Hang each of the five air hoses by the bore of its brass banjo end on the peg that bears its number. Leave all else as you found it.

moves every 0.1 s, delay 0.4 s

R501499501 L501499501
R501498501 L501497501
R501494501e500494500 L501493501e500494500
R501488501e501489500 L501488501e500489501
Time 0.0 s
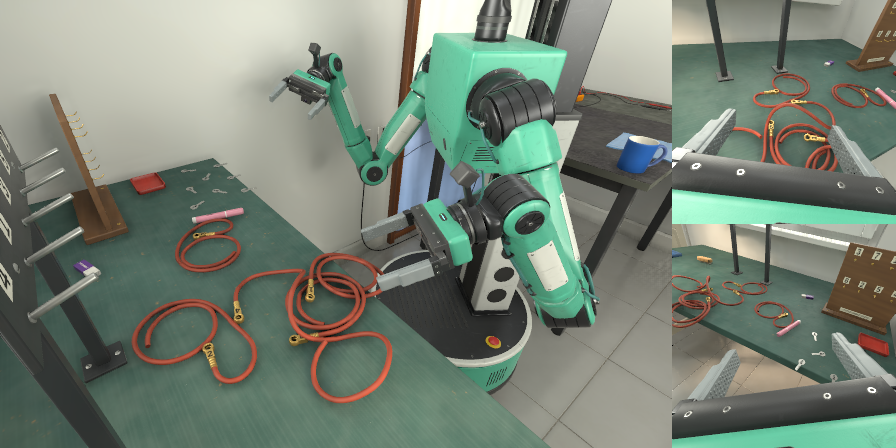C534 R469568496456530416411471536110e532636545 L514582355407533487487504599110e620635384

R501483501e501483500 L501483501e500483501
R501479501e499480500 L501478501e499480499
R501474501e496477500 L501474501e498477496
R501473501e495476499 L501473501e498477495
R501477501e498478500 L501476501e499478498
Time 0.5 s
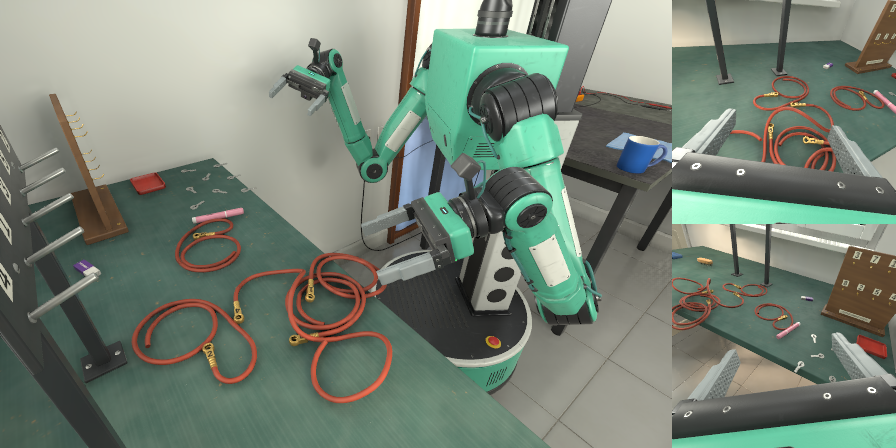C534 R469563496456531416411471536110e531631545 L514577355407534487488504599110e620631383

R501479501e501480500 L501479501e500480500
R501479501e501480500 L501479501e500480500
R501478501e500480500 L501478501e499479500
R501478501e500479500 L501477501e499479499
R501478502e500479500 L501477501e499479499
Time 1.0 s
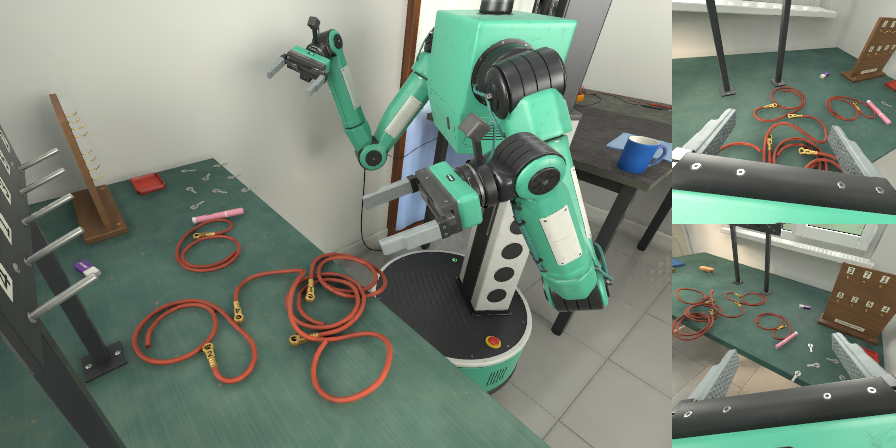C534 R469550496456531416411471536110e530619544 L514564355407534487488504599110e619619382

R501480502e501480500 L501479501e500480501
R501480501e501480500 L501480501e500480501
R501479501e501480500 L501479501e500480500
R501478501e499479500 L501477501e499479499
R501479501e500480500 L501478501e500480500
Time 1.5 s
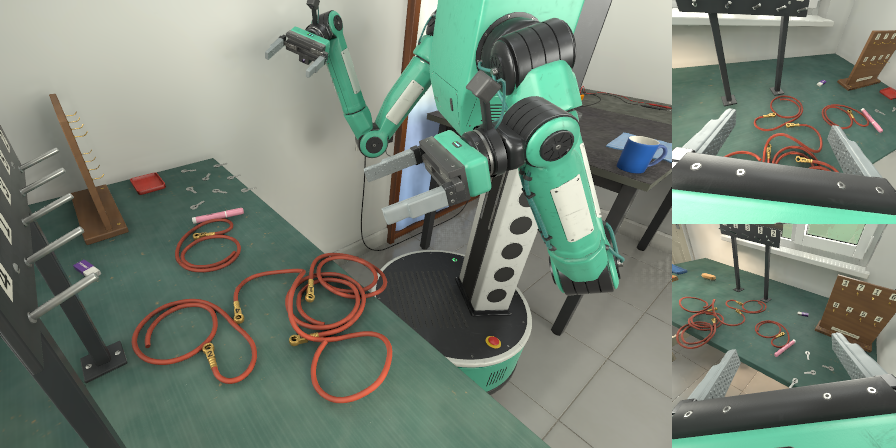C534 R469539496456531416411471536110e530609544 L514554355407534487488504599110e619609382

R501479501e501480500 L501479501e500480500
R501479501e501480500 L501479501e500480500
R501479501e500480500 L501479501e500480500
R501480501e501481500 L501480501e500480501
R501483501e504482500 L501483501e501481504
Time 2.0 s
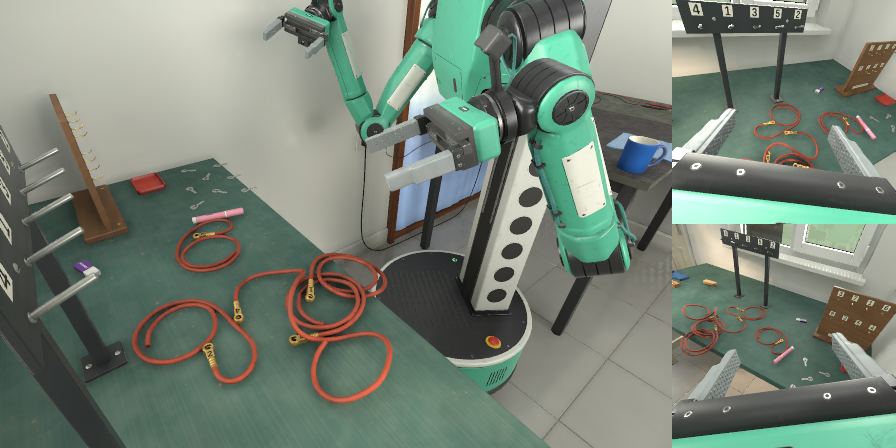C534 R469528496456531416411471536110e530598544 L514543355407534487488504599110e619598382

R501488501e506487501 L501488501e502485506
L502493501
R501498502
hold
R501498501 L500498501
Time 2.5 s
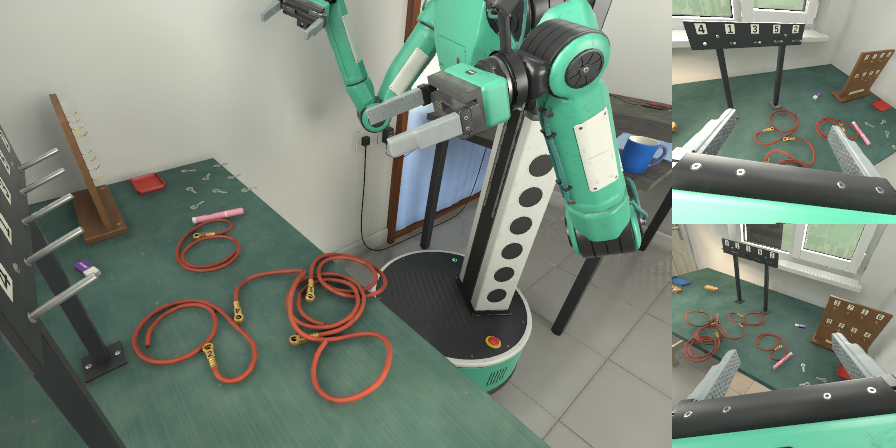C534 R469518496456531416411471536110e531587544 L514533355407534487487504599110e619587383

hold
L501498502500500500460
L496503500498502498460
L489509497495505494460
L485514494493507490465
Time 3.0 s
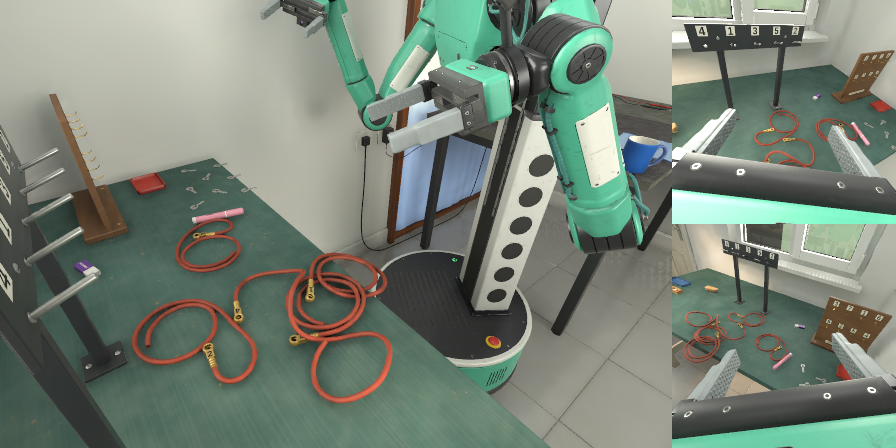C534 R469518496456531416411471536110e531586545 L514532355407534487487504599110e620585384

L484516493492509488500
L484516494492509487500
L485515495492509487500
L486515495492509487500
L486514495493509487500
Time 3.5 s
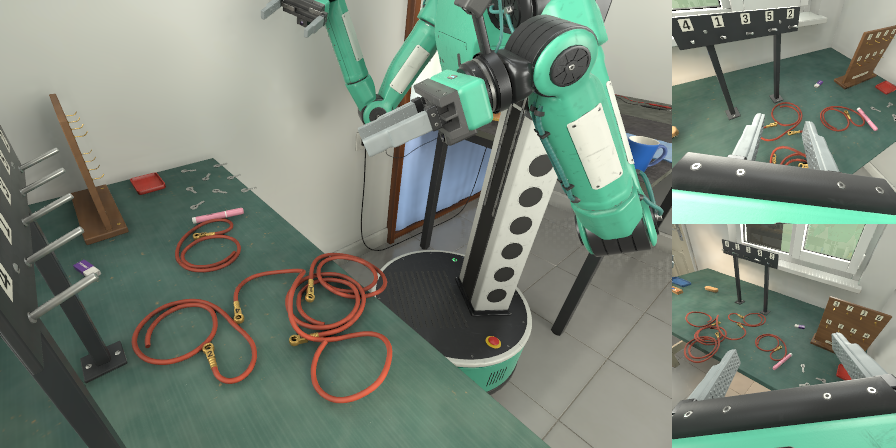C534 R469518496456531416411471536110e531586545 L508537353410543491497512599046e619582377

L487514495493510487500
L487514495494510487500
L487515495494509486500
L486515494494509486500
L486515494495510486500
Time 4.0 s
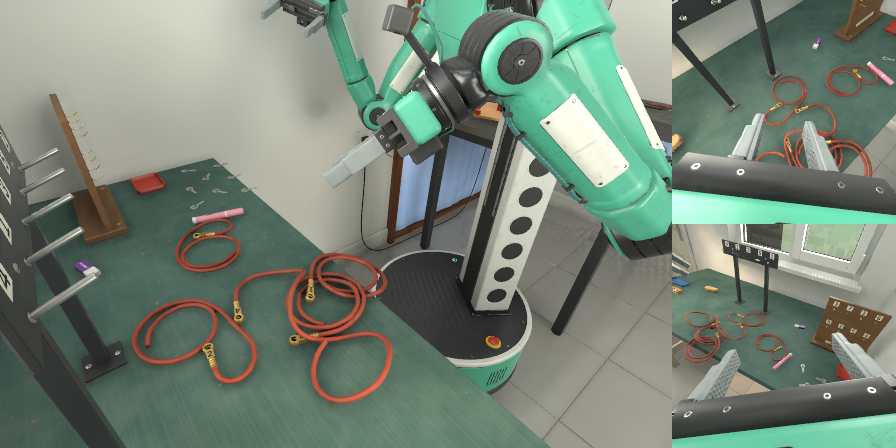C534 R469518496456531416411471536110e531586545 L499547349424565500521525594046e615566357

L486515494496511486500
L484517493497511487500
L483518493499511487500
L481520493501511488500
L480521493503512490500e469466486
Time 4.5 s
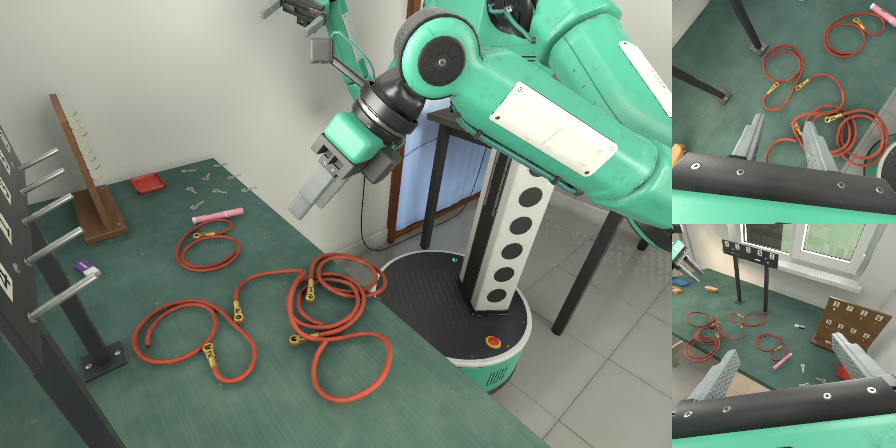C534 R469518496456531416411471536110e532586545 L490557345445584505546525585046e606548343

L480522492505512493500e468474491
L479523491507511496500e467501501
L478524491509511498500e463528512
L476527494511512501500
L474528495512512504500
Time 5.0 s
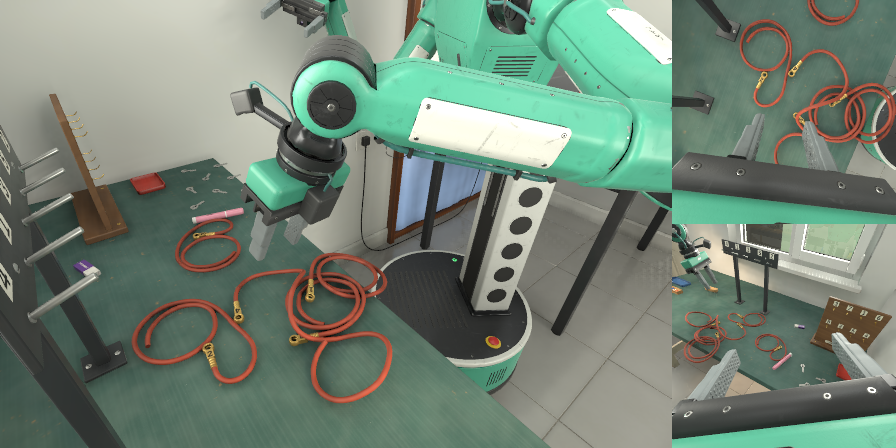C534 R469518496456531416411471536110e531586545 L480568341466592516566511574046e593532335

L474530494512511506500
L475532494511510508500
L478534495509509508500
L482533495507506506500
L489530497503503503500
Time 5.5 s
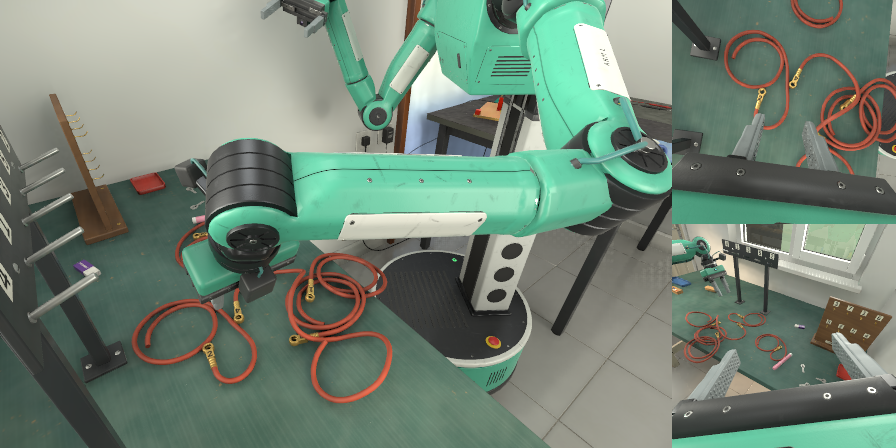C534 R469518496456531416411471536110e532586545 L467583335472587541581499559046e574541339

L495524498
L499512500
L500502501
hold
hold
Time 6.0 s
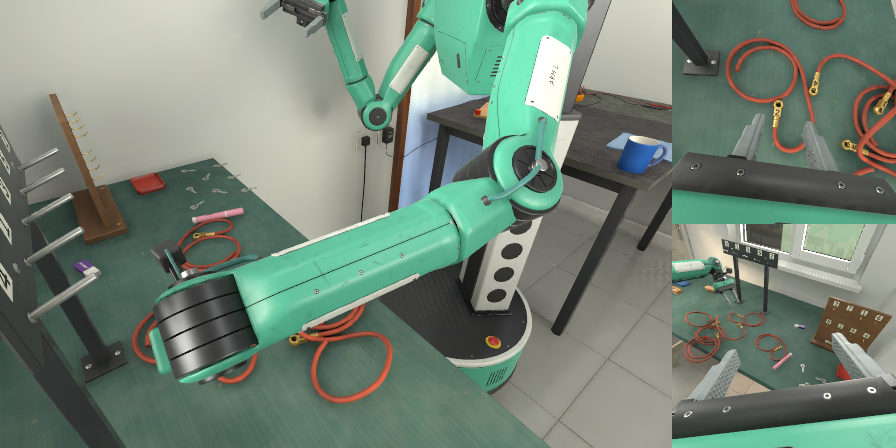C534 R469518496456531416411471536110e532586545 L457601332470578555588500548046e554549349

hold
hold
L502497501
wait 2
L500498503501500500478
L495502510
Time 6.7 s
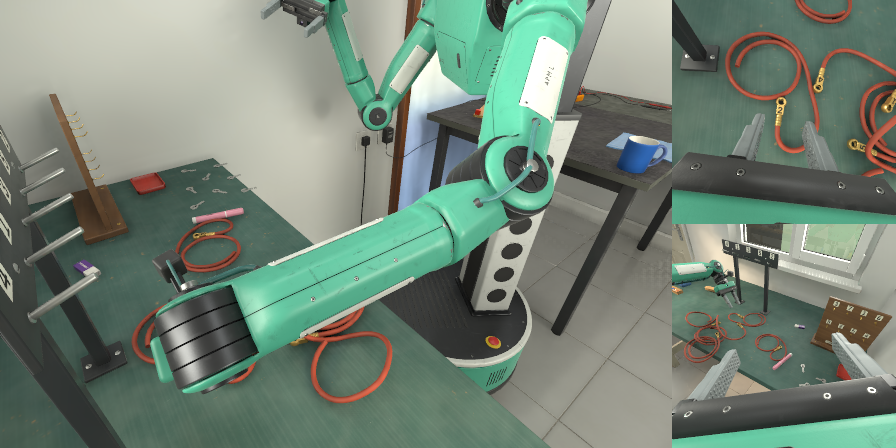C534 R469518496456531416411471536110e532586545 L457603331470578555587500549046e553549351

L490507517
L489512517
L491516514500499501500
L496518509
L500518505
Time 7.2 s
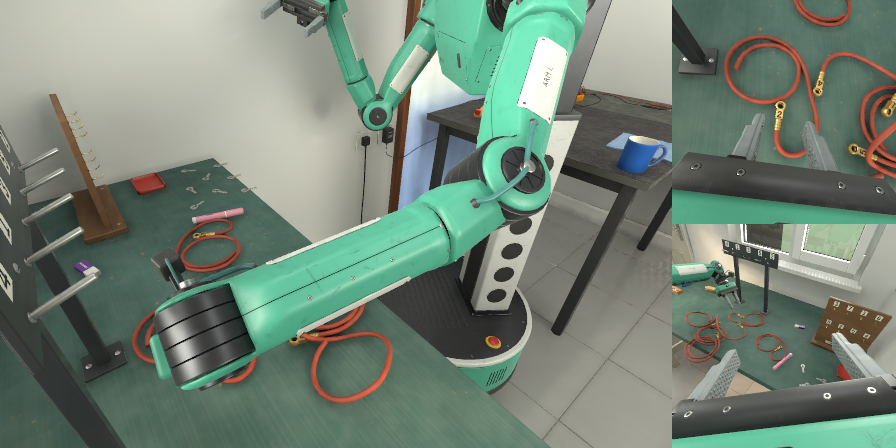C534 R469518496456531416411471536110e532586545 L454605335470578555587500549046e551551352

L501515502
L501512501
L501508501
L501505501
hold
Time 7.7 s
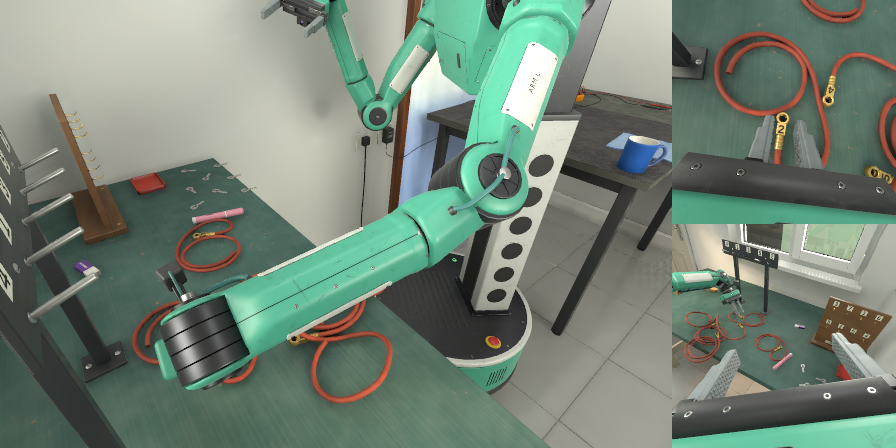C534 R469518496456531416411471536110e532586545 L452615339468577555587500549024e548554356

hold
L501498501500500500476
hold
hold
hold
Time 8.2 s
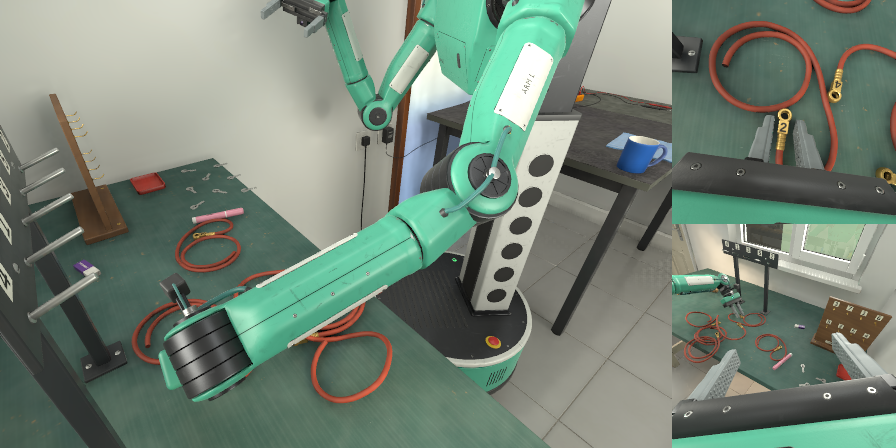C534 R469518496456531416411471536110e532586545 L452618339469577555587500549024e546554357

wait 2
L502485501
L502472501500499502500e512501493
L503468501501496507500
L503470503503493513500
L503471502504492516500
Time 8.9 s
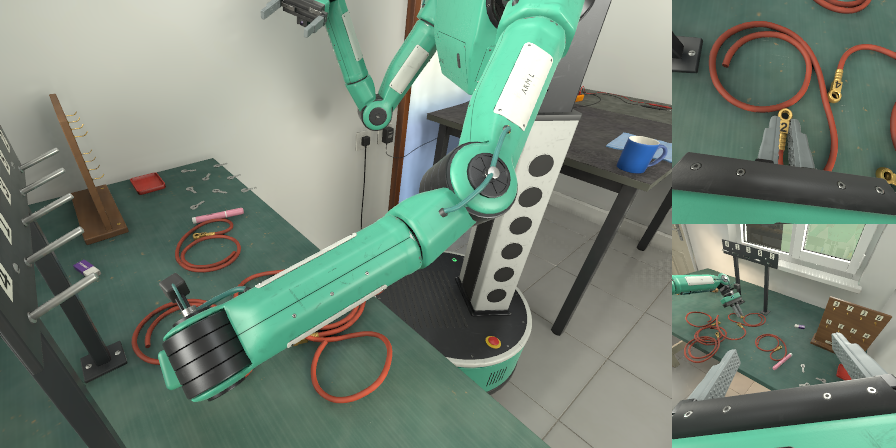C534 R469518496456531416411471536110e532586545 L451617339469577555587500549011e546554357

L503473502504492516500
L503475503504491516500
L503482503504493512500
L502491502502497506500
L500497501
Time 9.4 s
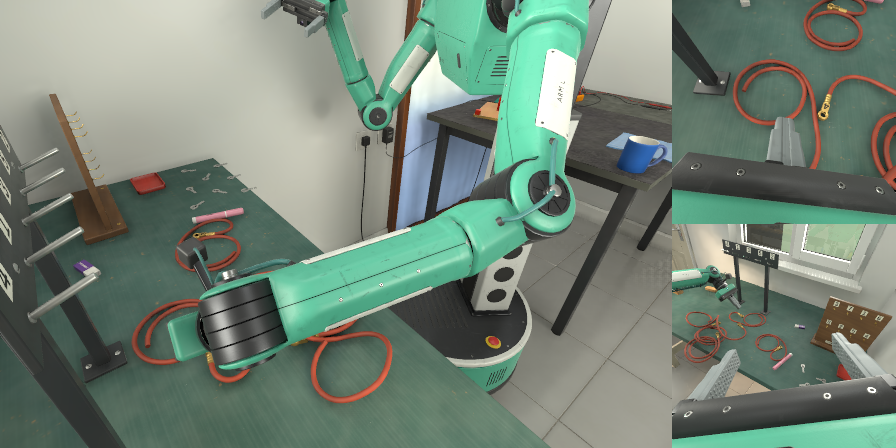C534 R469518496456531416411471536110e532586545 L453602339449567553580514558000e562557352

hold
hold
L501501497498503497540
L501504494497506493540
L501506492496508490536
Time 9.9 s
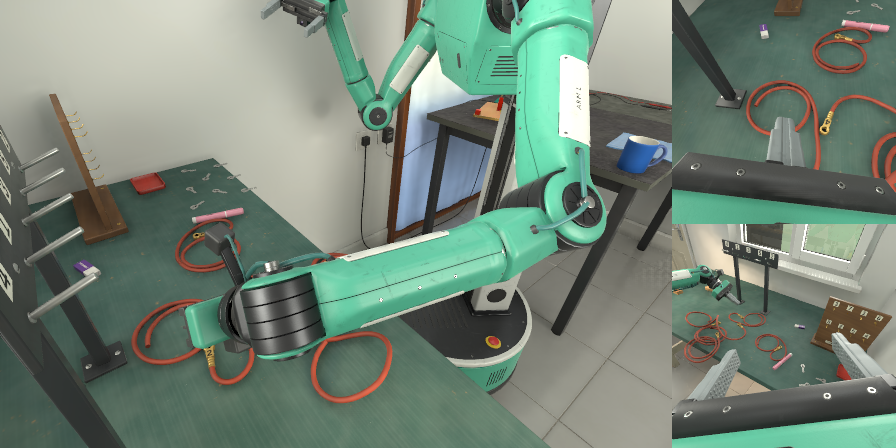C534 R469518496456531416411471536110e532586545 L453596340436557551573523565000e573561351

L502508493495509488500
L503508494494509488500
L503509495494509488500
L503509495495508489500
L503508495495507490500
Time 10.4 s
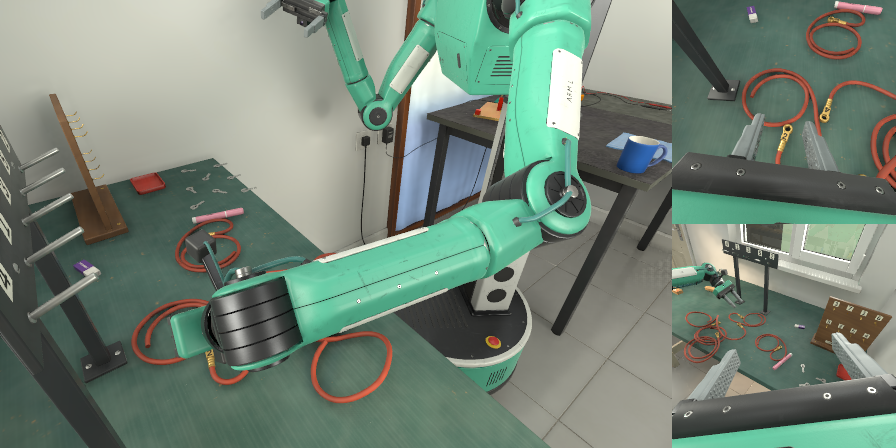C534 R469518496456531416411471536110e532586545 L453599336451568554582515555046e563555350

L503508495496506492500
L502507496497505494500
L501504498
hold
hold
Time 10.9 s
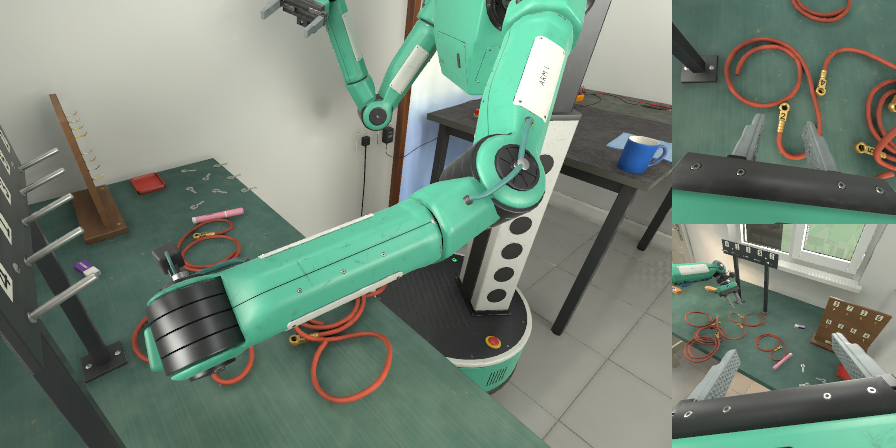C534 R469518496456531416411471536110e532586545 L454604333472580553591503542046e551549351

hold
L497504513500500500479
L493511522
L493516519
L497519511
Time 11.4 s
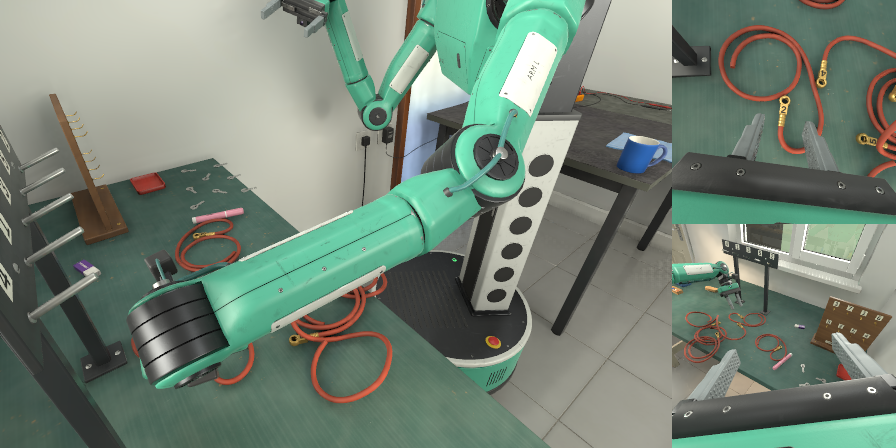C534 R469518496456531416411471536110e532586545 L454606332477582553592500539046e545547353

L500517505
L502513502
L501508501
L501505502
hold
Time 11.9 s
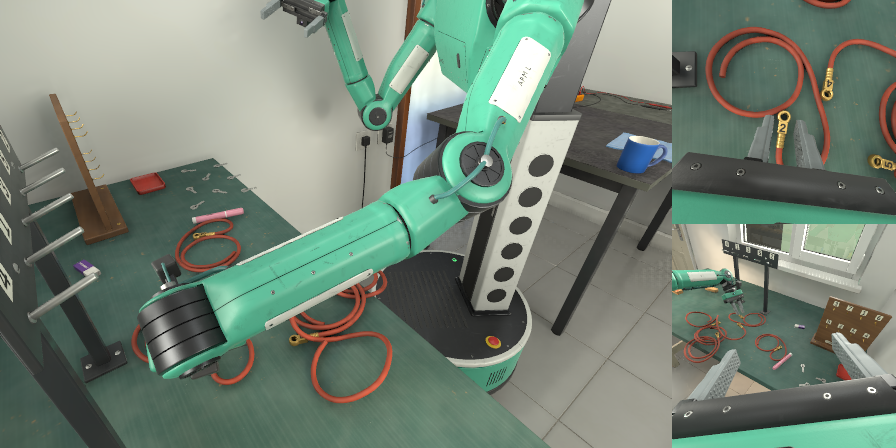C534 R469518496456531416411471536110e532586545 L451615339477582553592500539025e543550356

hold
hold
L501501501500500500475
hold
L501501502
hold
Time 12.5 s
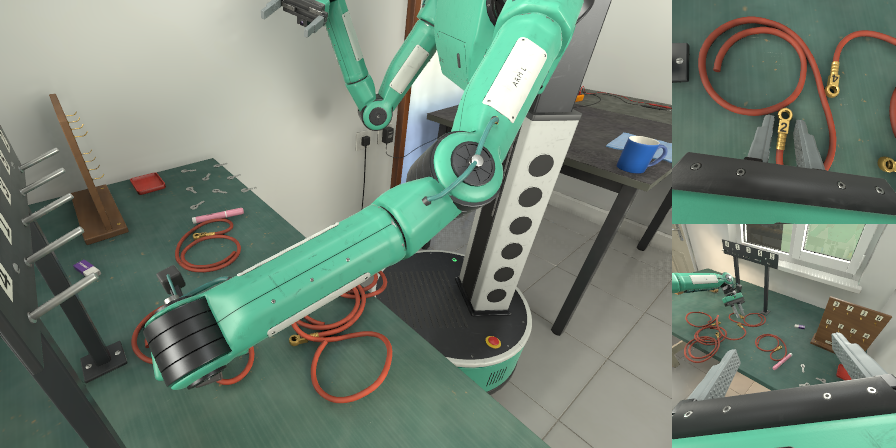C534 R469518496456531416411471536110e532586545 L451618339477582553592500539025e541551358

hold
hold
L502487503
L503474503500498502500
L504468502501495508500
L506469503502492513500e543513486
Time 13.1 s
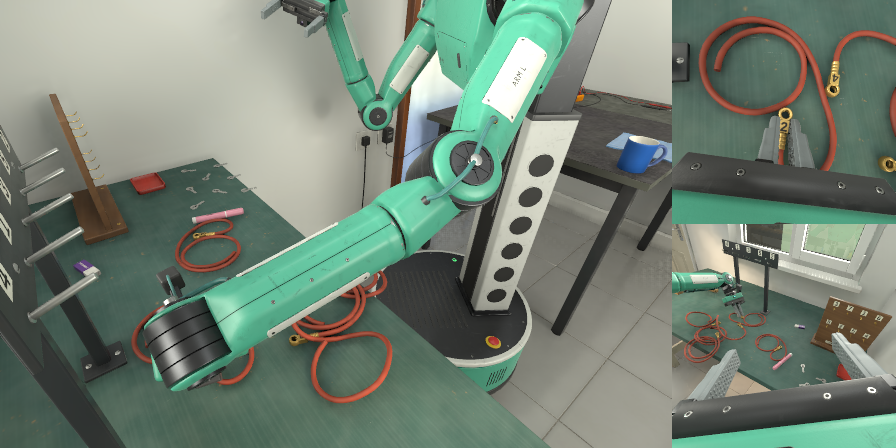C534 R469518496456531416411471536110e532586545 L451618339477582553592500539011e540551358

L506471504503490515500
L505474504503490516500
L505477503504490517500
L505478503505490517500
L505479503505491516500
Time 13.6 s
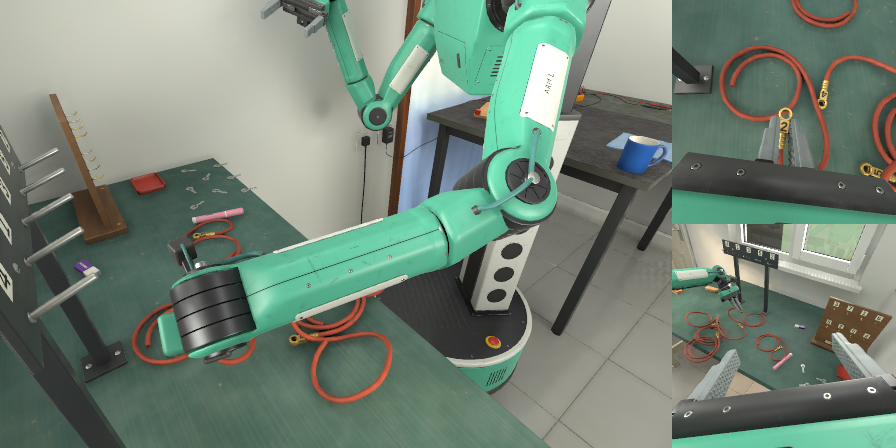C534 R469517496456531416411471536110e532586545 L453605340462577551587512547011e556554352

L505480504505491515500
L505481504505490515500
L505481504506490516500
L505482504507490516500
L504483503507490515500
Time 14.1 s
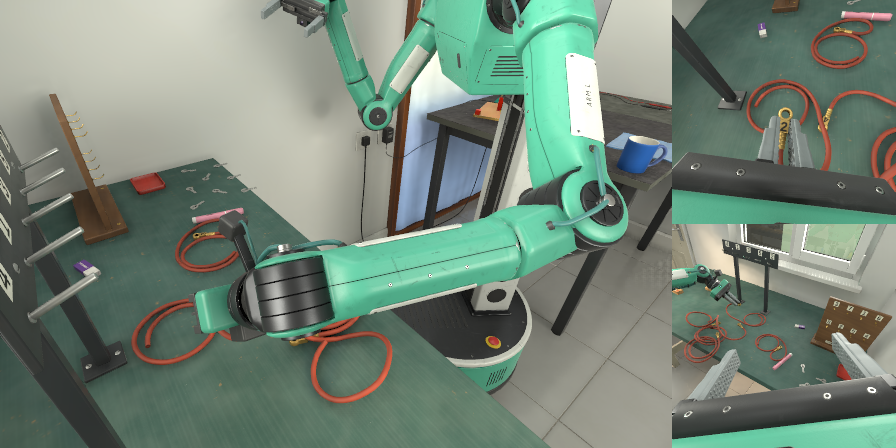C534 R469518496456531416411471536110e532585545 L455594342432557546570531564011e578560350

L504482503507490514500
L505482504508490514500
L505483504508490513500e507526530
L504482504509490513500
L504482504509489513500
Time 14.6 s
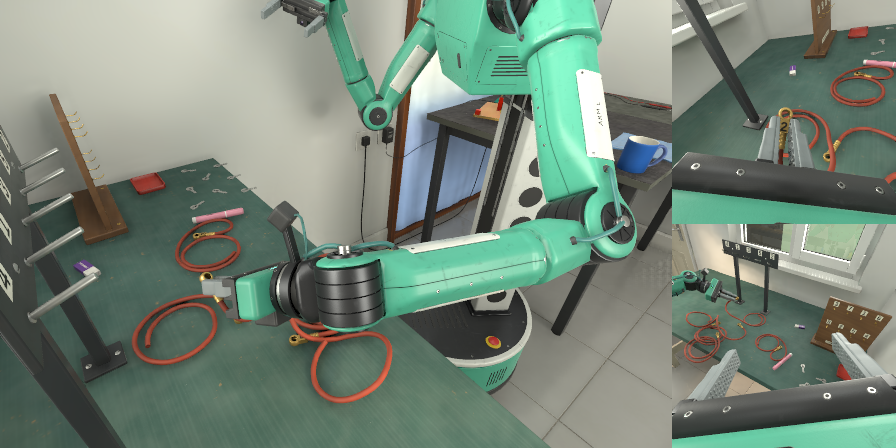C534 R469518496456531416411471536110e532586545 L458583343410527535544539581011e593573360

L504483504509488512500
L504482504510488511500
L503481504510488511500
L503481504510488510500
L503481503510488510500
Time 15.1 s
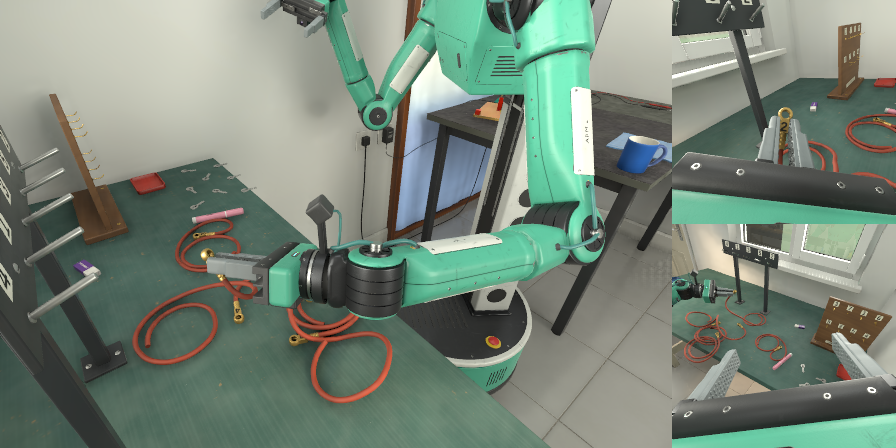C534 R469518496456531416411471536110e532585545 L460574345402500518517532593011e596586377

L503481503510487509500
L503481503510487508500
L502481502510487508500
L501480502509487507500
L501478502509486507500
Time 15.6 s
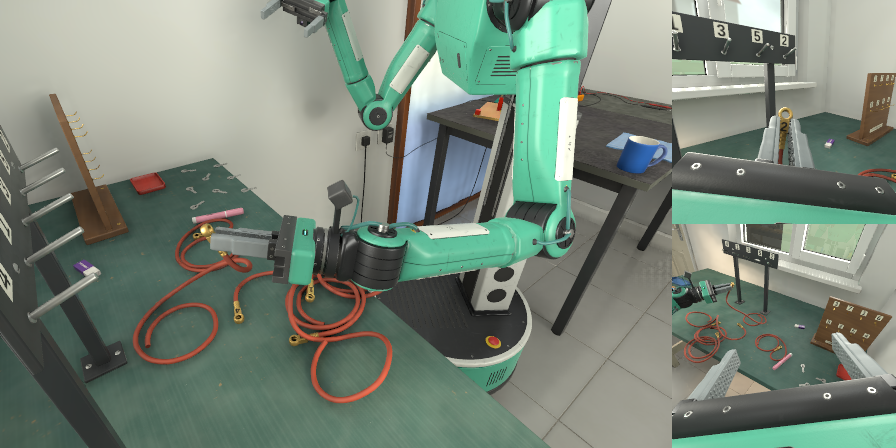C534 R469518496456531416411471536110e532585545 L461565346402482495492516598011e596593389

L502478501509486507500
L501481499509485505500
L499478500509485505500
L498477499509485505500
L497476497508484505500
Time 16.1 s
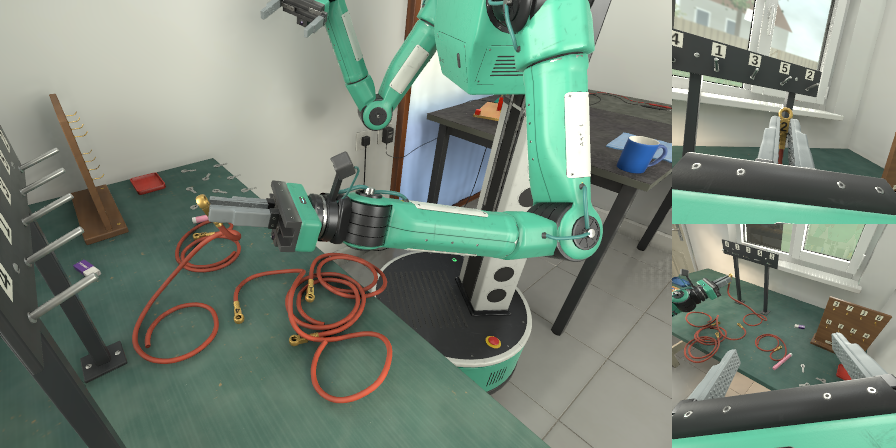C534 R469518496456531416411471536110e532585545 L462554346410472467467495594011e601589382

L495475495508484505500
L493475493507485505500
L492478492505489504500
L492481492503493502500
L495486494502496501500
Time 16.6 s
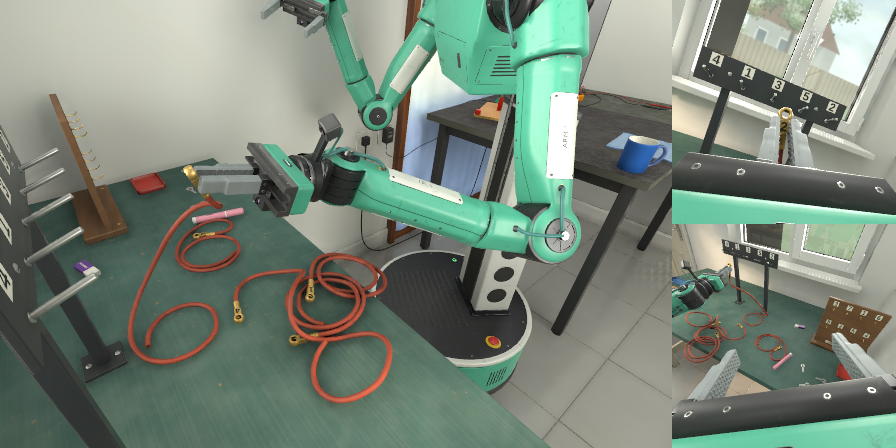C534 R469518496456531416411471536110e532585545 L460542344429472435441474576011e586589382

hold
hold
hold
hold
hold
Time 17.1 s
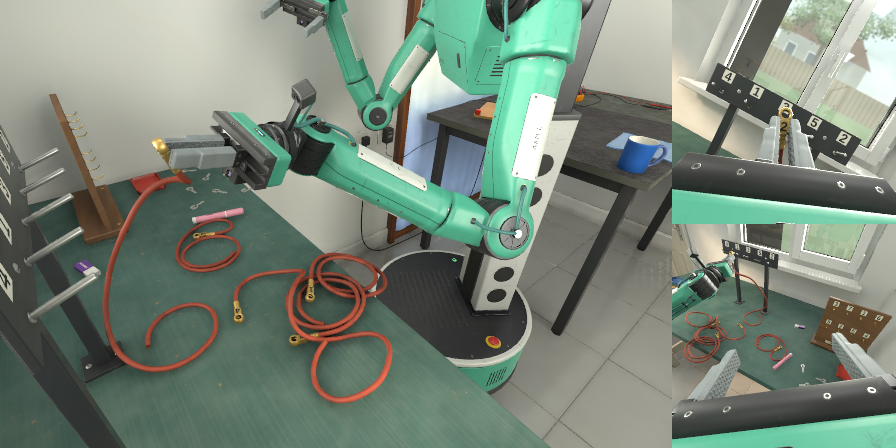C534 R469518496456531416411471536110e532585545 L456534340439474425433467566011e574589385

hold
L501498501
L496499503
L488500509499500500500
L479502516497501499500
L472503521496502497500
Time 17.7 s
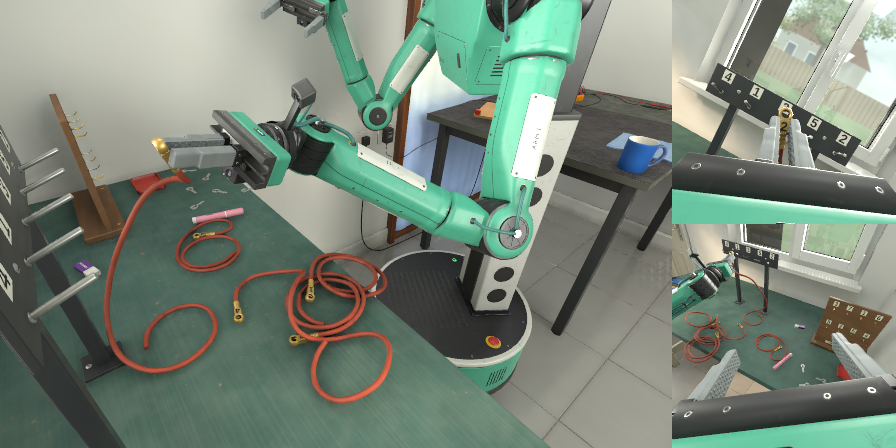C534 R469518496456531416411471536110e532585545 L456534341439474425433467567011e574589385

L468503524495503496500
L466503526495504495500
L466503525495504495500
L468503521496503496500
L473503515497503497500
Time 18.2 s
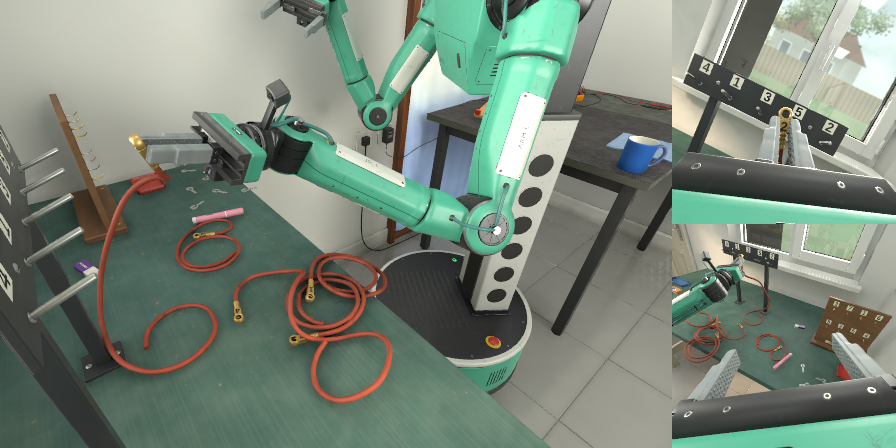C534 R469518496456531416411471536110e532585545 L443536349436473428433474570011e564589388

L478503507
L484503502
hold
hold
L502498501
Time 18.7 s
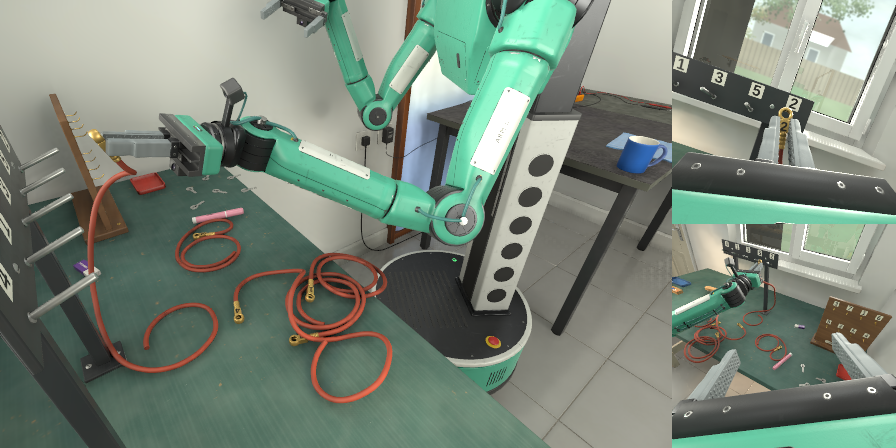C534 R469518496456531416411471536110e532585545 L427538357431473433435483574011e552586391

L501498501499500500500
hold
hold
L497498497
L493498493
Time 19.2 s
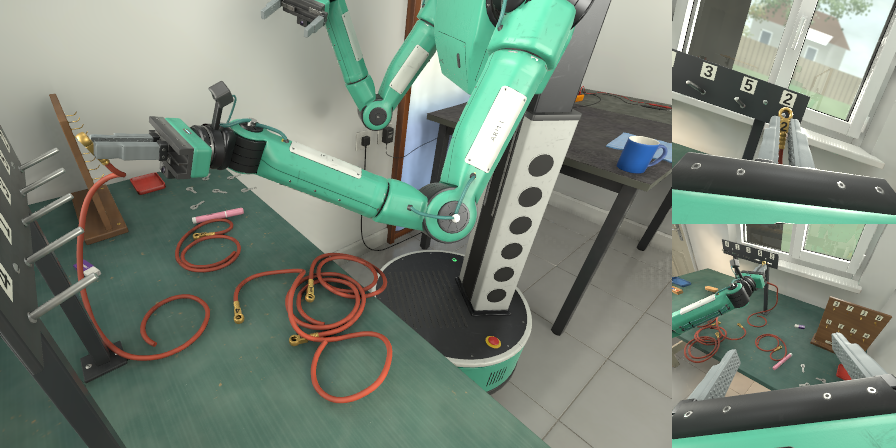C534 R469518496456531416411471536110e532585545 L425539358430473434436483575011e551585391

L492499492
L492501494
L493501495
L494501495
L493502495
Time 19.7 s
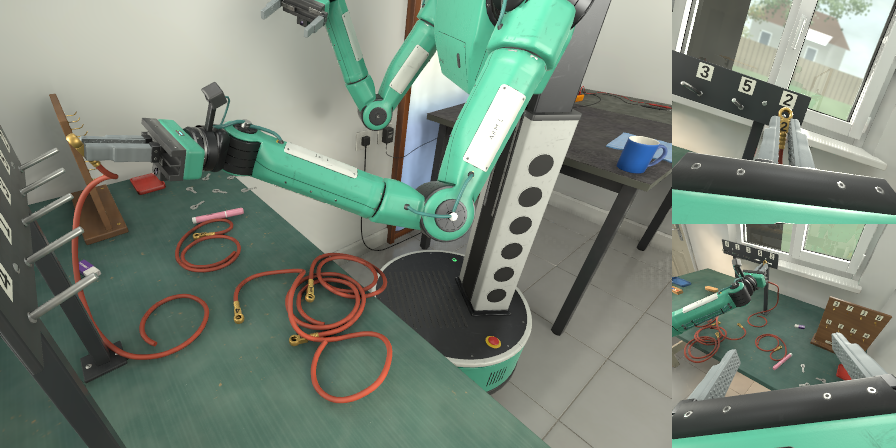C534 R469518496456531416411471536110e532585545 L422539355430472434436483575011e549584391

L492502494
L491502493
L491503493
L492502495
L495500496
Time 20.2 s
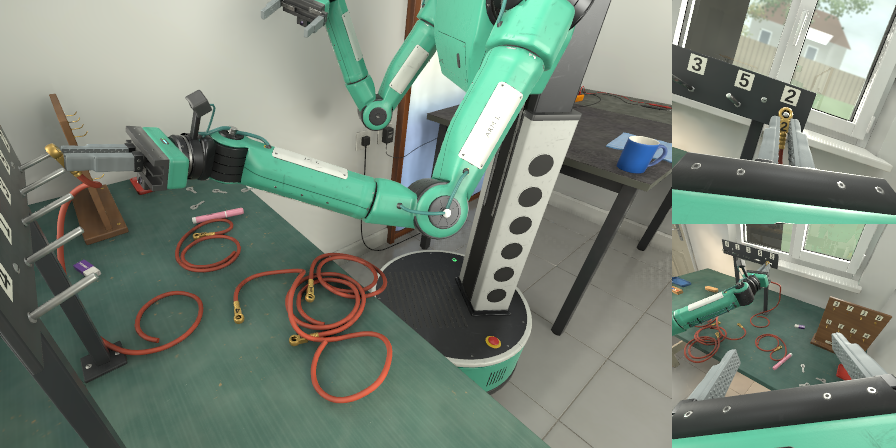C534 R469518496456531416411471536110e532585545 L417541352430472434436483575011e546582390

L498500498
hold
hold
hold
hold
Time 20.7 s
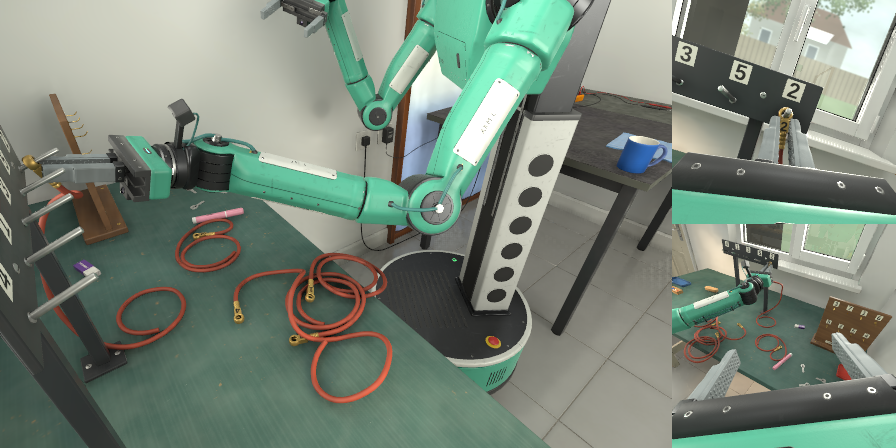C534 R469518496456531416411471536110e532585545 L413543348430472434436484575011e542579389

L501498502500500500519
hold
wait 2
L502498501
L507496505
L512494509
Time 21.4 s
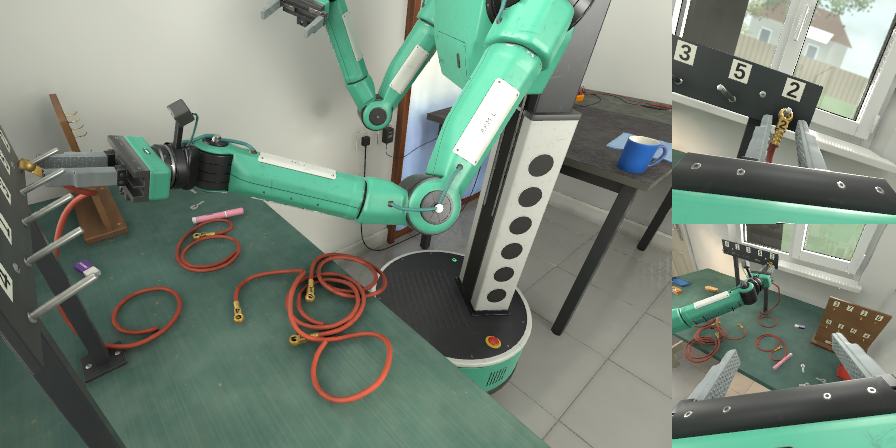C534 R469518496456531416411471536110e532585545 L413543348430472434436484575030e542579389

L518492514
L522489517
L522490517
L519491514
L511494508
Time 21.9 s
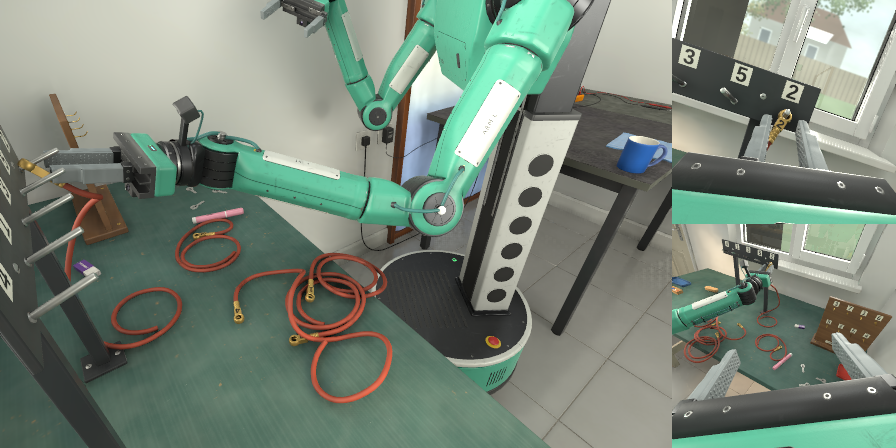C534 R469518496456531416411471536110e532585545 L416541351430473434436484575030e546582390

hold
hold
hold
hold
L508508503504497499516
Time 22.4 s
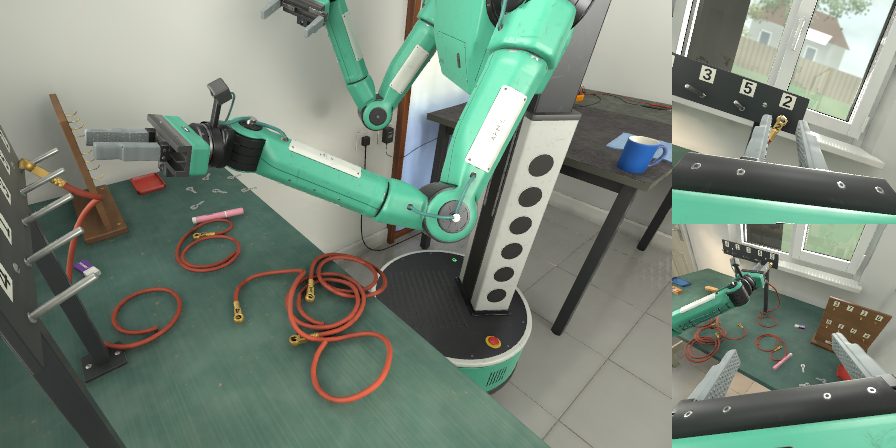C534 R469518496456531416411471536110e532585545 L425538357430473434436484575030e551585391

L515518506509493497500
L517523507511491496500e501512528
L517523506512490495500
L517524505514489495500
L516523505514489495500
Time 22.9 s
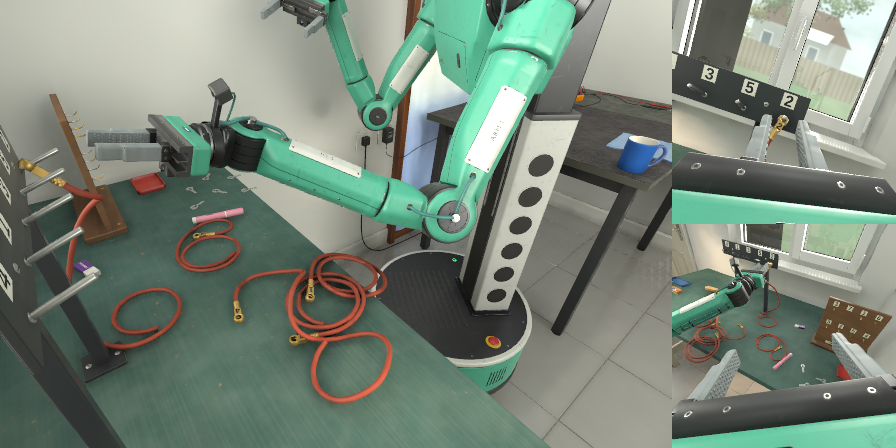C534 R469518496456531416411471536110e532585545 L426540357431475432434482573035e551585392

L515523505513489495500
L514522504513489494500
L513521504514489494500
L513521504514489495500
L512521504514489495500
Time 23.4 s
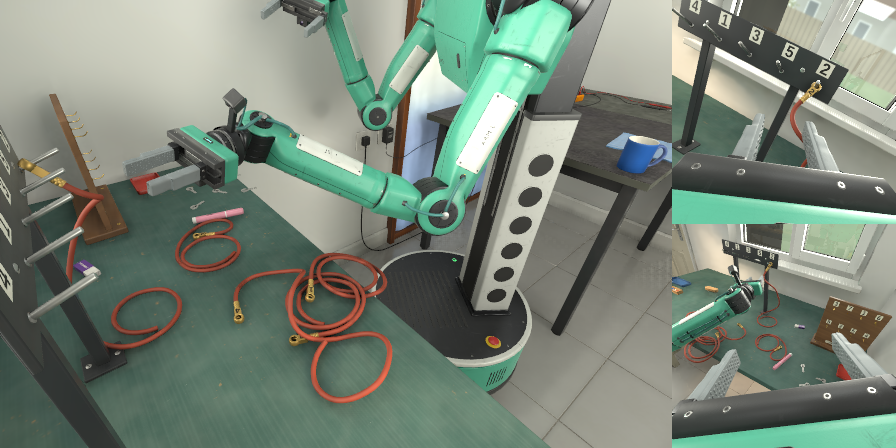C534 R469518496456531416411471536110e531586545 L435554360446501416419472552046e550591410

L512520504514489495500
L512520504514489495500
L511520504513489494500
L511520504513489494500
L511520504514489495500
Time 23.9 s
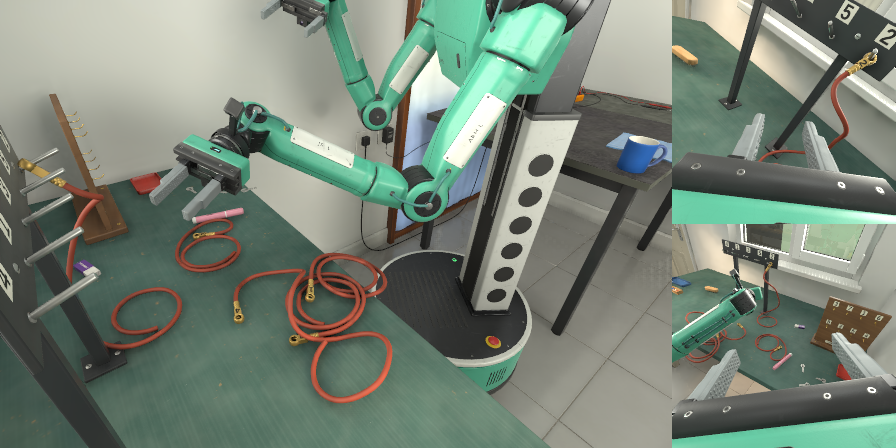C534 R469518496456531416411471536110e531586545 L441566362463526411409471529046e545590420

L511521504514489495500
L510521504514490494500
L510522505514490494500
L510522504514489495500
L510524504514489495500
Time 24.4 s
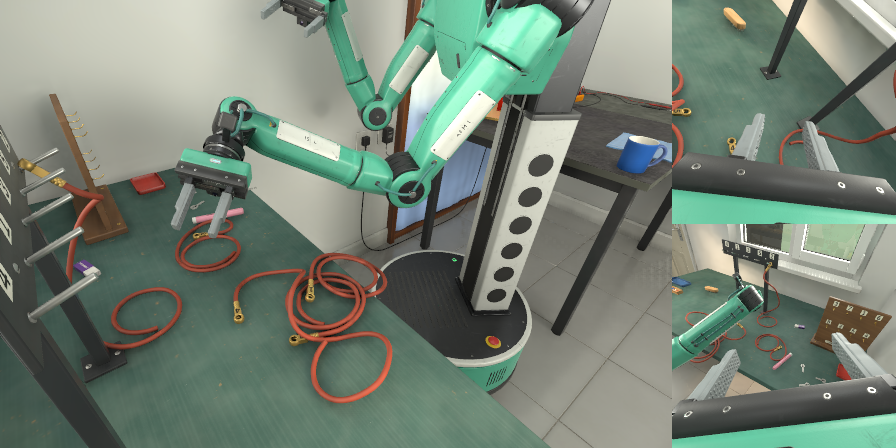C534 R469518496456531416411471536110e531586545 L447578364485552416403476502046e538587429

L510524505513490494500
L509525504513490495500
L508526503511491496500
L506525502507495497500
L505523501503498499500
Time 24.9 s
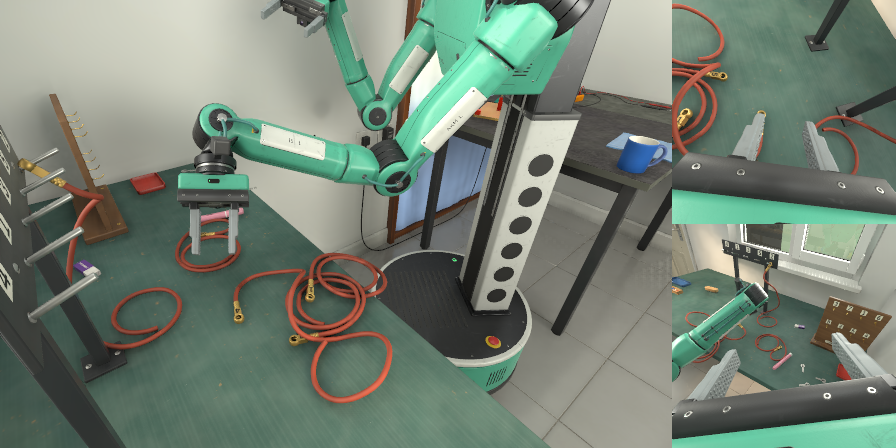C534 R469518496456531416411471536110e531586545 L452592366509574434403491476046e529581433

L503513500
L502503500
hold
hold
L505503489500500500479e499499496
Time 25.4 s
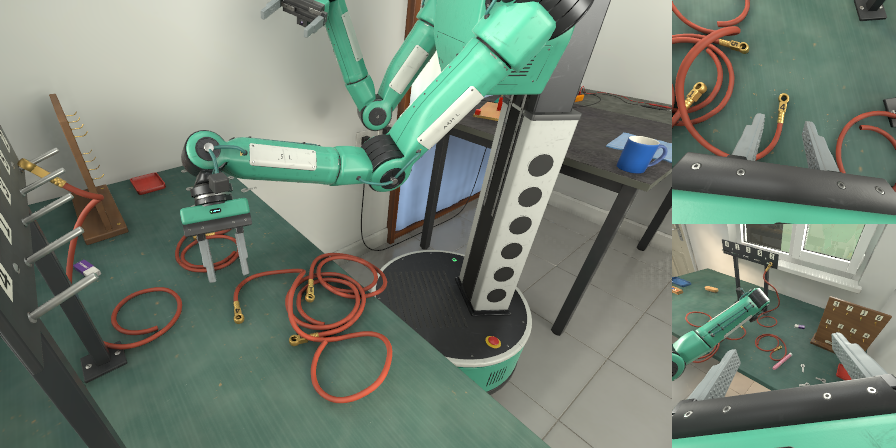C534 R469518496456531416411471536110e531586545 L455605367520582446406500465046e528580432

L509508478
L508514479500499500500
L505517488
L503516495
L502513499
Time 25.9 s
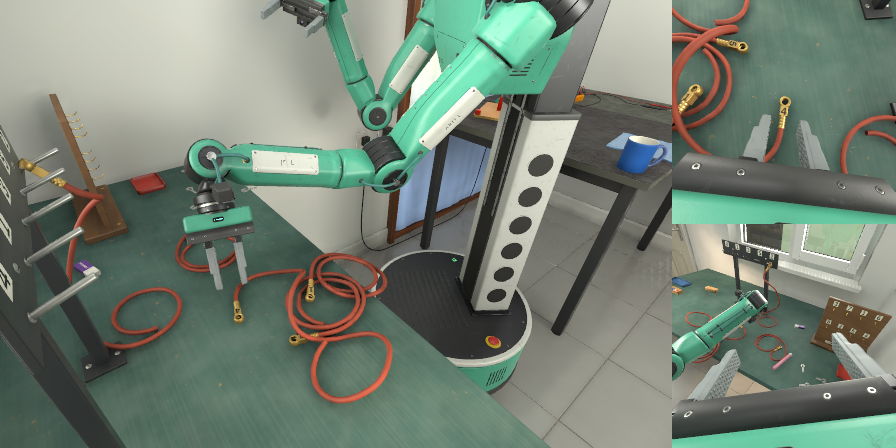C534 R469518496456531416411471536110e532585545 L457608362520582446406500465025e529580430

L501509501
L501506501
hold
hold
L501499500500500500475
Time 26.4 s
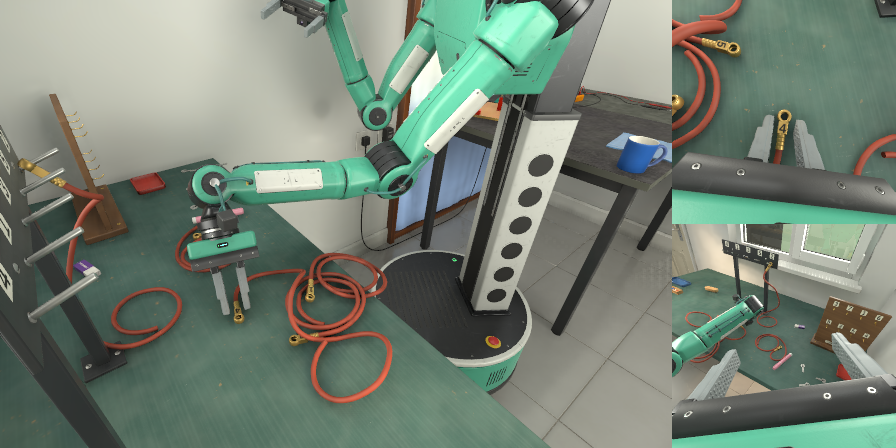C534 R469518496456531416411471536110e532585545 L458616359521582446407500464025e530581428

hold
hold
hold
hold
hold
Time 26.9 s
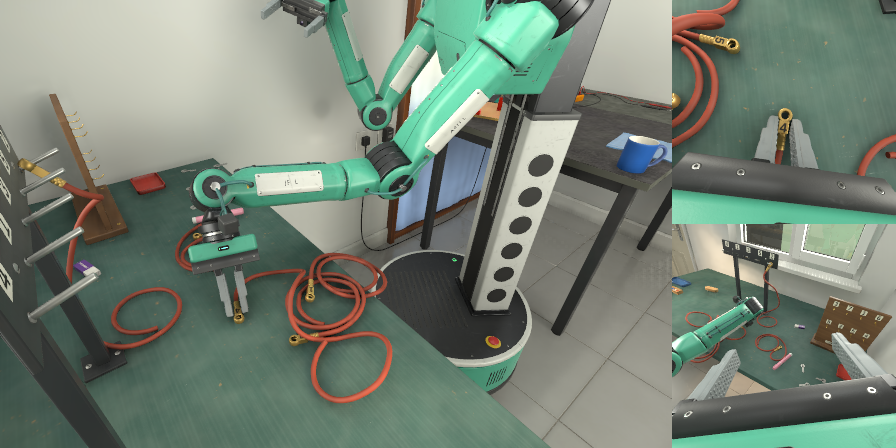C534 R469518496456531416411471536110e532585545 L458617359521582446407500464011e531582428

L500486500
L499471498499501501500
L500461494494504504500
L501459489489506507500
L502461486487507508500
L503465484486508508500e516511497
L503469483485508508500
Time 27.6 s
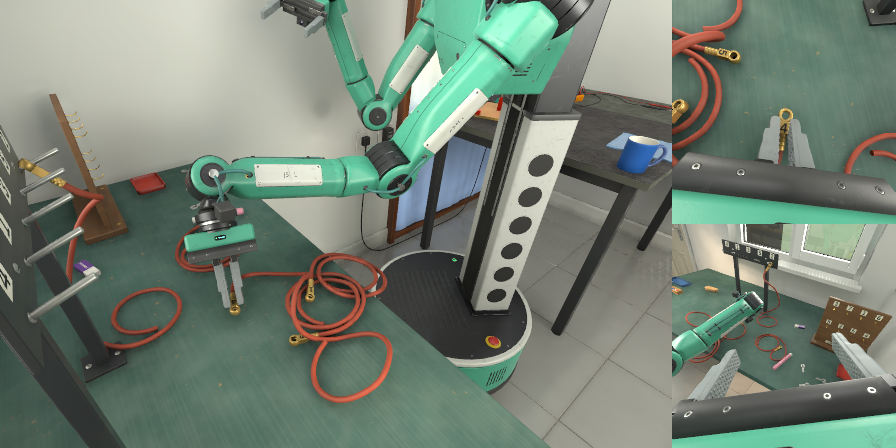C534 R469518496456531416411471536110e532585545 L457609358519581445406498466011e530581428

L504472483485508508500
L504474482485508508500
L504475482486509508500
L505475481486509508500
L505476481485508508500
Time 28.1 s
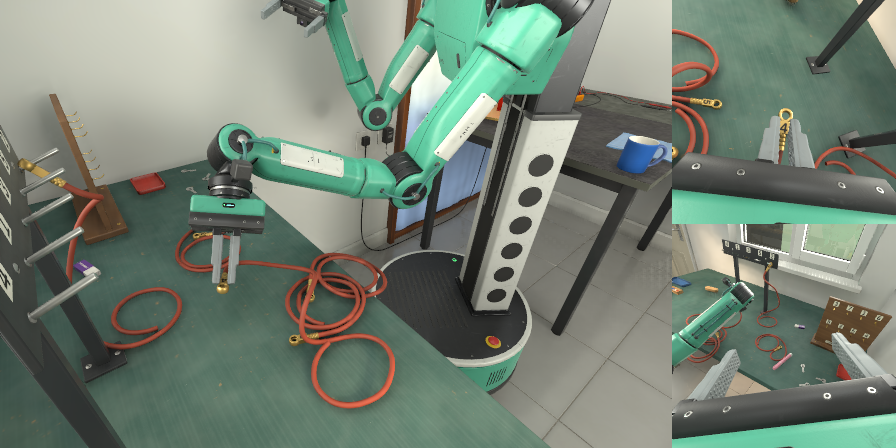C534 R469518496456531416411471536110e531586545 L459589349496564423404475484011e541588425

L504476481485508507500
L504476480485509507500
L505476479485509507500
L506477479485509506500
L505476478485509506500
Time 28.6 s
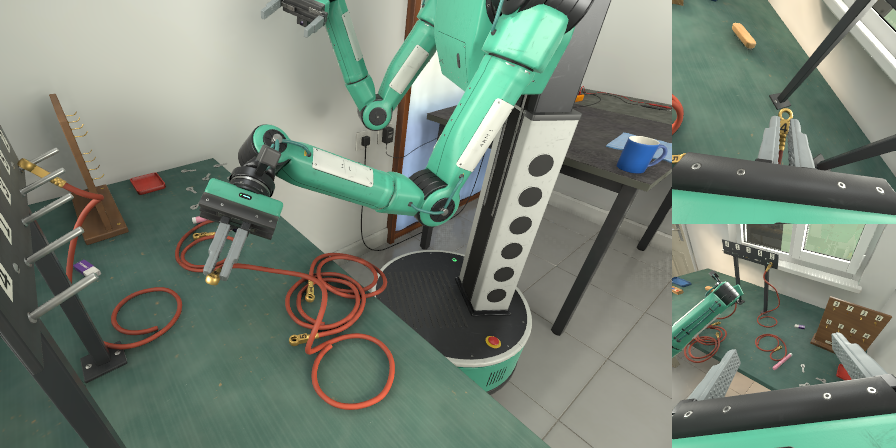C534 R469518496456531416411471536110e531586545 L461577339477541412408462506011e552593418

L505476477485510506500
L506474476485510505500
L506473474486510505500
L506471472486510505500
L506470471486510505500
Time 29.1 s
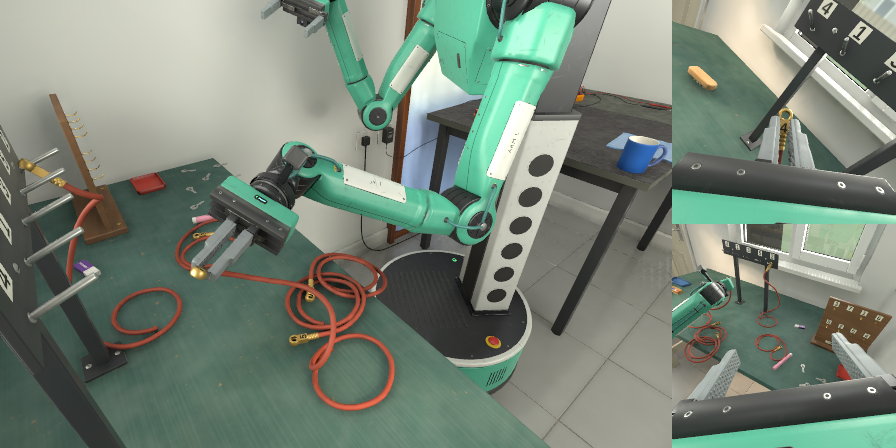C534 R469518496456531416411471536110e531586545 L463564326457509410417458536011e569595401

L505468471487510505500
L505468472488509504500
L504471477491506503500
L503477483495503501500e499490484
L502485492
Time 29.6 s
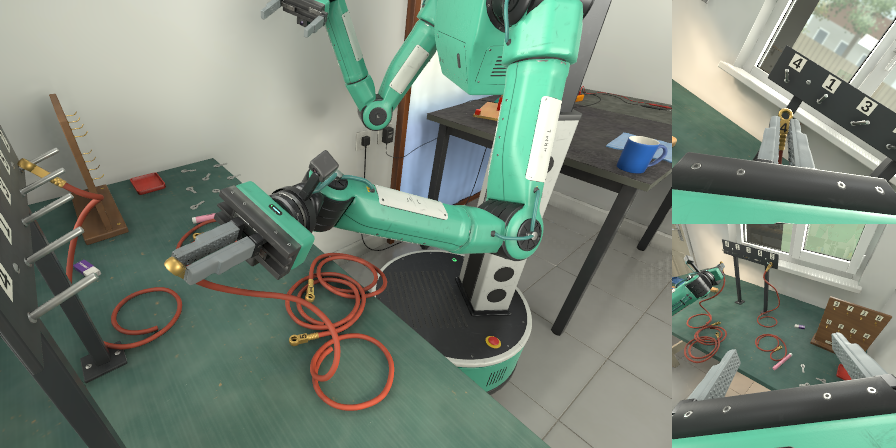C534 R469518496456531416411471536110e531586545 L466550312443485420428463559011e579591386

hold
L501498501500500501500
hold
hold
hold
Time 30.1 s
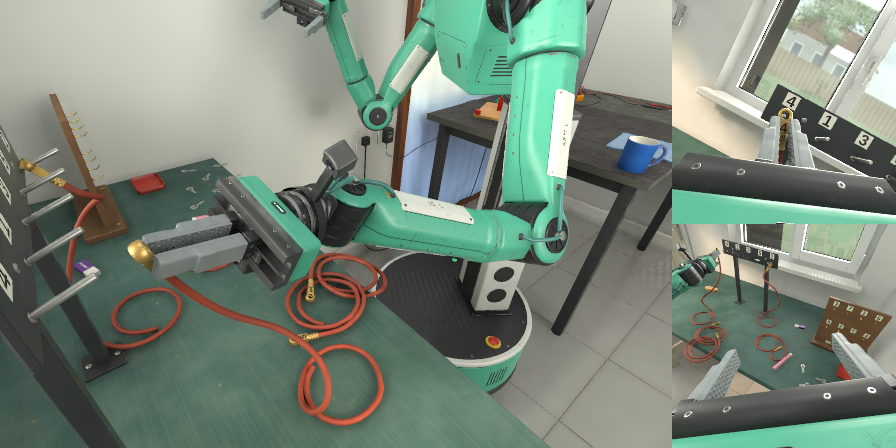C534 R469518496456531416411471536110e532586545 L467539302437474427434468568011e583585375

L497499498500500499500
L492499494
L491499492501501499500
L491500494
L493501495
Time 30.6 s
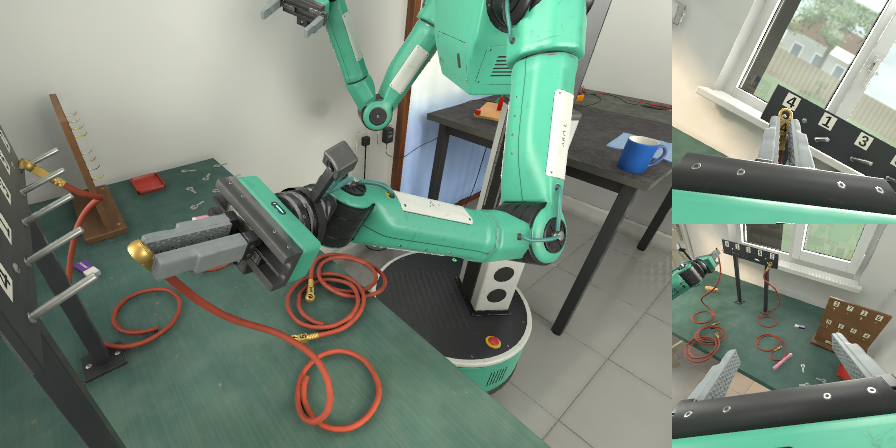C534 R469518496456531416411471536110e532586545 L466539302437474427434467568011e582585375

L494501496
L493502495
L491503494
L490503494
L491503494
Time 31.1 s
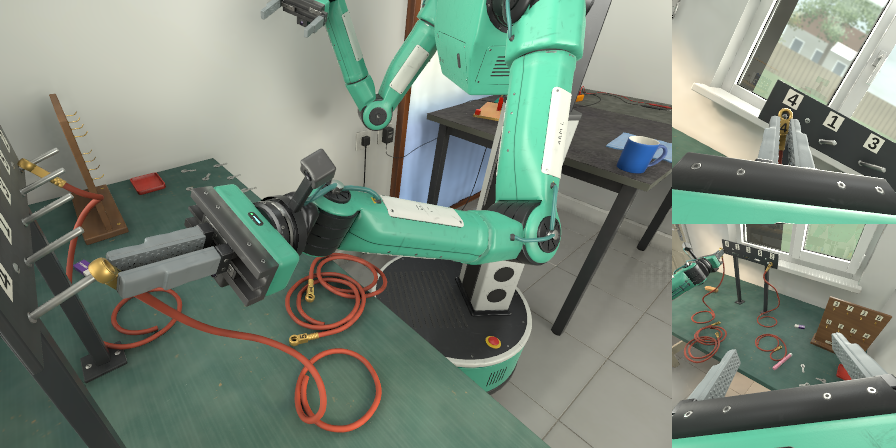C534 R469518496456531416411471536110e532586545 L461540298436476427435467568011e578583373

L493502495
L495501496
L498499498
hold
hold
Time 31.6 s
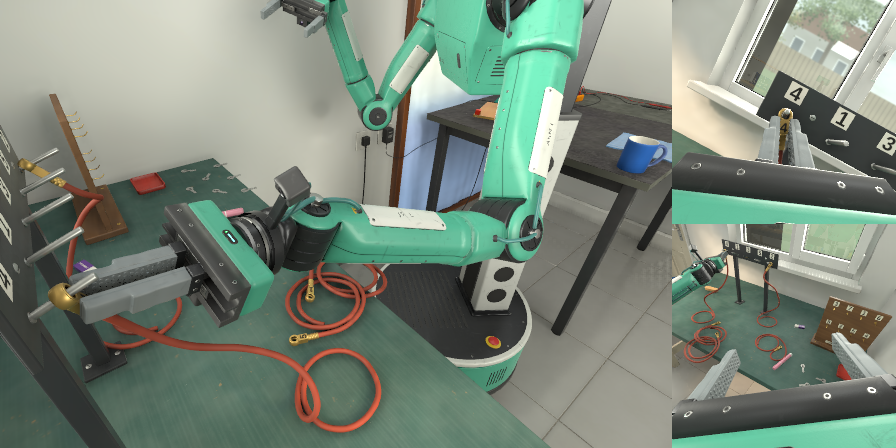C534 R469518496456531416411471536110e532586545 L456543294436475427435468568011e571583375

hold
hold
L501498501500500500519
hold
hold
hold
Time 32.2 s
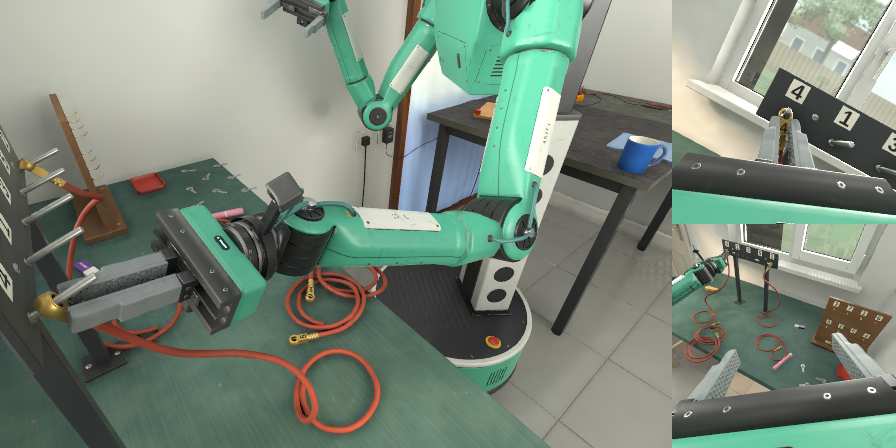C534 R469518496456531416411471536110e532586545 L455543293436476427435467568011e569582375

L504497503
L509495507
L515492512
L521490516
L523489517
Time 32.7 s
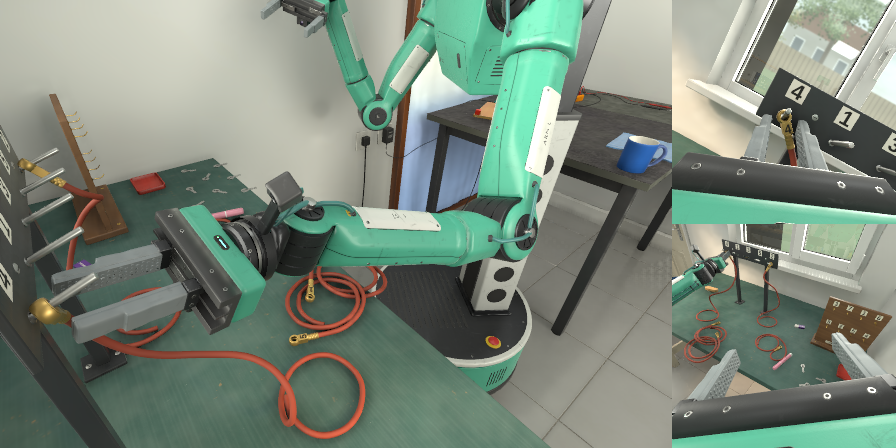C534 R469518496456531416411471536110e532586545 L455543293436476427435467568030e570582374

L521490516
L514493511
L506496505
hold
hold
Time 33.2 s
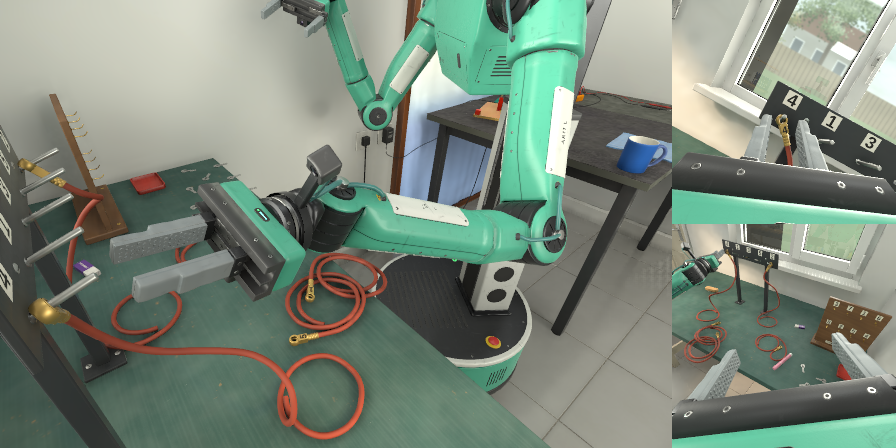C534 R469518496456531416411471536110e532586545 L465539301436476427435467568030e582583372

hold
L505509512502498499516
L508522524506496497500
L510531532509494495500
L511535536512493494500e504516527
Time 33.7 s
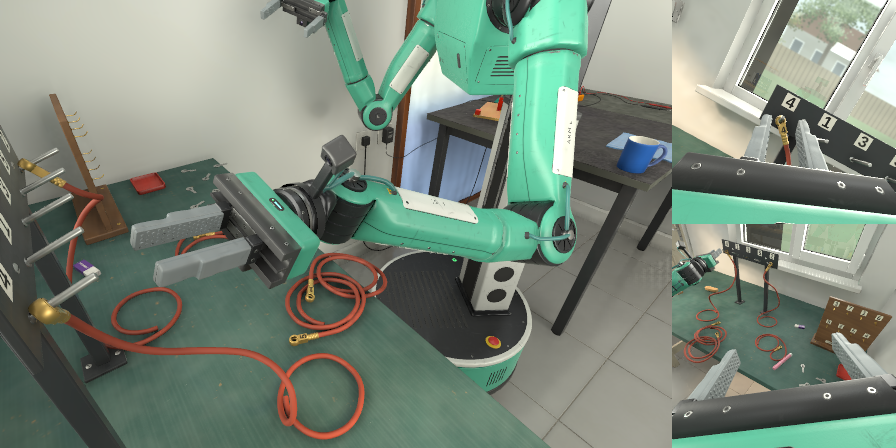C534 R469518496456531416411471536110e532586545 L466538302436476427435467568030e584583372

L511535537514493493500e500516529
L512533536515493493500
L512530533515493493500
L511528531516493493500
L510525529516494493500
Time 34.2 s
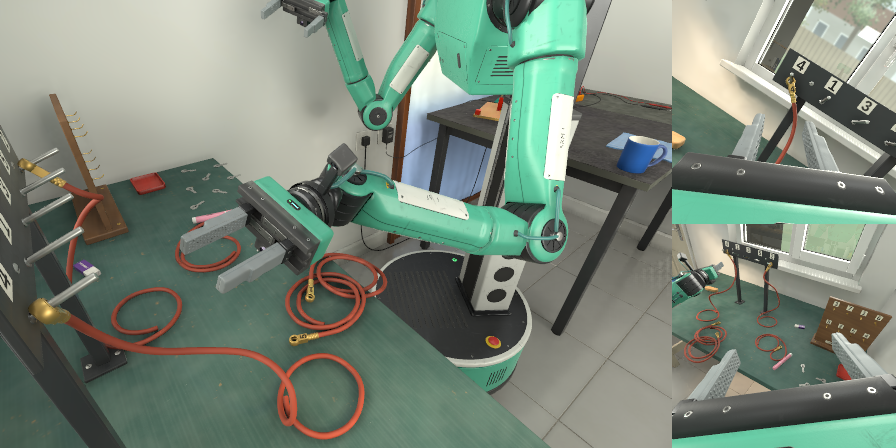C534 R469518496456531416411471536110e532586545 L471553316442493419426463556046e587589381

L510523528516495493500
L510522527517495493500
L510521527517496493500
L509520527517496493500
L509520526517496492500
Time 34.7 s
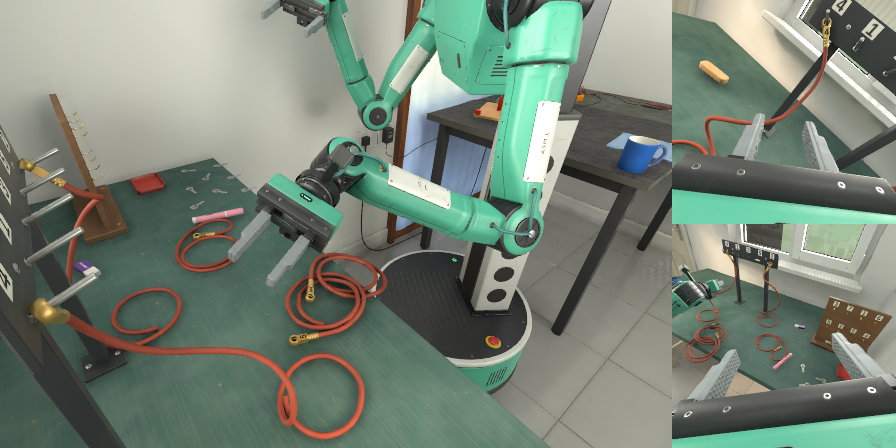C534 R469518496456531416411471536110e531586545 L477571335454528416414460533046e584596398

L510520526517497492500e485503522
L510520527517497493500
L510520528517497493500
L511520528517497492500
L512520529516497492500
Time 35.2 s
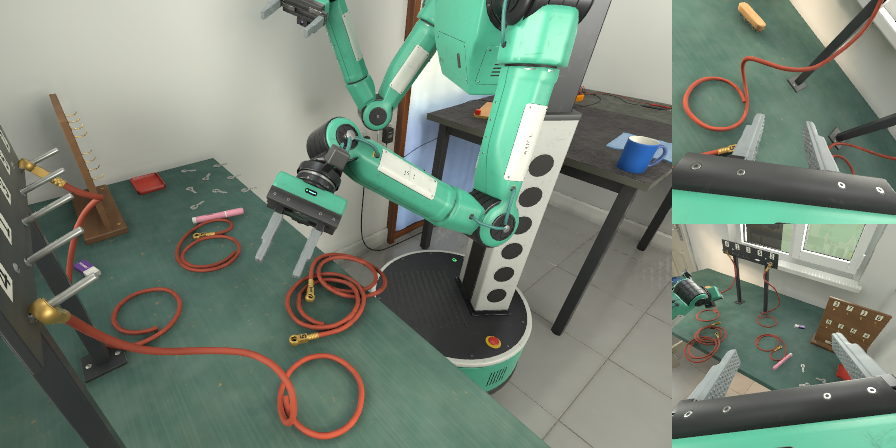C534 R469518496456531416411471536110e532585545 L482583349466560427408465514046e577598409

L512521532516498493500
L512522533515498493500
L512522532512498494500e499501524
L511520528507499497500
L509516523
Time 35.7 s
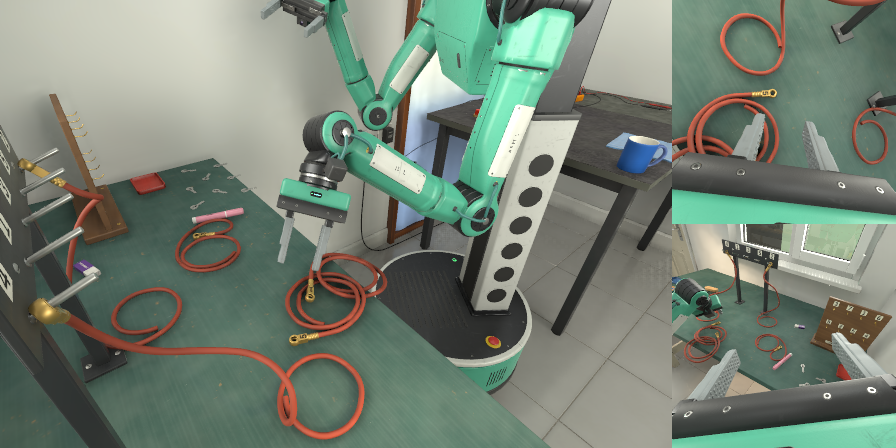C534 R469518496456531416411471536110e532585545 L486593363478581446403474501046e573599417

L505508513
L502502504
hold
hold
hold
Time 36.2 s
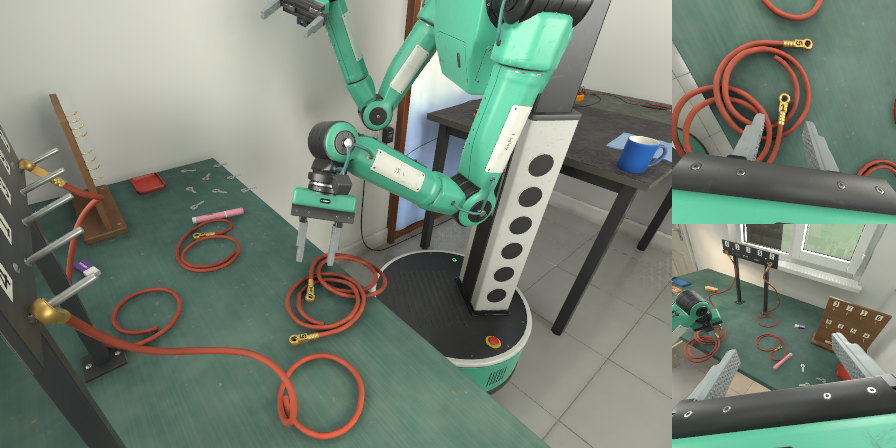C534 R469518496456531416411471536110e532585545 L491604378484590459402481496046e576600429

hold
L500502492500498501475
L500505484500496502500
L499509482499496503500
L499512485499496504500
L498513492
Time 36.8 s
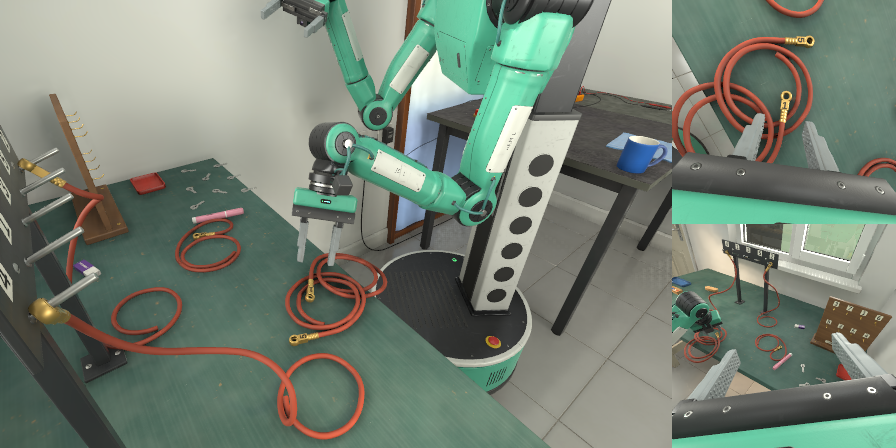C534 R469518496456531416411471536110e532585545 L491604378484590459402481496046e576600430

L498513498
L498513501
L499512503
L499509502e500500505
L500506501
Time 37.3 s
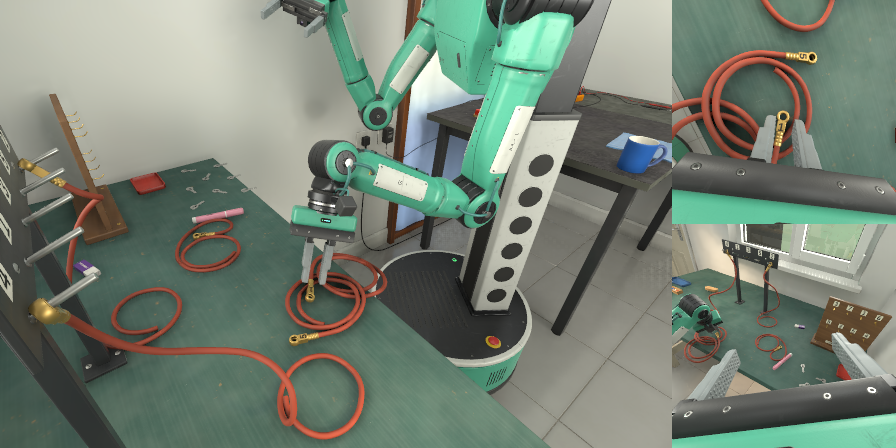C534 R469518496456531416411471536110e532585545 L490610371483589457403476489021e577601428

L500502501
hold
hold
L501499500500500500479
hold
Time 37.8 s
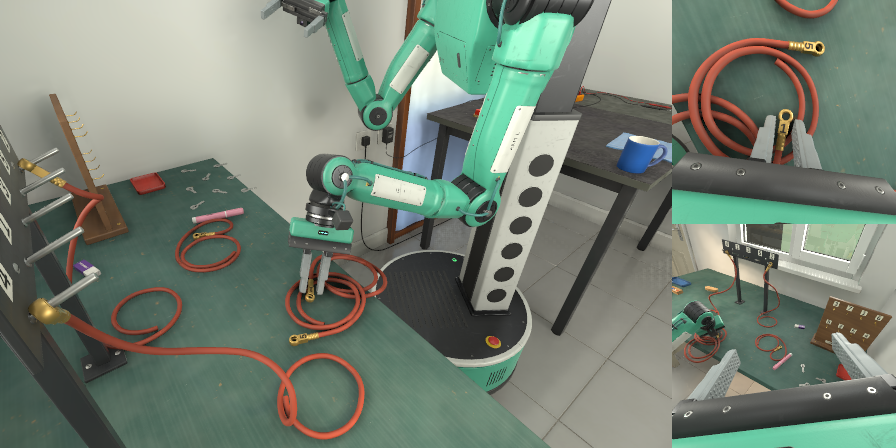C534 R469518496456531416411471536110e532585545 L489616371483589457403476490021e579601429

hold
hold
hold
hold
L500485499
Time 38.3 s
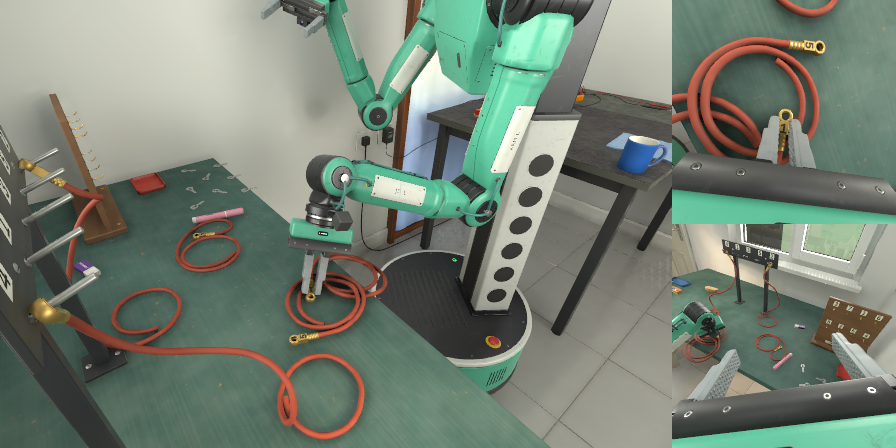C534 R469518496456531416411471536110e532585545 L489616371483589457403476490011e579601429

L499471497499500501500
L496461493494502502500
L494455488488505504500e494499486
L493457485485506505500
L492462483484506506500
L491466482484506506500
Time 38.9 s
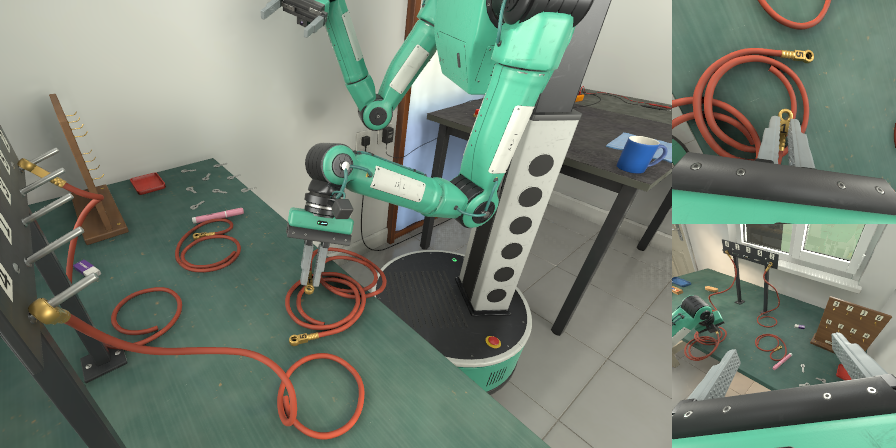C534 R469518496456531416411471536110e532585545 L489608370482588456404475490011e577600428

L491469482484506506500
L491471482483506506500
L491473481483506507500
L490475481484506507500e509497481
L491476481484506506500e509497481
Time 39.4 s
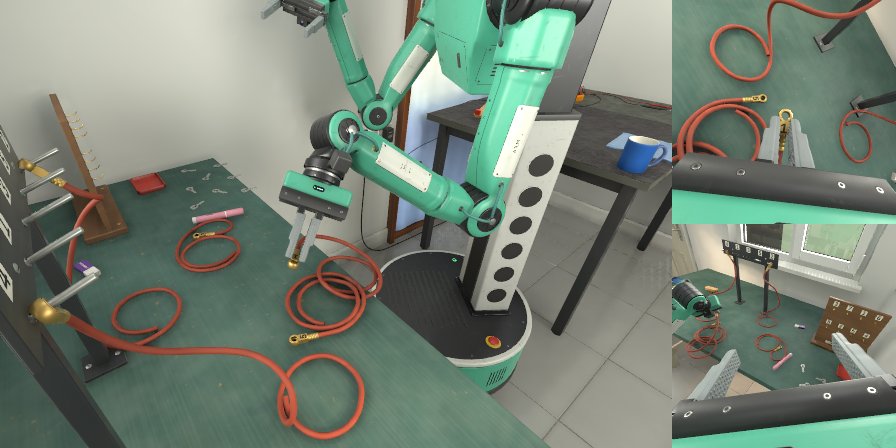C534 R469518496456531416411471536110e532585545 L484587361468570436406466509011e577600418

L491476480484506506500e510496478
L490476480484506506500e510494477
L490476480484506506500e510493477
L489477480483507506500e509493476
L489477479483507506500e508492476
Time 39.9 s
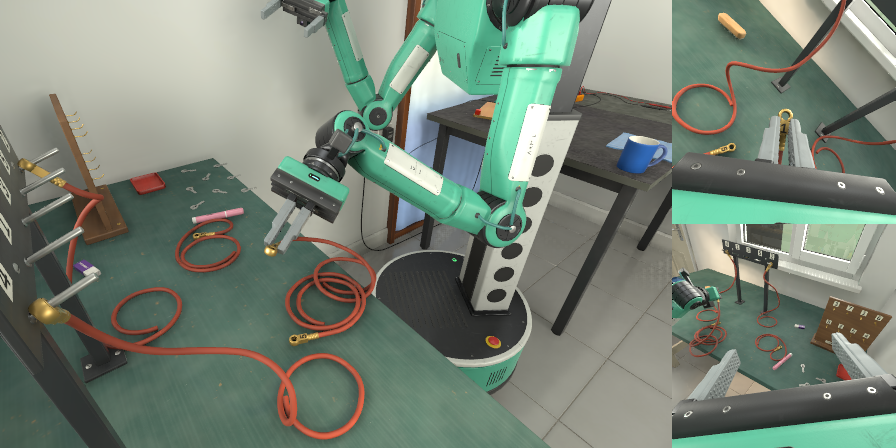C534 R469518496456531416411471536110e532586545 L479574350454543422413462531011e582598406

L488477479484506506500
L487476478484506506500
L487475477484507506500
L486474475484507506500
L484473474484506506500
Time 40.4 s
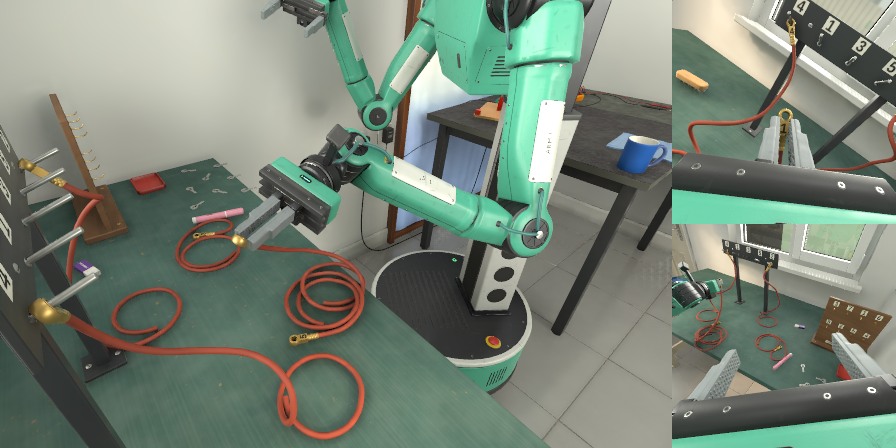C534 R469518496456531416411471536110e531585545 L471560337441510420422467554011e588594391

L482472474485506505500
L482473476487505504500
L484475480491504503500
L487480486495502502500
L493488493
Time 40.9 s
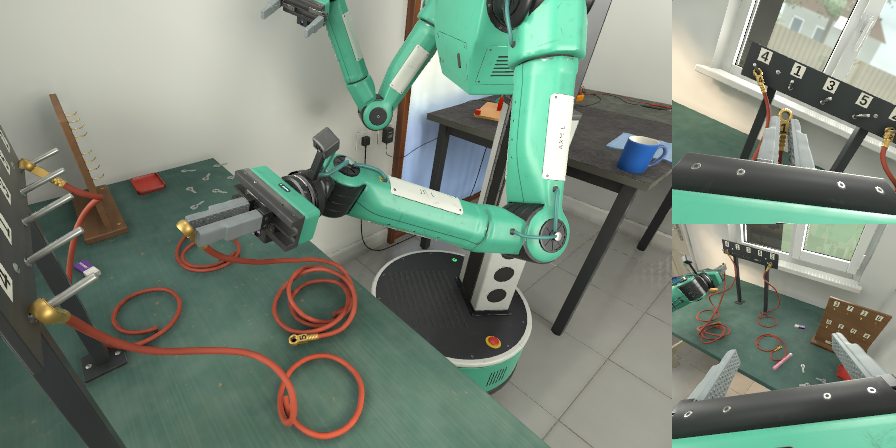C534 R469518496456531416411471536110e532586545 L463548324433483428432477569011e587589382

L499495499
hold
hold
hold
hold
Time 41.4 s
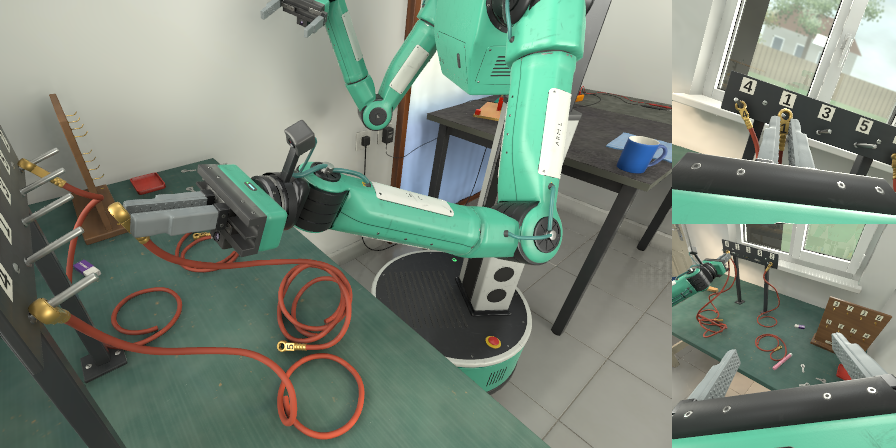C534 R469518496456531416411471536110e532586545 L456539316430472434436483575011e580584375

hold
L500499502
hold
hold
hold
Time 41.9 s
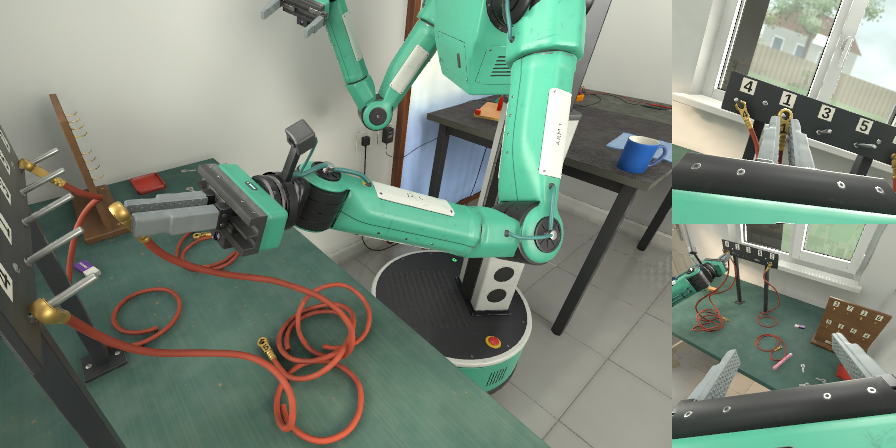C534 R469518496456531416411471536110e532586545 L456539316430472434436483575011e580585375

hold
hold
L497497497
L493496493499501501500
L492498492
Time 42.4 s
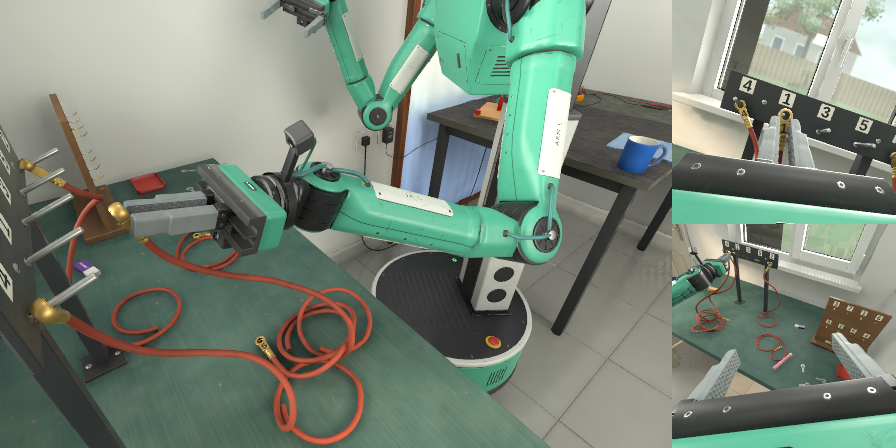C534 R469518496456531416411471536110e532586545 L456539316430472434436483575011e580585375

L493500493
L493501495
L494501496
L493502495
L491502494
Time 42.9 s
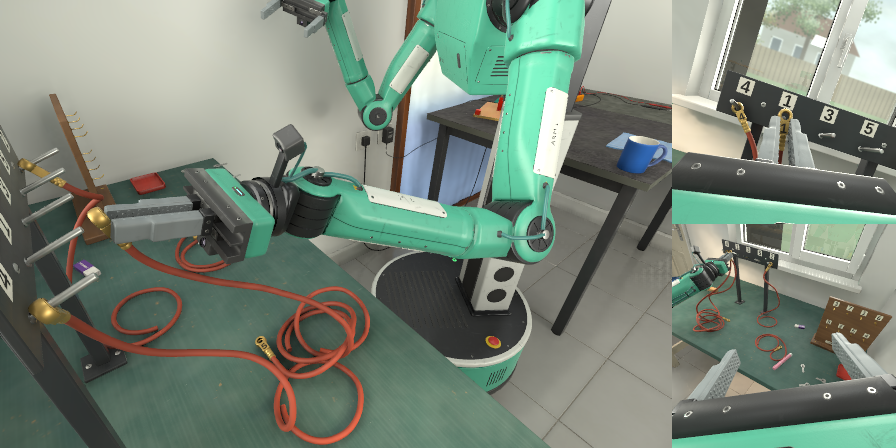C534 R469518496456531416411471536110e532586545 L452539312430471435436483575011e576584375

L490502493
L491503494
L493502495
L495501497
L498499499
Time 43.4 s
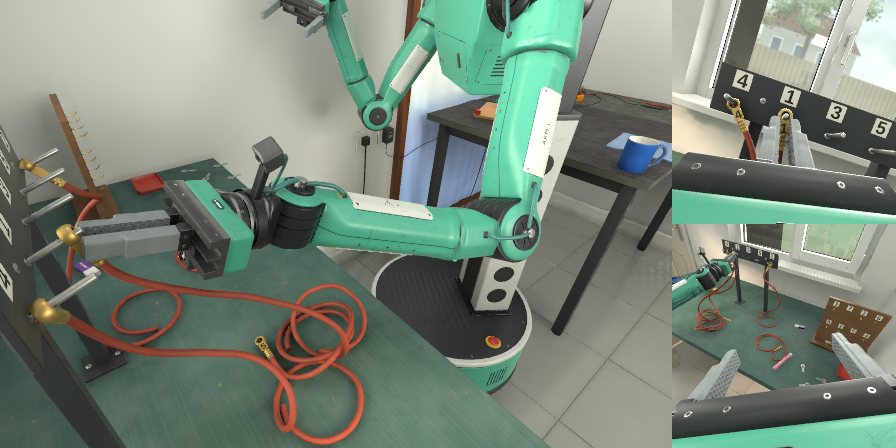C534 R469518496456531416411471536110e532586545 L448541309430471435436483575011e571583376

L500498500
hold
hold
hold
hold
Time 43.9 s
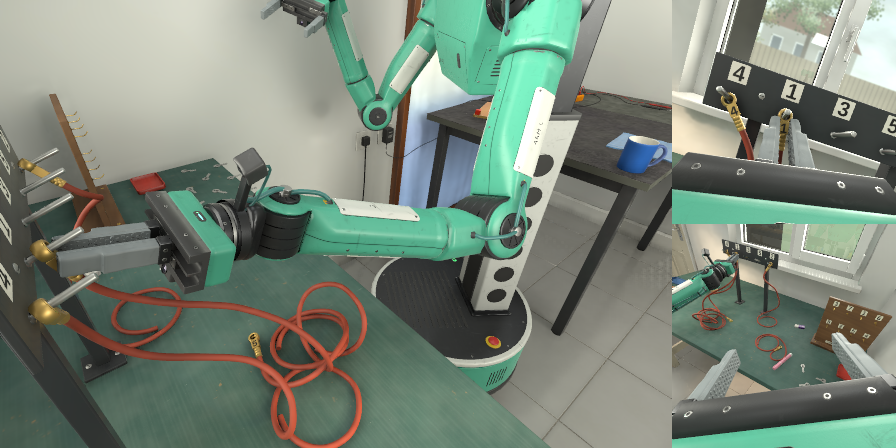C534 R469518496456531416411471536110e532586545 L444542307430471435436483575011e566583377

hold
L502497501
hold
hold
hold
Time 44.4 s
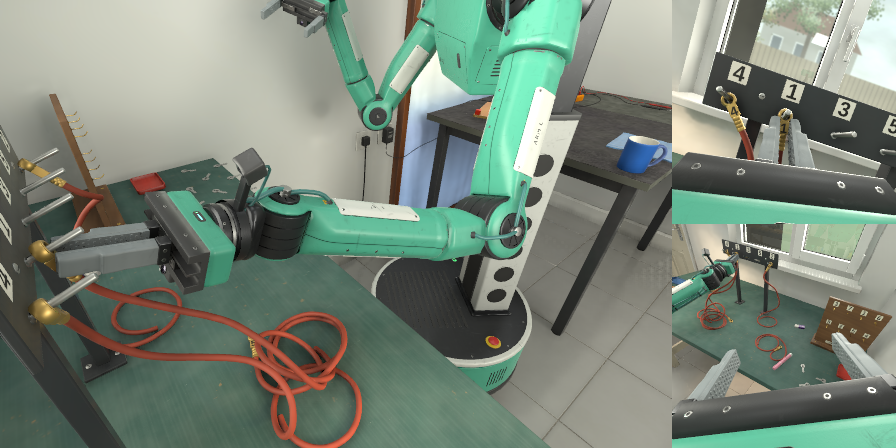C534 R469518496456531416411471536110e532586545 L444542306430471435436483575011e566583377

hold
hold
hold
hold
hold
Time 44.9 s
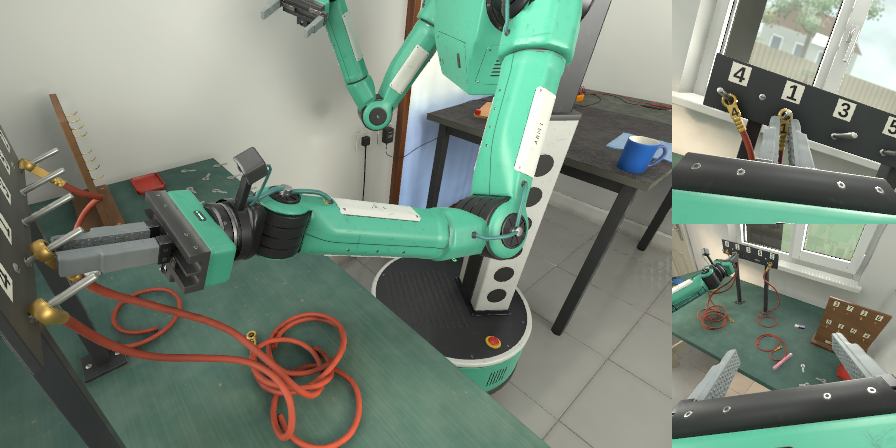C534 R469518496456531416411471536110e532586545 L445542306430471435436483575011e566583377

hold
hold
L501498501500500500519
hold
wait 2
L504497503
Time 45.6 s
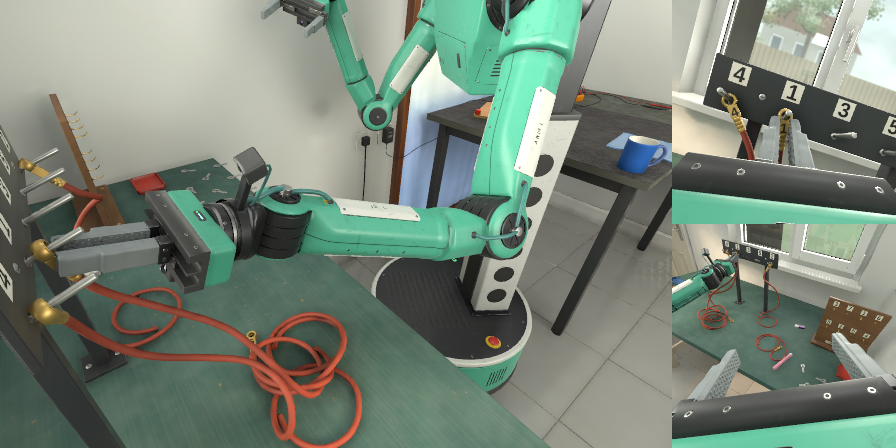C534 R469518496456531416411471536110e532586545 L445542306430471435436483575011e566583377

L509496507
L515493511
L520490516
L522489517
L521490515e518503499
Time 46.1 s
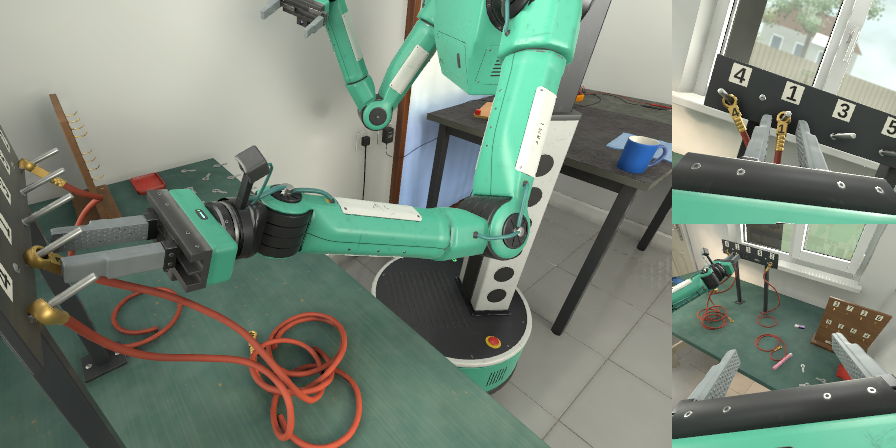C534 R469518496456531416411471536110e532586545 L446542307430471435436483575030e567583376

L516492511
L507496507
L502497502
hold
hold
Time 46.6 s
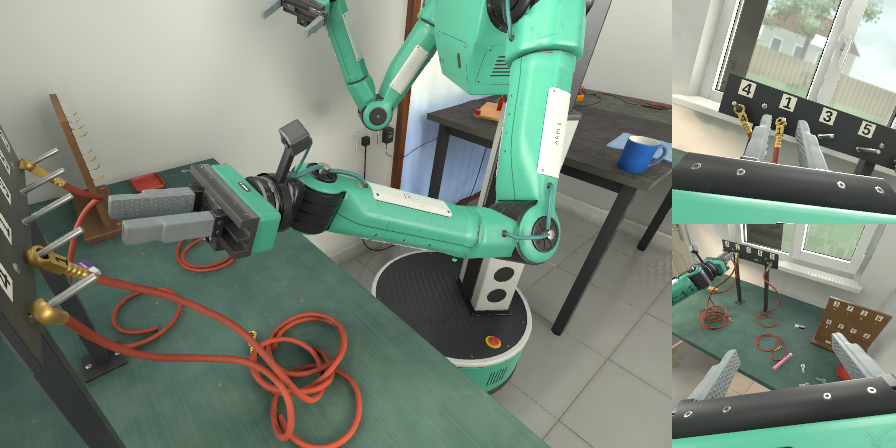C534 R469518496456531416411471536110e532586545 L456538315430471435436483575030e578584374

L502509506504497498516
L503520510508493497500
L504525512511491496500
L504525512513490495500
L504525512513490494500
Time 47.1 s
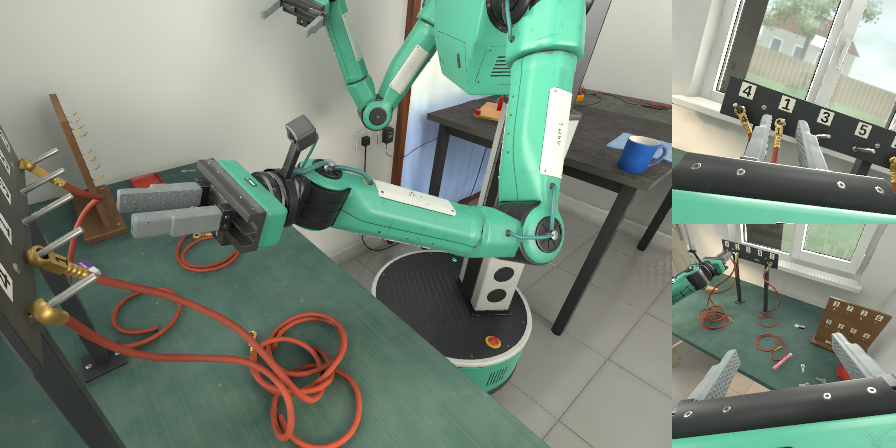C534 R469518496456531416411471536110e531586545 L457538315430472434436483575030e580584374

L504524511513490494500
L504523511513490494500
L504522511514489495500
L504521511514489495500
L504521511514490494500e477504524
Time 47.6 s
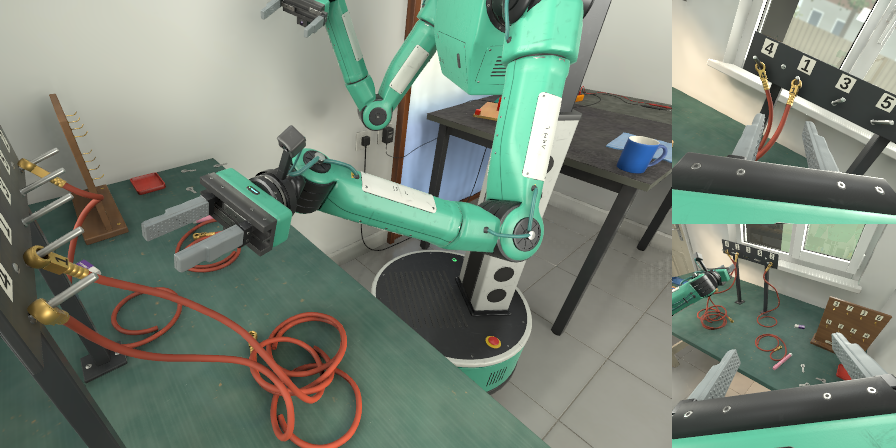C534 R469518496456531416411471536110e531586545 L458554322443497418421474555046e575589384

L505521510513490494500
L505520511513490494500
L505520511514490494500
L505520511514490494500
L505520512514490494500
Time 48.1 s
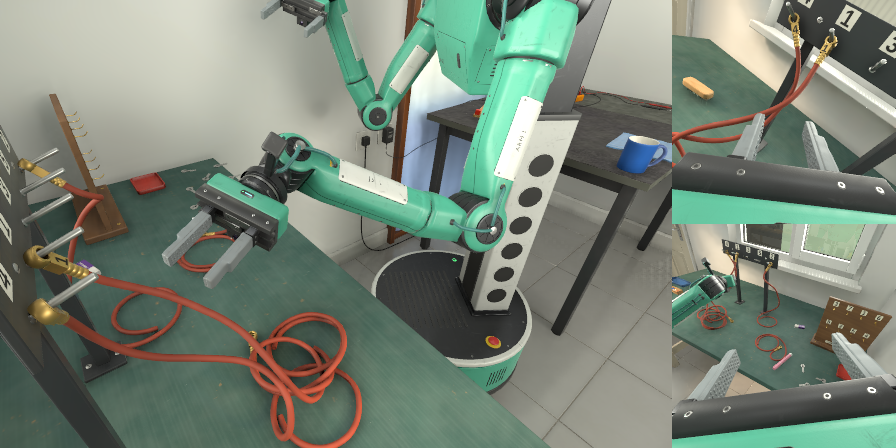C534 R469518496456531416411471536110e532585545 L460566327461525411409471531046e564592396

L505519512514490494500
L505520513514490494500
L506520513513490494500
L506521513513490494500
L505522514514490494500
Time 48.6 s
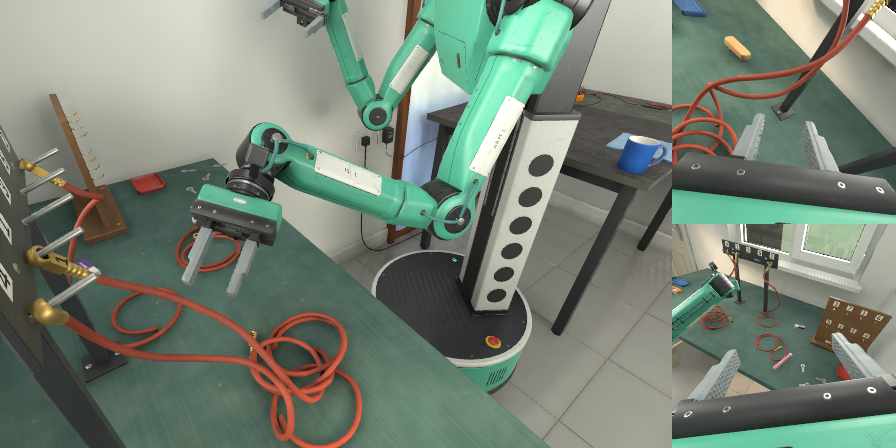C534 R469518496456531416411471536110e532586545 L462578333482552416403477507046e552590405

L505523515514490494500
L506523516514490494500
L506524516513491494500
L505524516511493495500e487494512
L504524515507495497500
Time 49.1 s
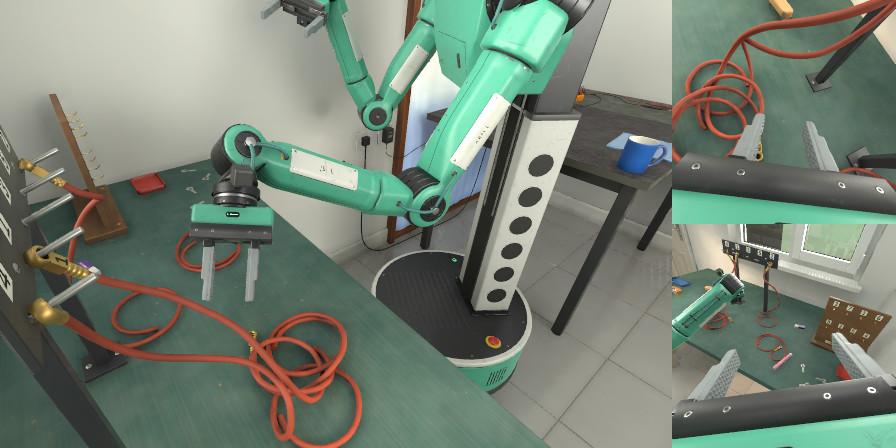C534 R469518496456531416411471536110e532586545 L464591340504572431402489484046e542587411

L503521512
L502512507
hold
hold
hold
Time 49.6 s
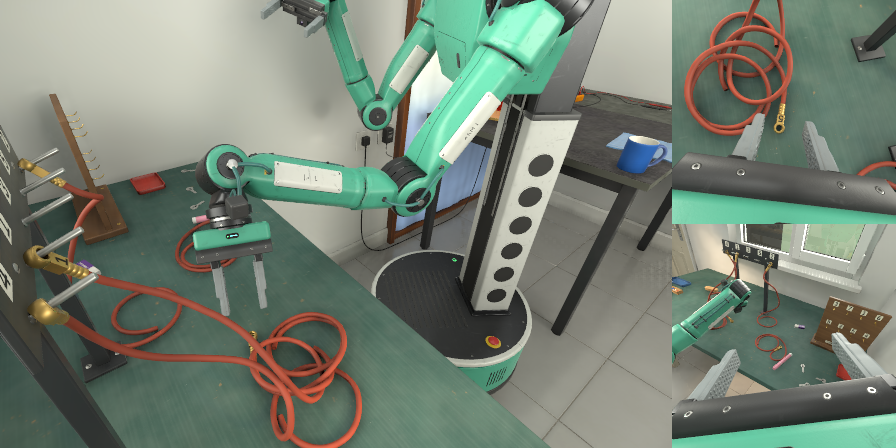C534 R469518496456531416411471536110e532585545 L466603347516582445404500472046e537585416

hold
hold
L501499500
hold
L501499500
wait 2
L503504490500500500476
L505510480
L505515483
L503518492
L501516497
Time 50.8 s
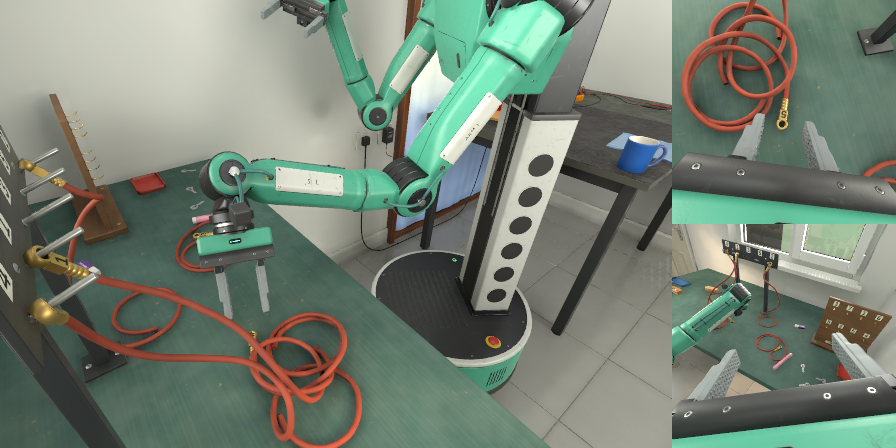C534 R469518496456531416411471536110e532585545 L466606348516582445404500472045e539586416

L501513500
L501509501
L501505501
L501501501
hold
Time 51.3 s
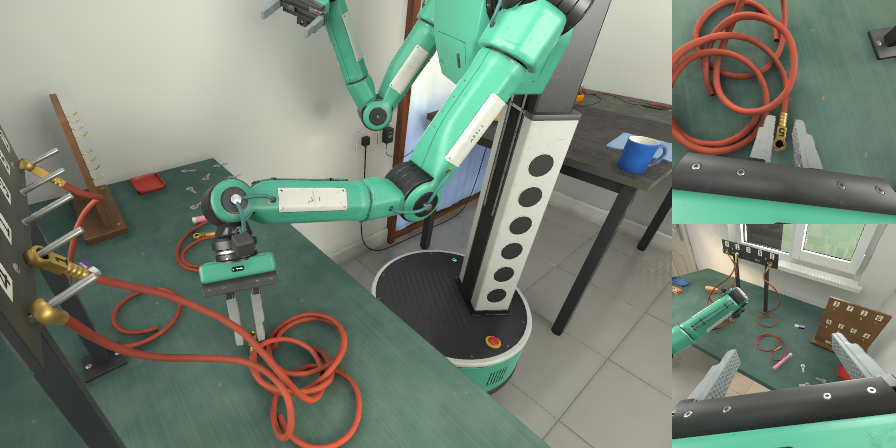C534 R469518496456531416411471536110e532585545 L468615341516582445404500472022e541587413

L501499501500500500478
hold
hold
hold
hold
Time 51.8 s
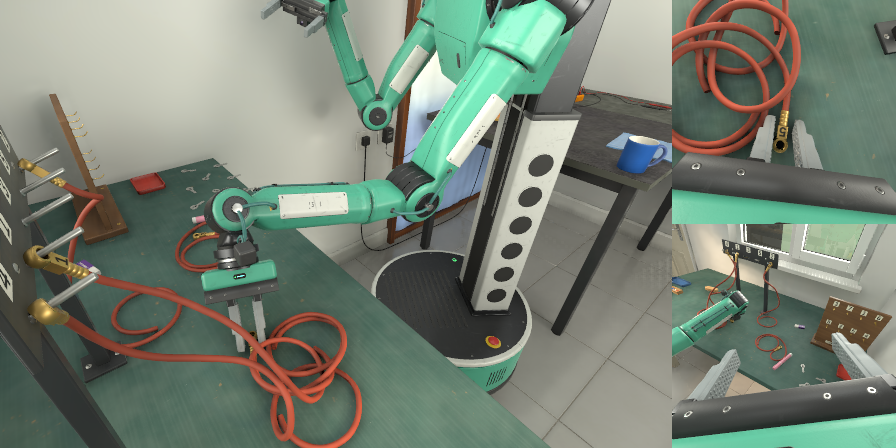C534 R469518496456531416411471536110e532585545 L468617341516582445404500472022e541587413

hold
L500486501
L499472501500499502500
L498464501501495506500
L498464502501490510500e486493506
L497465502501488512500e485492509
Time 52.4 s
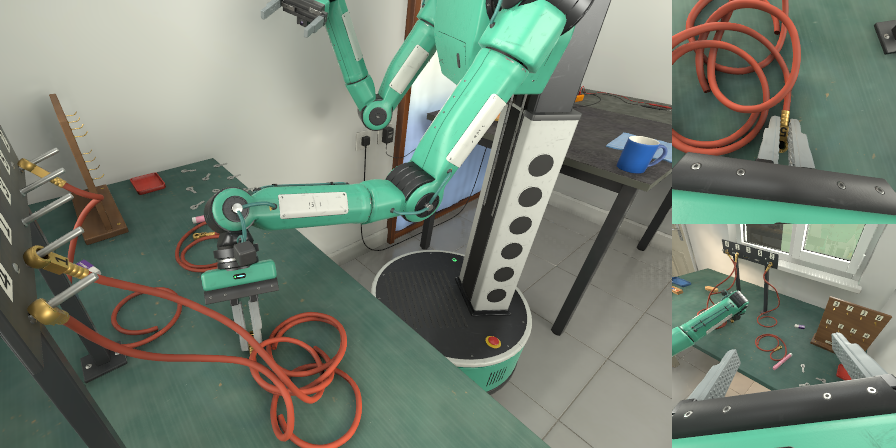C534 R469518496456531416411471536110e532586545 L468615341516582445404500472011e541587413

L496468502501488513500
L496471502501488513500
L496473503502488513500
L495474503502488513500
L495476503501488513500
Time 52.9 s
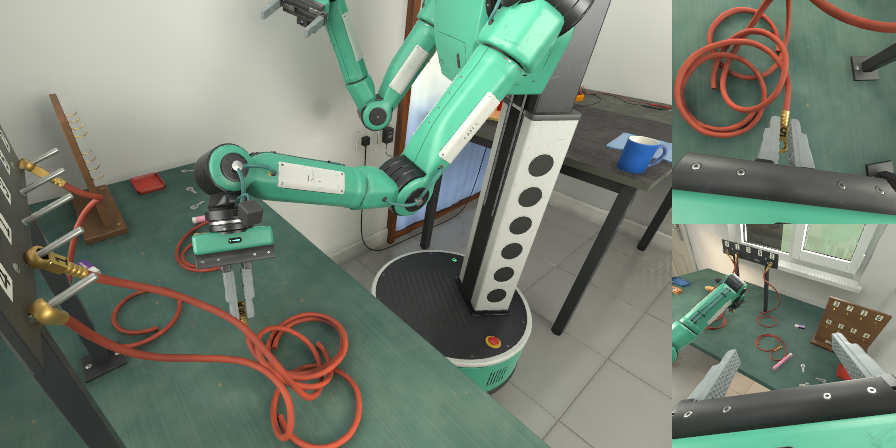C534 R469518496456531416411471536110e532586545 L466599342510585448410486458011e536584415

L495477503501488512500
L494477503502488512500
L494478502502488513500
L493479503502488513500
L493479503502488513500
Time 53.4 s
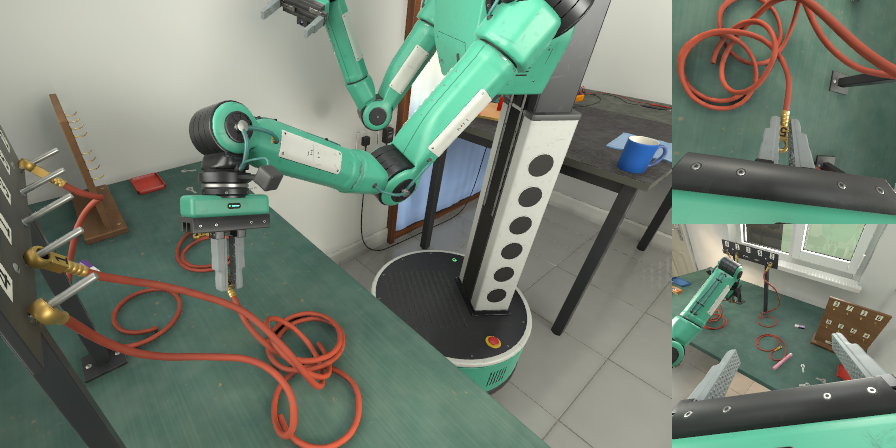C534 R469518496456531416411471536110e532586545 L463585343500588452428467439011e529580419

L493479503502488513500
L492480503502488513500
L492480503502487513500
L492480503502487512500
L491479503502488512500
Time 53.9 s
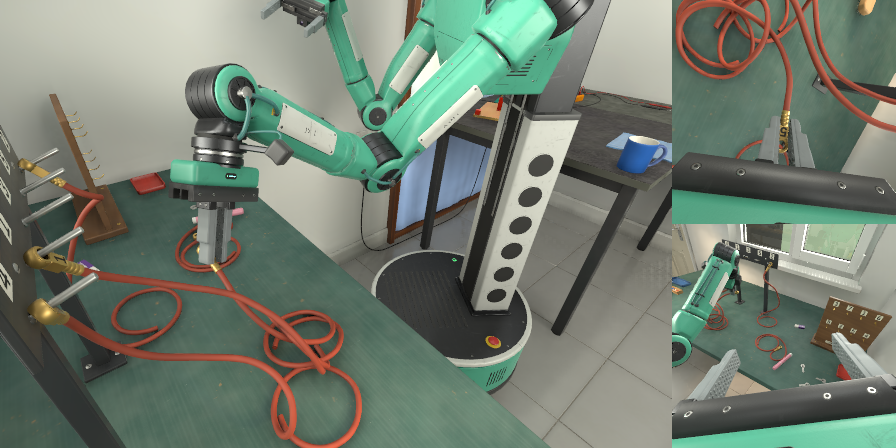C534 R469518496456531416411471536110e532586545 L459573344488588455457454422011e522574424

L490479502502488513500e487486510
L490479502502488513500
L489479502502488512500
L489479502503487512500
L488478501503487513500
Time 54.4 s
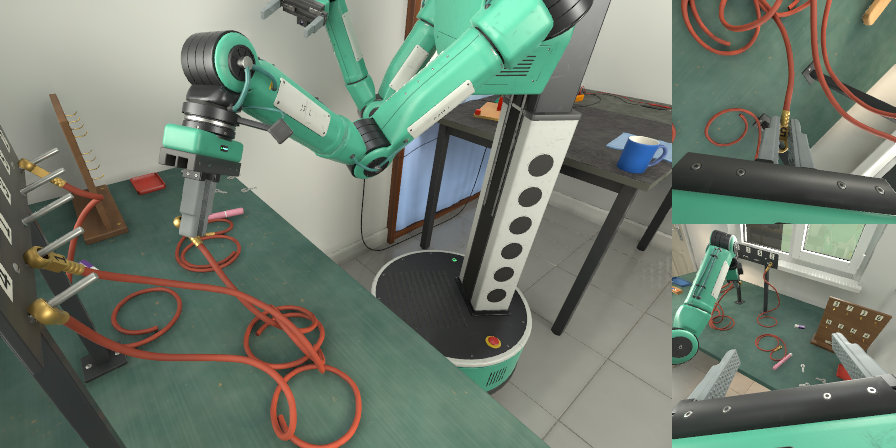C534 R469518496456531416411471536110e532586545 L454564345479586454485451414011e517569428

L487477501502488513500
L486476501502488512500
L485475500502488512500
L484475498502488512500
L484475496502489511500
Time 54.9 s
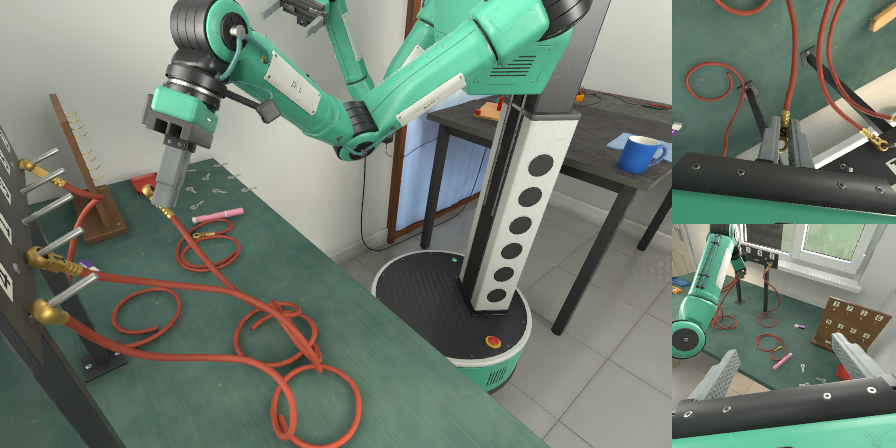C534 R469518496456531416411471536110e531586545 L447553345470582452518456412011e510561432

L485477494501492508500
L488480494501496504500
L494488496501498502500
L499495499
hold
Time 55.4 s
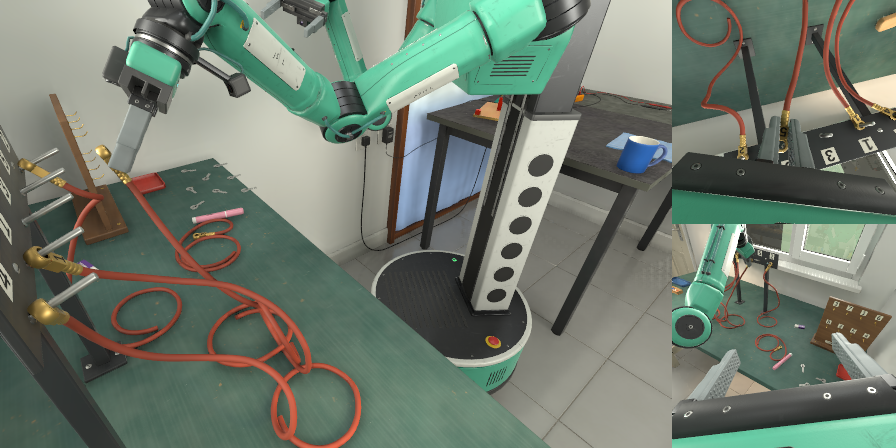C534 R469518496456531416411471536110e532586545 L438540344464577448545466418011e504552433

hold
hold
hold
L501499502
hold
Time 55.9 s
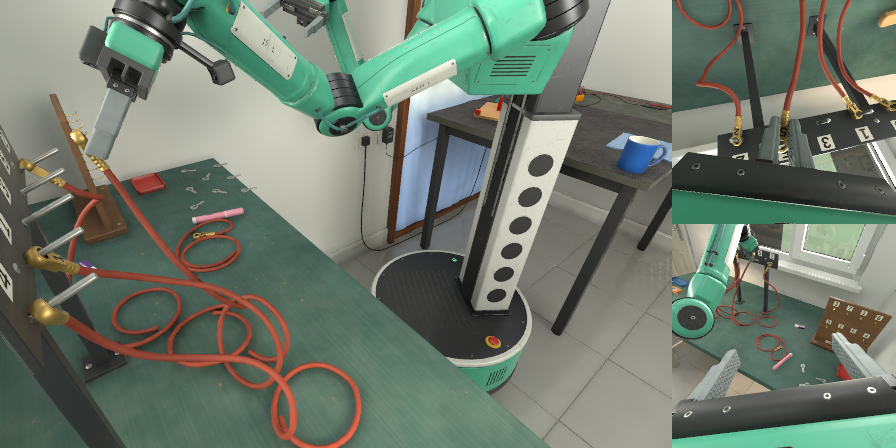C534 R469518496456531416411471536110e532586545 L436536342463577447549468419011e502548431

hold
hold
hold
hold
hold
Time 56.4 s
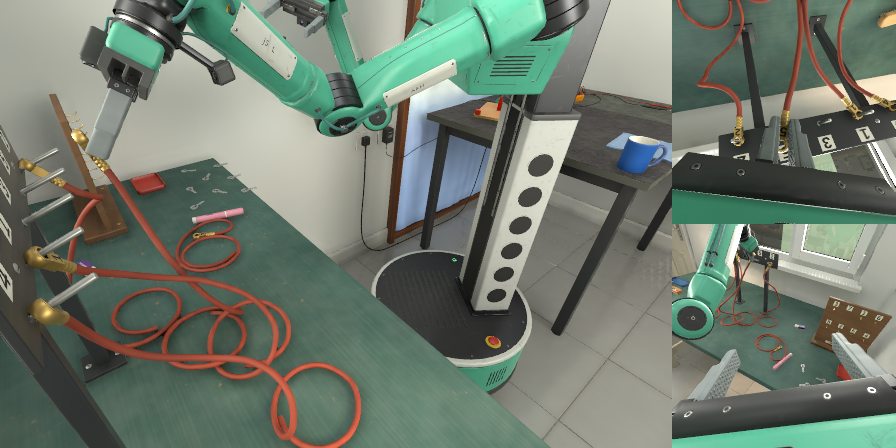C534 R469518496456531416411471536110e532586545 L435536342463577447549468419011e502548432

hold
L502504498499500501500
L502509495
L500511493499500501500
L498509493498500502500
L496506494
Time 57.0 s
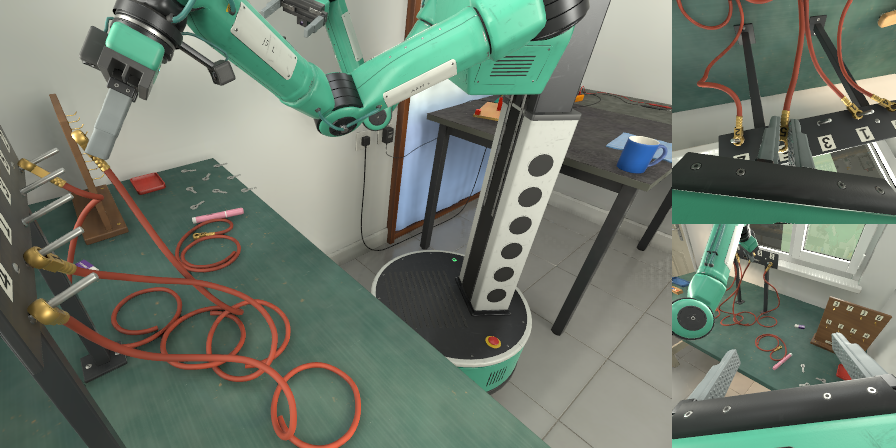C534 R469518496456531416411471536110e532586545 L435536342463576447549468419011e502549432

L495504494
L494502495
L494501495
L493501495
L492503494
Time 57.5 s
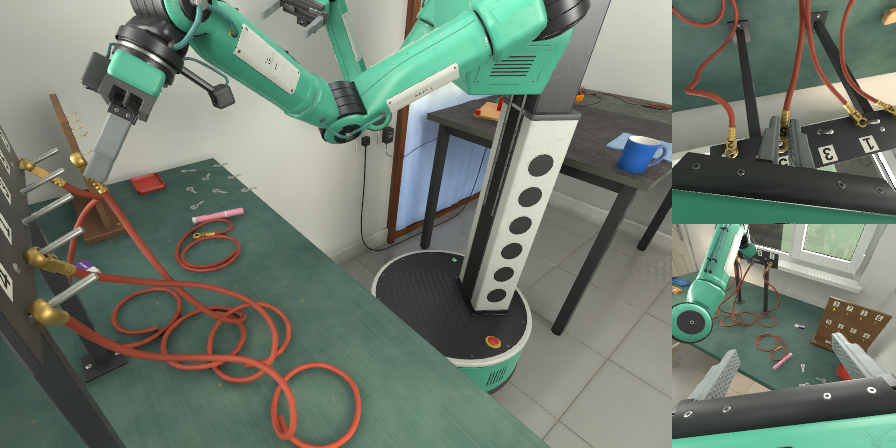C534 R469518496456531416411471536110e531586545 L434542338461574446549467420011e503551429

L491503493
L491502492
L492501494
L494501496
hold
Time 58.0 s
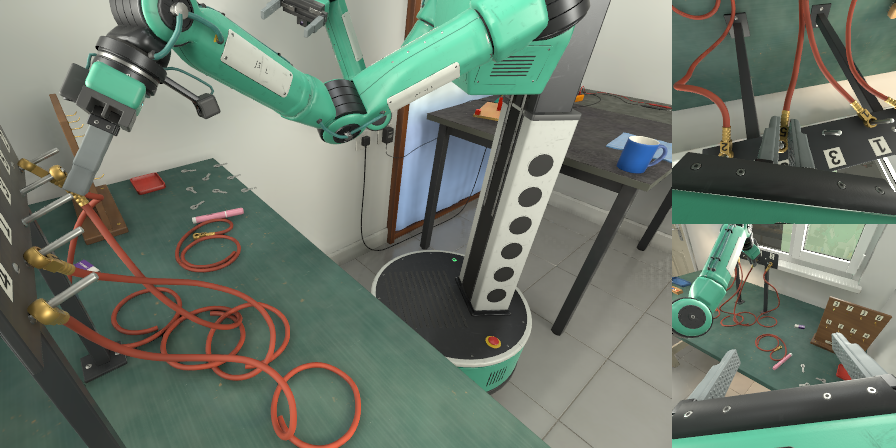C534 R469518496456531416411471536110e532586545 L430544335462575446549467420011e503550427

hold
hold
hold
L501499501500500500519
hold
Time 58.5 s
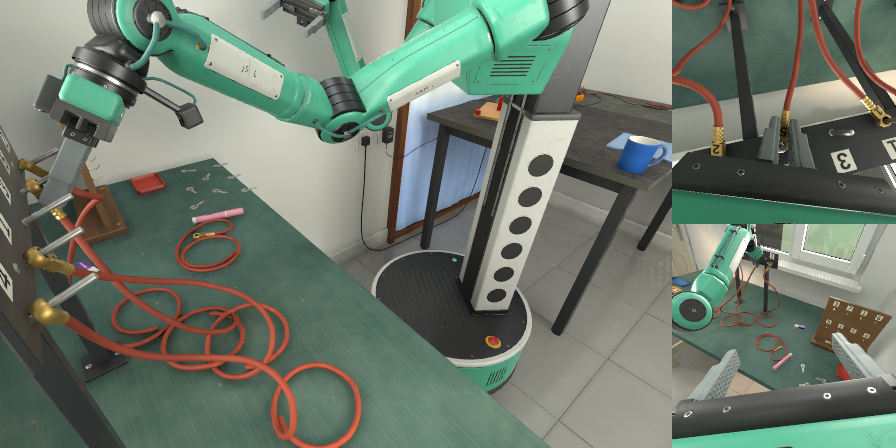C534 R469518496456531416411471536110e532586545 L426545332461574445549467420011e502548423

hold
hold
L502498501
L506496505
L512494509e501502511
L518492514
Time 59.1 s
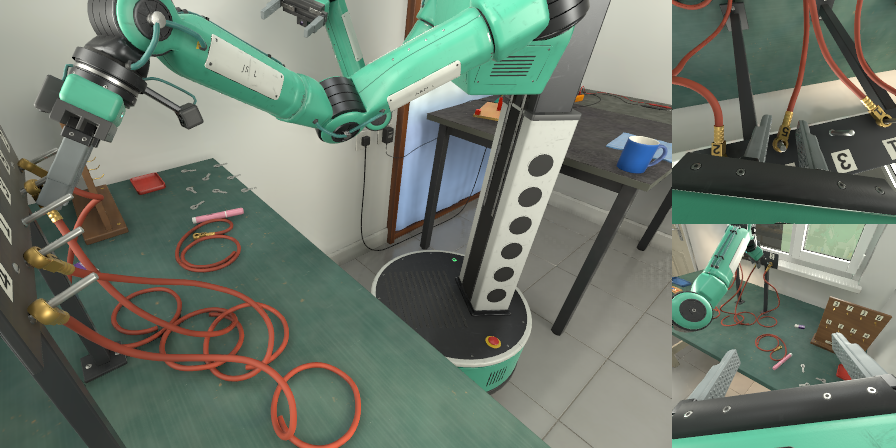C534 R469518496456531416411471536110e532586545 L426545332461575446549467420030e502548423

L522490518
L522490517
L518491513
L511495507
L504498503
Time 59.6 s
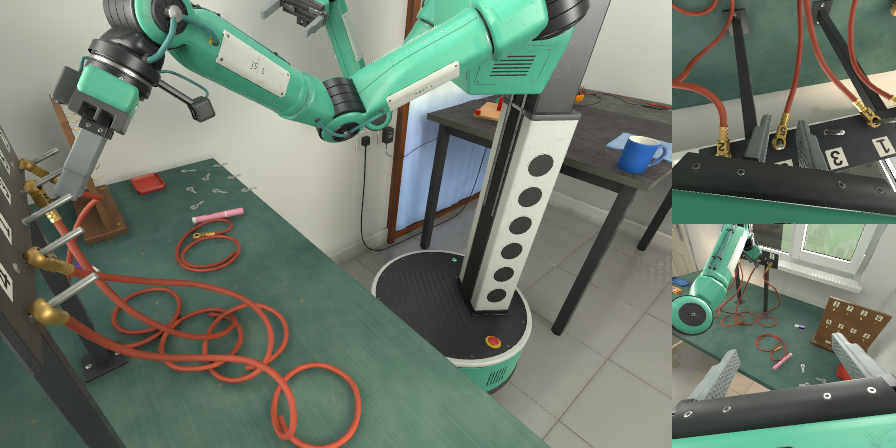C534 R469518496456531416411471536110e532585545 L430544335461574446549467420030e503549427

hold
hold
hold
hold
L501498501494511492516
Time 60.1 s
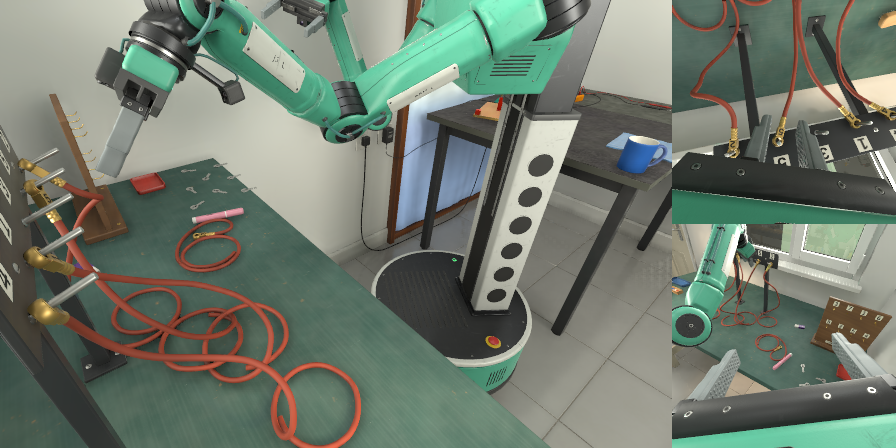C534 R469518496456531416411471536110e532585545 L437541341461575446549467420030e504552433

L501499501487524483500
L502500500483532477500
L502499499481536474500
L502498500480538472500
L501499500480539472500
L501499500480539472500e511510473
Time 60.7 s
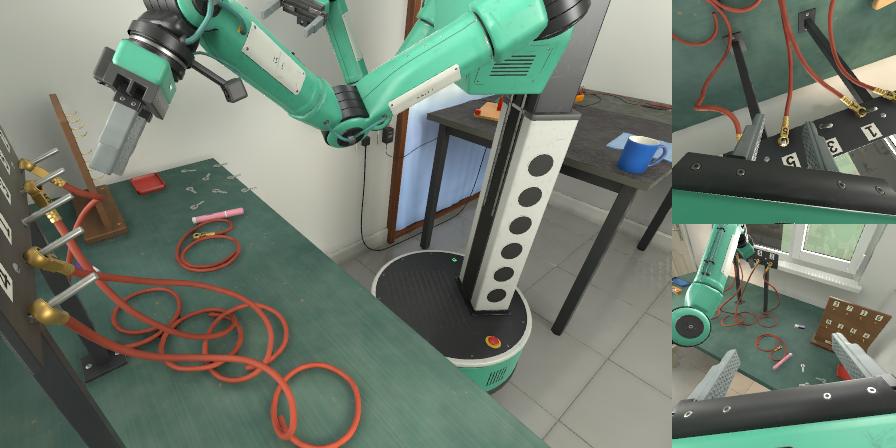C534 R469518496456531416411471536110e532585545 L437540341461574445530454416046e505554430

L501499500480539472500
L501499501480540472500
L502499501480539473500
L502498500483534476500
L501500502486528480500e509502479
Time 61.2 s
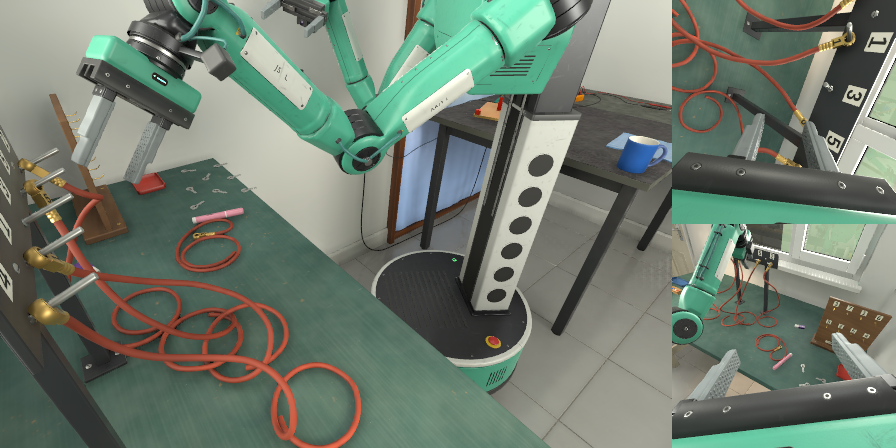C534 R469518496456531416411471536110e532585545 L437541341462574445445434449046e512562415

L500508514491520488500
L498518527496513495500
L498525535498511497500
L497529540499513497500
L498530541498515497500e517521517
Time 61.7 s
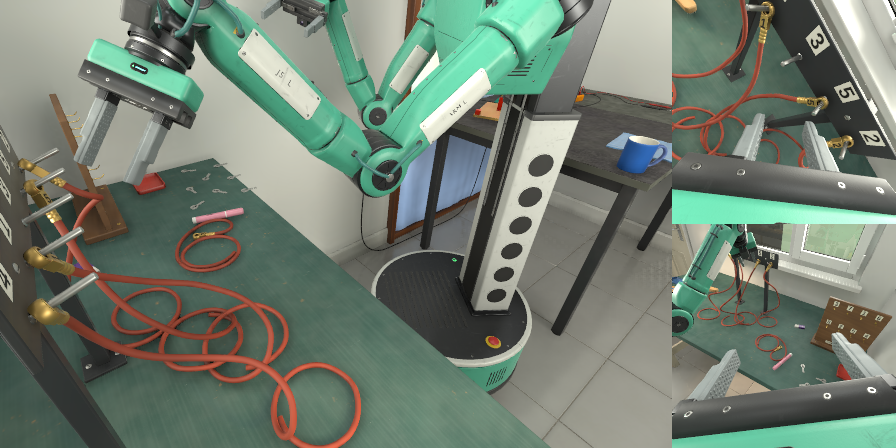C534 R469518496456531416411471536110e531586545 L437542342461575446408469523046e520566399

L498531542498517496500e518519516
L497530541498517496500e517517512
L497529539498517496500e516515510
L498529538497517495500e516514508
L498529538497518495500e515512507
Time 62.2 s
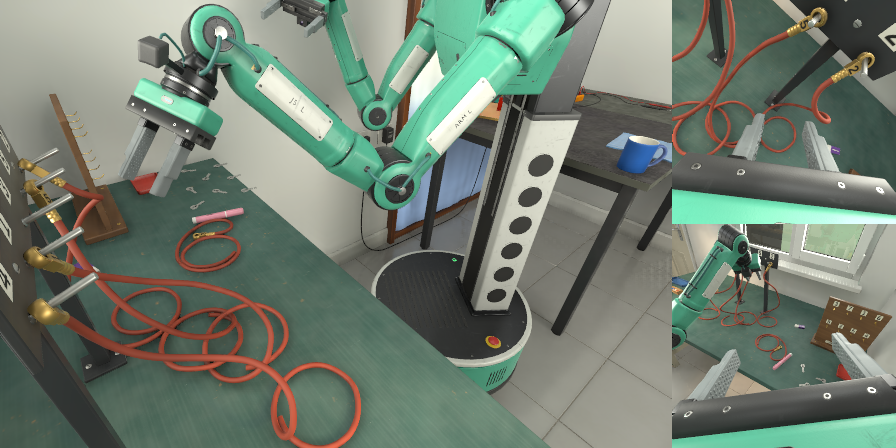C534 R469518496456531416411471536110e531586545 L436555359454575452414476545046e527576406

L498529538497518496500e515511507
L498529538497517496500
L498531540497517496500
L498532540497517496500e512505491
L499533540497516495500e510503487
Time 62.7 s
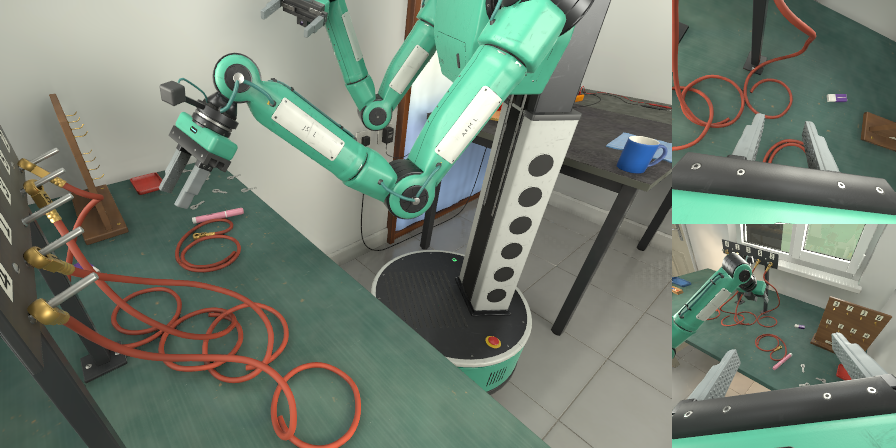C534 R469518496456531416411471536110e532585545 L433574383447578466434488574046e539585412

L499533539498514496500e507500486
L499532537499511497500e505501493
L499528533499508498500e503503504
L499523528499505499500
L499518521
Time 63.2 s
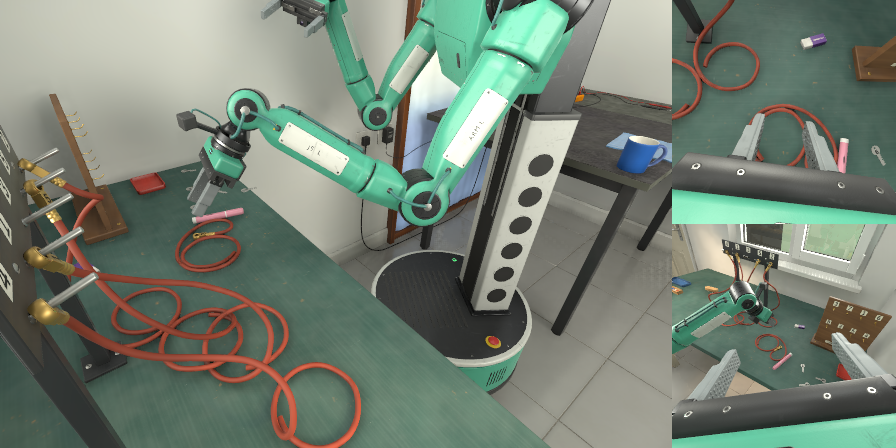C534 R469518496456531416411471536110e532586545 L432590403445580477457497590046e545588410

L500509512
L501502504
hold
hold
hold
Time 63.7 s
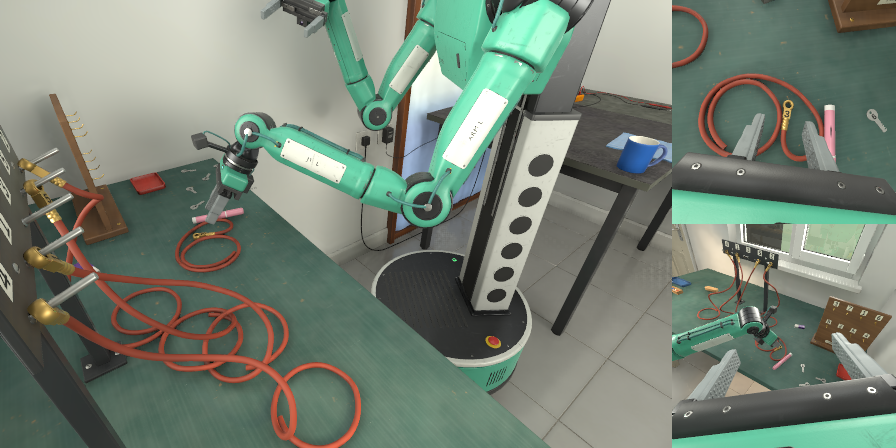C534 R469518496456531416411471536110e532586545 L430606420446582482469500595046e547590412

hold
hold
L500498499
hold
L501499500
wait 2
L492500498500506500477
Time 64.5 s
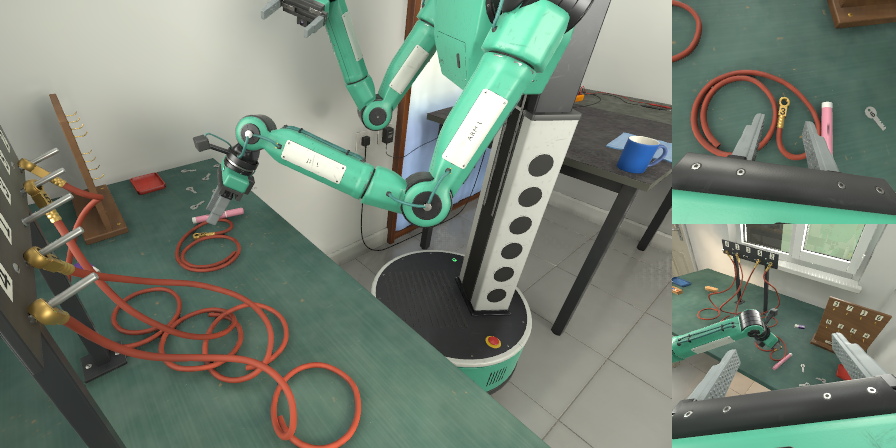C534 R469518496456531416411471536110e532586545 L430605420445582482469500595046e547590411

L483501495500512500500e488489481
L480502494500515500500e486484471
L481503495501516501500e486482469
L482506496501516501500e486481470
L483509496500515500500e485481474
L489513496500509500500e489485481
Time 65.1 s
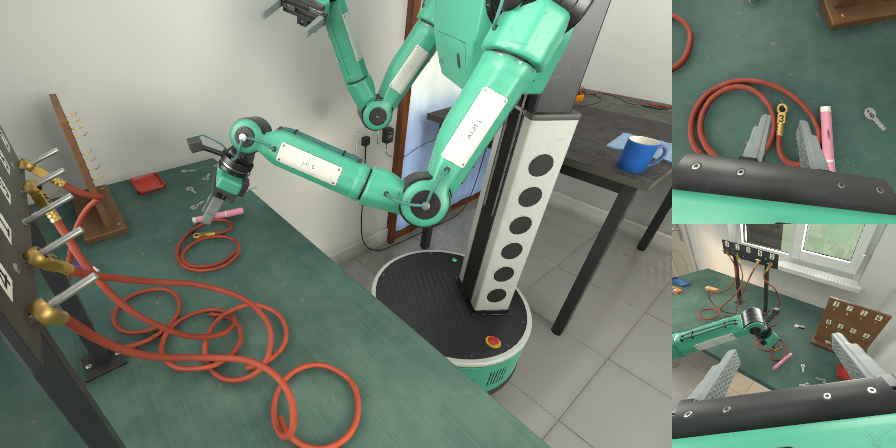C534 R469518496456531416411471536110e532585545 L426606419444582487478500597023e545588408

L494515498e494490487
L498515500e496494492
L501512500500499500500e498496495
L504506500500494500500e499497496
L505501501500489500500e498497498
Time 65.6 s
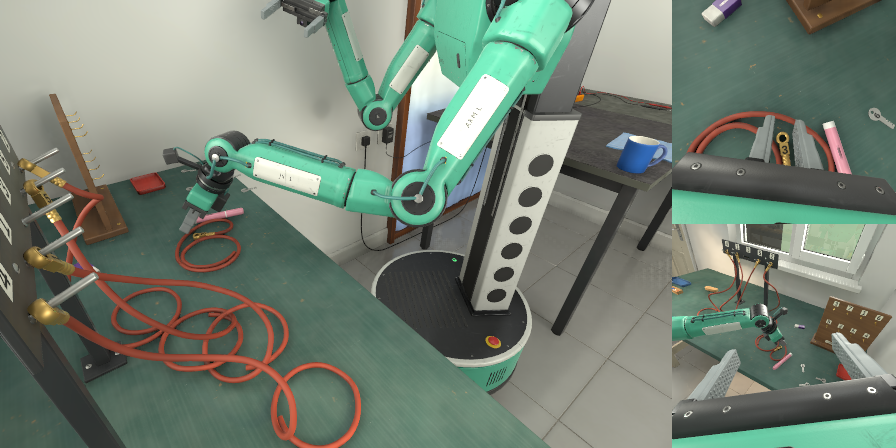C534 R469518496456531416411471536110e532585545 L417611416443582501503500600023e538579393

L506499502500487500500e499500503
L507499502500487500500
L510500503500488500500
L511500503500490500500
L512500503500491500500
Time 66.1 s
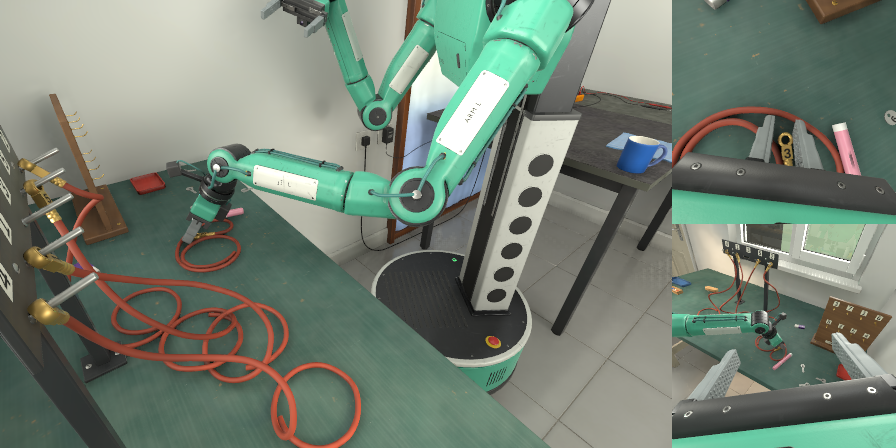C534 R469518496456531416411471536110e532586545 L417617416443582497495500600023e538576389

L512500503500492500500
L508500502499495500500
hold
hold
L501500501501500500477
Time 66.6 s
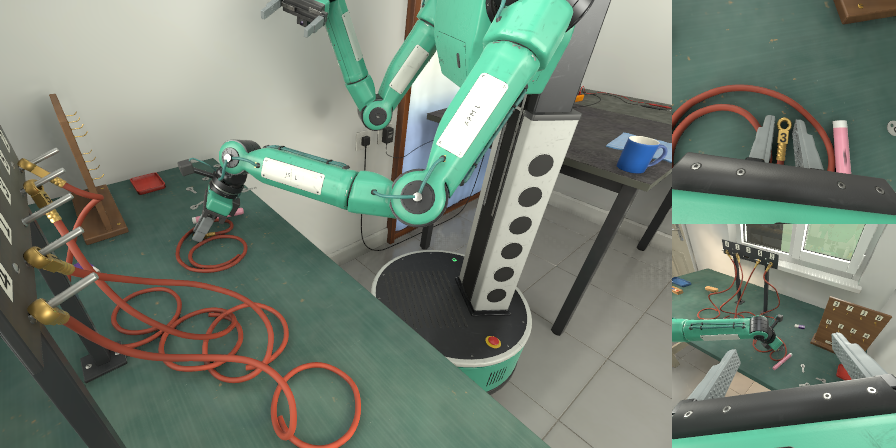C534 R469518496456531416411471536110e532585545 L422617417444582485474500596023e540579393

hold
hold
L501499500
hold
hold
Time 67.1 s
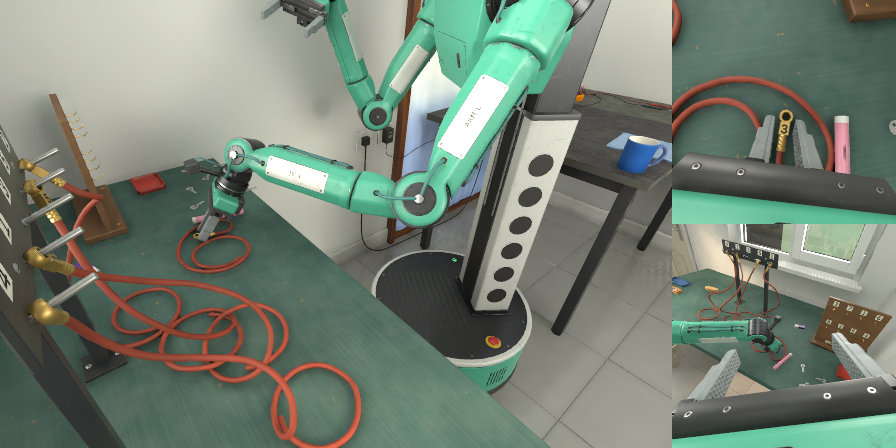C534 R469518496456531416411471536110e532585545 L424617418445582483469500595011e541580393

L503487494
L505473487499499500500
L508463479498499504500
L511459472496498508500e513497479
L513459467494497511500
L514460465492496513500
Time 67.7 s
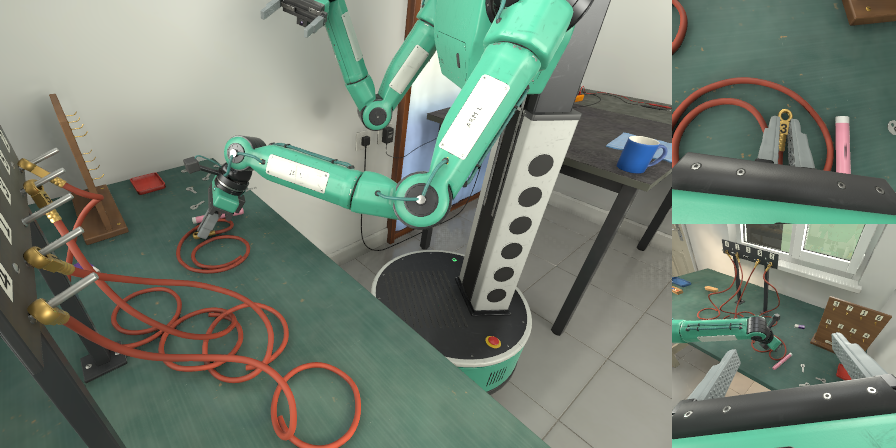C534 R469518496456531416411471536110e532585545 L425612415445582482469500595011e541579390

L514463463491496515500
L515466463491495516500
L514468464492495516500e527498480
L513469465492496516500e527499484
L513472465491496516500
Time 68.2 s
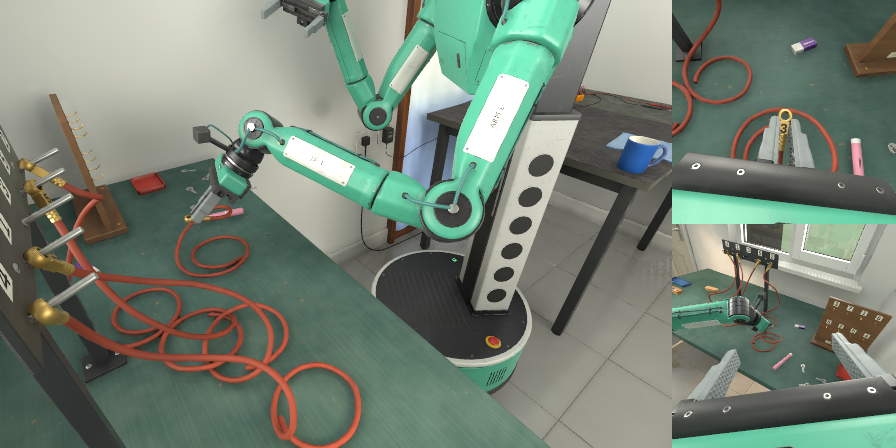C534 R469518496456531416411471536110e532585545 L432591397431565470463504593011e553577376

L513473466491495517500
L512473466491495517500
L512473465491496516500
L512473464491496516500
L512473463491495516500
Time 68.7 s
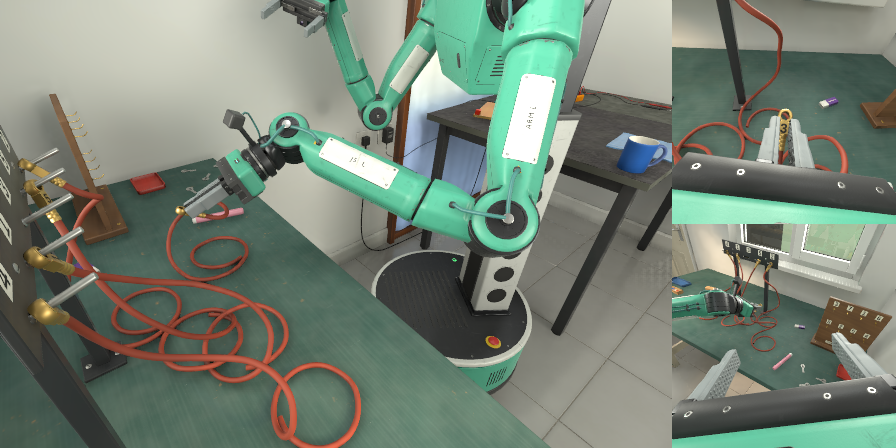C534 R469518496456531416411471536110e532585545 L438577379419540457455505589011e565576368

L511472461491495516500
L511471460491495516500e514502500
L510469458492496516500e511503501
L509468458492496515500
L506469460493496513500
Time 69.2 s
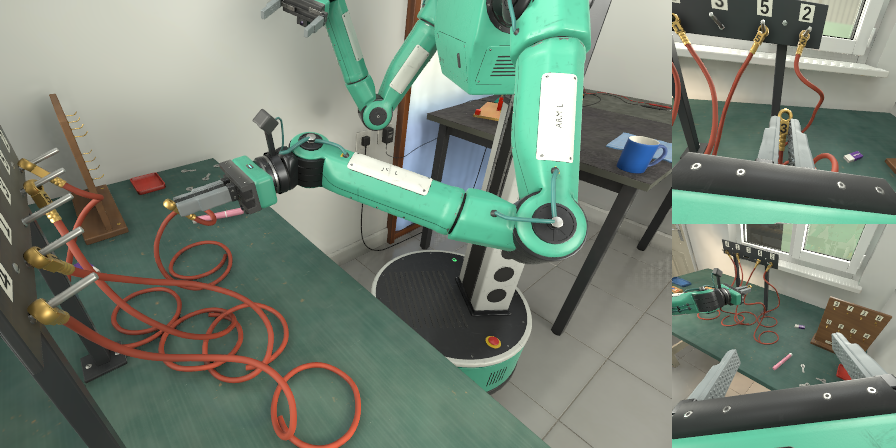C534 R469518496456531416411471536110e532585545 L445561356416503445445504584011e580573361

L502470464495497511500
L497473472496498507500
L495479481498498503500
L497487491
L500495498500500501500
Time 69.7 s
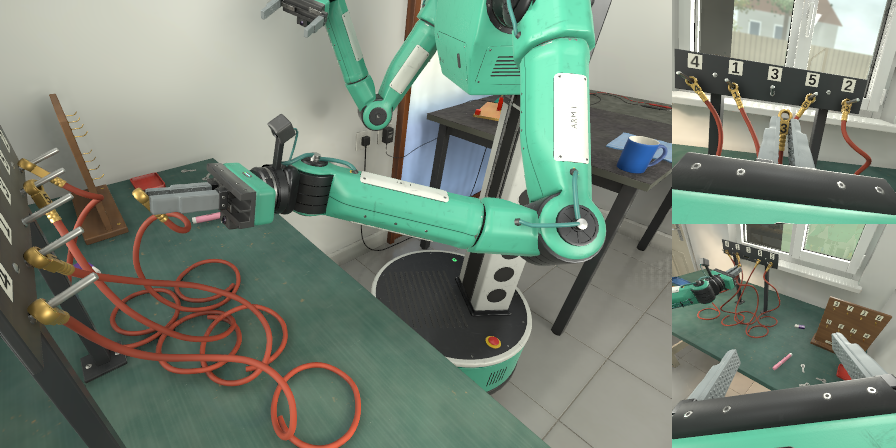C534 R469518496456531416411471536110e531586545 L449546336423476441439501579011e583574361

hold
L501498501
L501498501
hold
L501498502
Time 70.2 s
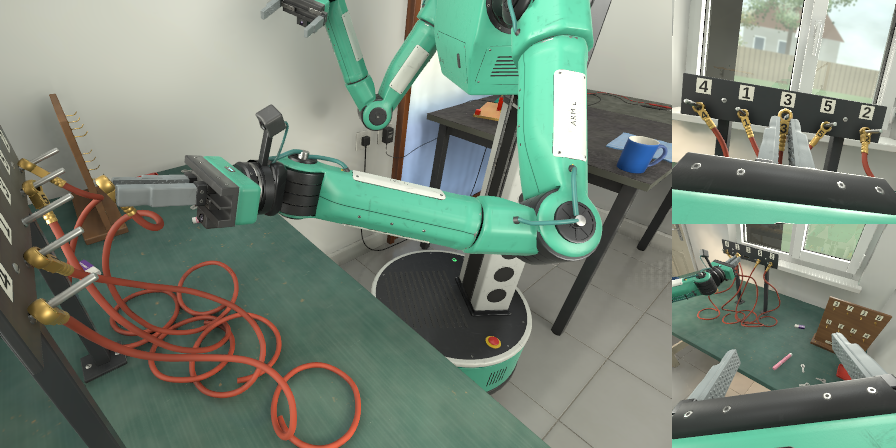C534 R469518496456531416411471536110e531586545 L447539328425471441438500579011e580571359

L501498503
hold
hold
hold
hold
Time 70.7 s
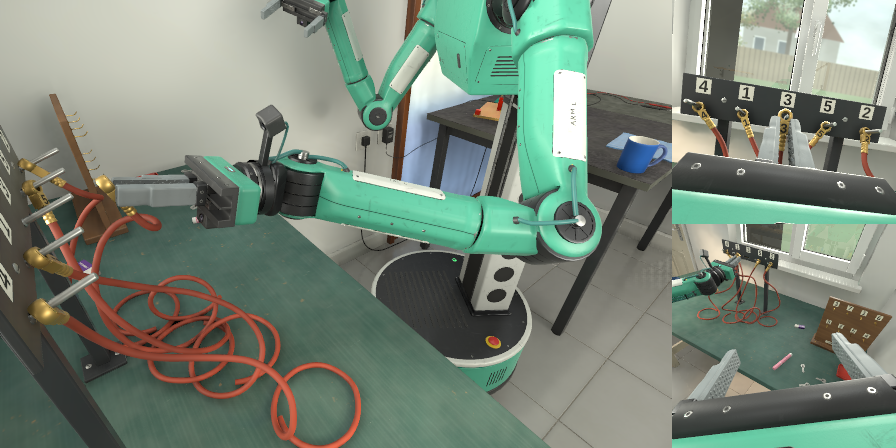C534 R469518496456531416411471536110e532586545 L447539328425471441438500579011e580571359

hold
hold
hold
hold
hold
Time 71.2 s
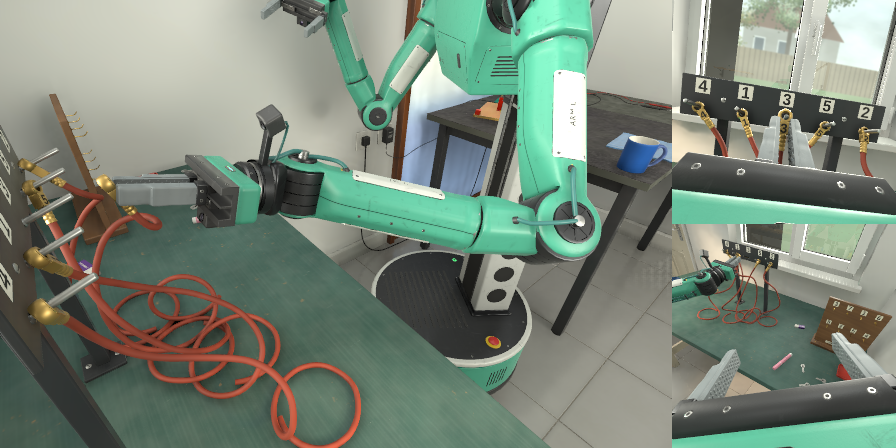C534 R469518496456531416411471536110e532586545 L447539329425471441438500579011e580571359

L496498499499500501500
L490498496499501502500
L489499495499501502500
L491500495499501501500
L493501495
L494501495
L493502495
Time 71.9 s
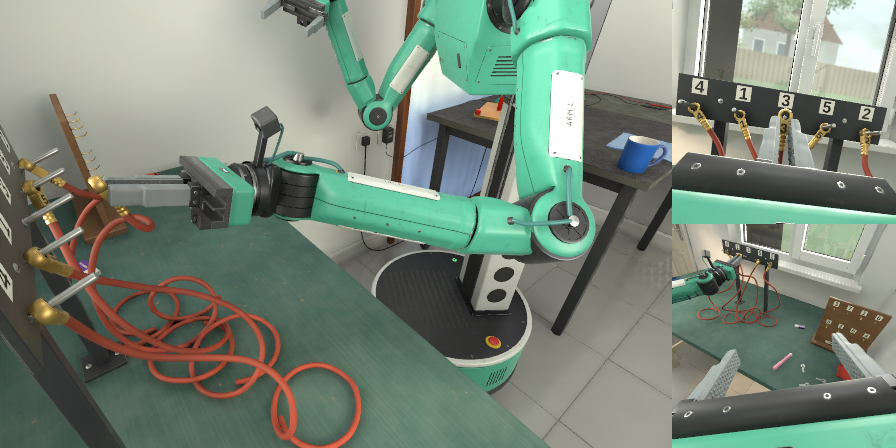C534 R469518496456531416411471536110e531586545 L444539327425469442439499579011e576572360

L492503494
L491503494
L491502494
L492501494
L495501496
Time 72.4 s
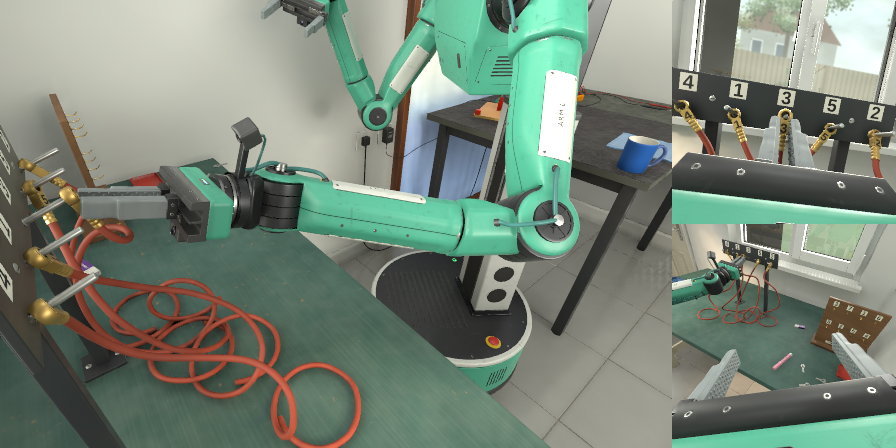C534 R469518496456531416411471536110e531586545 L439541324425468442439500579011e572572361

L498500499
L500498500
hold
hold
L502498501500500501519
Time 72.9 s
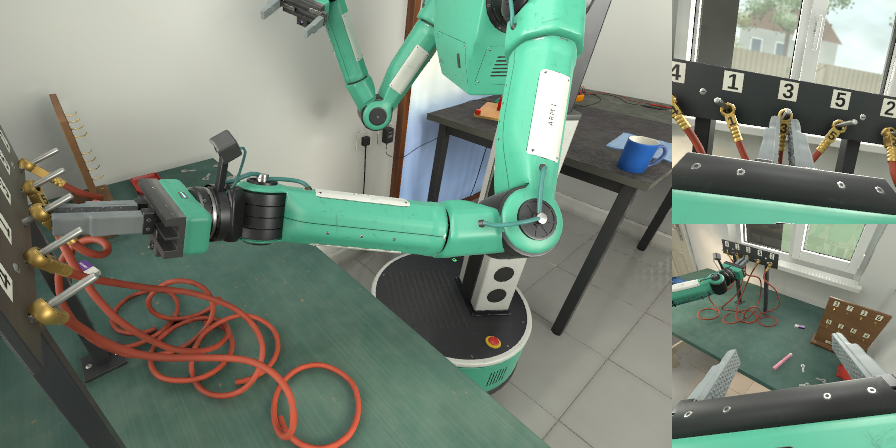C534 R469518496456531416411471536110e531586545 L434543320425468442439500579011e568571362

hold
hold
hold
L502498502
L506496505
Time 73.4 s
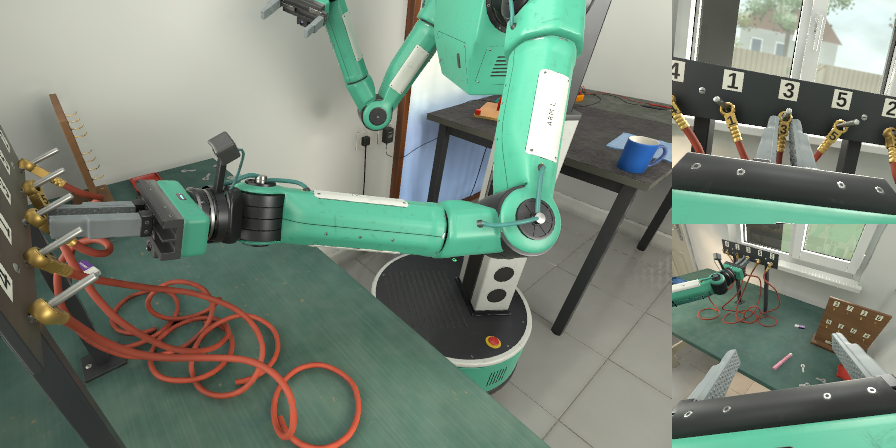C534 R469518496456531416411471536110e532586545 L434543320425468442439499579025e568571362

L511494509
L518491514
L524490518
L530493523
L534496526499500500516
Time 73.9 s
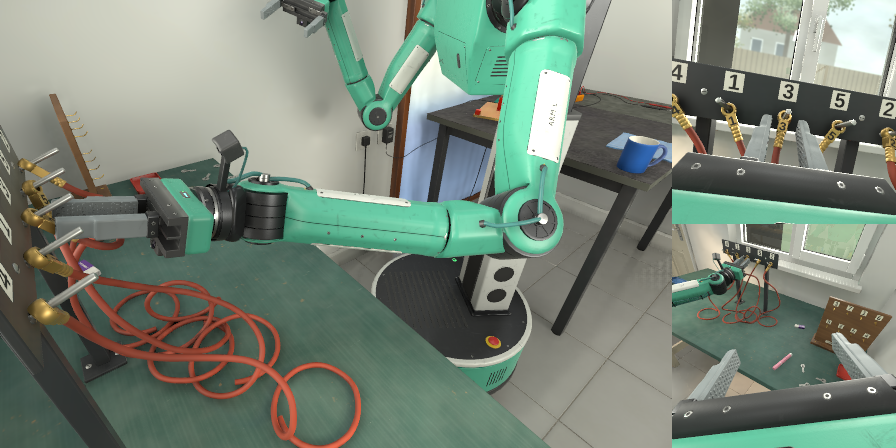C534 R469518496456531416411471536110e531586545 L436542322425468442439499579030e570572361

L536498528
L535498527
L529499522
L522499516
L512499509
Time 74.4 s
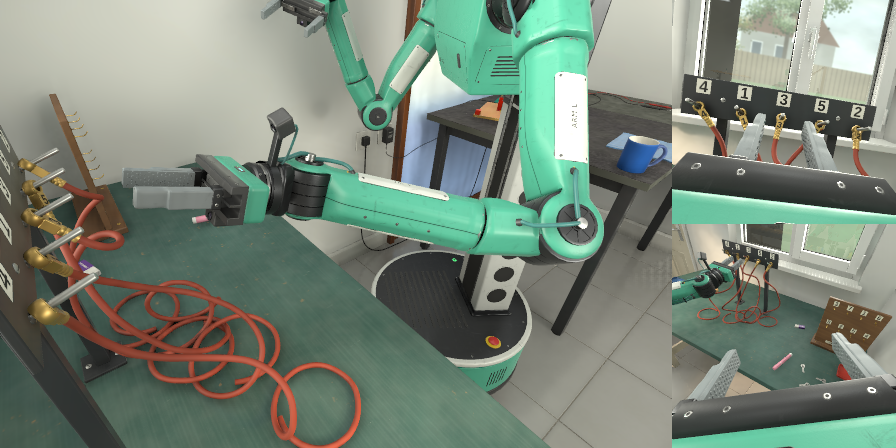C534 R469518496456531416411471536110e532586545 L451540333425468443439500580046e582573360

L504499504
hold
hold
hold
hold
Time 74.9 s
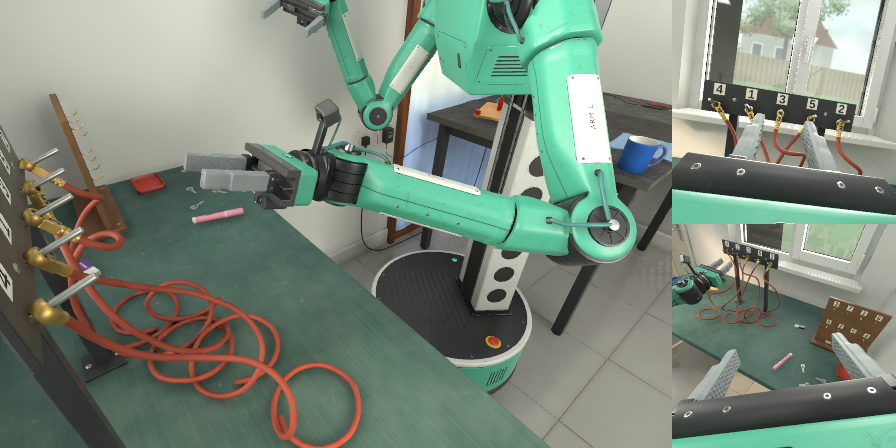C534 R469518496456531416411471536110e531586545 L462540341425468442439500579046e594574361

hold
hold
hold
hold
hold
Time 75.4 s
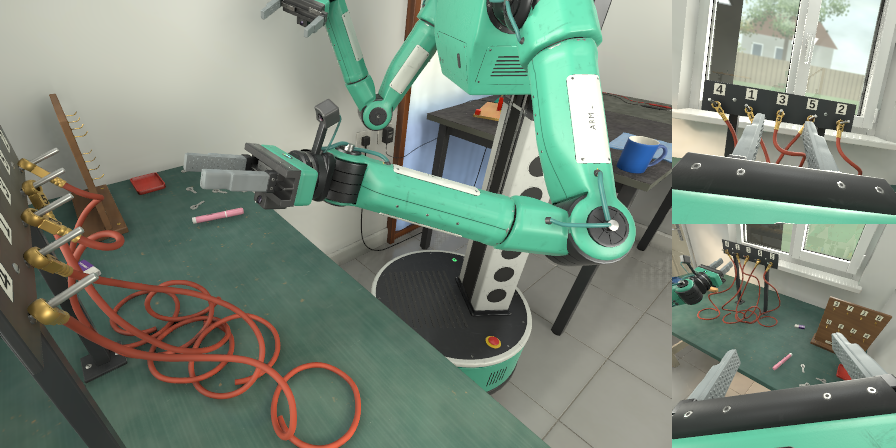C534 R469518496456531416411471536110e531586545 L462540341425468442439499579046e594574361

hold
hold
hold
hold
hold
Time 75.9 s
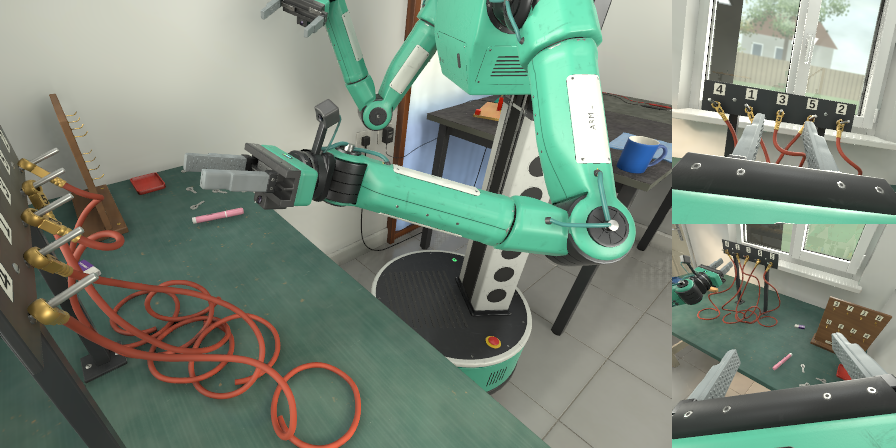C534 R469518496456531416411471536110e531586545 L462540341425468442439499579046e594574361

done
